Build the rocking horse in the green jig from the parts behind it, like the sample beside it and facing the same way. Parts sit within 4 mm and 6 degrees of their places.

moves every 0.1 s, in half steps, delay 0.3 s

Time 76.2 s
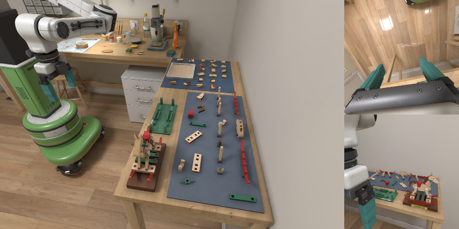C539 R397598402500600500524500597094e424551479

hold
R500490500
R500476500
R500454500e505470493
R500430500e514438495
R498432500e511436493
R498454500e508454497
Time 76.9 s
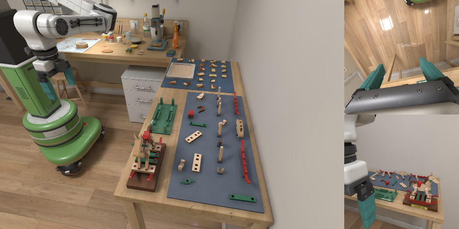C539 R397593402500600500524500597094e425548479

R500480500
hold
R500498500
hold
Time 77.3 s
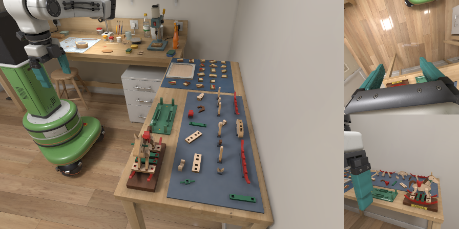C539 R396583402500600500524500597094e427538478

hold
B501499500
B503497500
B506494501
B510490501
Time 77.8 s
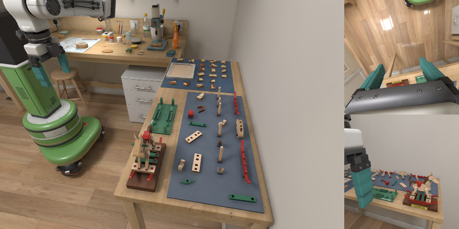C539 R397582402500600500524500597094e427537478

B514487502
B516484502
R500500502 B519481502
B522479502
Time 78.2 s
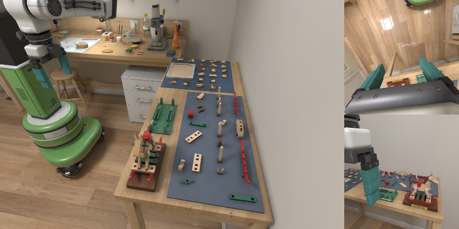C539 R400583398500600500524500597094e430538473

B525476503
B527473503
B529471503
B531469504
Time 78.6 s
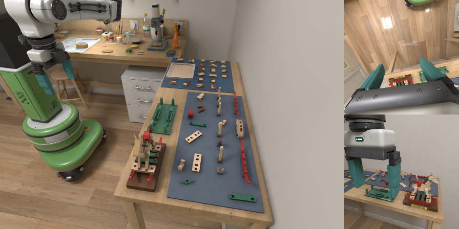C539 R407583389500600500523500597094e436538466

B533468504
B535466504
B536464504
B537463504
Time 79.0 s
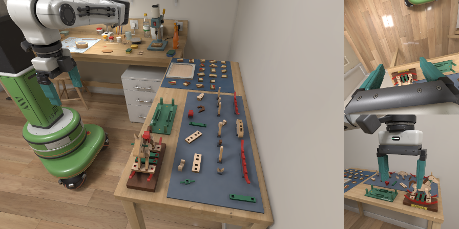C539 R420583372500600500522500598094e449538449

B538463504
B539463505
B539462505
B539462504
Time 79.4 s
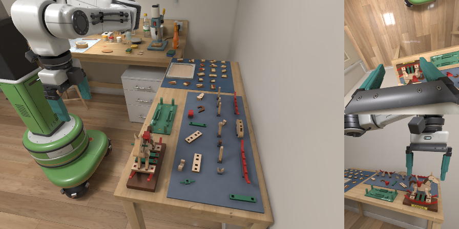C539 R433583357500600500521500598094e459538435

B538462504
B538463504
B537464504
B536465504
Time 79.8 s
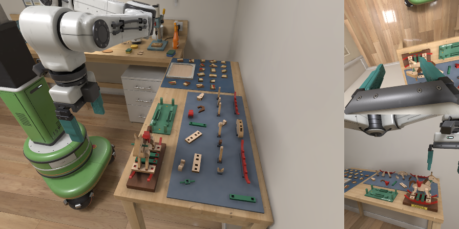C539 R448583338500600500520500598094e473538418

B535466504
B533468504
B531470504
B528472503
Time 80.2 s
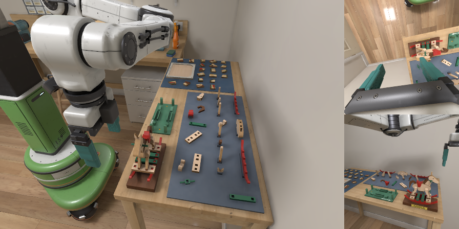C539 R463583321500600500518500598094e487538400

B526474503
B524476503
B522479502
B519482502
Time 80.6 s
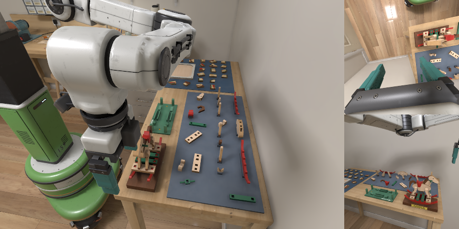C539 R476583306500600500517500598094e501538383

B515485502
B512488501
B509491501
B506494501
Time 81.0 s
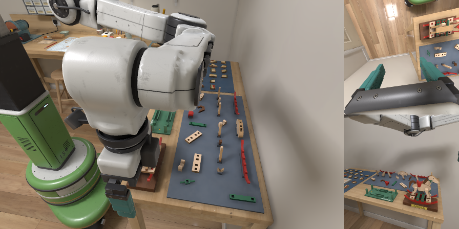C539 R485583297500600500517500599094e509538375

hold
hold
hold
hold
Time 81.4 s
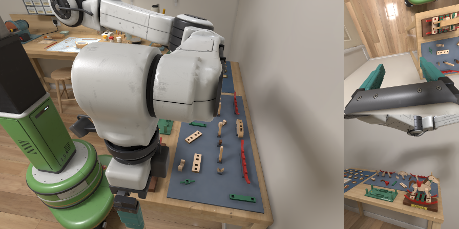C539 R487583294500600500516500599094e511538372

R509500507500504498460
R520498518500512496460
R548498539497528492460
R574500559495542488500
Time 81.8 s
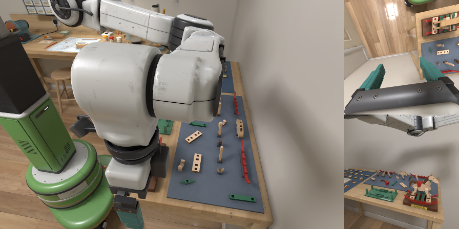C539 R488583295501600500517500598094e511538373

R594500573495550486500e535488603
R601500578492556485460
R603502582490558485460
R601510582488558485460
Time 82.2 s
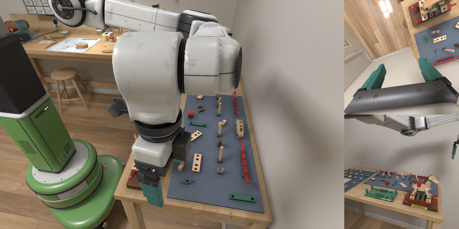C539 R502583306508600496544501590080e517536388

R601536580486558485460e499524629
R601562578487560487500
R599584578485560490500
R597594578483558492500
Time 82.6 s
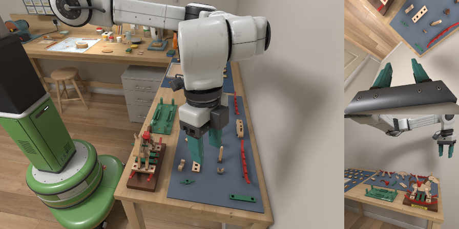C539 R524586324514597482578501563044e520539416

R590594575483556494500e462558580
R586588572485554495500e467548554
R581586568485550495500e471554527
R577588564484548498500e476558502
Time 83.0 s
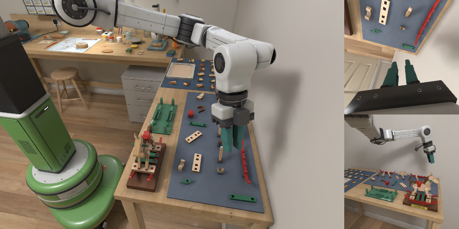C539 R543603338509594467596501529022e515550434

R564582554486540499500
R542574536492528499500
R520554518496516498500
R507530505
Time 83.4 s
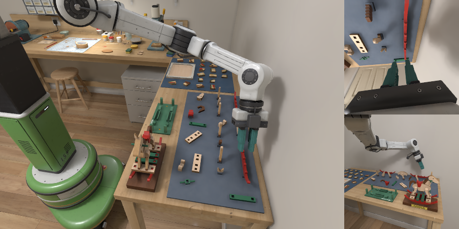C539 R560622353496589455600501493022e508562441

R502512500
hold
hold
hold
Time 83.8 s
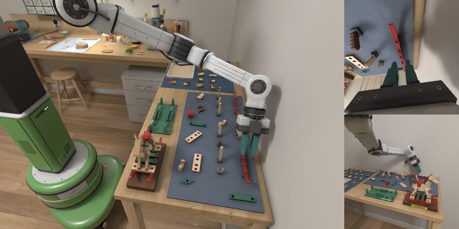C539 R564633357492588453599500484022e507568436

hold
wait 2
R498512500
R496524498502500500500
R496534498
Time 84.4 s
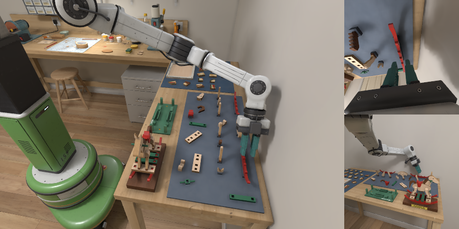C539 R564633356492588453599500484022e507568436

R498538500
R500530500
R500518500500500498478
R500508500
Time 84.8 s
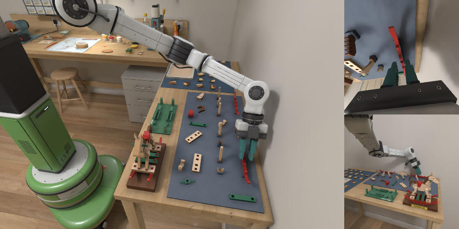C539 R564639356492589454599500483022e506571434

R500504500500500500500
hold
hold
hold
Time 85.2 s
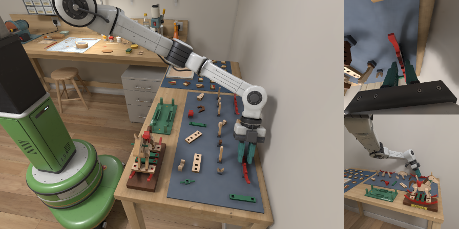C539 R564642356492589454599500483020e505572433

hold
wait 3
R500496500
R500486500
R500472500e507482511
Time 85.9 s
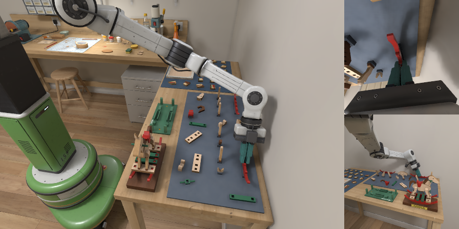C539 R564642356492589454599500483007e505572433

R498444500
R498424502
R493422507
R484436516
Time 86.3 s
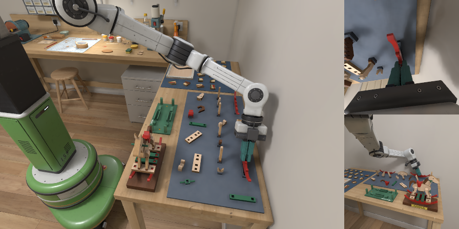C539 R564636356493589454599500483007e506569436

R460462540e480490562
R436484563e459506585
R419496577e440516597
R412500584e428518598
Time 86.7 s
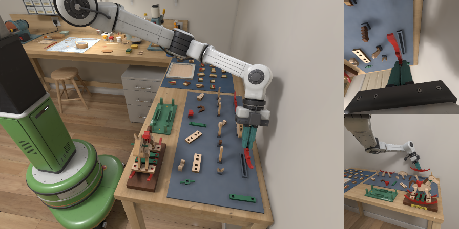C539 R560623360493589454599500484007e505565445

R409500590e417516595
R407500590e411514590
R407502590e404510582
R407502588e399506577
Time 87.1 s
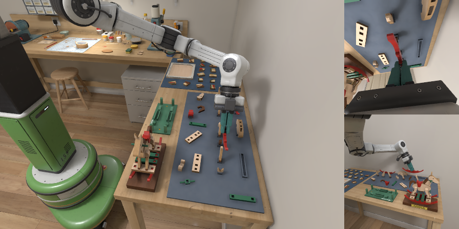C539 R542622378493589454599499484007e490568466

R407500588e393502569
R407500590e386498564
R409500592e381492557
R411506590e378490547
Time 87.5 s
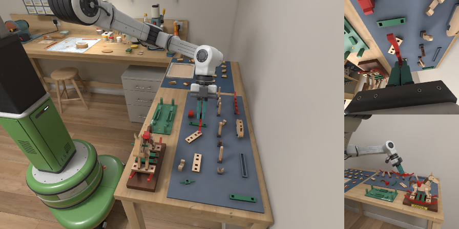C539 R522622397493589454599499484007e468569483

R414522581e381492532
R425538572
R449552550
R473556529
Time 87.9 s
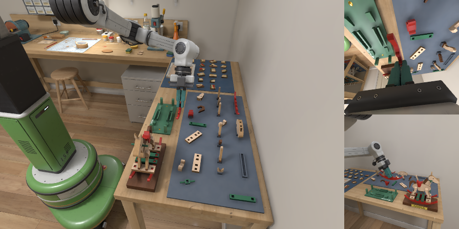C539 R505623414493589454599499484007e448568492

R489542511
R496522504
R500510500
hold
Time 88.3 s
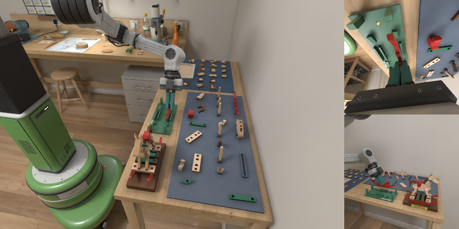C539 R495634423492588454599500484007e431570494

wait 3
R500502500
R500506500500500502500
R502510500
R502510500
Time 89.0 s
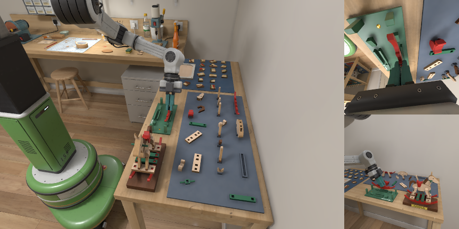C539 R495636424492589454599500483007e430571493

R500510500
R498510500
R498512500
R500512500
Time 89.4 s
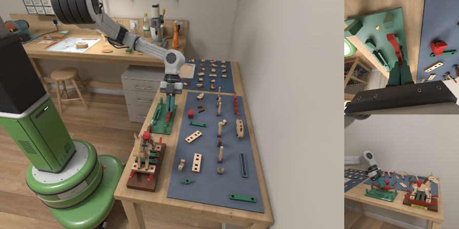C539 R496638424491588454599501483007e431572492

R500510500
R500510500
R500508500
hold
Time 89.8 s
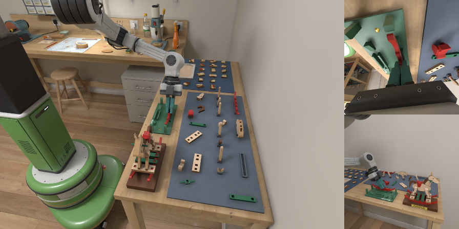C539 R495640424492588454599501483007e431573492

hold
R500500500500500500510
R500500500500500500509
hold
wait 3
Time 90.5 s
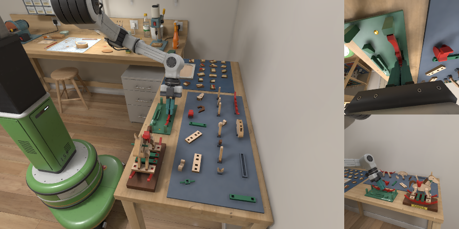C539 R495642424492589454599501483007e431573492

R500496500
R500486500
R500472500
R500448498
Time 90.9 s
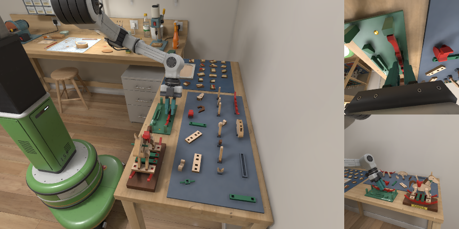C539 R495642424492589454599501483016e431573492

R500430500
R508440503
R523464504504500500506
R553486511510500499500
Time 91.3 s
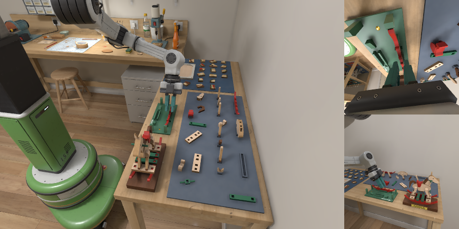C539 R496636424492588454599501484016e431571493

R584496519514500499500e586478499
R609502525518500496500e604474493
R620502528520500496500e611472484
R624502529520500496500e610470476
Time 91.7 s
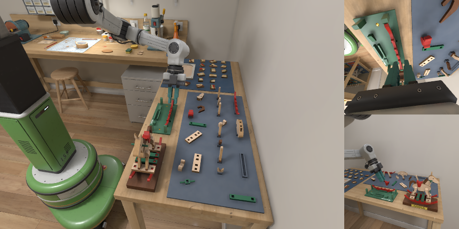C539 R504627426492591459599501484016e443565495

R626500529522500496500
R626500529521500494500
R626502529521500494500
R624502531521500494500e599468445
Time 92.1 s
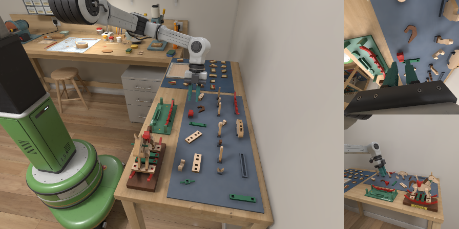C539 R526627431494595470599501483022e461560492

R624502531521500494500e596466438
R620502530521500494500
R609506527520500496500
R580520520516500496500
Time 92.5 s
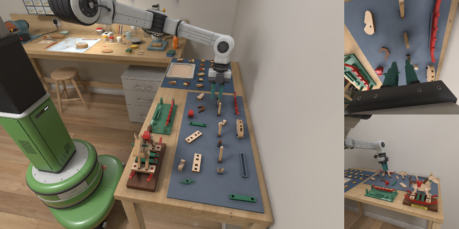C539 R553627437496599485599501483022e482554482

R550534515
R521534510506500497500
R505524506
R500510502
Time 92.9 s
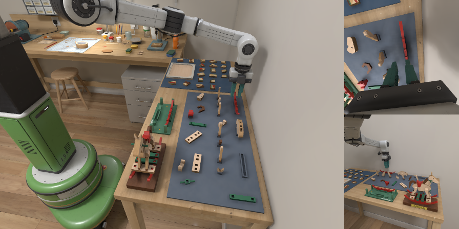C539 R576629442499600498599501483022e499551466

hold
R500500500
hold
hold
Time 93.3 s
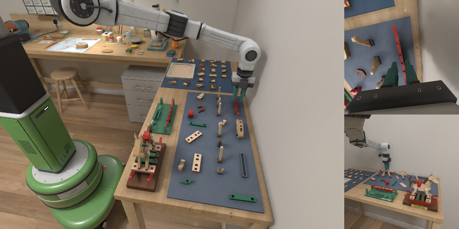C539 R579634443500600500599500483022e502553462

R500512500
R500524500
R498534500
R498536500
R500530502
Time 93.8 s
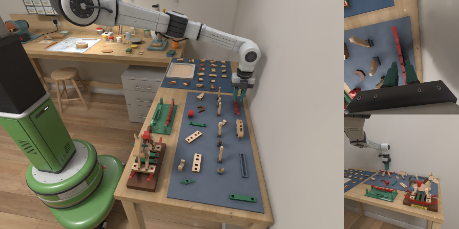C539 R579637443500600500599500483022e502554460

R500518500500500498478
R500508500
R500502500
hold
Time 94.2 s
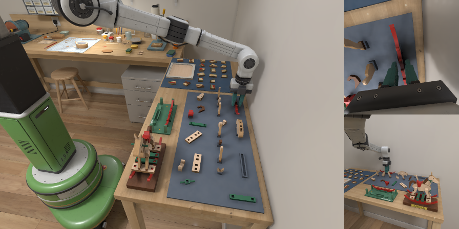C539 R579643443500600500599500483022e502558458

hold
hold
hold
hold
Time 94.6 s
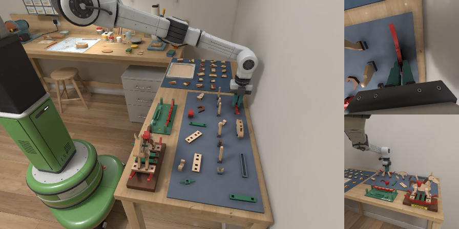C539 R579644443500600500599500483008e502558458

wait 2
R500498500
R500486500
R500470500e499480514
R500444500e502468522
R496426500e497458530
R488422499
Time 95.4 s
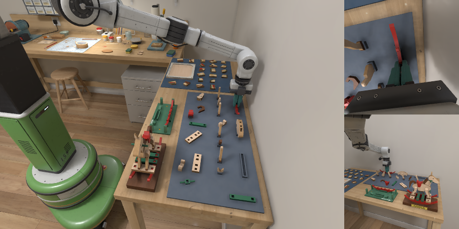C539 R579643443500600500599500483007e502558458

R474436497
R443462490
R410486483
R387498480e433500569
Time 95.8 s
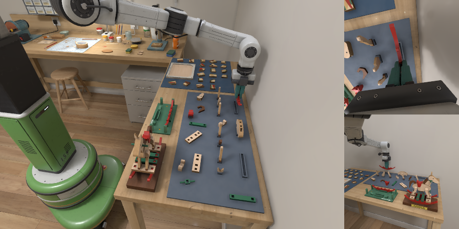C539 R578629443501600500599499483007e500549465

R375500479e428498566
R369500477e426500560
R369500477e427504552
R369502477e430504543
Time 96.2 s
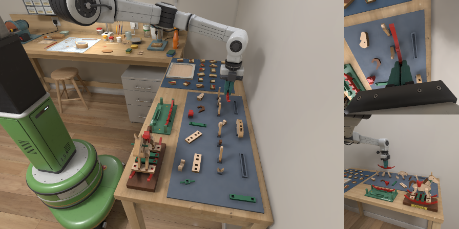C539 R557624439501600501599499483007e485547482

R369502477e431504537
R369500477e431504533
R371500477498500502500e433504529
R371502477
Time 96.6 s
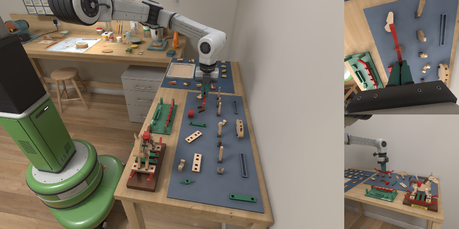C539 R529624435501600501599499483007e469548492

R371506477
R379520478
R393536481
R426550486
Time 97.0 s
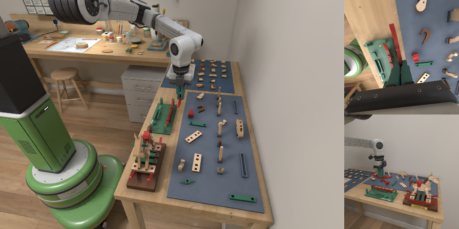C539 R501624430501600500599499483007e454549498

R459556490
R483544496
R496524498
hold
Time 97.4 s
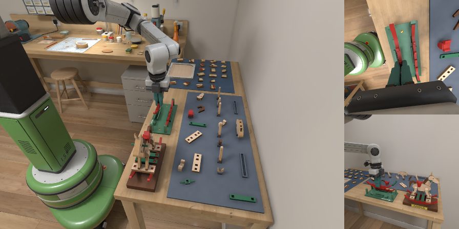C539 R483631427501600500599499483007e446554499

R500502502
hold
hold
hold
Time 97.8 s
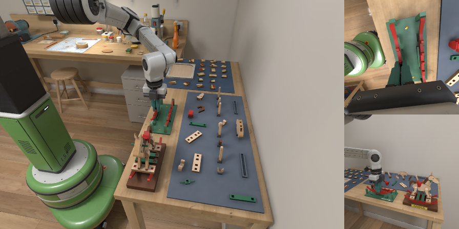C539 R481637426500600500599500483007e445557498

R500502500
R500506502
R500508502
R500510500
R500510498
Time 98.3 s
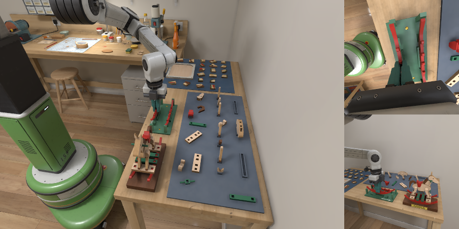C539 R481638426500600500599500483007e445557498

R500510498
R500510500
R500510500
R500510500
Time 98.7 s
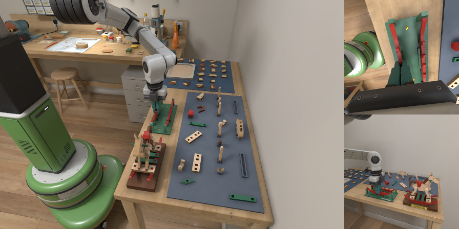C539 R481640426500600500599500483007e445558498

R500510500
R500508500
hold
hold
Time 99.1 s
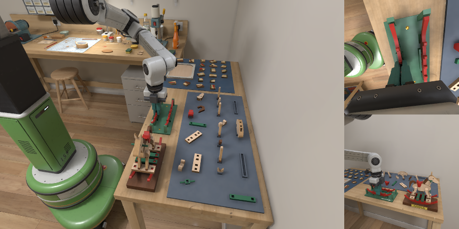C539 R481643426500600500599500483007e445559497

R500500500500500500510
R500500500500500500509
hold
hold
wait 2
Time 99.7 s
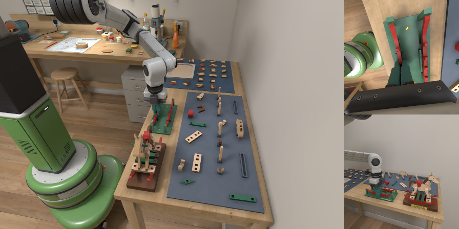C539 R481643426500600500599500483007e445560497

R498498500
R498486500
R500472500
R500458500
R502452500
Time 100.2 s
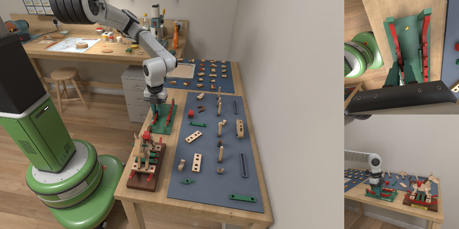C539 R481643426500600500599500483016e445559497

R510466497
R527486491500500500540
R562498479500502500540
R595500468500504500540
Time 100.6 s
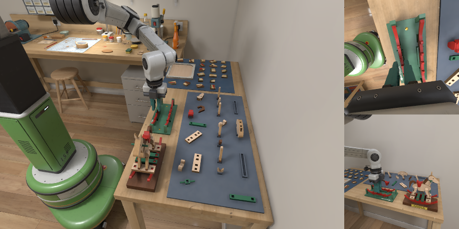C539 R481634426501600500599499483016e446555499

R616500460500504500540
R624500459500504500540
R626502457500504500540
R618508460500504500540
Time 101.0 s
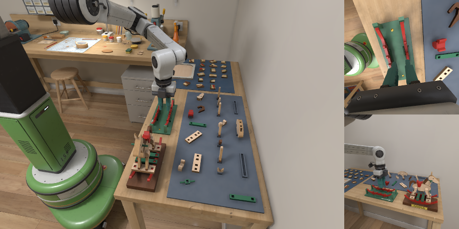C539 R493634422500600500598500482027e457557495

R591526470500504498539
R558544482
R529540491
R510526497
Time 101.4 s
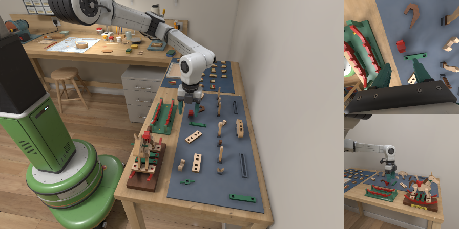C539 R522635412499600500598501479067e481560480

hold
R498504502500500500500
hold
hold
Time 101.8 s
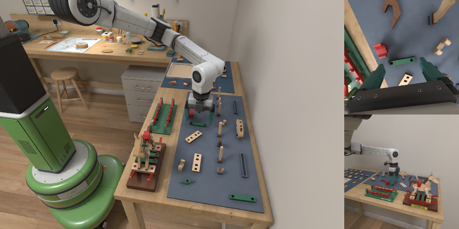C539 R528642411500600500598500478093e483563477

hold
R500510500
R498520500
R498522500
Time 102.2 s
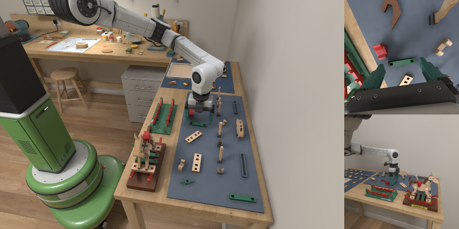C539 R528642411500600500598500478093e483563477

R500518500500500500460
R502512500500500500460
R500504500500500500460
hold
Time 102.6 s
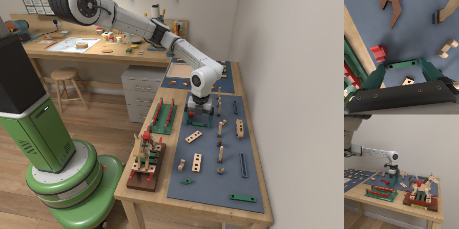C539 R528646411500600500598500478093e482565476

R500498500500500500460
R500500500500500500490
R500500500500500500490
R500500500500500500490
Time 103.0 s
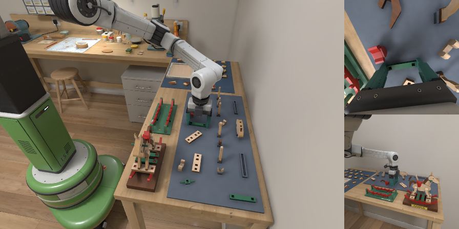C539 R528647411500600500598500478078e482566476

R500498500
R500486500
R498472500
R490452503
R479438506
R447450514500498500500
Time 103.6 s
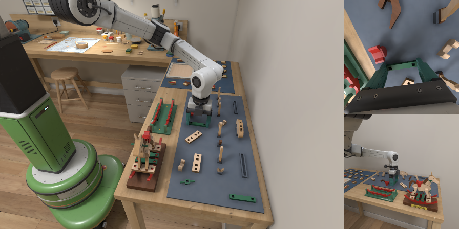C539 R528645411500600500598500478077e482565477

R416472523500496500500
R394490529500496500500
R384498530500496502500e423492548
R386500530500494502500
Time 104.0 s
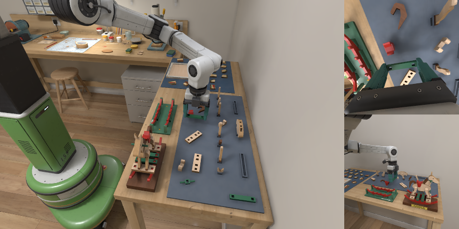C539 R520635413500600500598500479077e475561484

R396500527
R425506518500498502500
R457512511500498502500
R483516506
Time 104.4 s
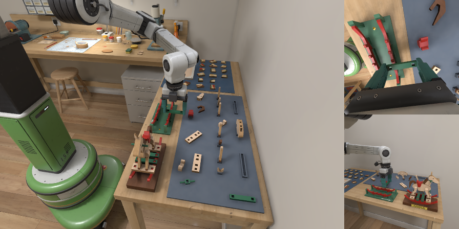C539 R499634419501600500598499482077e462559492

R494516501
R500510500
hold
R500500500
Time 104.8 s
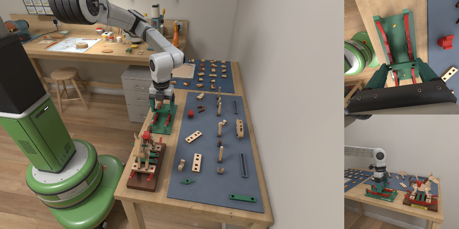C539 R488637422500600500599500483077e453559495

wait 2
R500500500
R500504500
R500506500
R500508500
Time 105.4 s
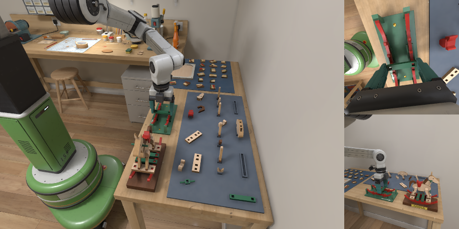C539 R488638422500600500599500483077e453560495

R500508500
R500508500
R500508498
R500510500
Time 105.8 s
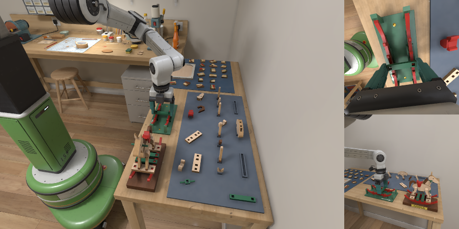C539 R488640422500600500599500483077e453560494

hold
R500502500
hold
hold
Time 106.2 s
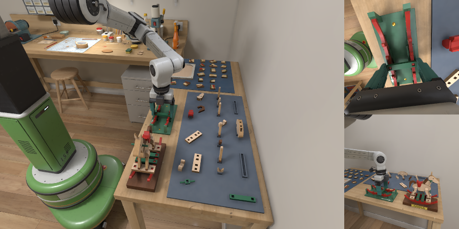C539 R488641422500600500599500483077e453561494

hold
R500500500500500500510
R500500500500500500509
hold
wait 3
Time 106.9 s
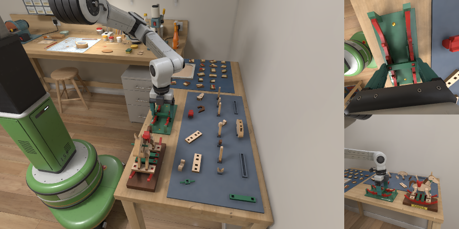C539 R488641422500600500599500483084e453561494

R500492500
R500480500
R504470496500496500500
R509464489500492500500
R529470473500478500507
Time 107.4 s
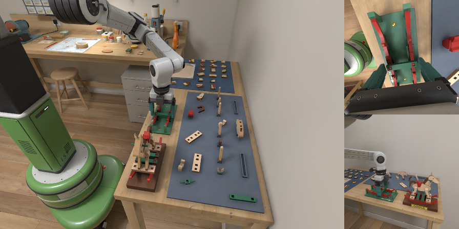C539 R488640422500600500599500483086e453561494

R557486450500458500500
R579498427500442500500
R590500416500432500500
R592500416500430500500
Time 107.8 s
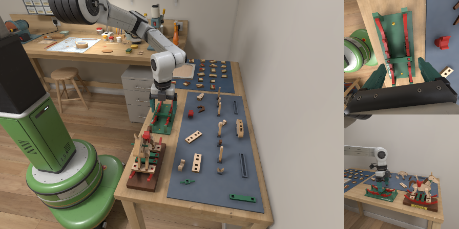C539 R491634419500600500600500492086e457561493

R590502418500432498500
R575514430502444498500
R553534452502460498500
R530540475500478498500
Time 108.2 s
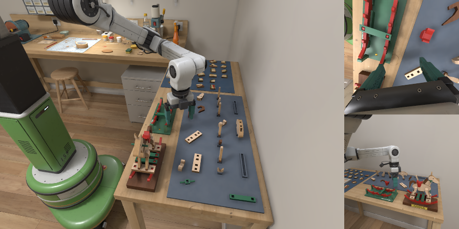C539 R509634402499600500592501538093e473575477

R511530491
R504516498
R500506500500500500500
hold
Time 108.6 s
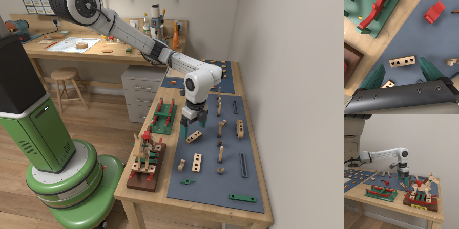C539 R521640391500600500576500565093e480582463

hold
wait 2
R500506500
R500514500
R500520500
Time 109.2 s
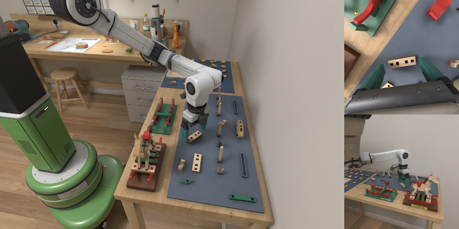C539 R521642391500600500575500566093e480583463

R500520500
R500516500
R500510500500500498460
R500506500500500498460
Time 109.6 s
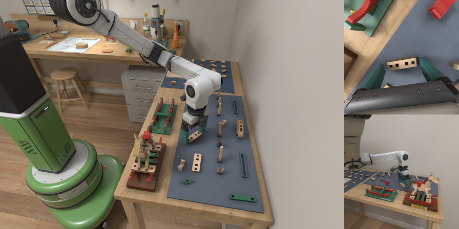C539 R521645391500600500575500566093e479584462

R500502500500500500460
hold
hold
R500498500500500500460
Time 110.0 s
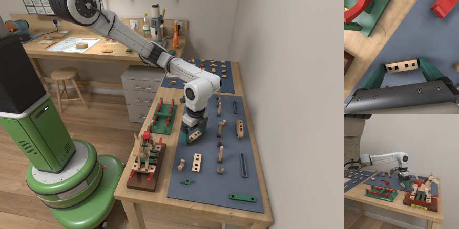C539 R521647391501600500575500566093e478585462

R500500500500500500460
R500500500500500500490
R498500500500500500490
R498500500500500500490
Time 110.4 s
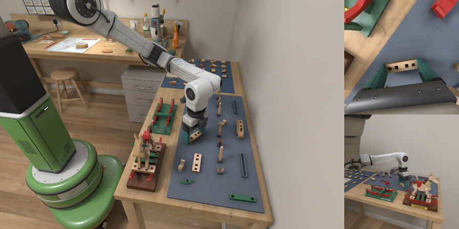C539 R521647391500600500575500566077e479585462

R500498500
R500486500
R498472500
R495452507500504500500
R488438519500510500500
R471450545500526500500
R451474571500540500500
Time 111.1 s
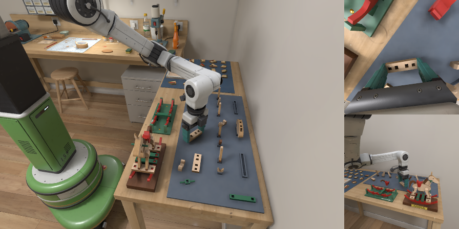C539 R521642391500600500576500565077e479583463

R437490591500550500500e435454587
R430496600500554502500
R428500602500556502500
R428500602500556502500
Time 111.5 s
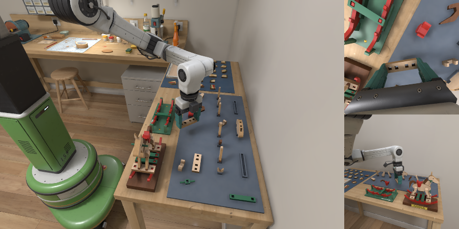C539 R512634405501600500591499542077e471575478

R432500598500554500500
R439500587500550500500
R456506563500536502500
R476510537502520502500
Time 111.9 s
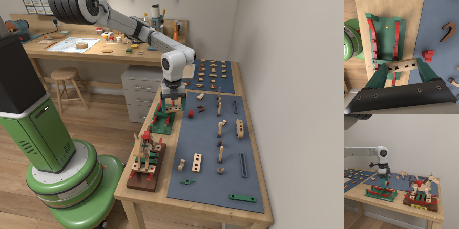C539 R496634427501600500600499502077e450561495

R490514515
R498516504500502500500
hold
R500504500
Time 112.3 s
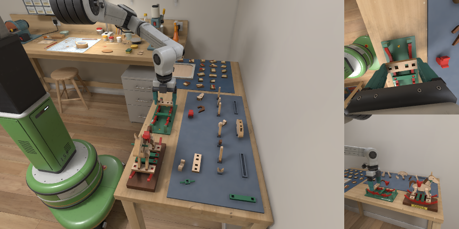C539 R490636436500600500599500484077e442554499

hold
hold
hold
hold
R500502500
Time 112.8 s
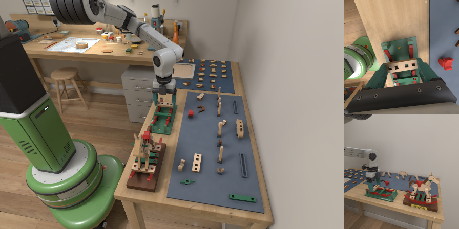C539 R490638437500600500599500484077e442555499

R500506500500502500500
R500508500
R500508498
R500508498
R500508500
R500508502
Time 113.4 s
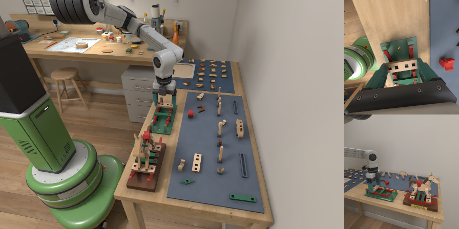C539 R490639437500600500599500483077e442556499

R500506500
R500504500
hold
hold
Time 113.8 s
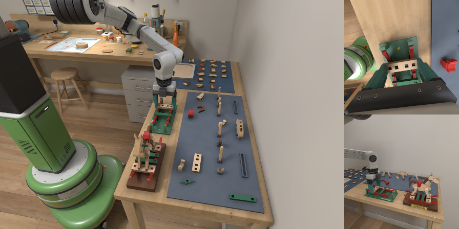C539 R490641436500600500599500483077e442557499

R500500500
hold
hold
hold
R500500500500500500510
R500500500500500500509
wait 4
R500494500
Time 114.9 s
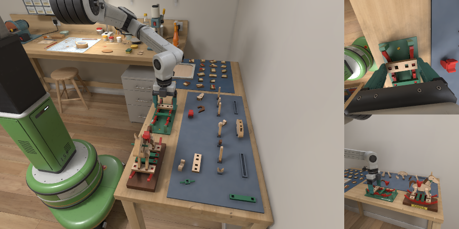C539 R490641436500600500599500483085e442557499

R498482500
R500474498
R505474489500506500500
R513478469500518500500
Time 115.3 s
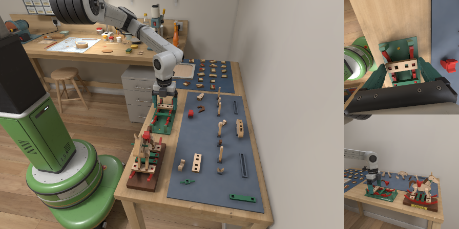C539 R490641436500600500599500483086e442556499

R524488439500536500500
R535496412500552500507
R543500393500562500500
R546500385500568500500
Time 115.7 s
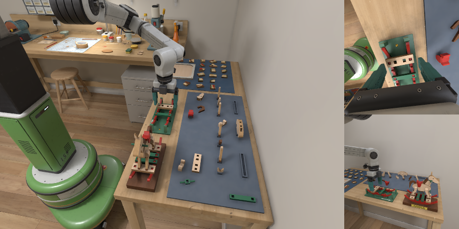C539 R492635432500600500596500474086e451555497

R546500383500570498500
R546500383500570498500
R546498383500570500500
R546498383500570500500
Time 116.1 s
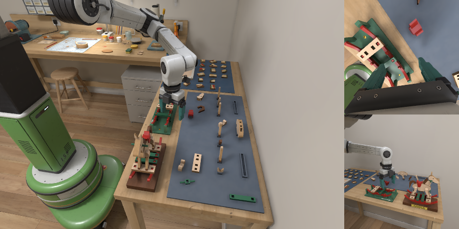C539 R500635412500600500578500438092e473557487

R548500382498568498500
R546500385498568498500
R543500389500566500500
R538506404500556500500
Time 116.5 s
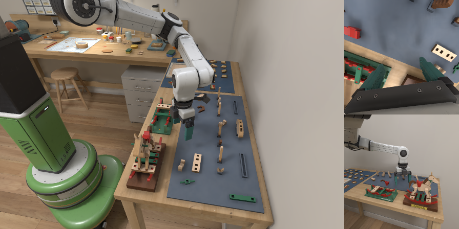C539 R511635383500600501530501404093e502556459

R527522433498540500500
R516530464498524498500
R507526487
R502516498
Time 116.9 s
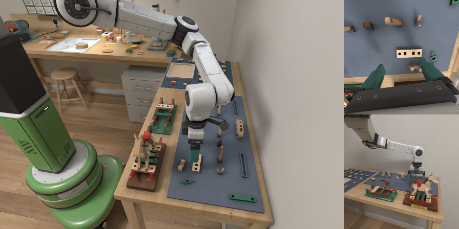C539 R519636363500600501489501401093e511555442

R500508500
R500502500500500500500
hold
R500500502
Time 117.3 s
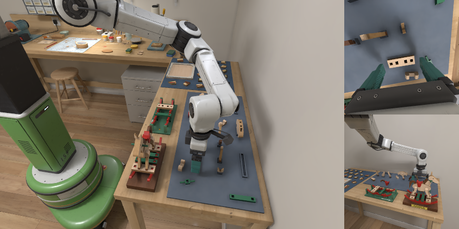C539 R522641358500600500478500402093e511558436

hold
hold
hold
R500506500
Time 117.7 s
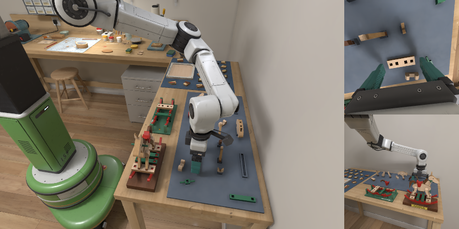C539 R522642358500600500478500402093e511558436

R500512502
R500518502
R500522502
R500518500
R500510500500500500460
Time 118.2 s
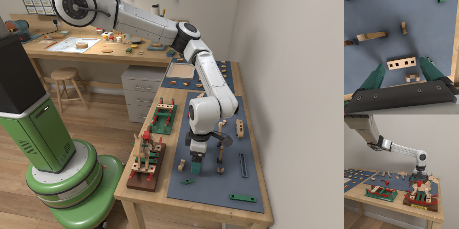C539 R522644358500600500478500402093e511559436

R500504500500500500460
R498502500500500500460
hold
R500498500500500500460
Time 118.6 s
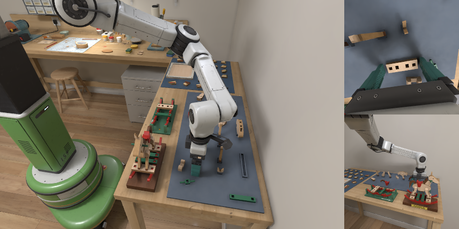C539 R522647358500600500478500402093e510561436

R500498500500500500460
R500500500500500500490
R500500500500500500490
R500498500500500500490
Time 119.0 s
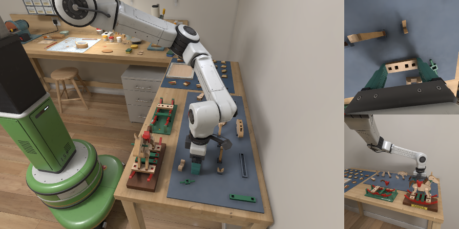C539 R522647358500600500478500402077e510561436

R500486500
R498472500
R495450507500494500500e508470515
R488434517500484500500e507462527
R473440545500464500500
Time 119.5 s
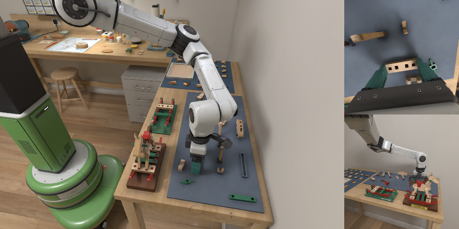C539 R522645358500600500478500402077e511560436

R455462569500442502500
R443482588500426502500
R436494599500418502500
R432500604500414500500
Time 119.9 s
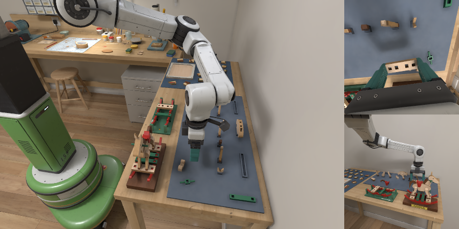C539 R518634365501600500498500400077e511555443

R432500604502412502500
R432500602502412502500
R434500601500414502500
R439500595500420500500
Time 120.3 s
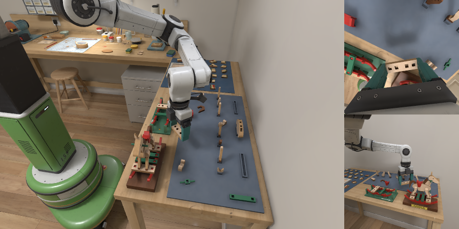C539 R502632389501600499563499422077e491560471

R446504582500428500500
R462516556502450502500
R479526532502472502500
R491526513
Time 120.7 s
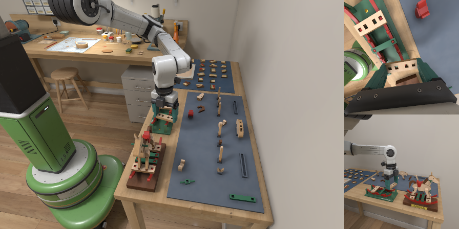C539 R489633409501600499596499471077e465563489

R496518504500498500500
hold
R502502500
hold
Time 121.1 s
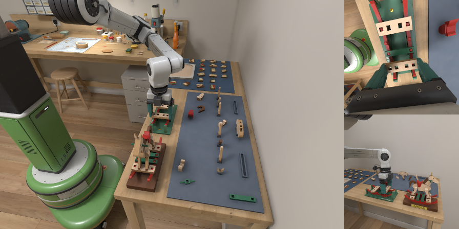C539 R486637414500600500599500484077e458565491

R500500500
hold
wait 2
R500500500
R500504500
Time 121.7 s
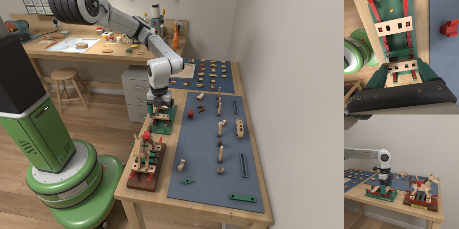C539 R486638414500600500599500483077e458565491

R500506498502502500500
R500508498
R500508500500500500500
R500508500
R500508500
R500508500
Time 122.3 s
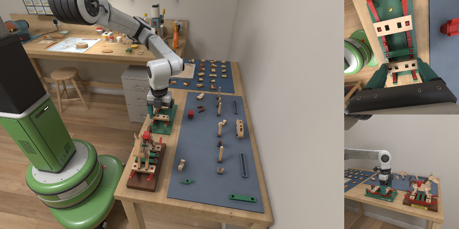C539 R486639414500600501598500482077e459566490

R500506500
hold
hold
R500500500500500500510
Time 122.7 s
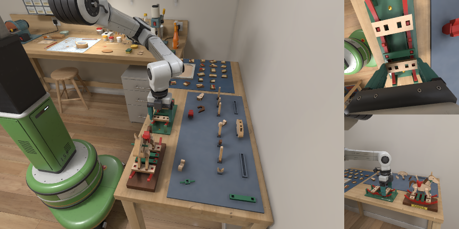C539 R486641414500600501599500483077e458566490

R500500500500498500509
hold
R498500500500500500500
hold
R500500500
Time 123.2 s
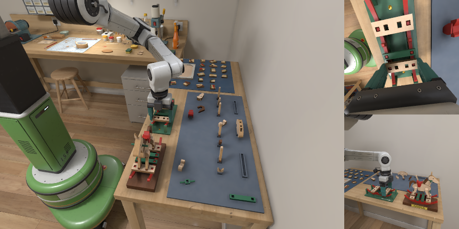C539 R486641414500600501599500484081e458567490

R500498500
R500486500
R500472500
R505464493500494500500
R512462485500484500500
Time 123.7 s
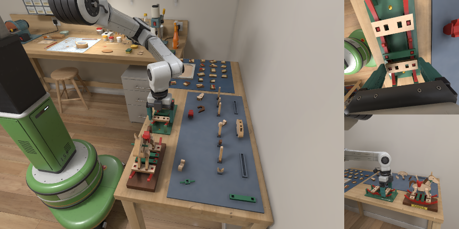C539 R486641414500600501599500483086e458566490

R528476461500462500500
R546490439500438500507
R560498421500420500500
R566500415500412500500
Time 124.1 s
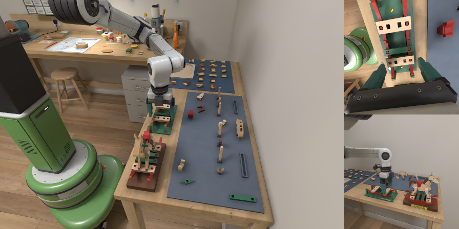C539 R488635412500600500599500489086e460565490

R567502411500408500500e565550407
R569500408500406500500e581516413
R571500408500406498500e579506413
R571500408500408498500e571506410
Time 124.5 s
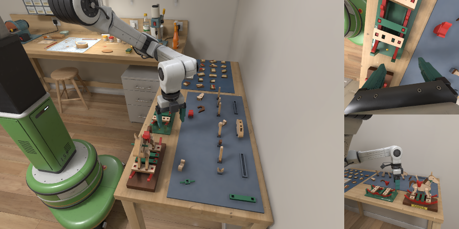C539 R499633397500600500591500542091e470581473

R571500410500408498500e557510406
R573500408500406498500e542516399
R571500408500406498500e535514396
R571500408500408498500e536504398
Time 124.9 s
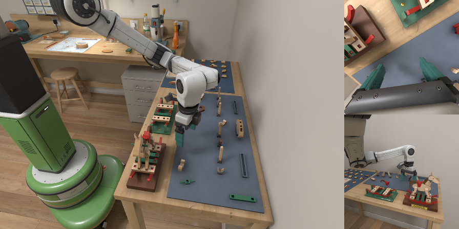C539 R514633377499600501542500591093e486584454

R573498410500408496500e534492400
R573498410500406496500e532484398
R573498408500406496500e531474396
R573498408500408496500e529466396
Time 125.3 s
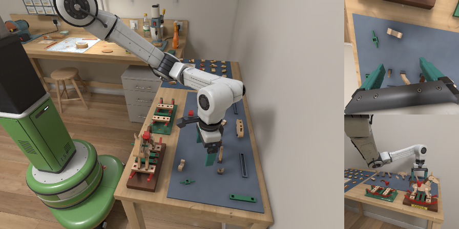C539 R531634355498600501466499594093e497586426

R572502414498412496500e525460397
R564510423498420496500e518458402
R548526443500442496500e506470421
R531538465500466496500e496486444
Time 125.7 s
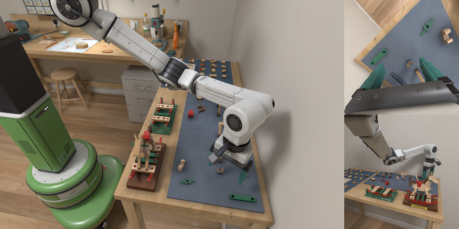C539 R544634338499600501418499557093e502581408

R516534484498484496500e495498472
R510518495e499502490
R504508500500500498500
hold
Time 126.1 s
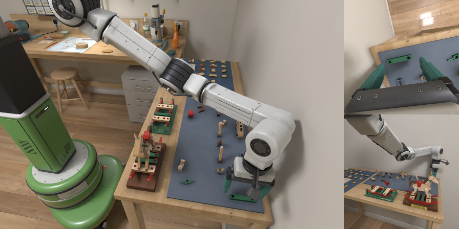C539 R554641325499600501401499515093e503575390

hold
hold
hold
hold
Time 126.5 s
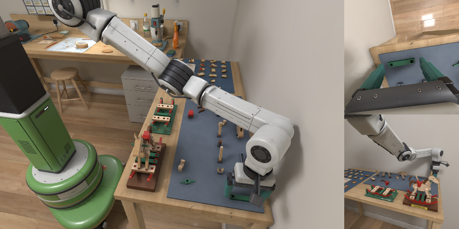C539 R554642324500600500401500514093e503575389

R502510502
R502520502
R500522502
R500518500500500500460
R500512500500500500460
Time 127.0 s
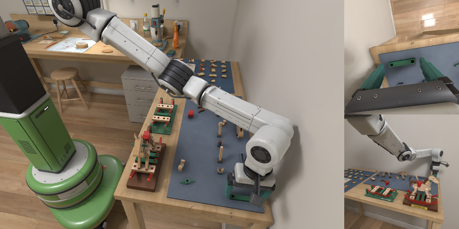C539 R555644325500600500401500514093e503575389

R500504498500500500460
hold
R500498500500500500460
R500498500500500500460
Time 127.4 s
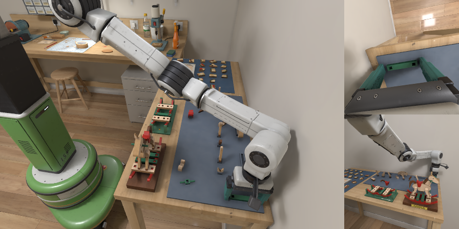C539 R555647325500600500401500514088e502575388

R500498500500500500490
R500498500500500500490
R500500502500500500490
hold
R498498500
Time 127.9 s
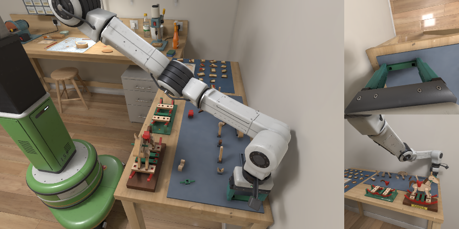C539 R555647325500600500401500514077e502575388

R498486500
R498472502500502500500
R495448507498508500500
R488432517500516500500
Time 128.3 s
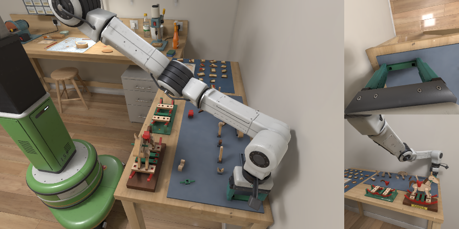C539 R555646325500600500401500514077e502575388

R473442545500538500500
R455464571500562500500e492534593
R439484593500580502500e481542611
R432496604502590502500e470540616
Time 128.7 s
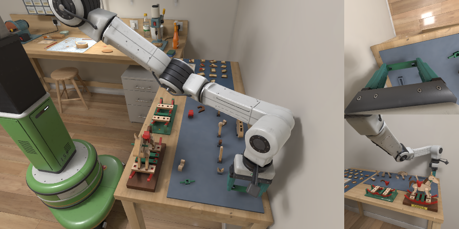C539 R553635328501600500403501524077e503576393

R431502608502594502500e462536615
R431502608502594502500e459526613
R431502606502596502500e466504620
R429500608502596502500e469482626
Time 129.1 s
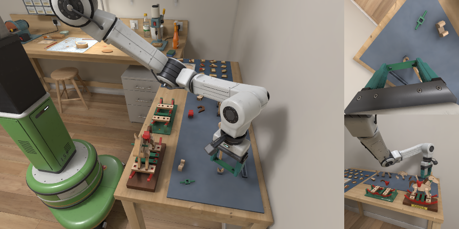C539 R539632351501600499440501580077e497586422

R429500610502594502500e463476625
R431502608500594502500e454474619
R431502608502594502500e448464616
R431500608502594502500e446452614
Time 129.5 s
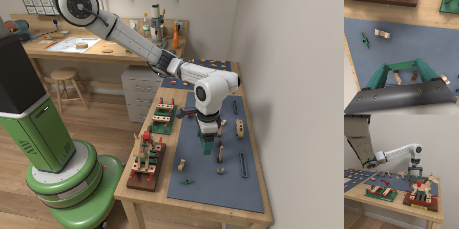C539 R524632374501600500506500600077e489585448

R431500608500596502500e441440611
R431502608500596502500e435430607
R431500610502594502500e430418602
R433500608502592502500e423418590
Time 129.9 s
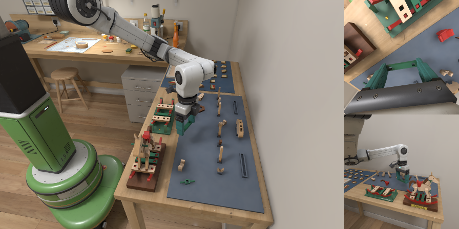C539 R509632396501600499569500572077e477576473

R436500601500588502500e414422579
R443502588500578500500
R460514562500556500500
R478524537500532500500
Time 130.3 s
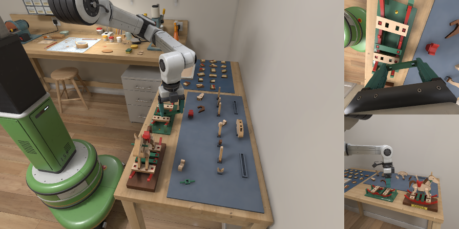C539 R495632419500600500599500512077e460559493

R491524515500514500500
R498518504
R500510500
R500504500
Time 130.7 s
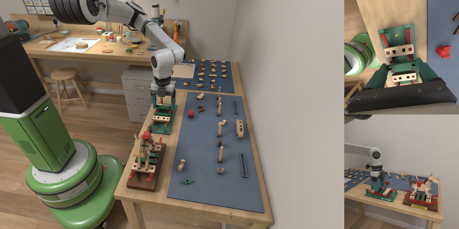C539 R489636428500600500599500484077e452552498

hold
hold
hold
R500500500
R500504500502500500500
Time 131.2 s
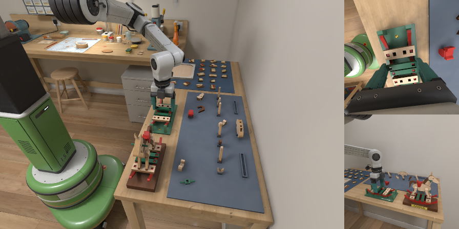C539 R489638429500600500599500483077e452552498

R500506500
R500508500
R500508500
R500508498
R500508500
R500508500
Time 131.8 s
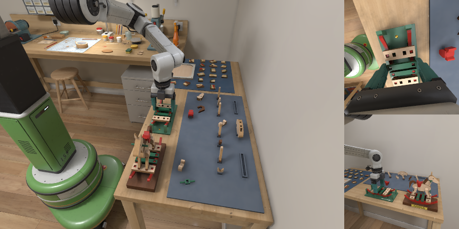C539 R489640429500600501599500483077e452553497

R500506500
hold
hold
R500502500500498500510
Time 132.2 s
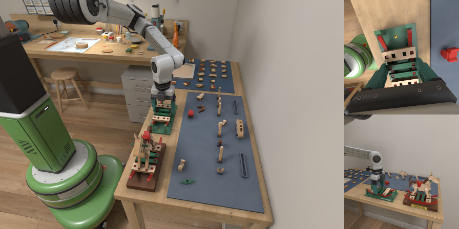C539 R489641428500600500599500483077e452554497

R500502500500498500509
R500502500500500500500
hold
hold
hold
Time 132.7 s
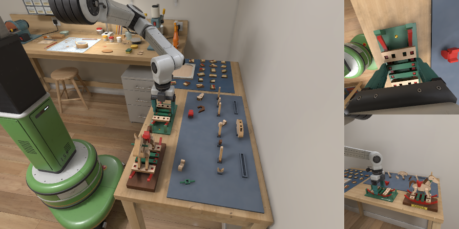C539 R489641428500600500599500484077e452554497

R500492500
R500480500
R504460500
R510438495
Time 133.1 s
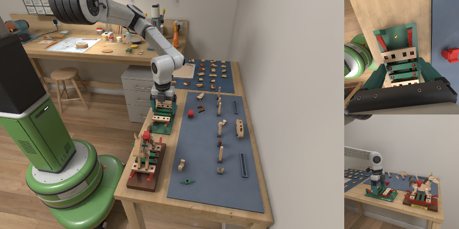C539 R489642428500600500599500484086e452554497

R530432483
R559444468
R586464455500500500460
R599484447500500500460
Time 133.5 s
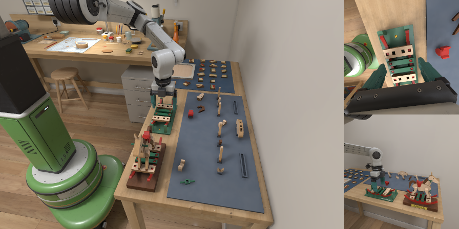C539 R490633428500600500599500484086e454550498

R607496443500500500460
R609500442
R609500444500500500460
R609500444498500498460
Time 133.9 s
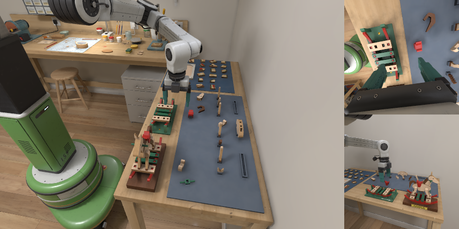C539 R507625419500600500599500484086e470549491

R605500445498500498460
R601500447500500498468e569496427
R584502457
R559506472
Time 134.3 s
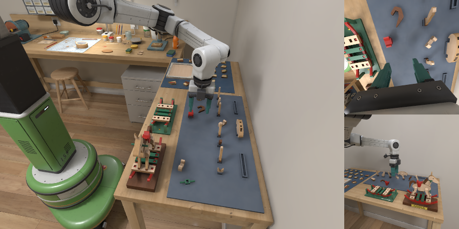C539 R533625405499600500599501484049e493552473

R533512487
R514514495
R502512500
hold
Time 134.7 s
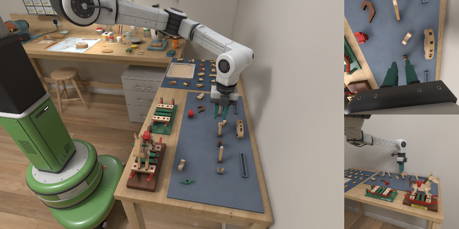C539 R548626398499600500599501484022e501552464

hold
hold
R500500500
hold
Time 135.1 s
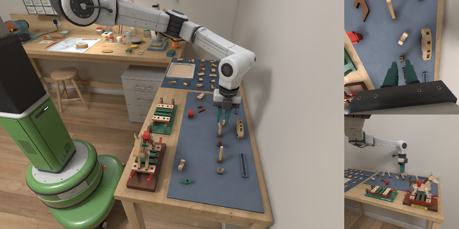C539 R549628397500600500599500484022e501553462

hold
R500510500
R500522500
R500532500
R500536500
R498528500
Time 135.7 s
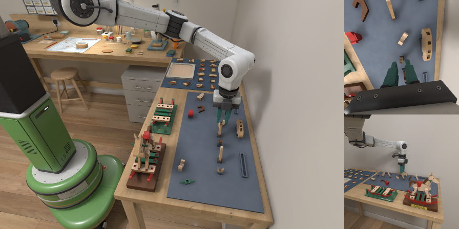C539 R550630397500600500599500484022e501554462

R500518500500500500478
R500508500
hold
hold
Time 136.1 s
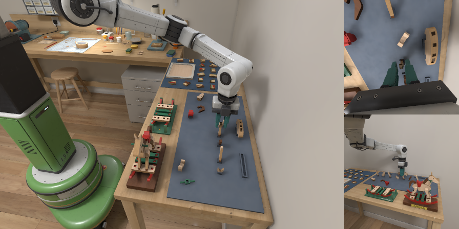C539 R550636397500600500599500484022e500557461

hold
hold
hold
hold
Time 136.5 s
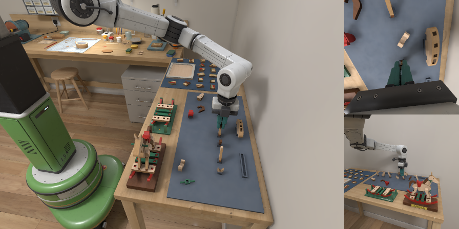C539 R549637397500600500599500484008e500558460

R500498500
R500486500
R500472500e505482506
R500448500e507466511
R498432500
R488442503
R473468509
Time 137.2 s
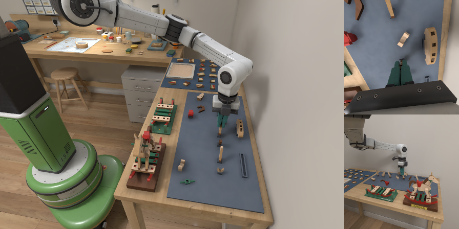C539 R550633397500600500599500484007e501554462

R440486520
R407496530e454498557
R385500538e439502567
R376500541e431502568
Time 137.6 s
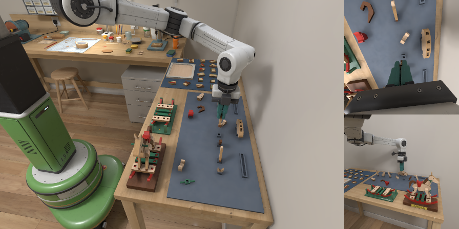C539 R545623398500600500599500484007e498550468

R370500542e424502566
R370500544e420498563
R374500541e419496557
R383500538
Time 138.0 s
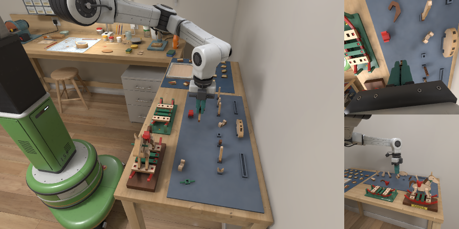C539 R521622406501600500599499484007e483550482

R412506527
R446510518
R475516509
R492516503500502502500
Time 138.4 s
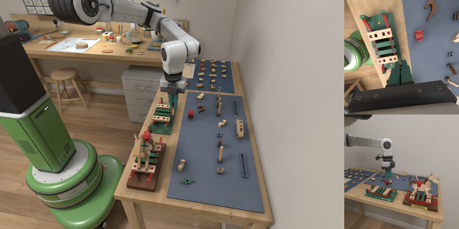C539 R495623415501600500599499484007e467550493

R498512500
R500504500500500500500
hold
hold
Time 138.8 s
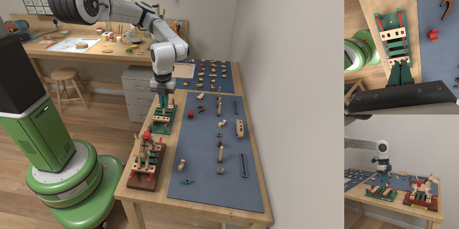C539 R490625416500600500599500483007e465551494

hold
R500502500
R502506500
R502508500502498498500
R500510500
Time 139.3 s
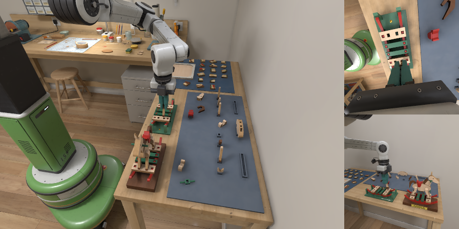C539 R490626417500600500599500483007e465551494

R498510500500500500500
R498508500
R500508500
R500508500
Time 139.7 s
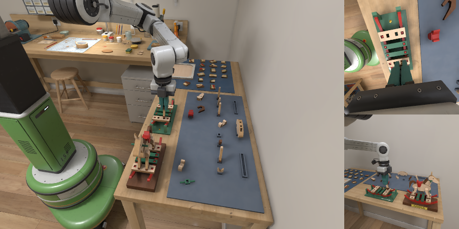C539 R490628417500600500599500484007e465552493

R500508500
R500508500
R500506500
hold
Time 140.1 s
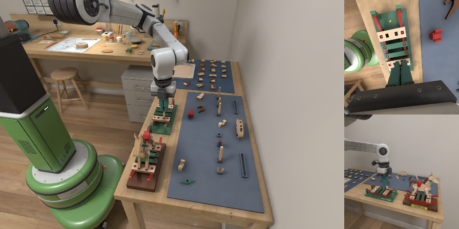C539 R490630417500600500599500484007e464553493

hold
R500500500500500500510
R500500500500500500508
hold
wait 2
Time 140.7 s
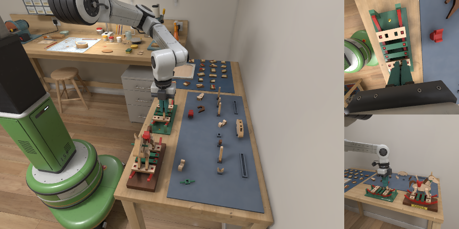C539 R490631417500600500599500484007e464554493

hold
R498498500
R498486500
R500472500
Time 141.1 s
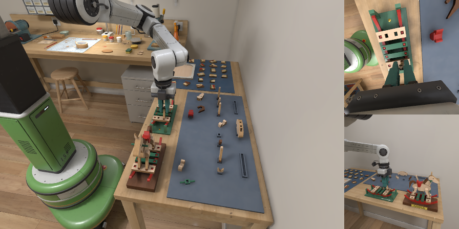C539 R490631417500600500599500484015e464554493

R500458500
R502454500
R507468493
R518488482500500500507
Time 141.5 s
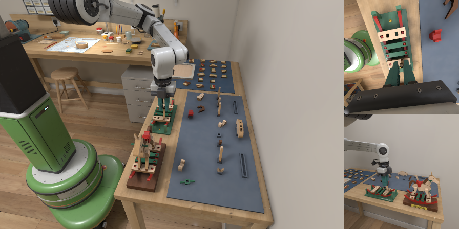C539 R490627417500600500599500484015e465551494

R542498457
R566500435
R584500417
R591500410
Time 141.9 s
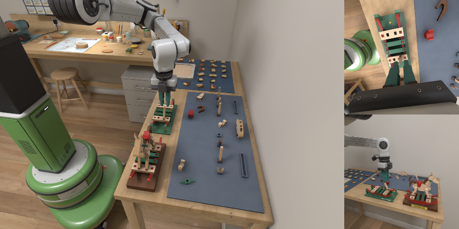C539 R492621415500600500599500484015e468549493

R593500408
R595500408
R595500408e576498404
R593500410
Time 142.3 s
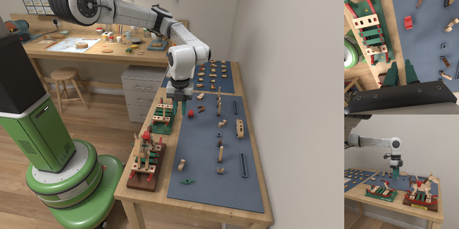C539 R511622396500600500599500484022e492555473

R591500412
R586502417
R566516437
R542530461
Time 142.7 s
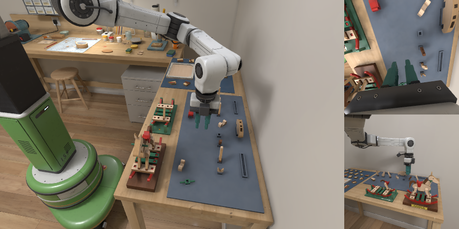C539 R531622376500600501599500484022e507555451

R520530484500502498500
R508520495
R502510500
R500504500
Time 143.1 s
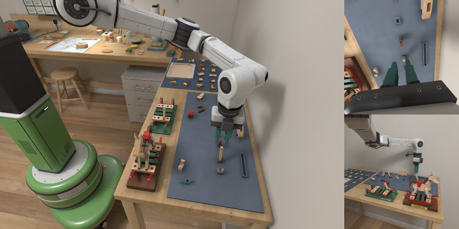C539 R543626364500600500599500484022e511557439

hold
hold
hold
R500510500e500500500
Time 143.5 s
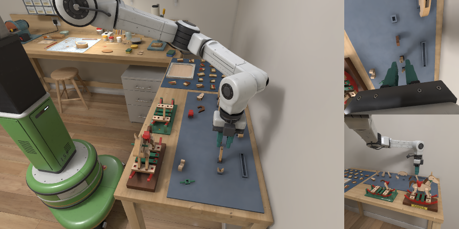C539 R544628364500600500599500483022e511557439

R500522500e500506496
R500532500e496514496
R500536500e493518495
R500528500e495514494
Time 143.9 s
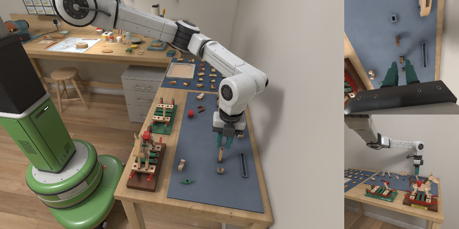C539 R544630364500600500599500483022e511557439

R498518500500500500478e498508498
R500508500
R500502500
hold
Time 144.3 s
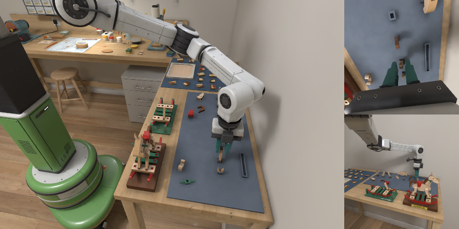C539 R544637364500600500599500483022e510561437

hold
hold
hold
hold
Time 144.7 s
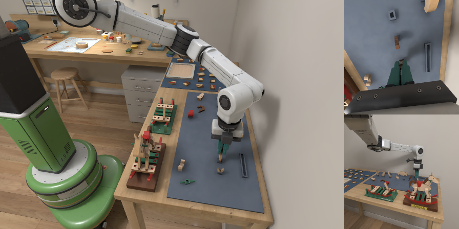C539 R544637364500600500599500483008e510561437

R500498500
R500488500
R500470500
R500444500
R498422502
R491410509e508454523
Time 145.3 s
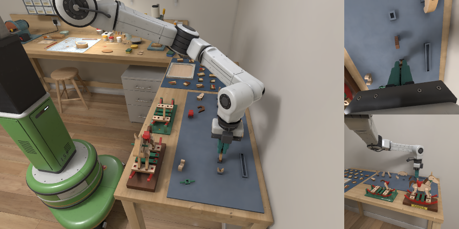C539 R544635364500600500599500483007e510561437

R478412518e503456532
R452432541e488468558
R426458564e468486584
R408480582e454496595
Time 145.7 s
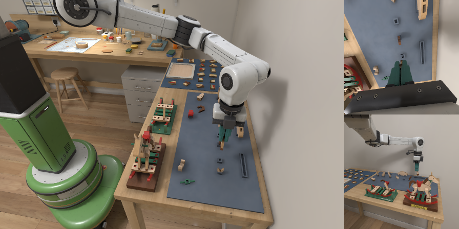C539 R543618365501600500599499483007e512553441

R399494589e440504601
R397500591e430508600
R397502591e422506597
R397502591500498504500e413500593
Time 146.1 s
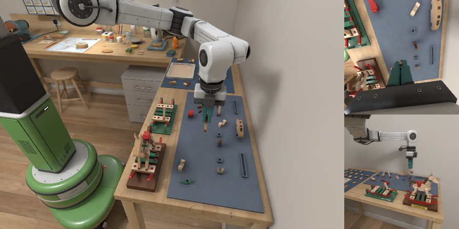C539 R524610382501600500599499483007e503549462

R397502589e405494590
R397502589500500502500
R402506585
R421524569
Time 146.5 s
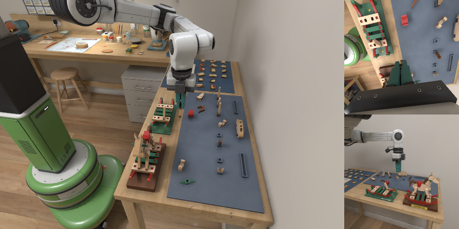C539 R502610402500600500599500484007e484549482

R445544548
R470560523
R491564507
R500548502
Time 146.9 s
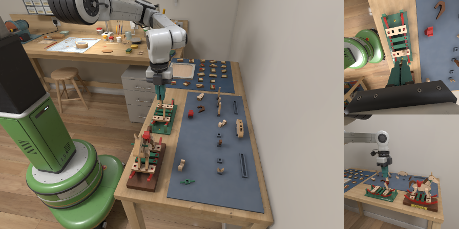C539 R485616416500600500599500484007e462549495

R500524500
R500508500
R500502500
hold
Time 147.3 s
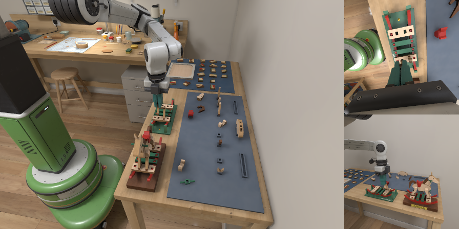C539 R484626417500600500599500483007e459554495

hold
R500500500
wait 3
R500502500
R500506500
R500508498502498498500
R500508498
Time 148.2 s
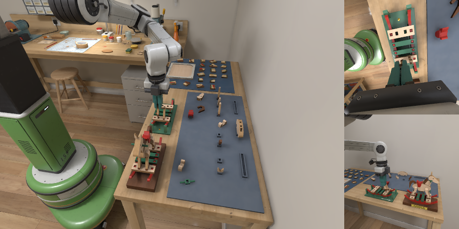C539 R484626417500600500599500484007e459554495

R500508500
R500510500
R500510500
R500508500
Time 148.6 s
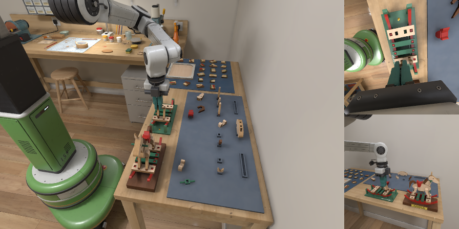C539 R484628417501600501599500485007e459555495

R500508500
R500508500
R500506500
hold
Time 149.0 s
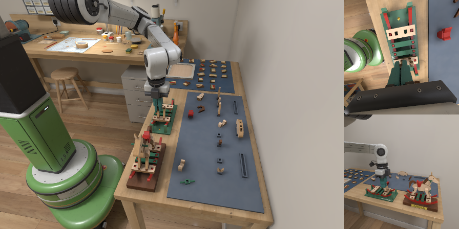C539 R484630417500600501599500484007e459556494

hold
R500500500500500500510
R500500500500500500508
hold
hold
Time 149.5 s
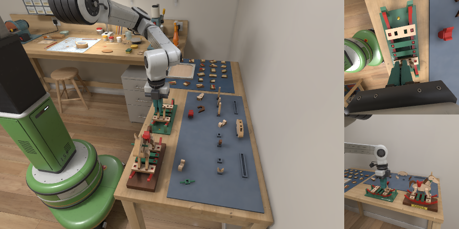C539 R484631417500600501599500484007e459556494

R498498500
R498486500
R500472500
R500458500
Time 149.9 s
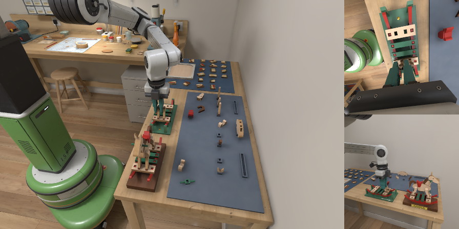C539 R484631417501600501599500484015e459556494

R502454500
R509468505
R522488514500500500507
R552498533
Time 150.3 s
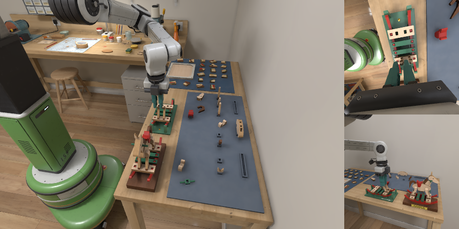C539 R484623418501600501599500484015e460552495

R582500552
R601500564
R608500569498502500500
R612500571
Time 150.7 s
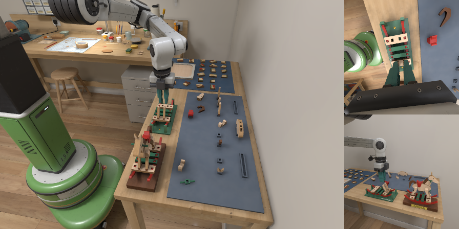C539 R495622424500600501599500484022e459547497

R614500571
R612500571
R612500571
R614500571
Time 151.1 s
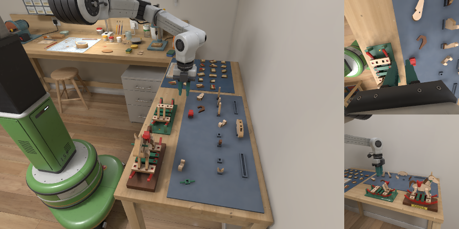C539 R518622439500600500599500484022e462544497

R612500571
R610500569
R601504564e561500464
R577518548
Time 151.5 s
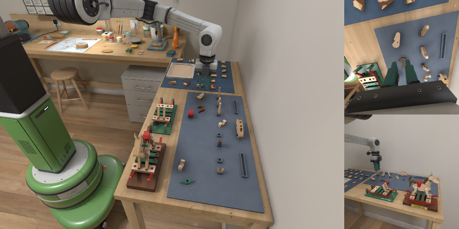C539 R540622453500600500599500484022e469544494

R551528531
R524530514
R506524503
R500514500
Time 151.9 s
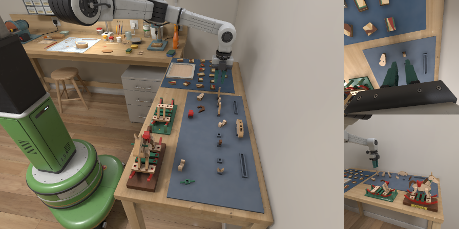C539 R560625466500600499599500484022e482546485

hold
hold
hold
hold
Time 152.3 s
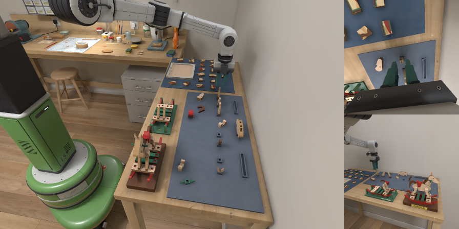C539 R561628466500600500599500484022e483548484

R498510498
R498522498
R500532498
R500536498
R500530498
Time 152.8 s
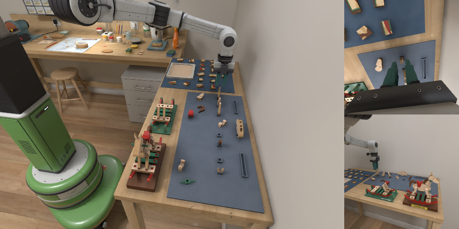C539 R561630466500600500599500484022e483549483

R500518500500500500478
hold
hold
R500500500
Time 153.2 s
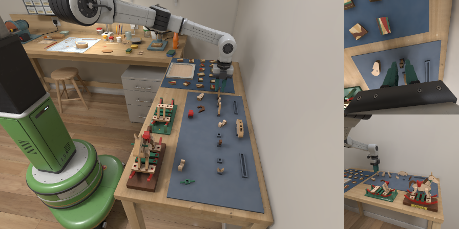C539 R561636466500600500599500484022e484552482

hold
hold
hold
hold
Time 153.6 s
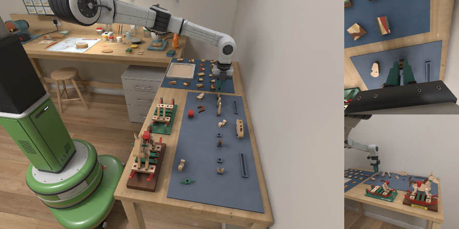C539 R561637466500600500599500484009e484553481

R500496500
R500486500
R500472500e499478508
R500448500
R498430500
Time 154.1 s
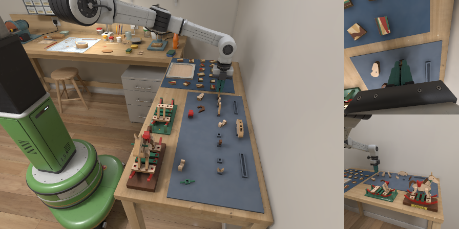C539 R561636466500600500599500484007e484552481

R494444497500494500500
R487468493500484500500
R470488485500462502500
R454494479500438502500e472496521
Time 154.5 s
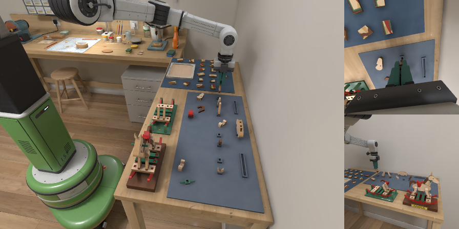C539 R560624466500600500599500485007e482545485

R441498470500422500500e460500526
R432500467500412500500e457502527
R430502465498406500500e454508525
R430500467498406502500
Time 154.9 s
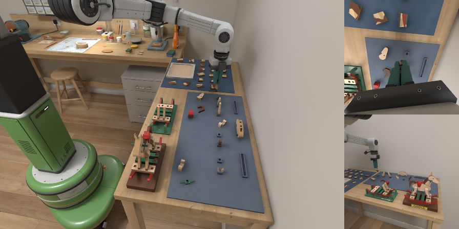C539 R551622461500600501597500526007e476545489

R430500467498406502500
R430498465500406502500
R430498465500406502500e457518513
R430500465500406502500e457520511
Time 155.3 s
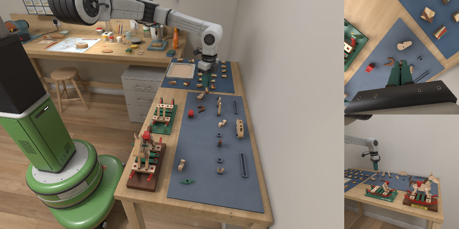C539 R536623454500600500557500582007e466547494

R430500465500406502500e455528509
R430500465500406500500e452536505
R430500467500406500500e452540501
R430500467498406502500e451544495
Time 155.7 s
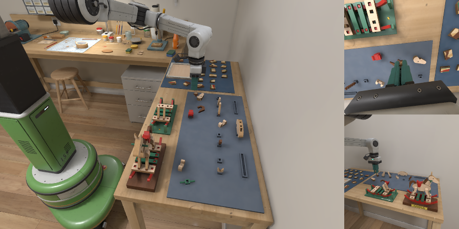C539 R521623447500600500491500600007e456553496

R430500465498406502500e449548491
R430498465500408502500
R434500469500412500500
R443500472500422500500
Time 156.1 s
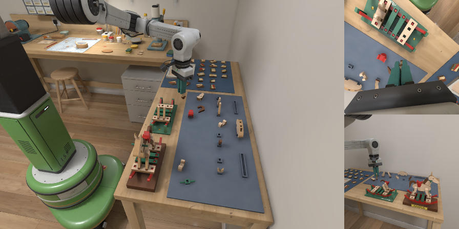C539 R508623440500600499436500576007e448559496

R460504480500444502500
R477510488500466502500
R489516495500484500500
R496516496
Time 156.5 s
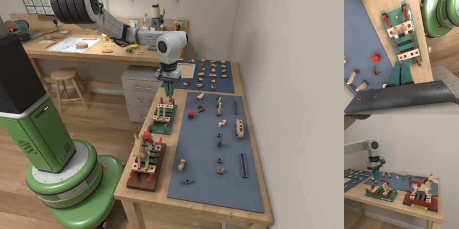C539 R494623433500600499403500523007e435573492

R500510500
hold
hold
hold
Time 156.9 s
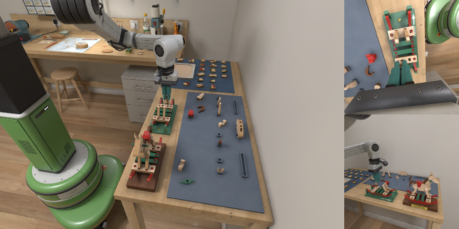C539 R493626433500600499401500516007e433575490

hold
R500502500
R498506502
R498508502500502502500
R500508502
R500508500500500500500
R500508498
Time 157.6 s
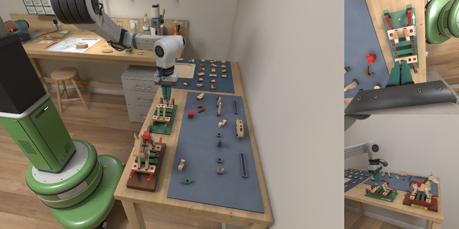C539 R492627433500600499401500516007e433575490

R500508500
R500508500e502498502
R500508500
R500510500
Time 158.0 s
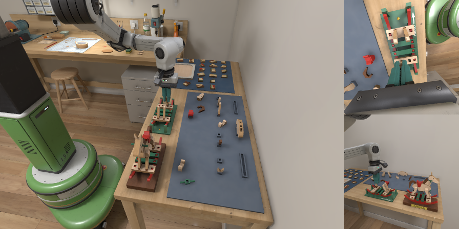C539 R493628433500600499401500516007e433576490

R500508500
hold
hold
R500500500500500500510
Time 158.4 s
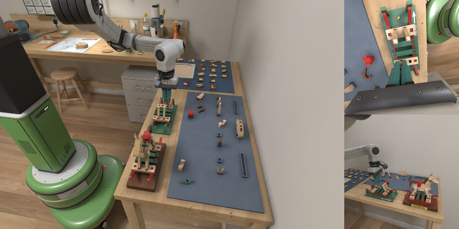C539 R493631433500600499401500516007e432576490

R500500500500500500508
hold
hold
R500496500
R500486500
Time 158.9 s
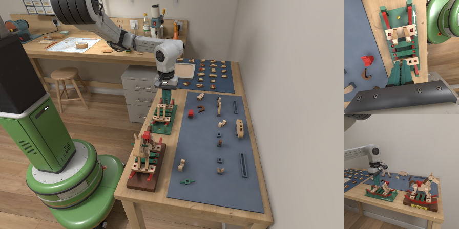C539 R493631433500600500401500516010e432576490

R500472500
R500460500
R502454500e522468518
R510468499e530462519
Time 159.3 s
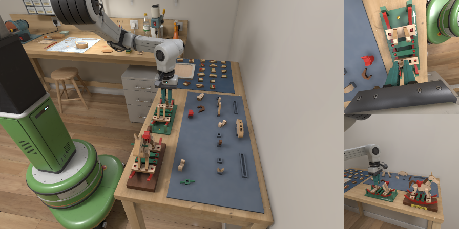C539 R493630433500600500401500516015e433576490

R526486499500500500507e537472510
R560498498e560488498
R596500498e583496487
R620500496e598496476
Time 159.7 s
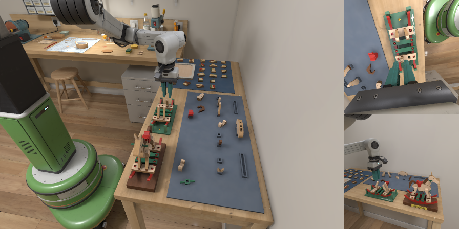C539 R494621433500600500401500516015e439569493

R628500497e601490469
R632502496e601486465
R632500496e600482459
R630500497e594478456
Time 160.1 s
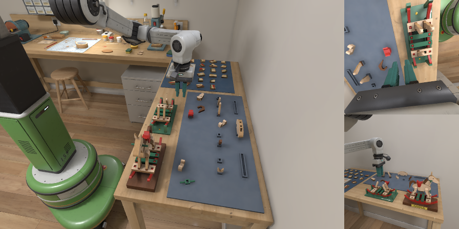C539 R512621433499600500401499516022e454568491

R622502497e586478453
R594516498
R560530500
R530530501
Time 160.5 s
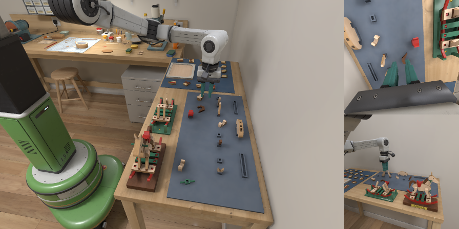C539 R544622432499600499401499516022e480563479

R508524501
R500512502
hold
R500500502
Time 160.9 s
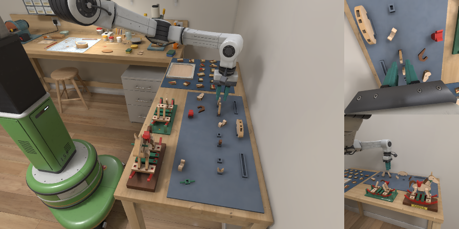C539 R555627431499600499401499516022e485564474

hold
hold
hold
R498510500
R498522500502500500500
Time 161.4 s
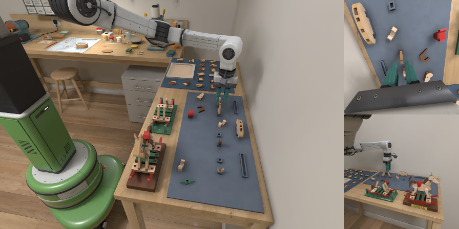C539 R555628432500600500401500516022e485565474

R500532500
R500536500
R500530500
R500518500500500500478
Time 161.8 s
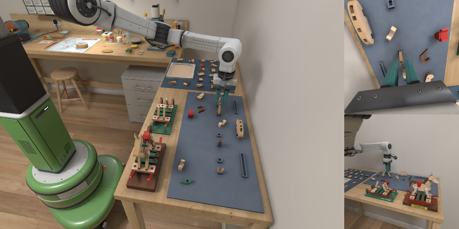C539 R555632432500600500401500516022e484567473

hold
R500502500
hold
hold
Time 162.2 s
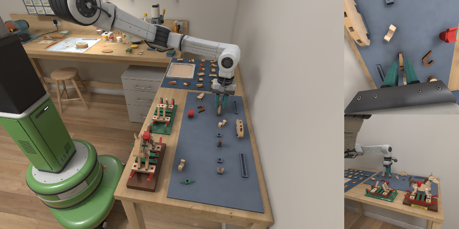C539 R555637432500600500401500516022e484569472

hold
hold
hold
R500498500
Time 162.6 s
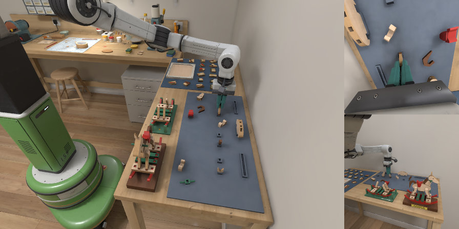C539 R555637432500600500401500516007e484569472

R500486500e503490506
R500470500e503482510
R498444500e503474514
R498422500e506466517
R494410499500506500500e506460519
R486412499500518500500e502458522
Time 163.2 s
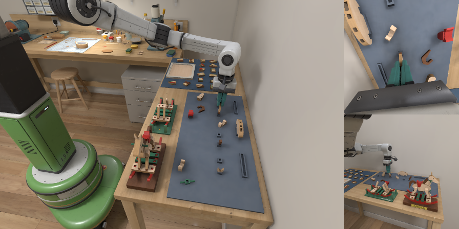C539 R555633432500600500401500516007e484567473

R468432501500544500500e487464530
R448456501500568502500e473474535
R434480501498586502500e464482536
R428494501498594502500e458486537
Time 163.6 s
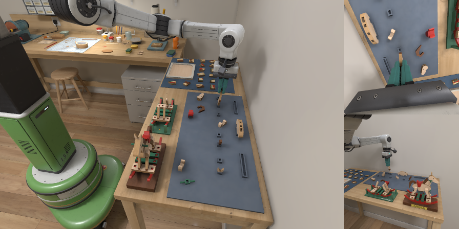C539 R553614432500600501404500526007e485559477

R426500504500598500500e454486537
R424500502500598500500e453486535
R424500502500598502500e455486531
R426500502500598502500e457482529
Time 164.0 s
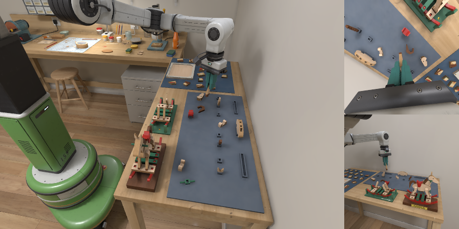C539 R539610432500600500439500579007e477554485

R426500502500598500500e457474529
R426500502500598500500e457472529
R426498504500598502500e457472527
R426498504500598502500e456474523
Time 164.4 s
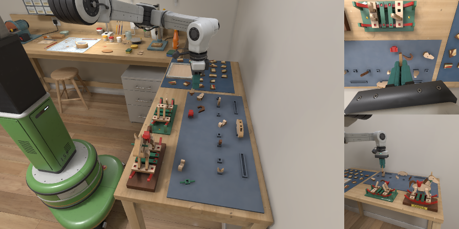C539 R522611433500600500508500600007e467551492

R426498502500598500500e456468523
R426500502500598500500e458464520
R426500502500598502500
R430504501500594502500
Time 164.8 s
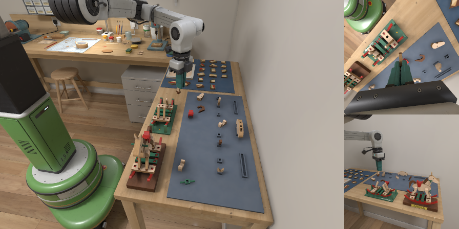C539 R506610433500600500573500569007e458545498

R440524502500578500500
R456544503500558500500
R476560500500534500500
R490562499500514500500
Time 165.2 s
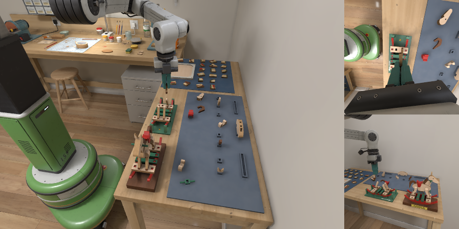C539 R489613434500600500600500499007e447537503

R498546500
R500524500
R500508500
R500502500
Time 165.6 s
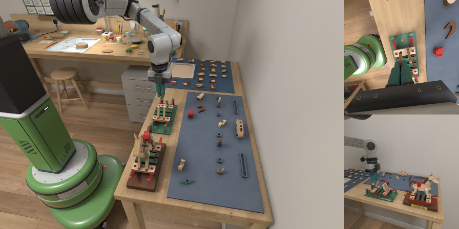C539 R486624434500600500599500483007e446541502

hold
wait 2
R500502498498500500500
R500504498496500502500
R500508500
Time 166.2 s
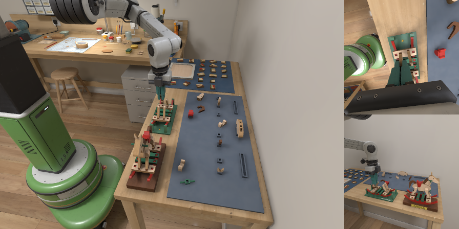C539 R486626434500600500599500483007e446543502

R500508500
R500508500
R500508500
R500510500
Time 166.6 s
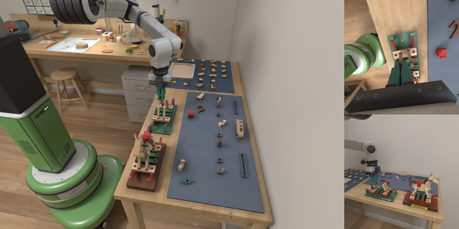C539 R486627434499600499599501483007e445544502

R500510500
R500508500
R500508500
R500506500
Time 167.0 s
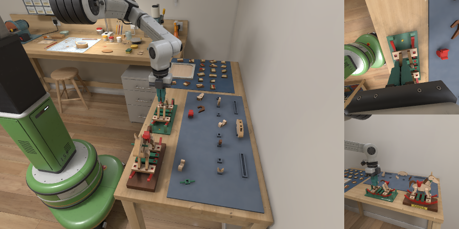C539 R486630434499600499599501483007e445546501

hold
hold
R500500500500500500510
R500500500500500500508
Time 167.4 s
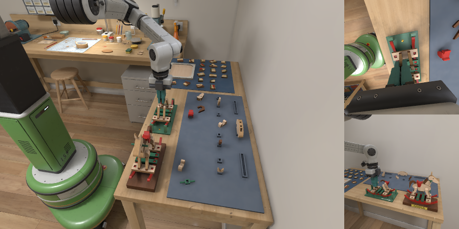C539 R486631434499600499599501483007e445546501

hold
hold
R500498500
R500486500
R500472500
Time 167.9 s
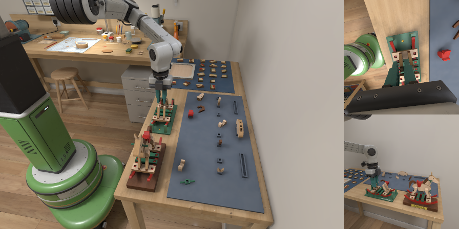C539 R486631434499600499599501483015e445546501

R498458500
R500454498
R510468495500496500500
R523488492500492500540
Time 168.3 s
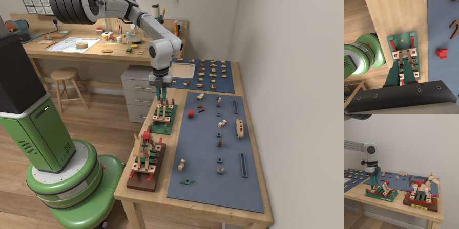C539 R486627434499600499599501483015e445545502

R554498482500482500540
R588500473500470500540
R611500464500462500540
R620500459502460500532
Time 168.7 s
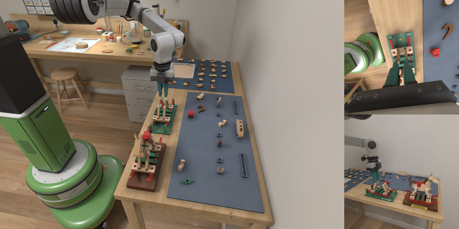C539 R490621432499600499599501488015e447541502

R624500459502458500500e601524445
R624502459500458498500e595516442
R625506461502458498500e590514436
R622514459502458498500e585518429
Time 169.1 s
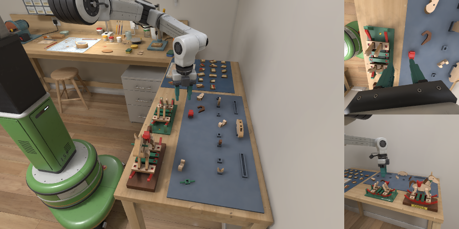C539 R517621423499600499598501520051e471549491

R618536460500460498500e575526424
R609558465500464498500e564534421
R580568476502474498500e544534435
R547566487502484498500
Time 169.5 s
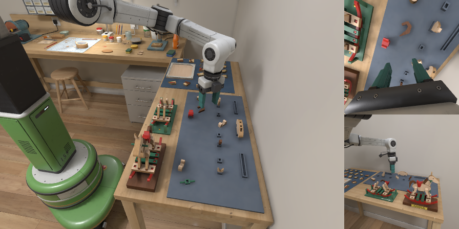C539 R544625415499600500587501549056e490553476

R522544496500492498500
R506524499
hold
R500504502
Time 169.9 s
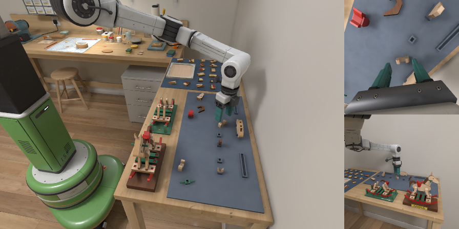C539 R555637411499600500580501560056e496559466

hold
hold
hold
R500508500
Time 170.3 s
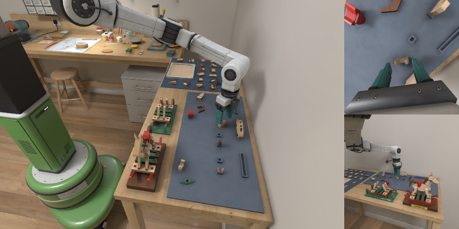C539 R556639411500600500580500561056e496561464

R500518502
R500526500
R500528500
R500524500
R500514500500500500460
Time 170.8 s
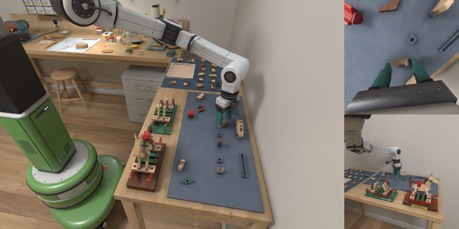C539 R556643411500600500579500561056e496563464

R500506500500500500460
R500502500500500500460
hold
R500498500500500500460
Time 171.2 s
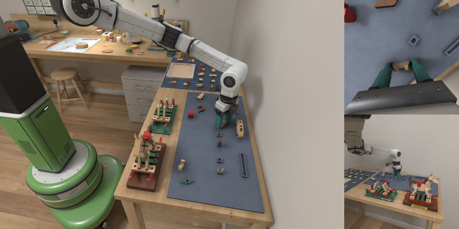C539 R556647411500600500580501561056e495565462

R500498500500500500460
R500498500500500500490
R498500500500500500490
R498500500500500500490
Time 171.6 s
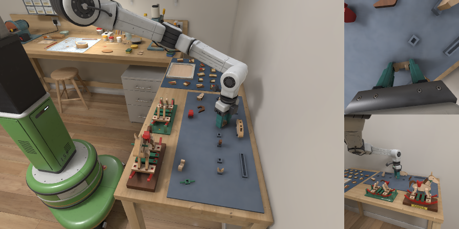C539 R556647411499600500580501561041e495565462

hold
R500496500
R500486500
R498472500
R490448503500502500500e500468522
R479426506500508500500
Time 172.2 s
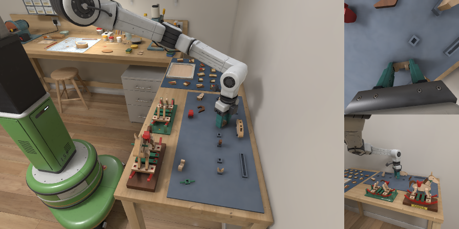C539 R556647411499600500580501561041e495565462

R448414518500520500500
R416414527500530500500
R393424535500536502500e440456579
R381438536500540502500e431458575
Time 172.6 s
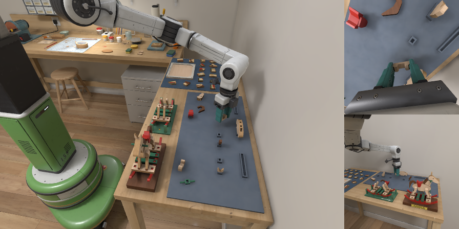C539 R552634412500600500582500557041e493557471

R377464539500544502500e421468571
R377486539500544502500e414478563
R377498539500544502500e411480555
R377500537500544502500
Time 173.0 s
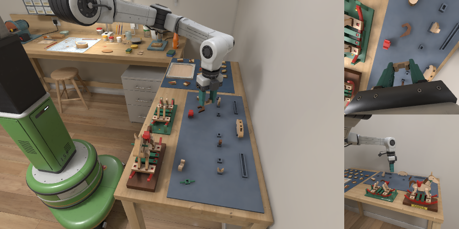C539 R529619420501600500595499532041e478548487

R385500536500540502500
R397502533500536502500
R424506524498528502500
R455510515498516502500
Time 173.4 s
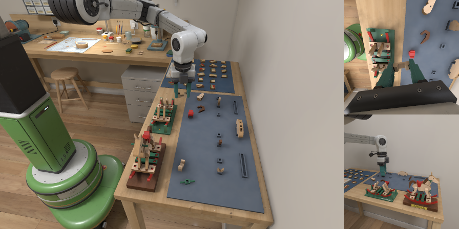C539 R503618428500600500600500501041e458544498

R481516506500506500500
R494516501
R500510500
hold
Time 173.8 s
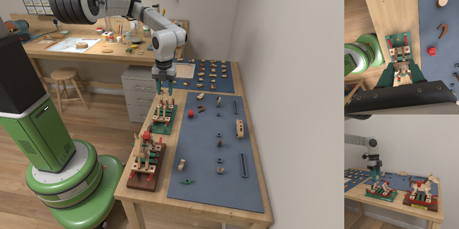C539 R489620433499600499599500484041e448542502

hold
hold
hold
R500502500
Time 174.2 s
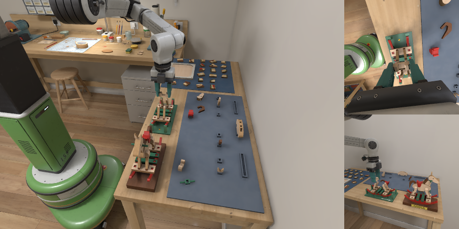C539 R489622433500600500599500484041e448543501

R500506500
R500510500
R500510500
R502510500
R500510500
R500510500
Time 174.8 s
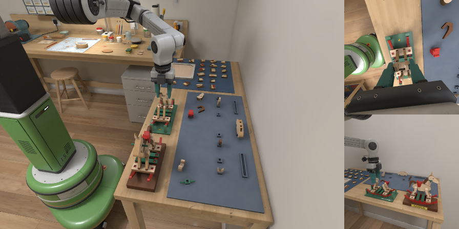C539 R489623433500600500599500484041e448543501

R500510500
R500508500
R500504500
hold
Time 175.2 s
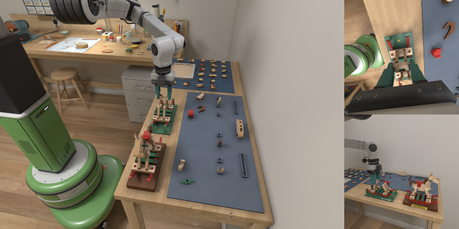C539 R489626433500600500599500484041e448545501

hold
R500500500500500502510
R500500500500500502509
hold
hold
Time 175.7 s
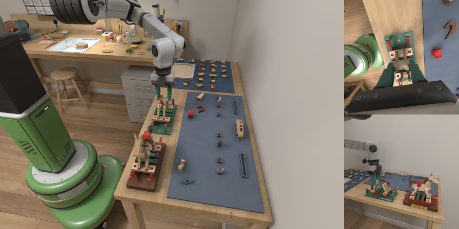C539 R489626433499600500599501484041e448545501

hold
hold
R500492500
R500480500
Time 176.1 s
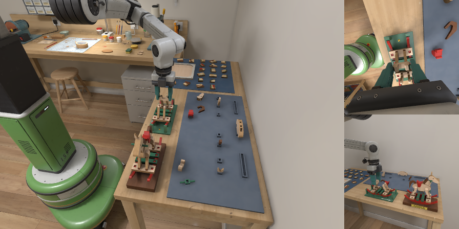C539 R489626433499600500599501484050e448545501

R498468500
R498462500
R501468494500504500500
R504484481500512500500
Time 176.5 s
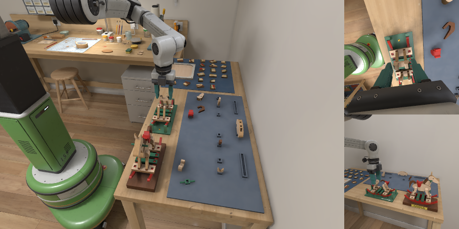C539 R489623433499600500599501484050e448543501

R511496455500530500506
R520500418500554500500
R526500387500572498500
R529500372500582498500
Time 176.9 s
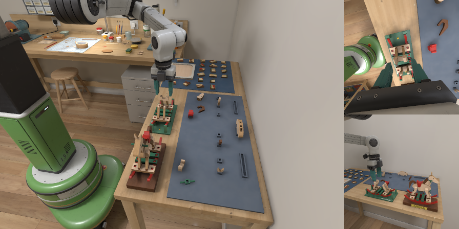C539 R490618428499600500596501473050e454541500

R530500366500588500500
R532500364500588500500
R530504364498588500500
R530512364498588500500e603498365
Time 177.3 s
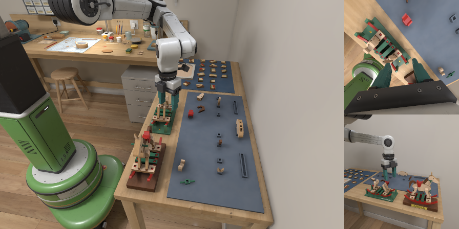C539 R496618406500600500571501429056e478543488

R530532366498586500500
R531558370498584498500
R525574393498570498500
R516578426498550498500
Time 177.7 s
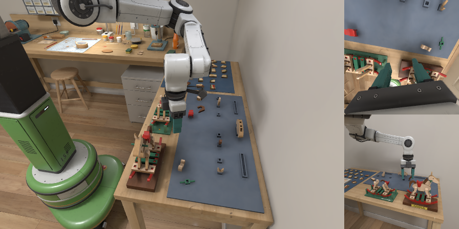C539 R503621376499600501512501401056e505544460

R510562461498528498500
R505538485
R502518498
R500506502500500500500
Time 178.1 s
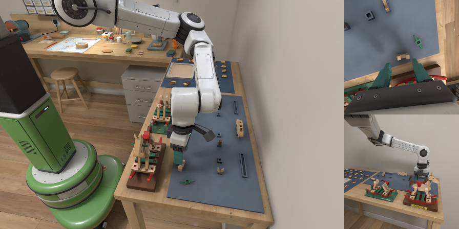C539 R507636356500600500467500406056e514551435

hold
hold
hold
hold
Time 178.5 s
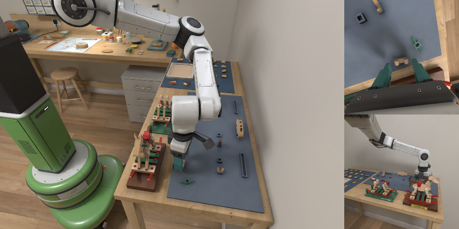C539 R507639355500600500464500407056e514554433

R500508500
R500518500
R500526500
R500530500
R498524500
R498514500500500500460e500504496
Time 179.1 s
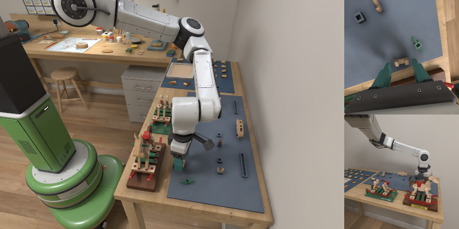C539 R508642355500600500465500406056e513556432

R500506500500500500460e502498498
R500502500500500500460
hold
R500498500500500500460
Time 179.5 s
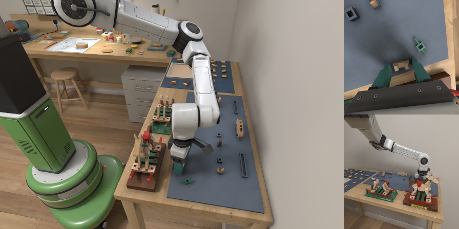C539 R507646355500600500465500406056e513557432

R500498500500500500490
R500498500500500500490
R498500500500500500490
R500498500
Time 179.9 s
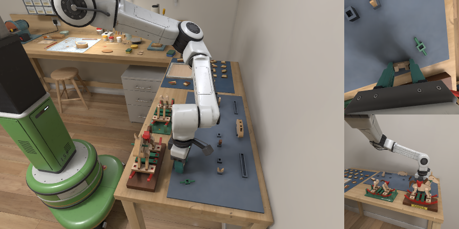C539 R508647355500600500465500406041e513557432

R500488500
R500472502500498500500
R497446508500494500500
R494424521500484500500
R485414548500460500500
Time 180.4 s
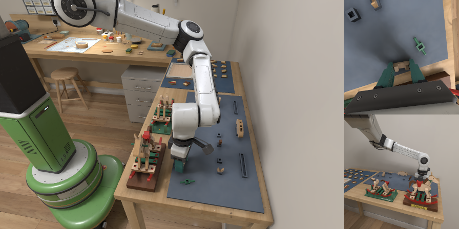C539 R507644355500600500465500406041e513556432

R474414577500438500500e481460588
R466424600500422502500e463468608
R463440610500412502500e444482618
R462466615502406502500e428496622
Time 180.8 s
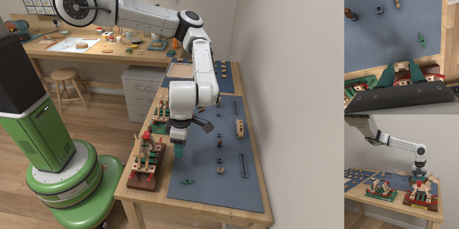C539 R505629363500600500485500401041e513550440

R462488617502406502500
R462498617500406502500
R462500615500406502500
R463500606502412500500
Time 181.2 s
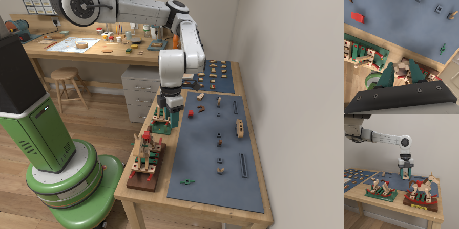C539 R496618389500600499556500417041e497546471

R468502596502422500500
R477506569500444502500
R488510539500468502500
R496514517502486500500
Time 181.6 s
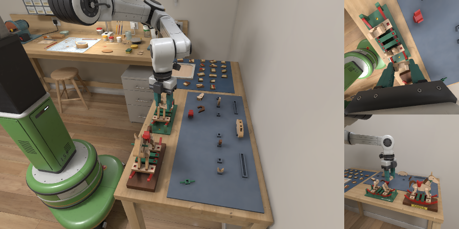C539 R489618412500600499595500469041e469548492

R498516504
R500510500
R500504500
hold
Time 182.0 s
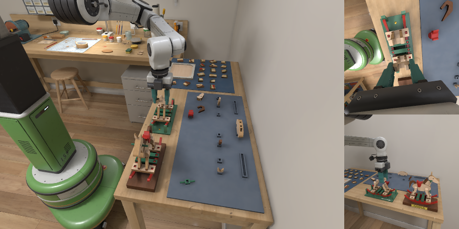C539 R487621418500600500599500484041e462548496

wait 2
R500502498
R500504498
R500508498
R500510500
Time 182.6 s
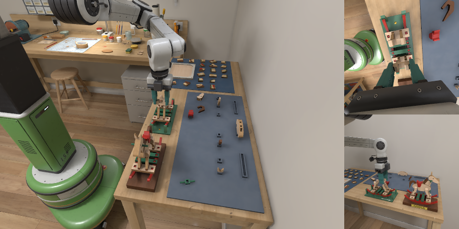C539 R487622418500600500599500483041e462549496

R500510500
R500510500
R500512500
R500512500
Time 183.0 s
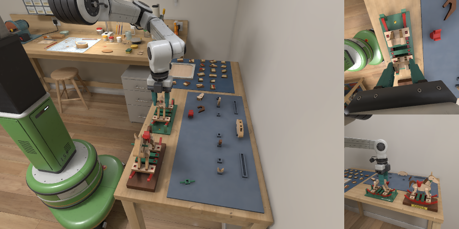C539 R487624418500600500599500483041e461550495

R498508500
hold
hold
hold
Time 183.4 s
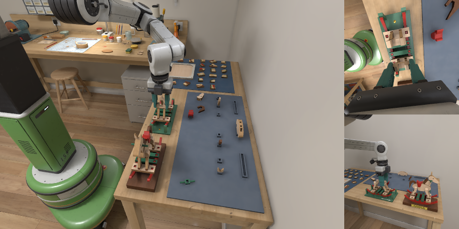C539 R487626418500600500599500483041e461552495

R500500500500500500510
R500500500500500500509
hold
hold
R500492500
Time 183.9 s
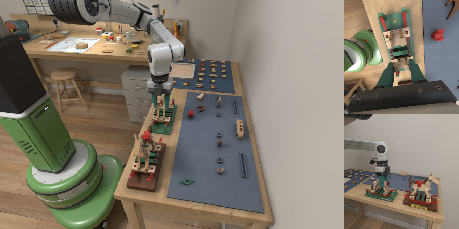C539 R487626418500600500599500483046e461552495

R500480500
R500468500
R500462500
R506468499
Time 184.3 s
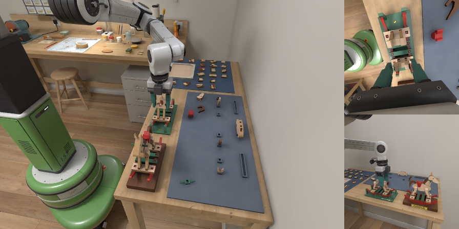C539 R487624418500600500599500483050e461551495

R514484497
R537496492498500500480
R573500484494500501500
R602500477492500501500
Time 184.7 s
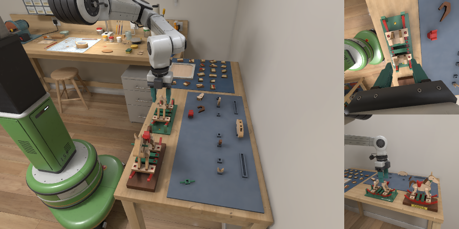C539 R488618418500600500599500483050e462548496

R618500474492500501500
R626500473492500501500
R628500473490500501500
R628500473490500499500e562504453
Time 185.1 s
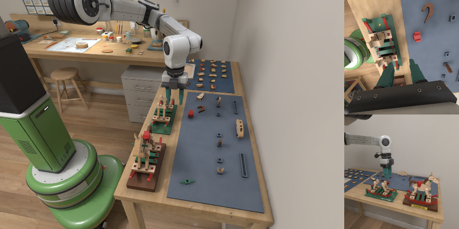C539 R505618414499600496599500483037e470548492

R626500473490500499500e563504447
R626498475492500501500e564504441
R628500473492500501500e564504435
R626510473492500499500e561508427
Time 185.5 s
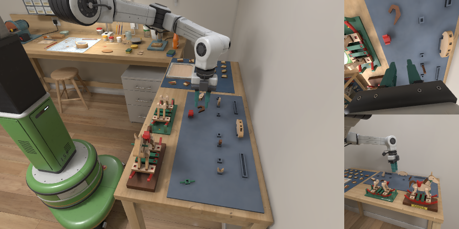C539 R536618407497599488599501483030e487550479

R618528476492500499500e554516422
R596544480494500499500e544522425
R563556487496500498500e528526441
R534552494
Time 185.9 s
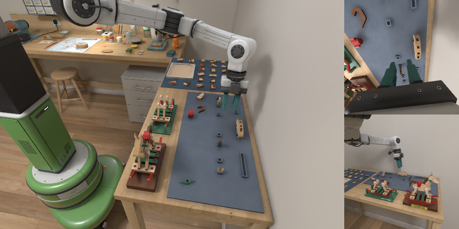C539 R562621402496598482599501483030e501552463

R512534499
R502516500
hold
R500502502
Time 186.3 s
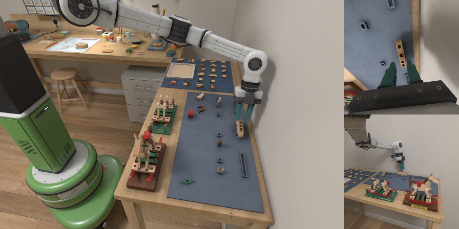C539 R571630400496598479599501483030e505556454

hold
hold
hold
R500510500
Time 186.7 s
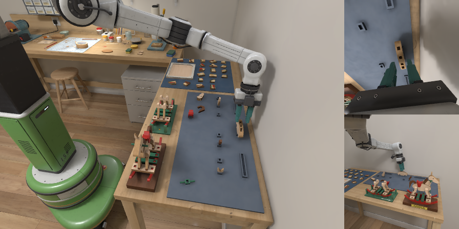C539 R571632400496598480599500483030e505557454

R500522500500498500500
R500532500
R500536500
R498530500
R498518500500500500470
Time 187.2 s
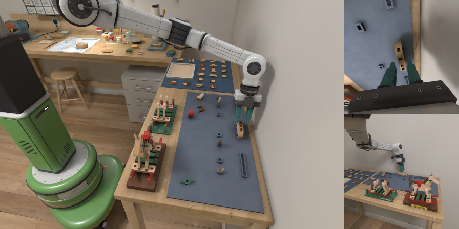C539 R571635400496598480599500484030e504560452

R500508500
hold
hold
hold
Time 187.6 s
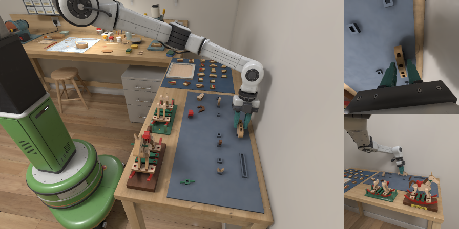C539 R571640400496598480599500484030e504562451

hold
hold
hold
hold
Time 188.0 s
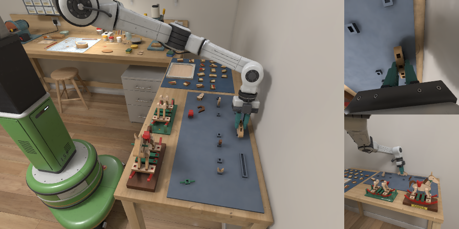C539 R571641400496598480599500484016e504562451

hold
R500496500
R500486500
R500472500
R500446500e502470520
R498420500e503456528
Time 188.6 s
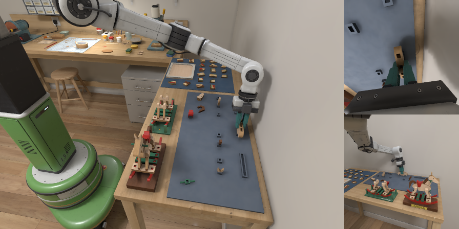C539 R571640400496598480599500484015e504562451

R490408503e498454534
R475412507e490460541
R444428518e472468561
R412446527e450480580
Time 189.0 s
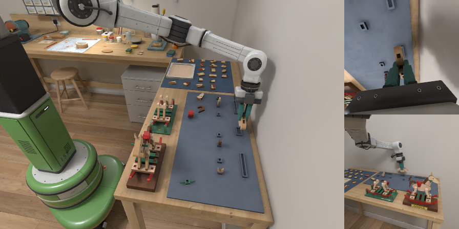C539 R571627400497598480599500484015e504556455

R389470534e432496585
R379488537e420508583
R375498537e414510577
R373502537e411504572
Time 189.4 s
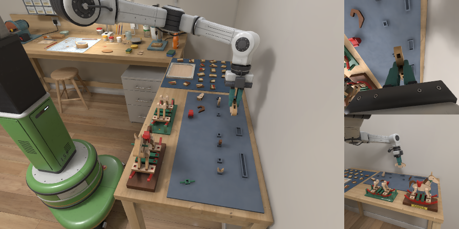C539 R554613405497598480599499484015e494549473

R373502537
R373500537
R373500537
R375500537e390498548
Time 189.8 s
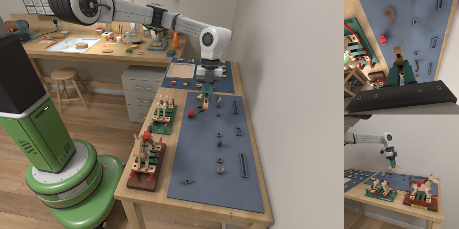C539 R530613412497598480599499484015e480550485

R379500537e388490542
R389502534e391492531
R420506524e415498519
R453510513e451498509
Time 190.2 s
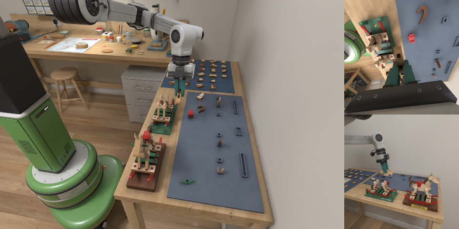C539 R500612421497598480599500484015e451550499

R479516506
R492518503
hold
hold
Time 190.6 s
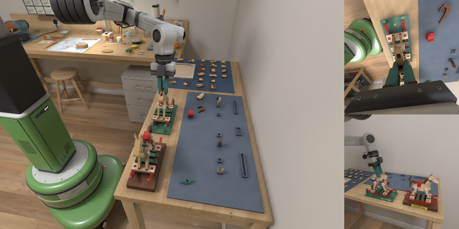C539 R488614425497598480599500484015e439550501

R502500500
hold
hold
hold
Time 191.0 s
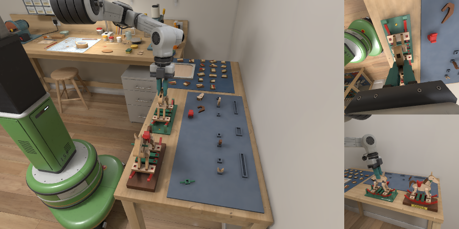C539 R488616425496598480599500484015e438551501

R500502500
R500506500
R500510500
R500510500
R500510500
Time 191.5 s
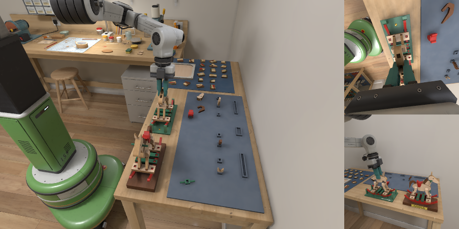C539 R488617425496598480599500484015e438551501

R500510500
R500510500
R500508500
R498508500
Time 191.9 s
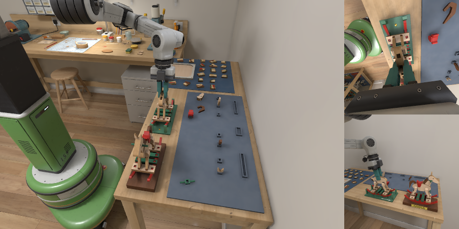C539 R488619425496598480599500484015e438553500

R498508500
R500510500
R500510500
R500506500
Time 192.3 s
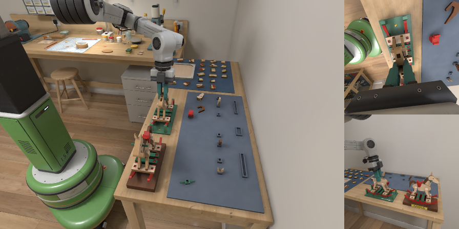C539 R488621425496598480599500484015e438553500

R500502500
hold
hold
R500502500500500500510
R500502500500500500509
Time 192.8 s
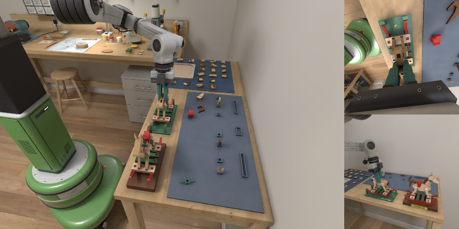C539 R488623425496598480599500484015e438554500

hold
hold
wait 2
R500490500
R500478500
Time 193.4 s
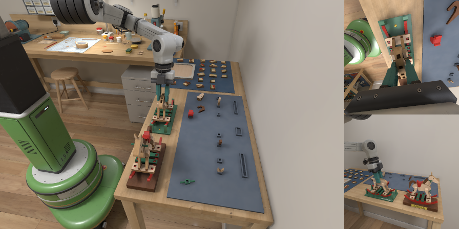C539 R488623425496598480599500484024e438554500

R498466500
R498454500
R504456502
R514478503502500500500
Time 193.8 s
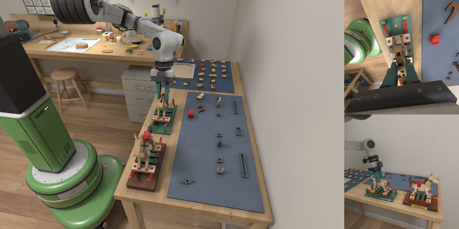C539 R488619425496598480599500484024e438552501

R539494510504500500497
R573500521506500499500
R600500530508500499500
R616500534510500497500
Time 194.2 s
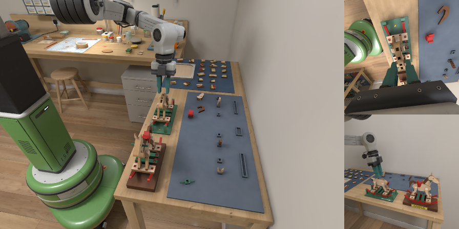C539 R490613426497598481599500484024e440549501

R623500538510500497500
R625500537512500497500e584478475
R625502537512500497500e583482469
R627506537512500497500e583486463
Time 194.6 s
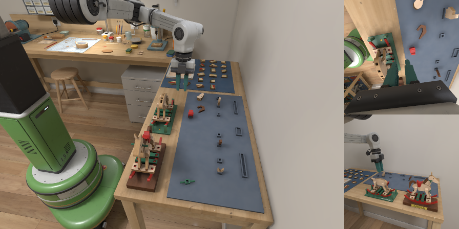C539 R516613434497599487599501484021e458547498

R622522536510500497500e578496458
R616542534510500497500
R593560529510500497500
R560566520
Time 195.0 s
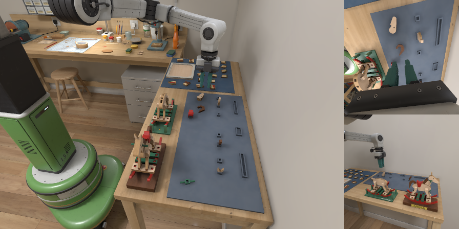C539 R543615441498600495599501484021e476544490

R531554511504500498500
R511534505
R502516500
R500506500
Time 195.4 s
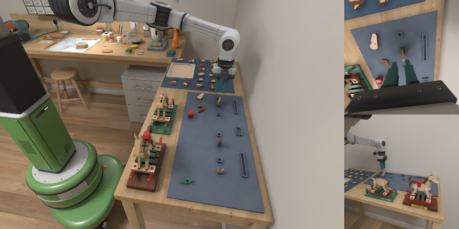C539 R557627446499600499599501484021e486549481

hold
hold
hold
hold
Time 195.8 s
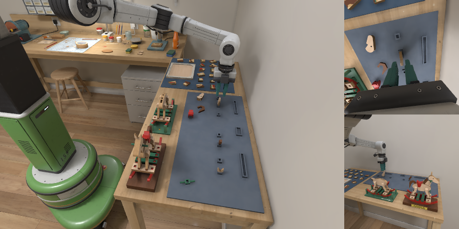C539 R558630446500600500599500484021e486551480

R498512500
R498524500
R498534498
R500538500e501514492
R500532500
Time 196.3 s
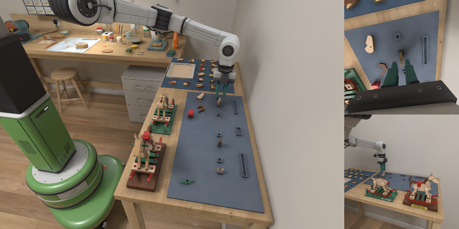C539 R557632446500600500599500484021e485552480

R500518500500500498479
hold
R500502500
hold
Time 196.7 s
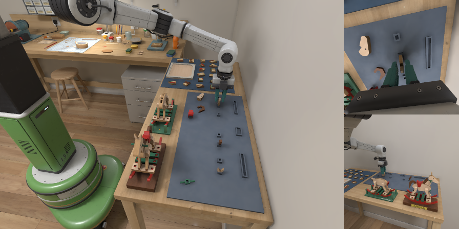C539 R557638446500600500599500484021e486555479

hold
hold
hold
hold
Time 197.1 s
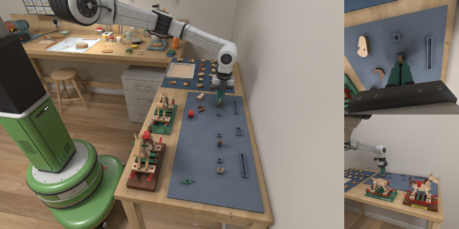C539 R558639446500600500599500484007e486555479

R498498500
R498488500
R500472500
R500444500
R498420498
R489408495e496446523
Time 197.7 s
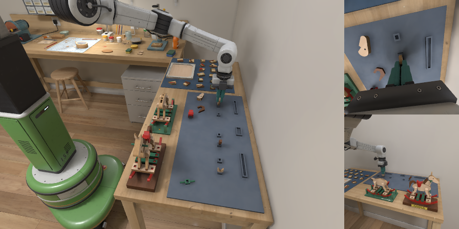C539 R557637446500600500599500483007e485555479

R475406491
R443408476
R410414461
R386438451
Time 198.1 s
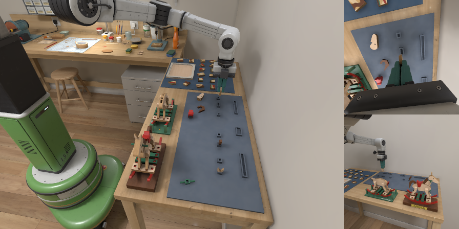C539 R556621445501600500599499484007e485547483

R378462448498500502500
R376484447
R374496445
R374500445
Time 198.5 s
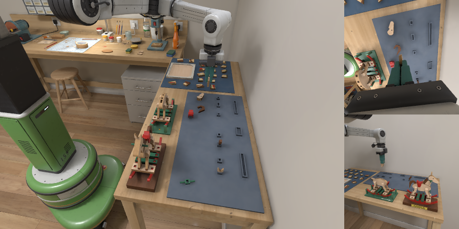C539 R533604435501600500599499484007e473538493

R376500445498500502500
R378502446
R388502449498498502500
R416506463
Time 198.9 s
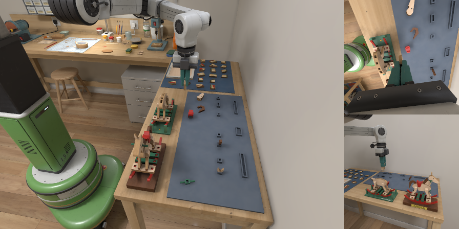C539 R509603425501600499599499484007e466540496

R447510477
R477516488
R491518495
R500512498
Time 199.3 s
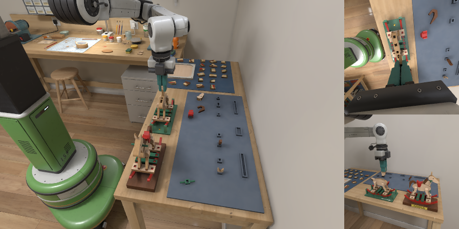C539 R488604416500600499599499484007e464544496

hold
hold
hold
hold
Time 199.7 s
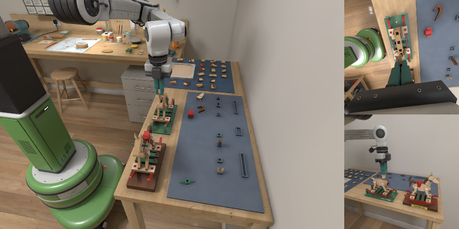C539 R487607415500600499599500484007e463547495

R500502500
R500506498
R500508498
R500508500
R500510500
R500510500
R500510500500502502500
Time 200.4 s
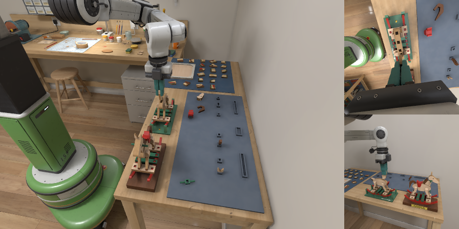C539 R487608415500600499599500484007e463548495

R500510500
R500510500500500500500
R500510500
R500510500
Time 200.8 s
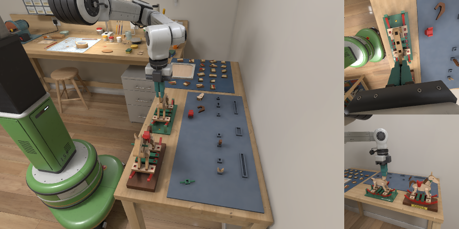C539 R487610415499600498599500484007e463549495

R500510500
R500508500
hold
hold
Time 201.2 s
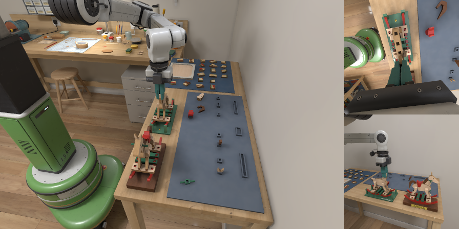C539 R487613415499600499599500484007e462550495

R500500500500500500510
R500500500500500500509
hold
hold
hold
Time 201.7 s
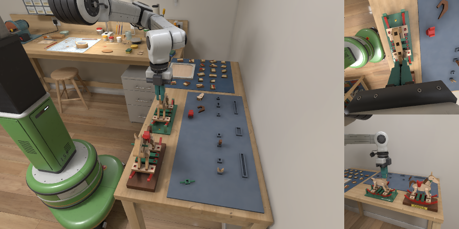C539 R487614415499600499599501484007e462551495

hold
R500496500
R498486500
R498472500
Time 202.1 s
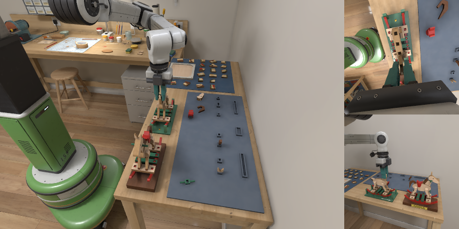C539 R487614415499600499599500484016e462551495

R500458500
R500450498
R503464488500506500500
R509486473500514500514
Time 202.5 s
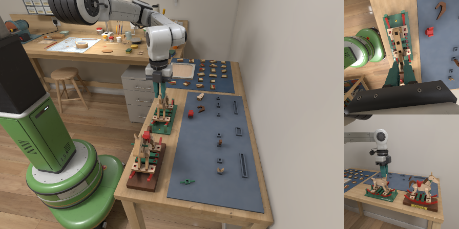C539 R487610415499600498599500484016e463549495

R522498437500530500500
R532502402500546500500e628502418
R540508379500558500500
R541518373500562498500
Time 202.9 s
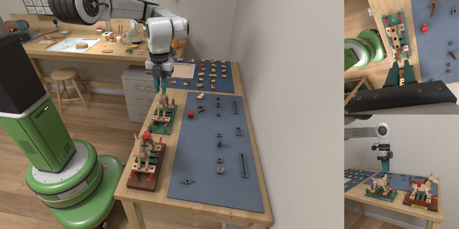C539 R489604408499600499596500473016e474546490

R543544369500564498500
R542568367500564498500
R542582367500564498500
R543586369500564498500
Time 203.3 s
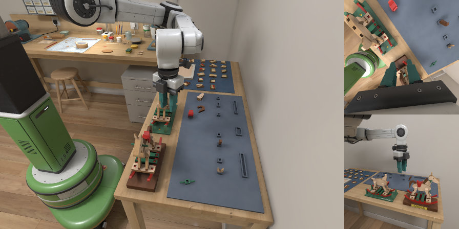C539 R498608382499600500574500433030e501548464

R543586373498564498500e537526368
R542586381498560498500e523524375
R533582410498544498500
R520574444498528498500
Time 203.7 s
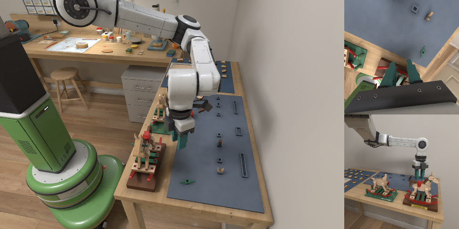C539 R507626353499600500535501406030e513555434

R511550475
R505528493500504498500
hold
hold
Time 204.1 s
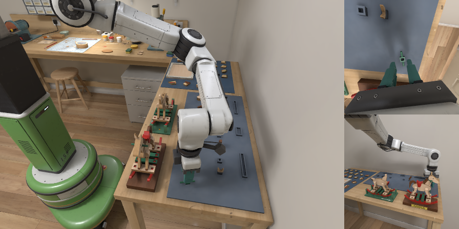C539 R512641339499600500512500401030e513561419

R500500502
hold
hold
hold
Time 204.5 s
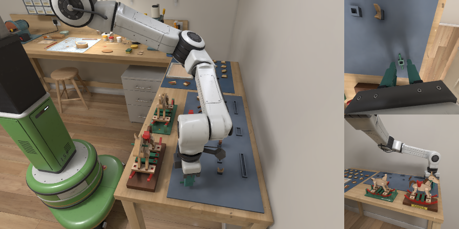C539 R512643339500600500512500401030e513562418

R498510500
R498518502
R500520502
R502516500500500500470
R500512500
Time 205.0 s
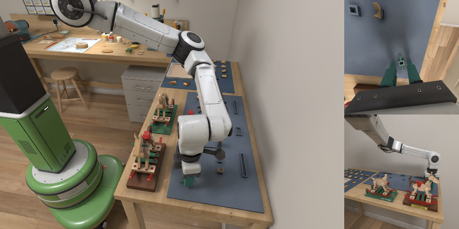C539 R512645339500600500512500401030e513563418

hold
R500500500
hold
hold
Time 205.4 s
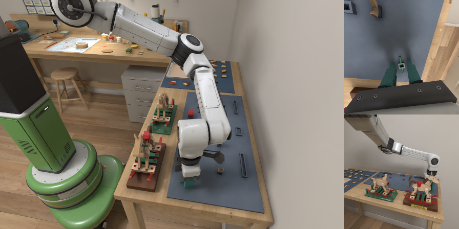C539 R512648339500600500512500401030e512564418

hold
hold
hold
hold
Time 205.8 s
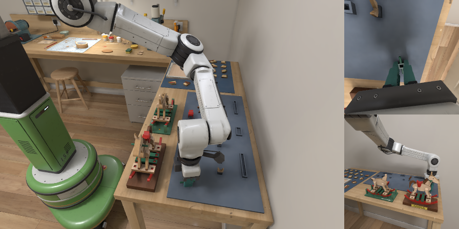C539 R512647339500600500512500401015e512564418

R500496500
R500486500
R498472502
R495446511e512468519
R491420527500504500500e516454535
R478408561500508500500e511446565
R468406594502510502500
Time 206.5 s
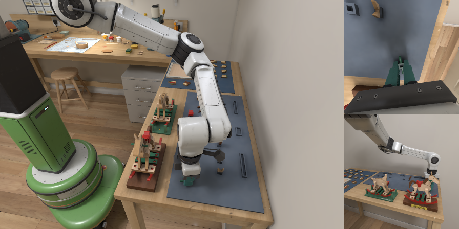C539 R512643340500600500512500401015e513561420

R460406617502512502500
R455408625504514502500
R453410630504514502500
R453416632504514502500e451426624
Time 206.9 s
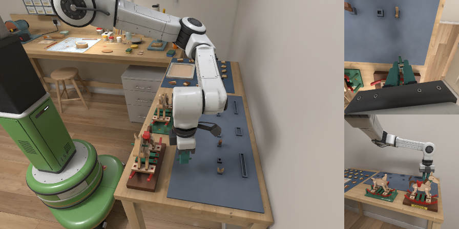C539 R507623355500600500506500400015e514549439

R453440632504514502500e427464628
R455466629502514502500e399500631
R457486625502514502500e382512625
R460496617504514502500e377510609
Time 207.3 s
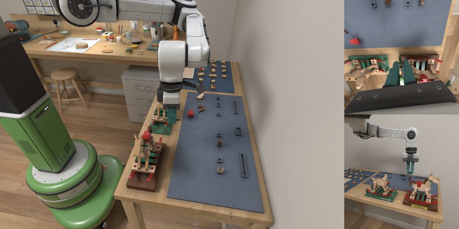C539 R497605383501600502496502400015e503536467

R469506586502510500500e393518575
R480510554502506500500e426516546
R493516525e466510520
R499518508
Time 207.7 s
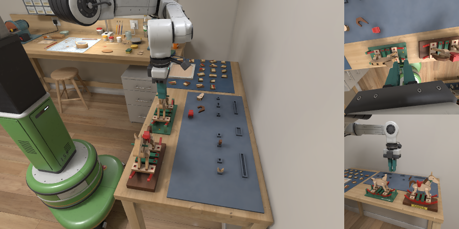C539 R488602408500600504486504401015e477539490

R500512502
hold
R500500498
hold
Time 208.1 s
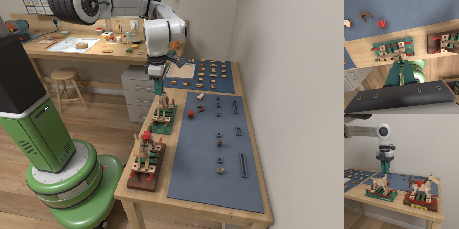C539 R486606413500600504484504401015e473541492

hold
hold
R500500500
R500504500
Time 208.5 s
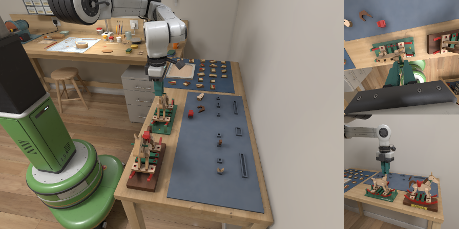C539 R486606413500600504484504401015e473541492

R500506500
R500508500
R500508500
R500508500
R500510500
R500510500
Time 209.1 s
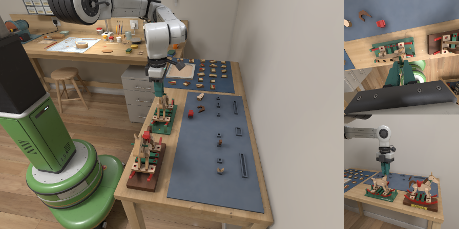C539 R486607413500600504484504401015e473542492

R500508500
R498508502
R498510502
R500510500
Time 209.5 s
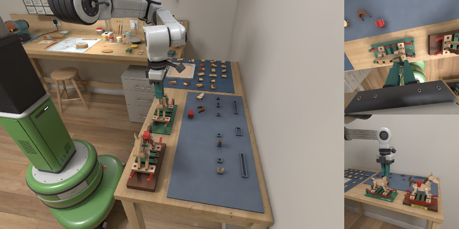C539 R486610413500600504484504401015e472543492

hold
R500502500
hold
hold
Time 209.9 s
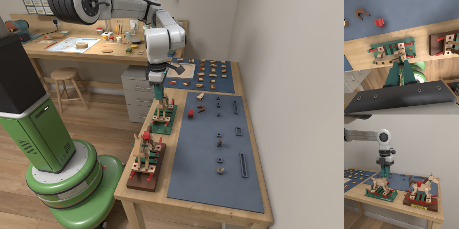C539 R486612413500600504484504401015e472544492

hold
R500500500500500500510
R500500500500500500509
hold
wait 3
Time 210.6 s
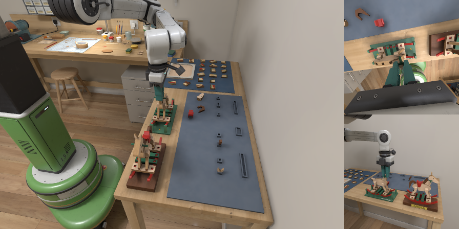C539 R486612414500600504484504401015e472544492

R500492498
R500478498
R504468498500498500500
R512466495500492500500
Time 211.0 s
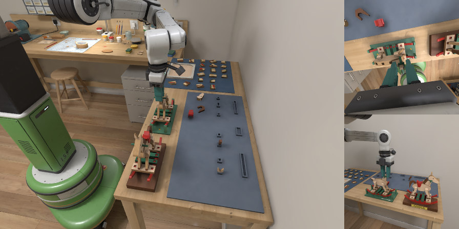C539 R486612413500600504484504401024e472544492

R532474483500476500497
R561486466498454500500
R585496451498436500500
R601500443498424500500
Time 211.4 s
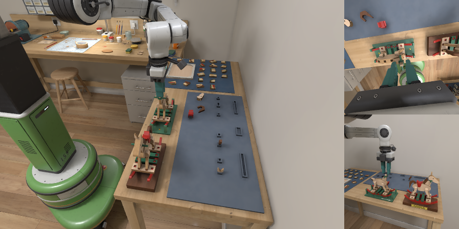C539 R488605412500600504489504401024e474541492

R608508438498418498500
R610518438498418498500
R610536438500418498500
R610558438500416496500
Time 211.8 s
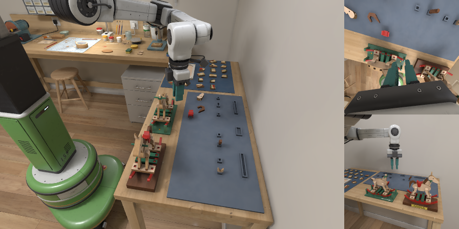C539 R507605402498600502538503407021e486546482

R606572441500420496500
R601578445500426496500e534542422
R582574455500440496500e525534433
R551568473500460496500e511532453
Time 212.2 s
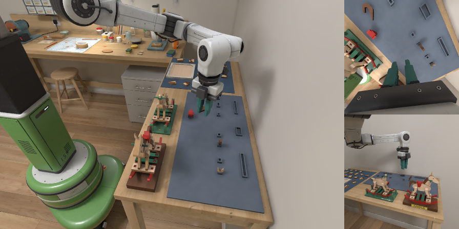C539 R531614388498600501584502447021e498555466

R527552487500480496500
R512532497
R504514500
R500504500
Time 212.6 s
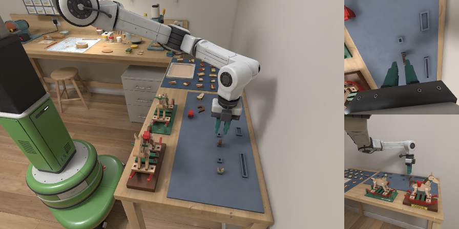C539 R546629380499600500598501482021e503563451

hold
hold
hold
hold
R500508500
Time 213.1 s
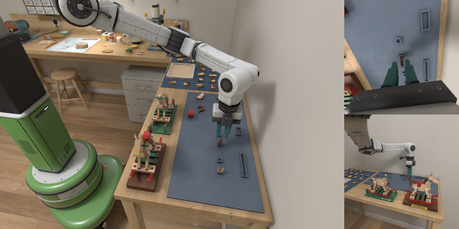C539 R546632380500600500599500483021e503566449

R498518500
R498528500
R500530500
R500524500
R500514500500500500479
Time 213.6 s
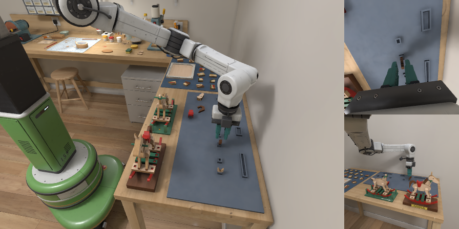C539 R546636380500600500599500483021e502567449

R500506500
hold
hold
hold
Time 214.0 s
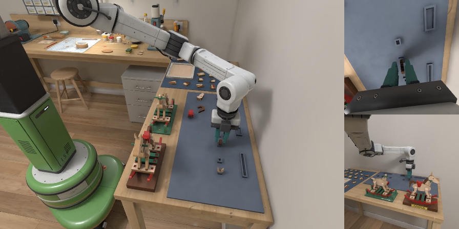C539 R546639380500600500599500483021e501569448

hold
hold
hold
R500498500
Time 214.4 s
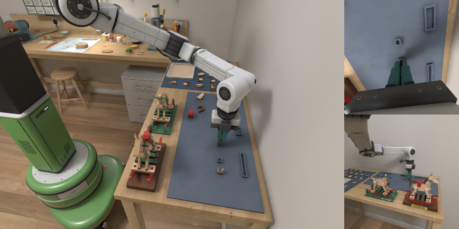C539 R546640380500600500599500483007e501569448

R500488500
R500472500
R500444500
R498420502e514460515
R491410507e512456521
R479410514e503460532
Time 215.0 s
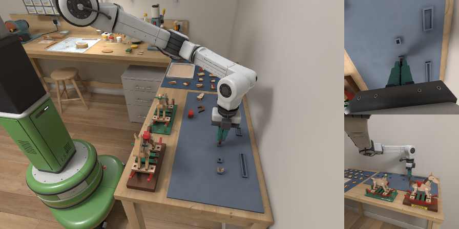C539 R546633380500600500599500483007e502567449

R451410535e484468556
R425410554498500500500e466470576
R405416568
R397426575498500502500e442456597
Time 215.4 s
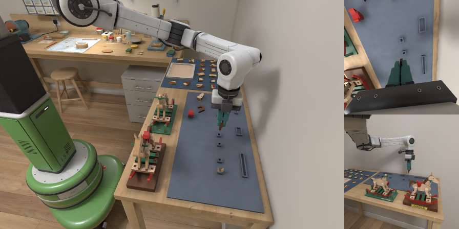C539 R541614384500600500599500483007e502558457

R393452577e431460594
R391478578498500504500e415484587
R391494576496500504500e396504583
R391500576496500502500e383506576
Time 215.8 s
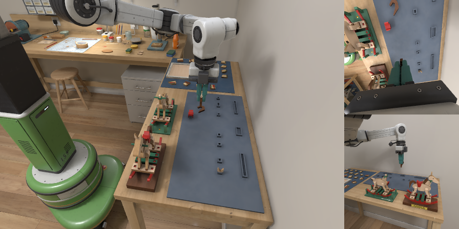C539 R523599397501600498599499483007e494552472

R397506571
R408514564498498502500
R436532545
R462546526
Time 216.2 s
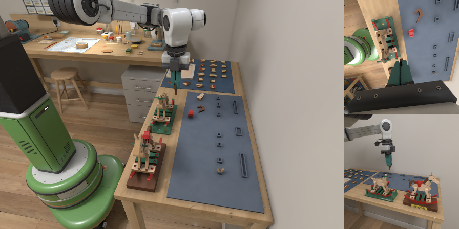C539 R500598414500600496599499483007e472551490

R483540512
R494524503
R500510500
hold
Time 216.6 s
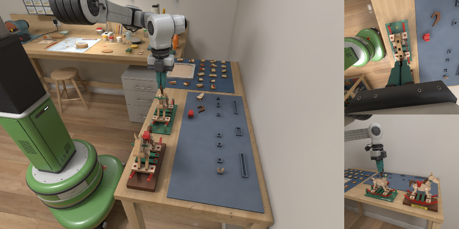C539 R488605422499600495599500484007e451554498

R502500500
hold
R500500500
hold
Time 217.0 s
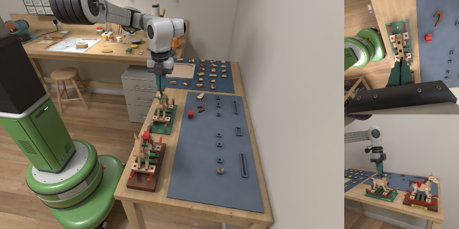C539 R488607422499600495599500484007e449556498

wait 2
R500502500
R500506500
R500510500502502500500
R500510500
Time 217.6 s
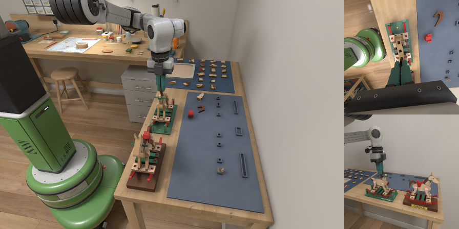C539 R488607422499600495599500484007e449556498

R500510498500500500500
R498510500
R498512500
R500512500
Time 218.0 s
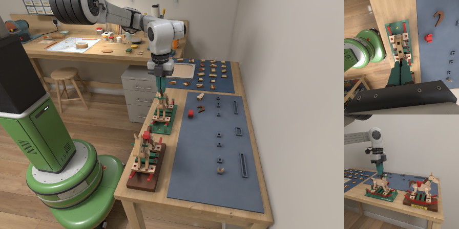C539 R488609422499600496599500483007e449557497

R500510500
R500510500
R500508500
hold
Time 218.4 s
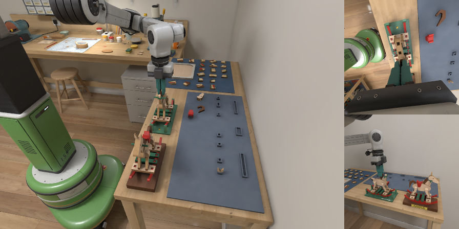C539 R488612422499600496599500484007e448558497

hold
R500500500500500500510
R500500500500500500509
hold
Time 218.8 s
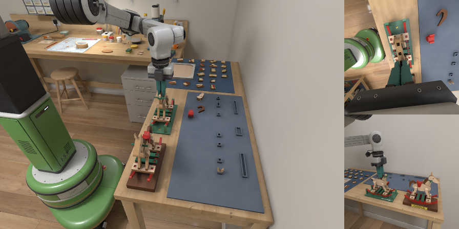C539 R488613422499600496599500484007e448558497

hold
hold
hold
R500492500
R500480500
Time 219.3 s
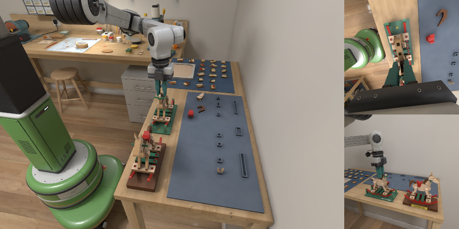C539 R488613422499600496599500484016e448558497

R500464500
R498452498
R504456502504496500500
R513476505506490499500
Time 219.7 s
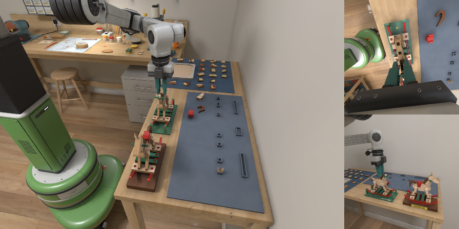C539 R488609422499600496599500484016e449556497

R536498514516476500540e555464492
R567514529532454501540e604430479
R592534539547438505540e640422457
R601554544551428511540e644446433
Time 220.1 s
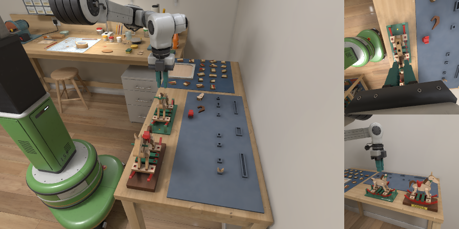C539 R491604424499600502600501493016e456551497

R597562540550428515540e621490423
R582560536542436518538e596510422
R571556529534444521500e582512421
R565552525530450521500e568522423
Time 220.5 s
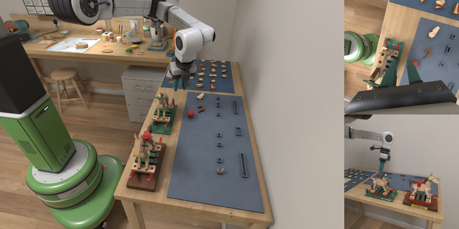C539 R509612432487594530593502536034e479540489

R556550520524456522500e560524421
R550550517518460520500e552530420
R542552514514466515500
R525562509509478509500
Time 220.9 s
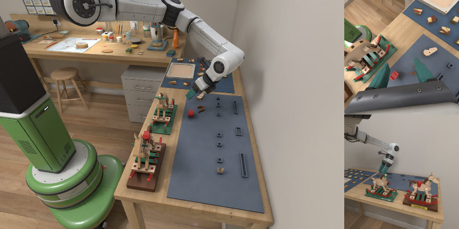C539 R525624437457580541570501571068e497543471

R511558505505490506500
R504540502
R500520500
hold
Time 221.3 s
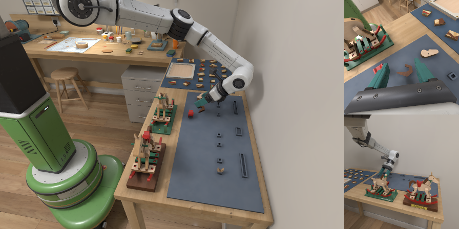C539 R532636440440571538553500585068e506552456

R500502500
hold
hold
hold
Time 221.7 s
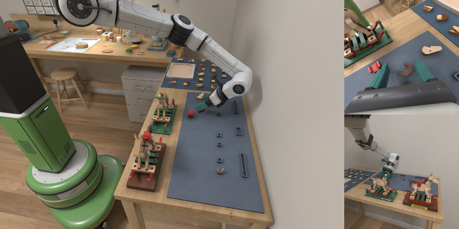C539 R533640440440571537553500585068e506556452

R500510500
R500520500
R500522500
R500518500500500500460
R500512500500500500460
R500504500500500500460
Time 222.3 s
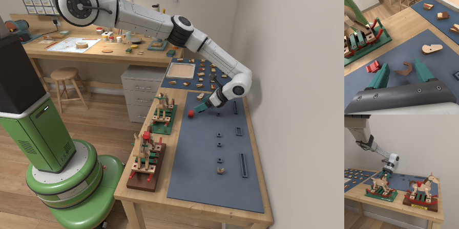C539 R533643440440571537553500585068e506558451

hold
hold
R500500500500500500460
R500500500500500500490
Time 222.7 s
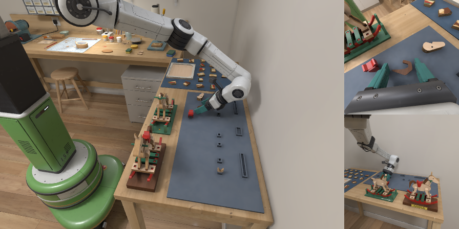C539 R533645440440571537553500585063e506559450

R500500500500500500490
R500500500500500500490
hold
R498498500
R498488500
R500472500
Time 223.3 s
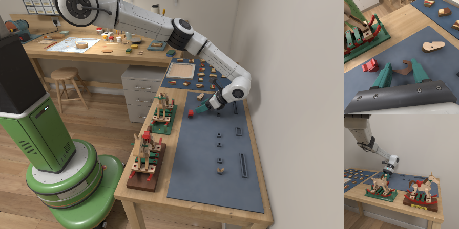C539 R533645440440571538553500585053e506559450

R498444500502494496500e499464532
R492422499505484493500e495448547
R480412500514464484500e488432560
R468412499524446475500e479426569
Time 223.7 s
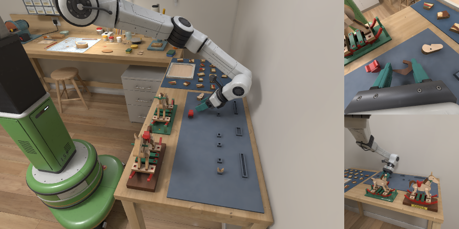C539 R533641440440571537553500585053e506558451

R460414500533432472500e469428570
R456422501541422474500e460452564
R454446501548418479500e463476550
R452472503551418487500e466502538
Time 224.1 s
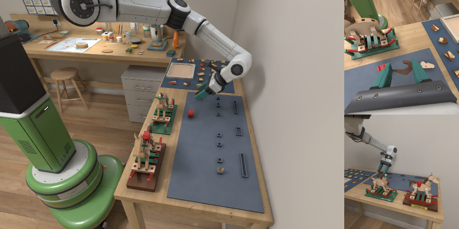C539 R527620440442576528517478596053e501540468

R450488501552420495500e476504525
R450494501552420501500e482504518
R450496499551420509500e480508518
R450496499550420515500e484504516
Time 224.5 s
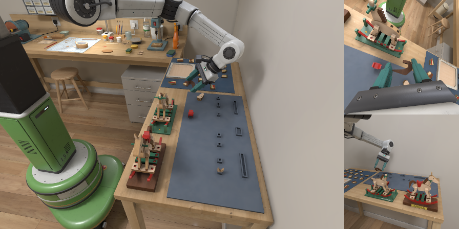C539 R518613440437575520465449579053e495537475

R449494497547420523500e484502516
R451494495543420530500e474510521
R451494493538420536500e466520526
R453492491532422541500
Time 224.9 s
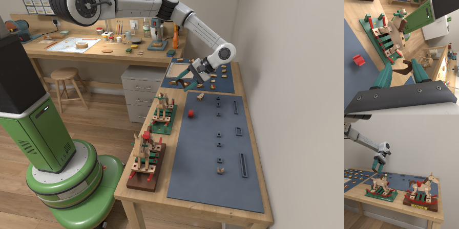C539 R507611440424564506439425524053e491538479

R457492490525426544500
R465498492518434540500
R475516495511452529500
R485532495504472518500e468546505
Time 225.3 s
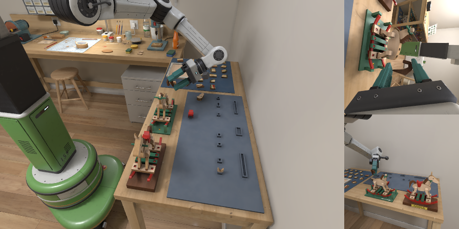C539 R495610438415541467470410467053e480544487

R494532497
R498522500
R500510502502500500500
R500504500
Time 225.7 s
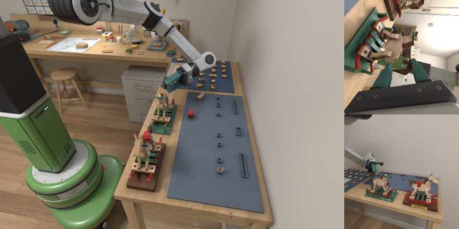C539 R492614437420530448493409458053e473550489

hold
hold
hold
R500502500
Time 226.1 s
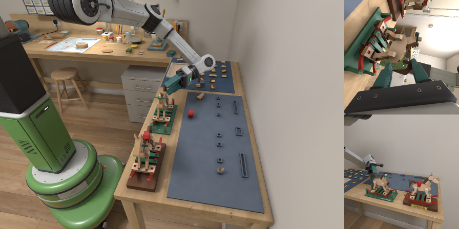C539 R492617437420530448493410458053e473553489

R498506500500502500500
R498508500
R498508500
R498510500
R500510500
R500508500
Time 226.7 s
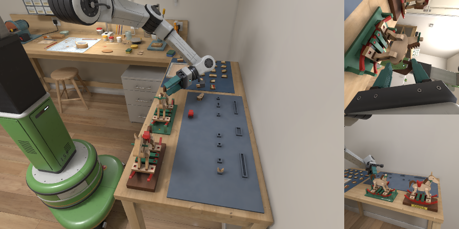C539 R492618437419530449493410458053e473554488

R500508500
R500510500
R500510500
R498508500
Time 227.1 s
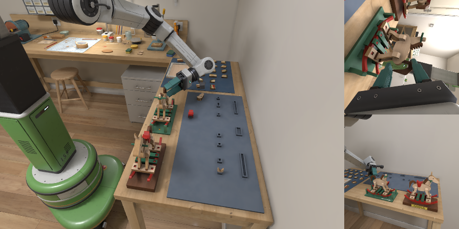C539 R492620437419530449493410458053e474555487

R498508500
R500508500
hold
hold
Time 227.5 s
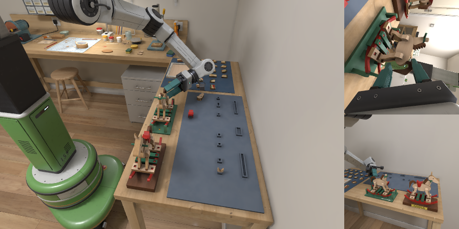C539 R492622437419530449493410458053e474557487

R500500500500500498500
hold
hold
R500500500500500500510
hold
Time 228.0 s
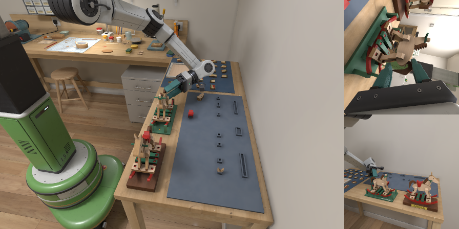C539 R492623437419530449493409458053e474557486

hold
hold
hold
hold
R502498504
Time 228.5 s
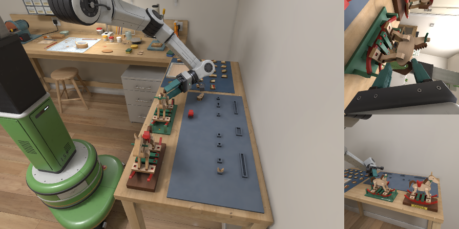C539 R492623437419530449493409458063e474557486

R511496507
R522492514
R532488521
R537488522504502498500
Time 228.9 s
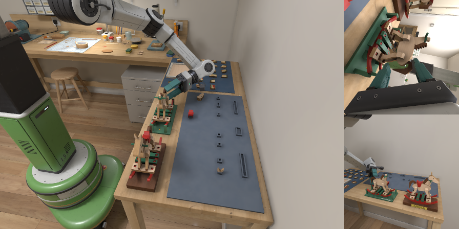C539 R493622438419530449493409458063e475557486

R532494517509502493500
R539502524524506483508
R560510538547510469500
R586516551564514455500
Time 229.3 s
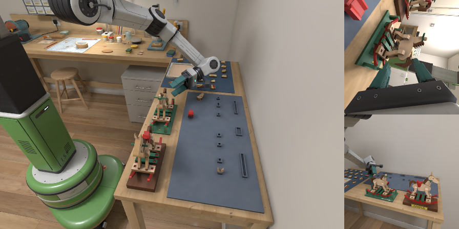C539 R499620442419532450491410457063e478556484

R601516562573518446500e537424490
R607522565574518442500e521456492
R605536565570516440500e515484490
R590550555555514450500e516504484
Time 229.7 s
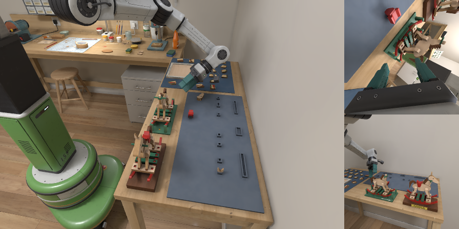C539 R517623453432571481462444426071e487540482

R562562536536510464500e514518482
R532558519522506480500
R511538507
R500518500502500498500
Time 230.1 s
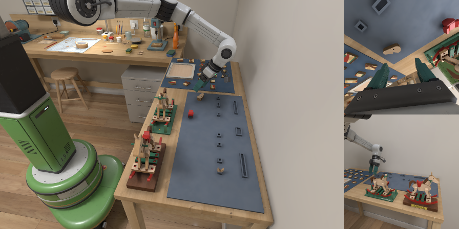C539 R534632464459590518444491418071e490539480

R498508500
R498502500
hold
hold
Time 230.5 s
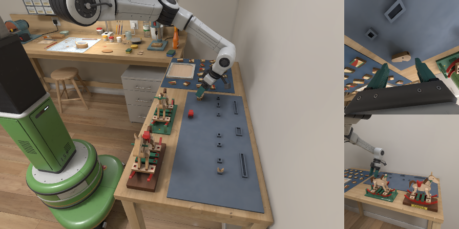C539 R537639465465591524442500418071e492543477

hold
R498508500
R498518500
R498526498
R500528498
R500522500
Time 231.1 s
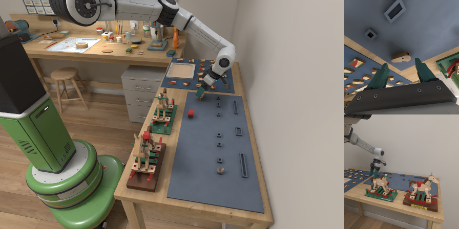C539 R537639465465591524442500418071e492544477

R500514500500500500460
R500506500500500500460
R500502500500500500460
hold
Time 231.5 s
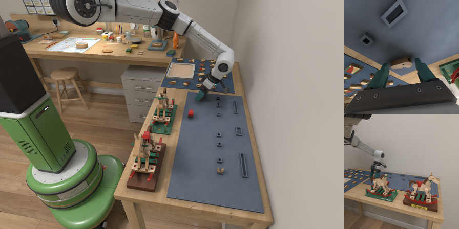C539 R537645465465591524442500418071e492547476

R498500500500500500460
R500498500500500500460
R500498500500500500490
R500500500500500500490
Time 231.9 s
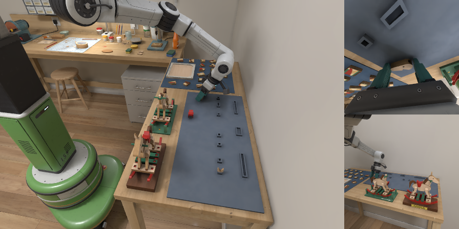C539 R537646465465591524442500418057e492548475

R498498500500500500490
R500486500
R500470500500502498500
R495446494496506498500e488458523
R488424485490514497500
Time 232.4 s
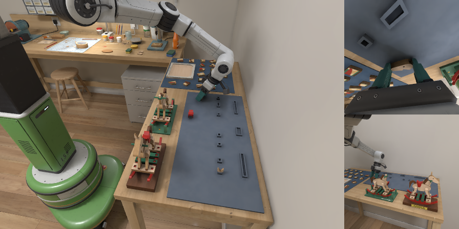C539 R537646465465591524442499418056e492548476

R476410462475534495500e443464556
R462408442459556492500e416490567
R450408429449568495500e410504562
R442408422444576502500e424502546
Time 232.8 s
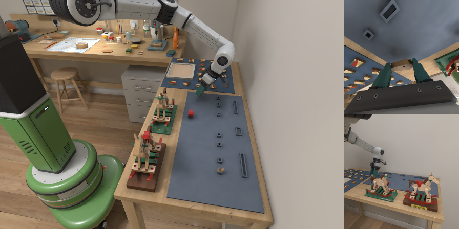C539 R535633463469593522435497424056e485539484

R435412418441578510500e451500527
R431420417442580518500e479504510
R429446419445580528500e505522493
R427472421449580535500e532534477
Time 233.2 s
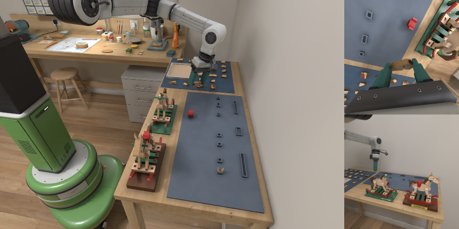C539 R524613447477597499407478471056e470538494

R426486423456580543500e562512461
R424490429463580548500e585482449
R427490435469578551500e603474429
R429490439478576555500e609480410
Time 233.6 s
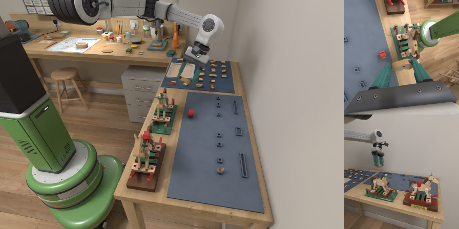C539 R509603430451585483417460538056e476542490

R434488445488574556500e611490388
R443490452493568551500e602490377
R460504464498550536500e570504400
R476518480500530522500e537522434
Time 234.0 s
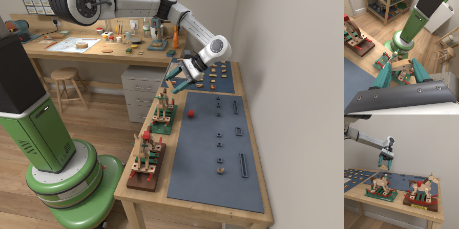C539 R495601418421561503464450579056e493538478

R489522491501514510500e515526466
R496520496
R500512500
hold
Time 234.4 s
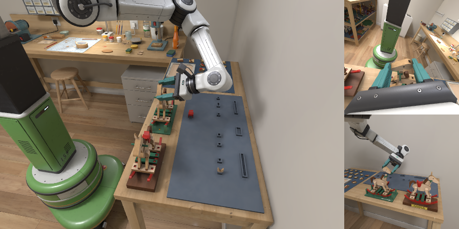C539 R486602411414537534512449585056e508539457

hold
hold
hold
R500502500
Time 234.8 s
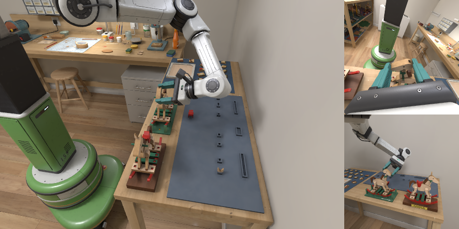C539 R485604410414536536514448585056e509541455

R500506500
R498510498500502500500
R498510498
R500508500
R500508502
R500508500
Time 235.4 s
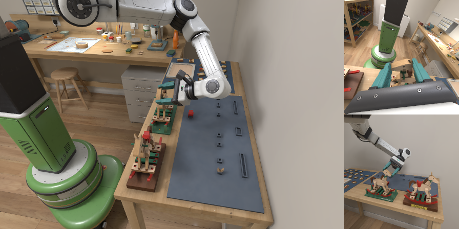C539 R485606410414536537514448584056e509543454

R500510500
R500510502
R500508502
R500506500
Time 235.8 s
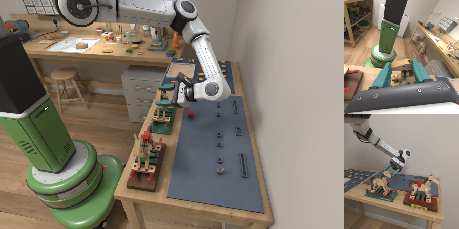C539 R485608410414536537514448584056e509544454

hold
hold
hold
R498500500500500500510
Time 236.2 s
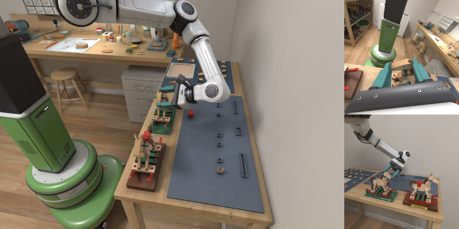C539 R485610410414536537514448584056e509545454

hold
hold
R500498500
hold
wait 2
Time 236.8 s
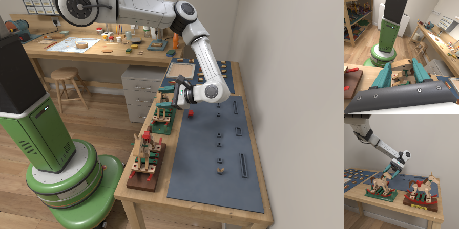C539 R485610410414536537514448584060e509545454

hold
R504498498
R512494495
R523490490
R533486487
R533488487500498496500
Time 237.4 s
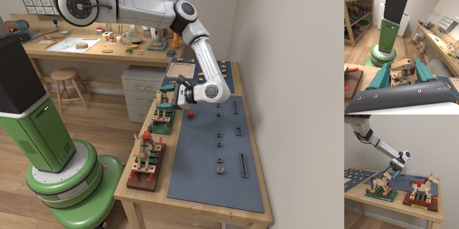C539 R486609410414536537514448584066e509545453

R521492494497492494500
R519500504494480483472e488476535
R525506511491464467500
R534510517491450453500
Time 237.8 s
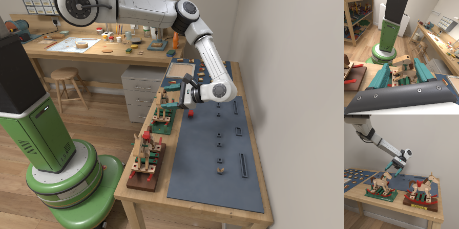C539 R492607407415538536513449585066e510543451

R542512522494438442500e416486619
R549514525499434436500e396512619
R553514529506434437500e394518602
R555528530516434438500e407516576
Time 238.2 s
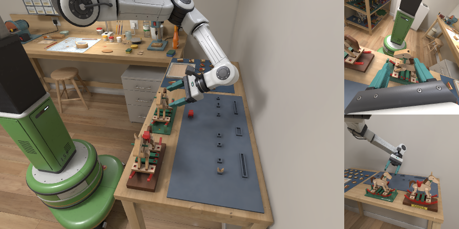C539 R498609410422562508474455585055e499537471

R558548534524432439500
R554566537528436445500
R548574539531440453500
R538574532529452465500
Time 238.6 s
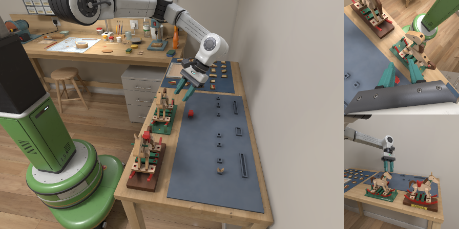C539 R509613415456589485425473561038e483540486

R524568522520470478500
R511552511511484489500
R502530504
R500514502
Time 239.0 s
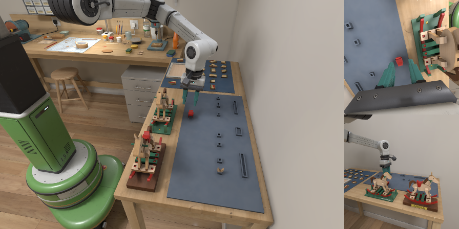C539 R520630424497600497401497517038e477543489

Re506494497
hold
hold
hold
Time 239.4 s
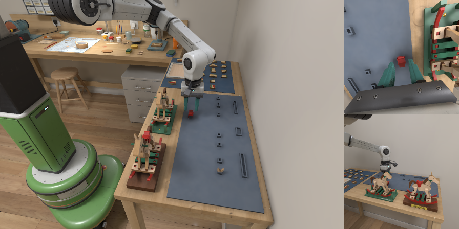C539 R521636425500600499401500512038e478545488

hold
R500510500
R500522500
R500532500
R498534500
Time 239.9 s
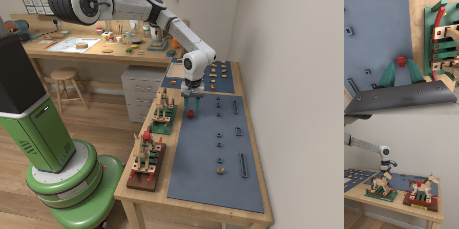C539 R521636425500600499401500512038e478545488

R498526500502500500500
R500516498502500500462
R500508498
hold
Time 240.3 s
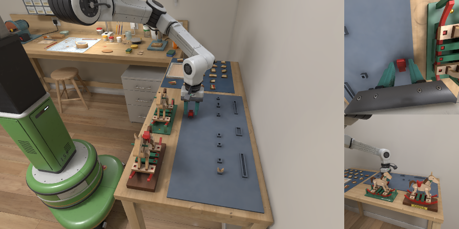C539 R520643425500600500401500512038e478550487

R500500502
hold
hold
hold
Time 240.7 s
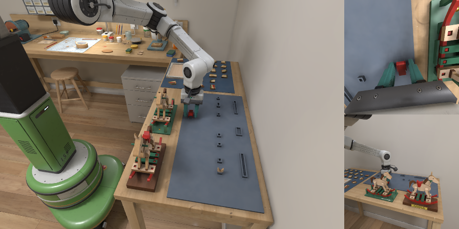C539 R520644425500600500401500512037e478551486

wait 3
R500498498
R500488498
R500472500
R500444502e499464512
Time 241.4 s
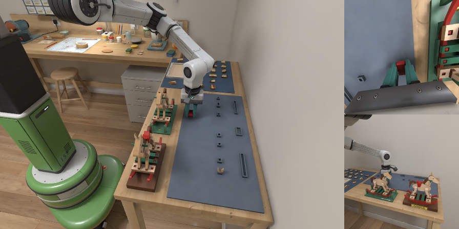C539 R521644425500600500401500512022e478551486

R498420500e500446516
R488410501e490448519
R472408503e467472528
R436406507500502500500e433502537
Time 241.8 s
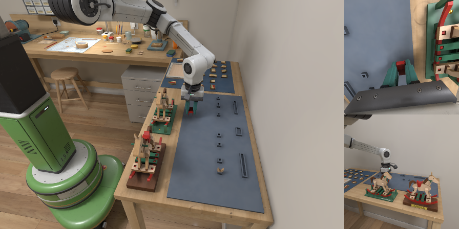C539 R521636425500600500401500512022e478543488

R403408510500504500500e414504543
R385418512500504500500e404506542
R385438514500504502500
R412484509
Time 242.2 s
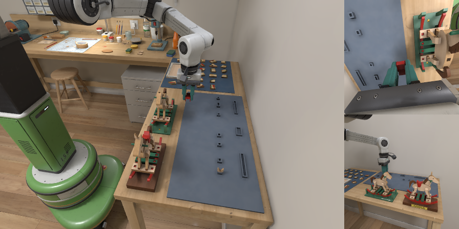C539 R511616426501600500401501513022e465540496

R448526505
R478536500
R492524501
R498512500
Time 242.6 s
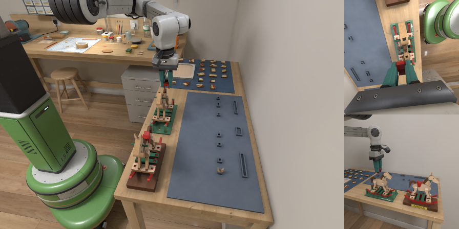C539 R490607428501600500401501516022e451542501

hold
hold
hold
hold
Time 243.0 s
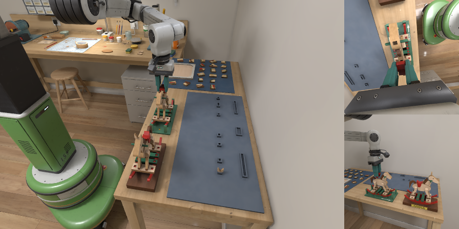C539 R488612428500600500401500515022e450544501

R500502500
R500504502
R500508502502502500500
R500510500
R502510500
R500510500
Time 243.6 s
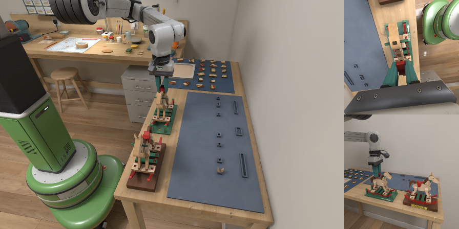C539 R488613429500600501401500516022e450544501

R500512500
R500512498
R500510500
R500510500
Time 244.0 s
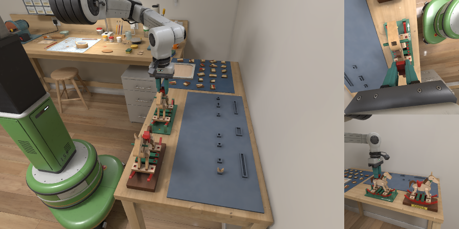C539 R489615429500600501401500516022e450545500

R500510500
R500510500
R500510502
R500512502
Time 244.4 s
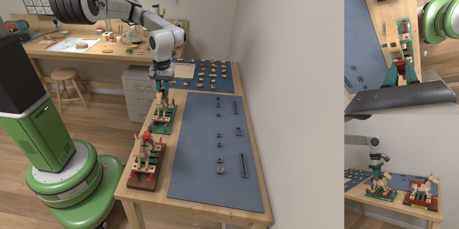C539 R489617429500600501401500516022e450547500

hold
R498504500
R498500500
hold
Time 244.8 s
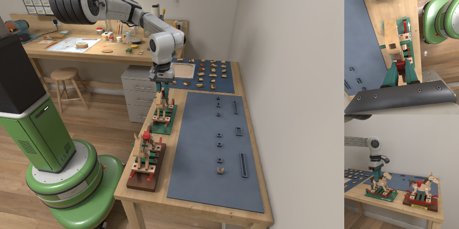C539 R489620429500600501401500516022e449548500

R500500500
R500500500500500500510
R500500500500500500509
hold
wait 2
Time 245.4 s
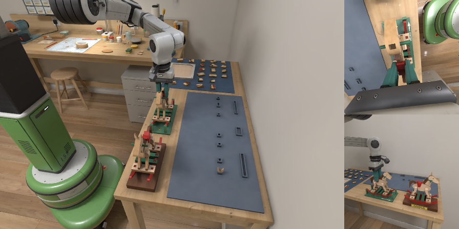C539 R489620429500600501401500516022e449548500

hold
R500492500
R500482500
R500460500e507472505
R500432500e509458507
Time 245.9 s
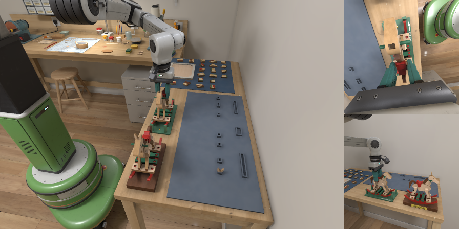C539 R489620429500600501401500516031e449548500

R502422496e513454507
R507432489e522464502
R521454468500500500503e553484488
R538478440e595500468
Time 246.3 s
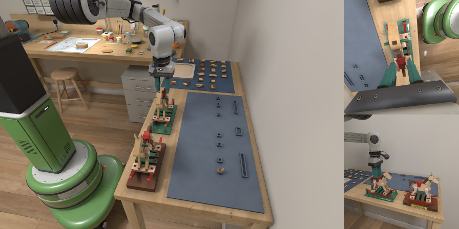C539 R489611429500600501401500516031e450543501

R554494416
R564500403
R568500396
R567500392498500500500e615512408
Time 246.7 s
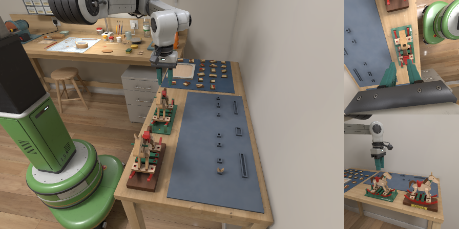C539 R495601419500600501401500516031e469540494

R567506394e601508405
R569520394e588514400
R569538394e574526398
R569560394e561534395
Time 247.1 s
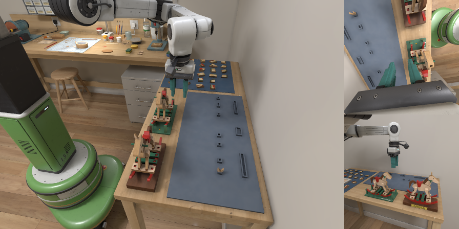C539 R509601397500600501401500516034e494543475

R570574396e549538394
R570578396e541540389
R566578399e531538390
R563580405e521536393
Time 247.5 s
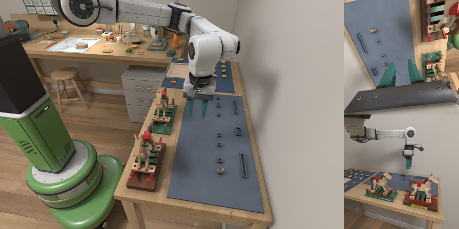C539 R524611374499600500401499516034e509549451

R553576426e511532410
R535568454
R520552478
R507530493498502498500
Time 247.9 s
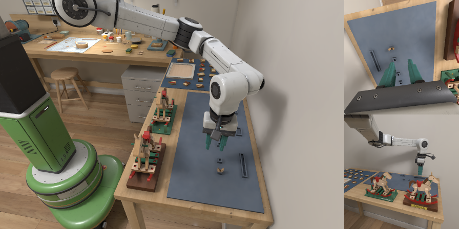C539 R536626355499600501401499516034e513555433

R502514502
hold
hold
hold
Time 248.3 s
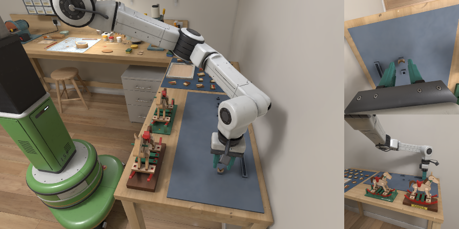C539 R541637348499600500401499517034e513560424

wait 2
R500508500
R500516500
R500524500
R500524500
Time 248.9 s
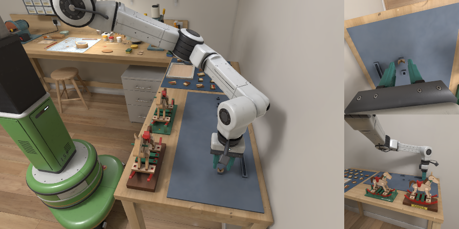C539 R541638348500600500401500517034e513561424

R498520500
R500512500500500500466
R500506500
R500502500
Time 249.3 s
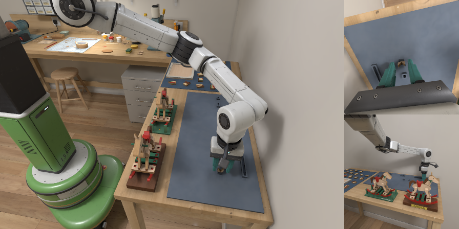C539 R541643348500600500401500517034e512564423

hold
hold
hold
hold
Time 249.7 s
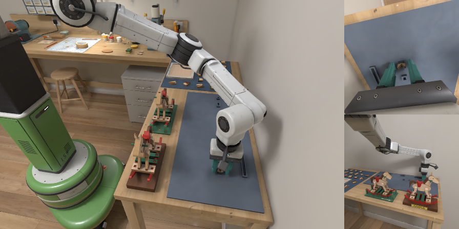C539 R541644348500600500401500517033e511564423

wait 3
R500498500
R500486500
R500470500e509480505
R500444500e513466509
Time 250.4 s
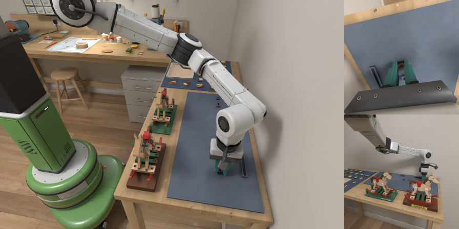C539 R541644348500600500401500517019e512564423

R498422502e514460515
R493412509e514456521
R484412518502500500500
R464412542
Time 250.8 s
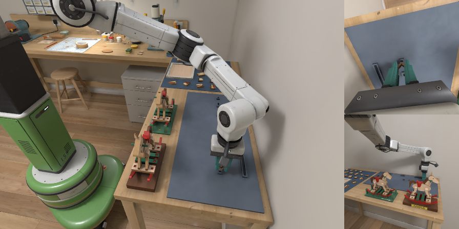C539 R541638348500600500401500517019e513560424

R441412566504498502500
R426412584504498502500e485458590
R419414593506500499500e478454595
R416422597506500501500e470458596
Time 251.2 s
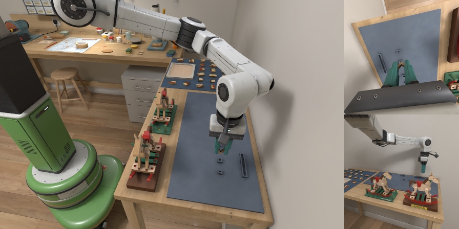C539 R537619353501600500401501517019e515552432

R414434597506500501500e463464590
R414458597506500501500e453480591
R414482597506498501500e445488588
R416496597506498501500e437492587
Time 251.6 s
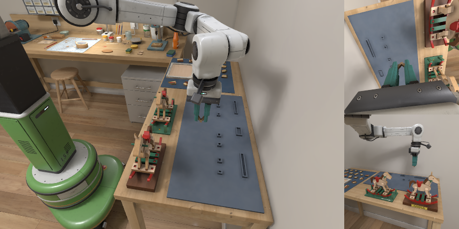C539 R521600372501600503401501516019e510543452

R415500595e425496588
R419500591504500502500e420494583
R428500582504500502500
R448506560
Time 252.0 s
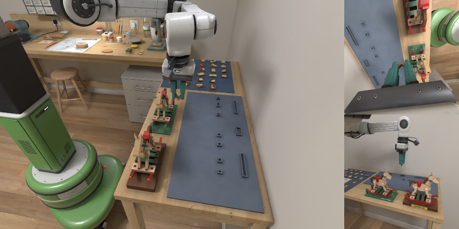C539 R500595396502600508401501516019e494539476

R467512536502500500500
R485516514
R496516504
R502510500
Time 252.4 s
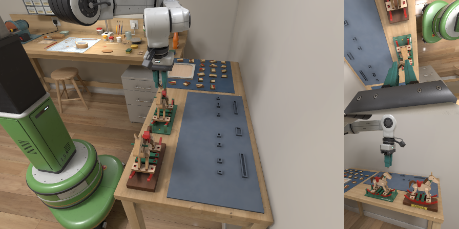C539 R487595411502600509401500516019e480538488

hold
hold
hold
hold
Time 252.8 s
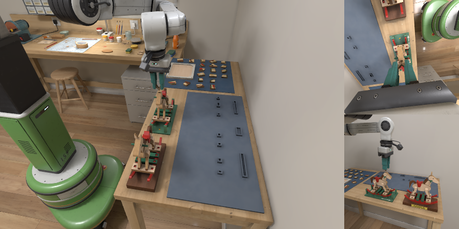C539 R486598412502599510401500516019e479540489

R498502500500500502500
R498504502
R500506502
R500508500
R500508500
R500508500
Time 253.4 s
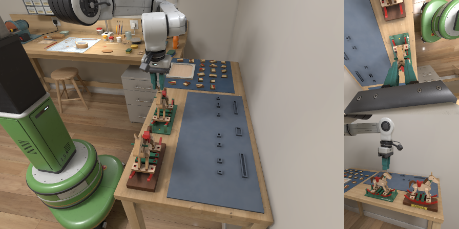C539 R486599412501599510401499516019e479540489

R500508502
R500508502498502502500
R500508500
R500508500500500500500
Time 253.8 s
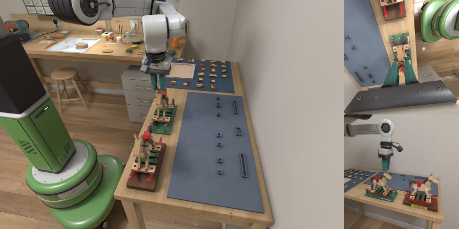C539 R486601412501599510401499516019e478541489

R500506500
hold
hold
hold
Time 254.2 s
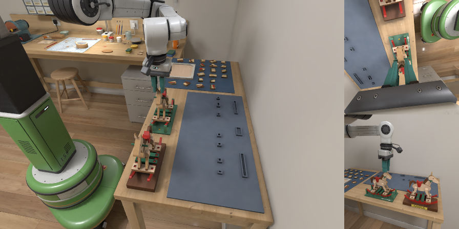C539 R486603413500600510401499517019e477542489

R500500500500500500510
R500500500500500500509
hold
hold
hold
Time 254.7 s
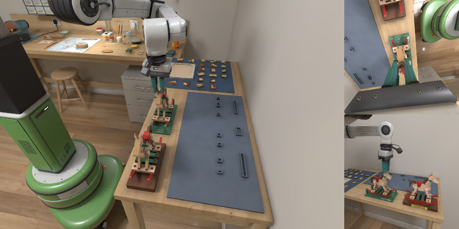C539 R486603413500600510401499517023e477543489

hold
R500492500
R500480500
R500460500
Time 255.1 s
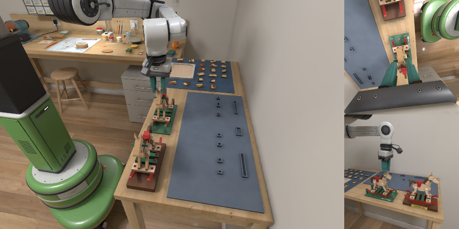C539 R486603413500600510401499517028e477543489

R500434500
R502420498e512480497
R510420497e514494495
R526428495e521506486
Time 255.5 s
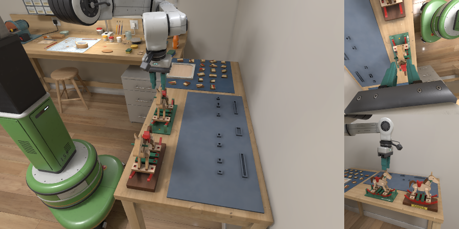C539 R486596413500600510401499517028e478540489

R544436493e528496481
R543454491e526490483
R530476495500500500500e517500486
R516492498e507510491
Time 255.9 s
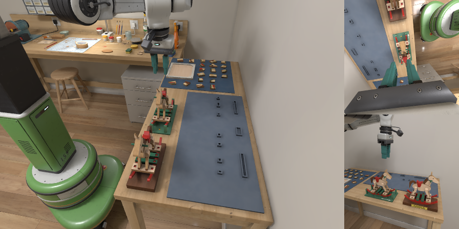C539 R490580412500600509401499517028e481537488

hold
hold
hold
hold
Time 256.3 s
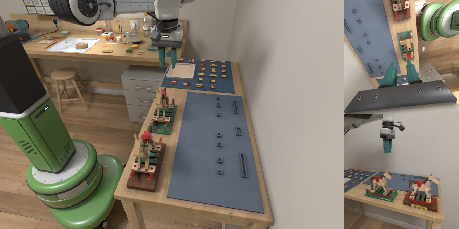C539 R496575411500600509401499517028e485537485

R500500498
hold
R500500500
hold
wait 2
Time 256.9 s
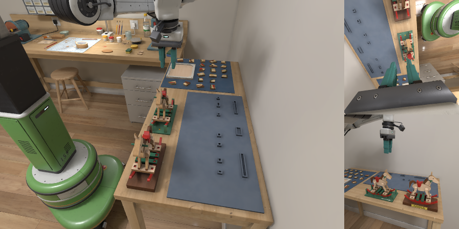C539 R496575411500600509401499517028e485538485

hold
hold
hold
hold
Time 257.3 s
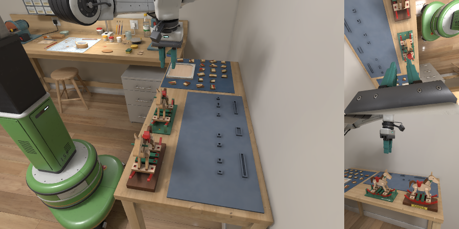C539 R496575411500600509401499517028e485538485

hold
hold
hold
hold
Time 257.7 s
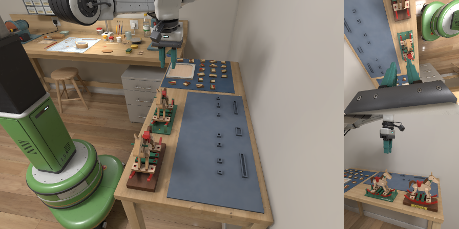C539 R496575411500600509401499517028e485538485

done
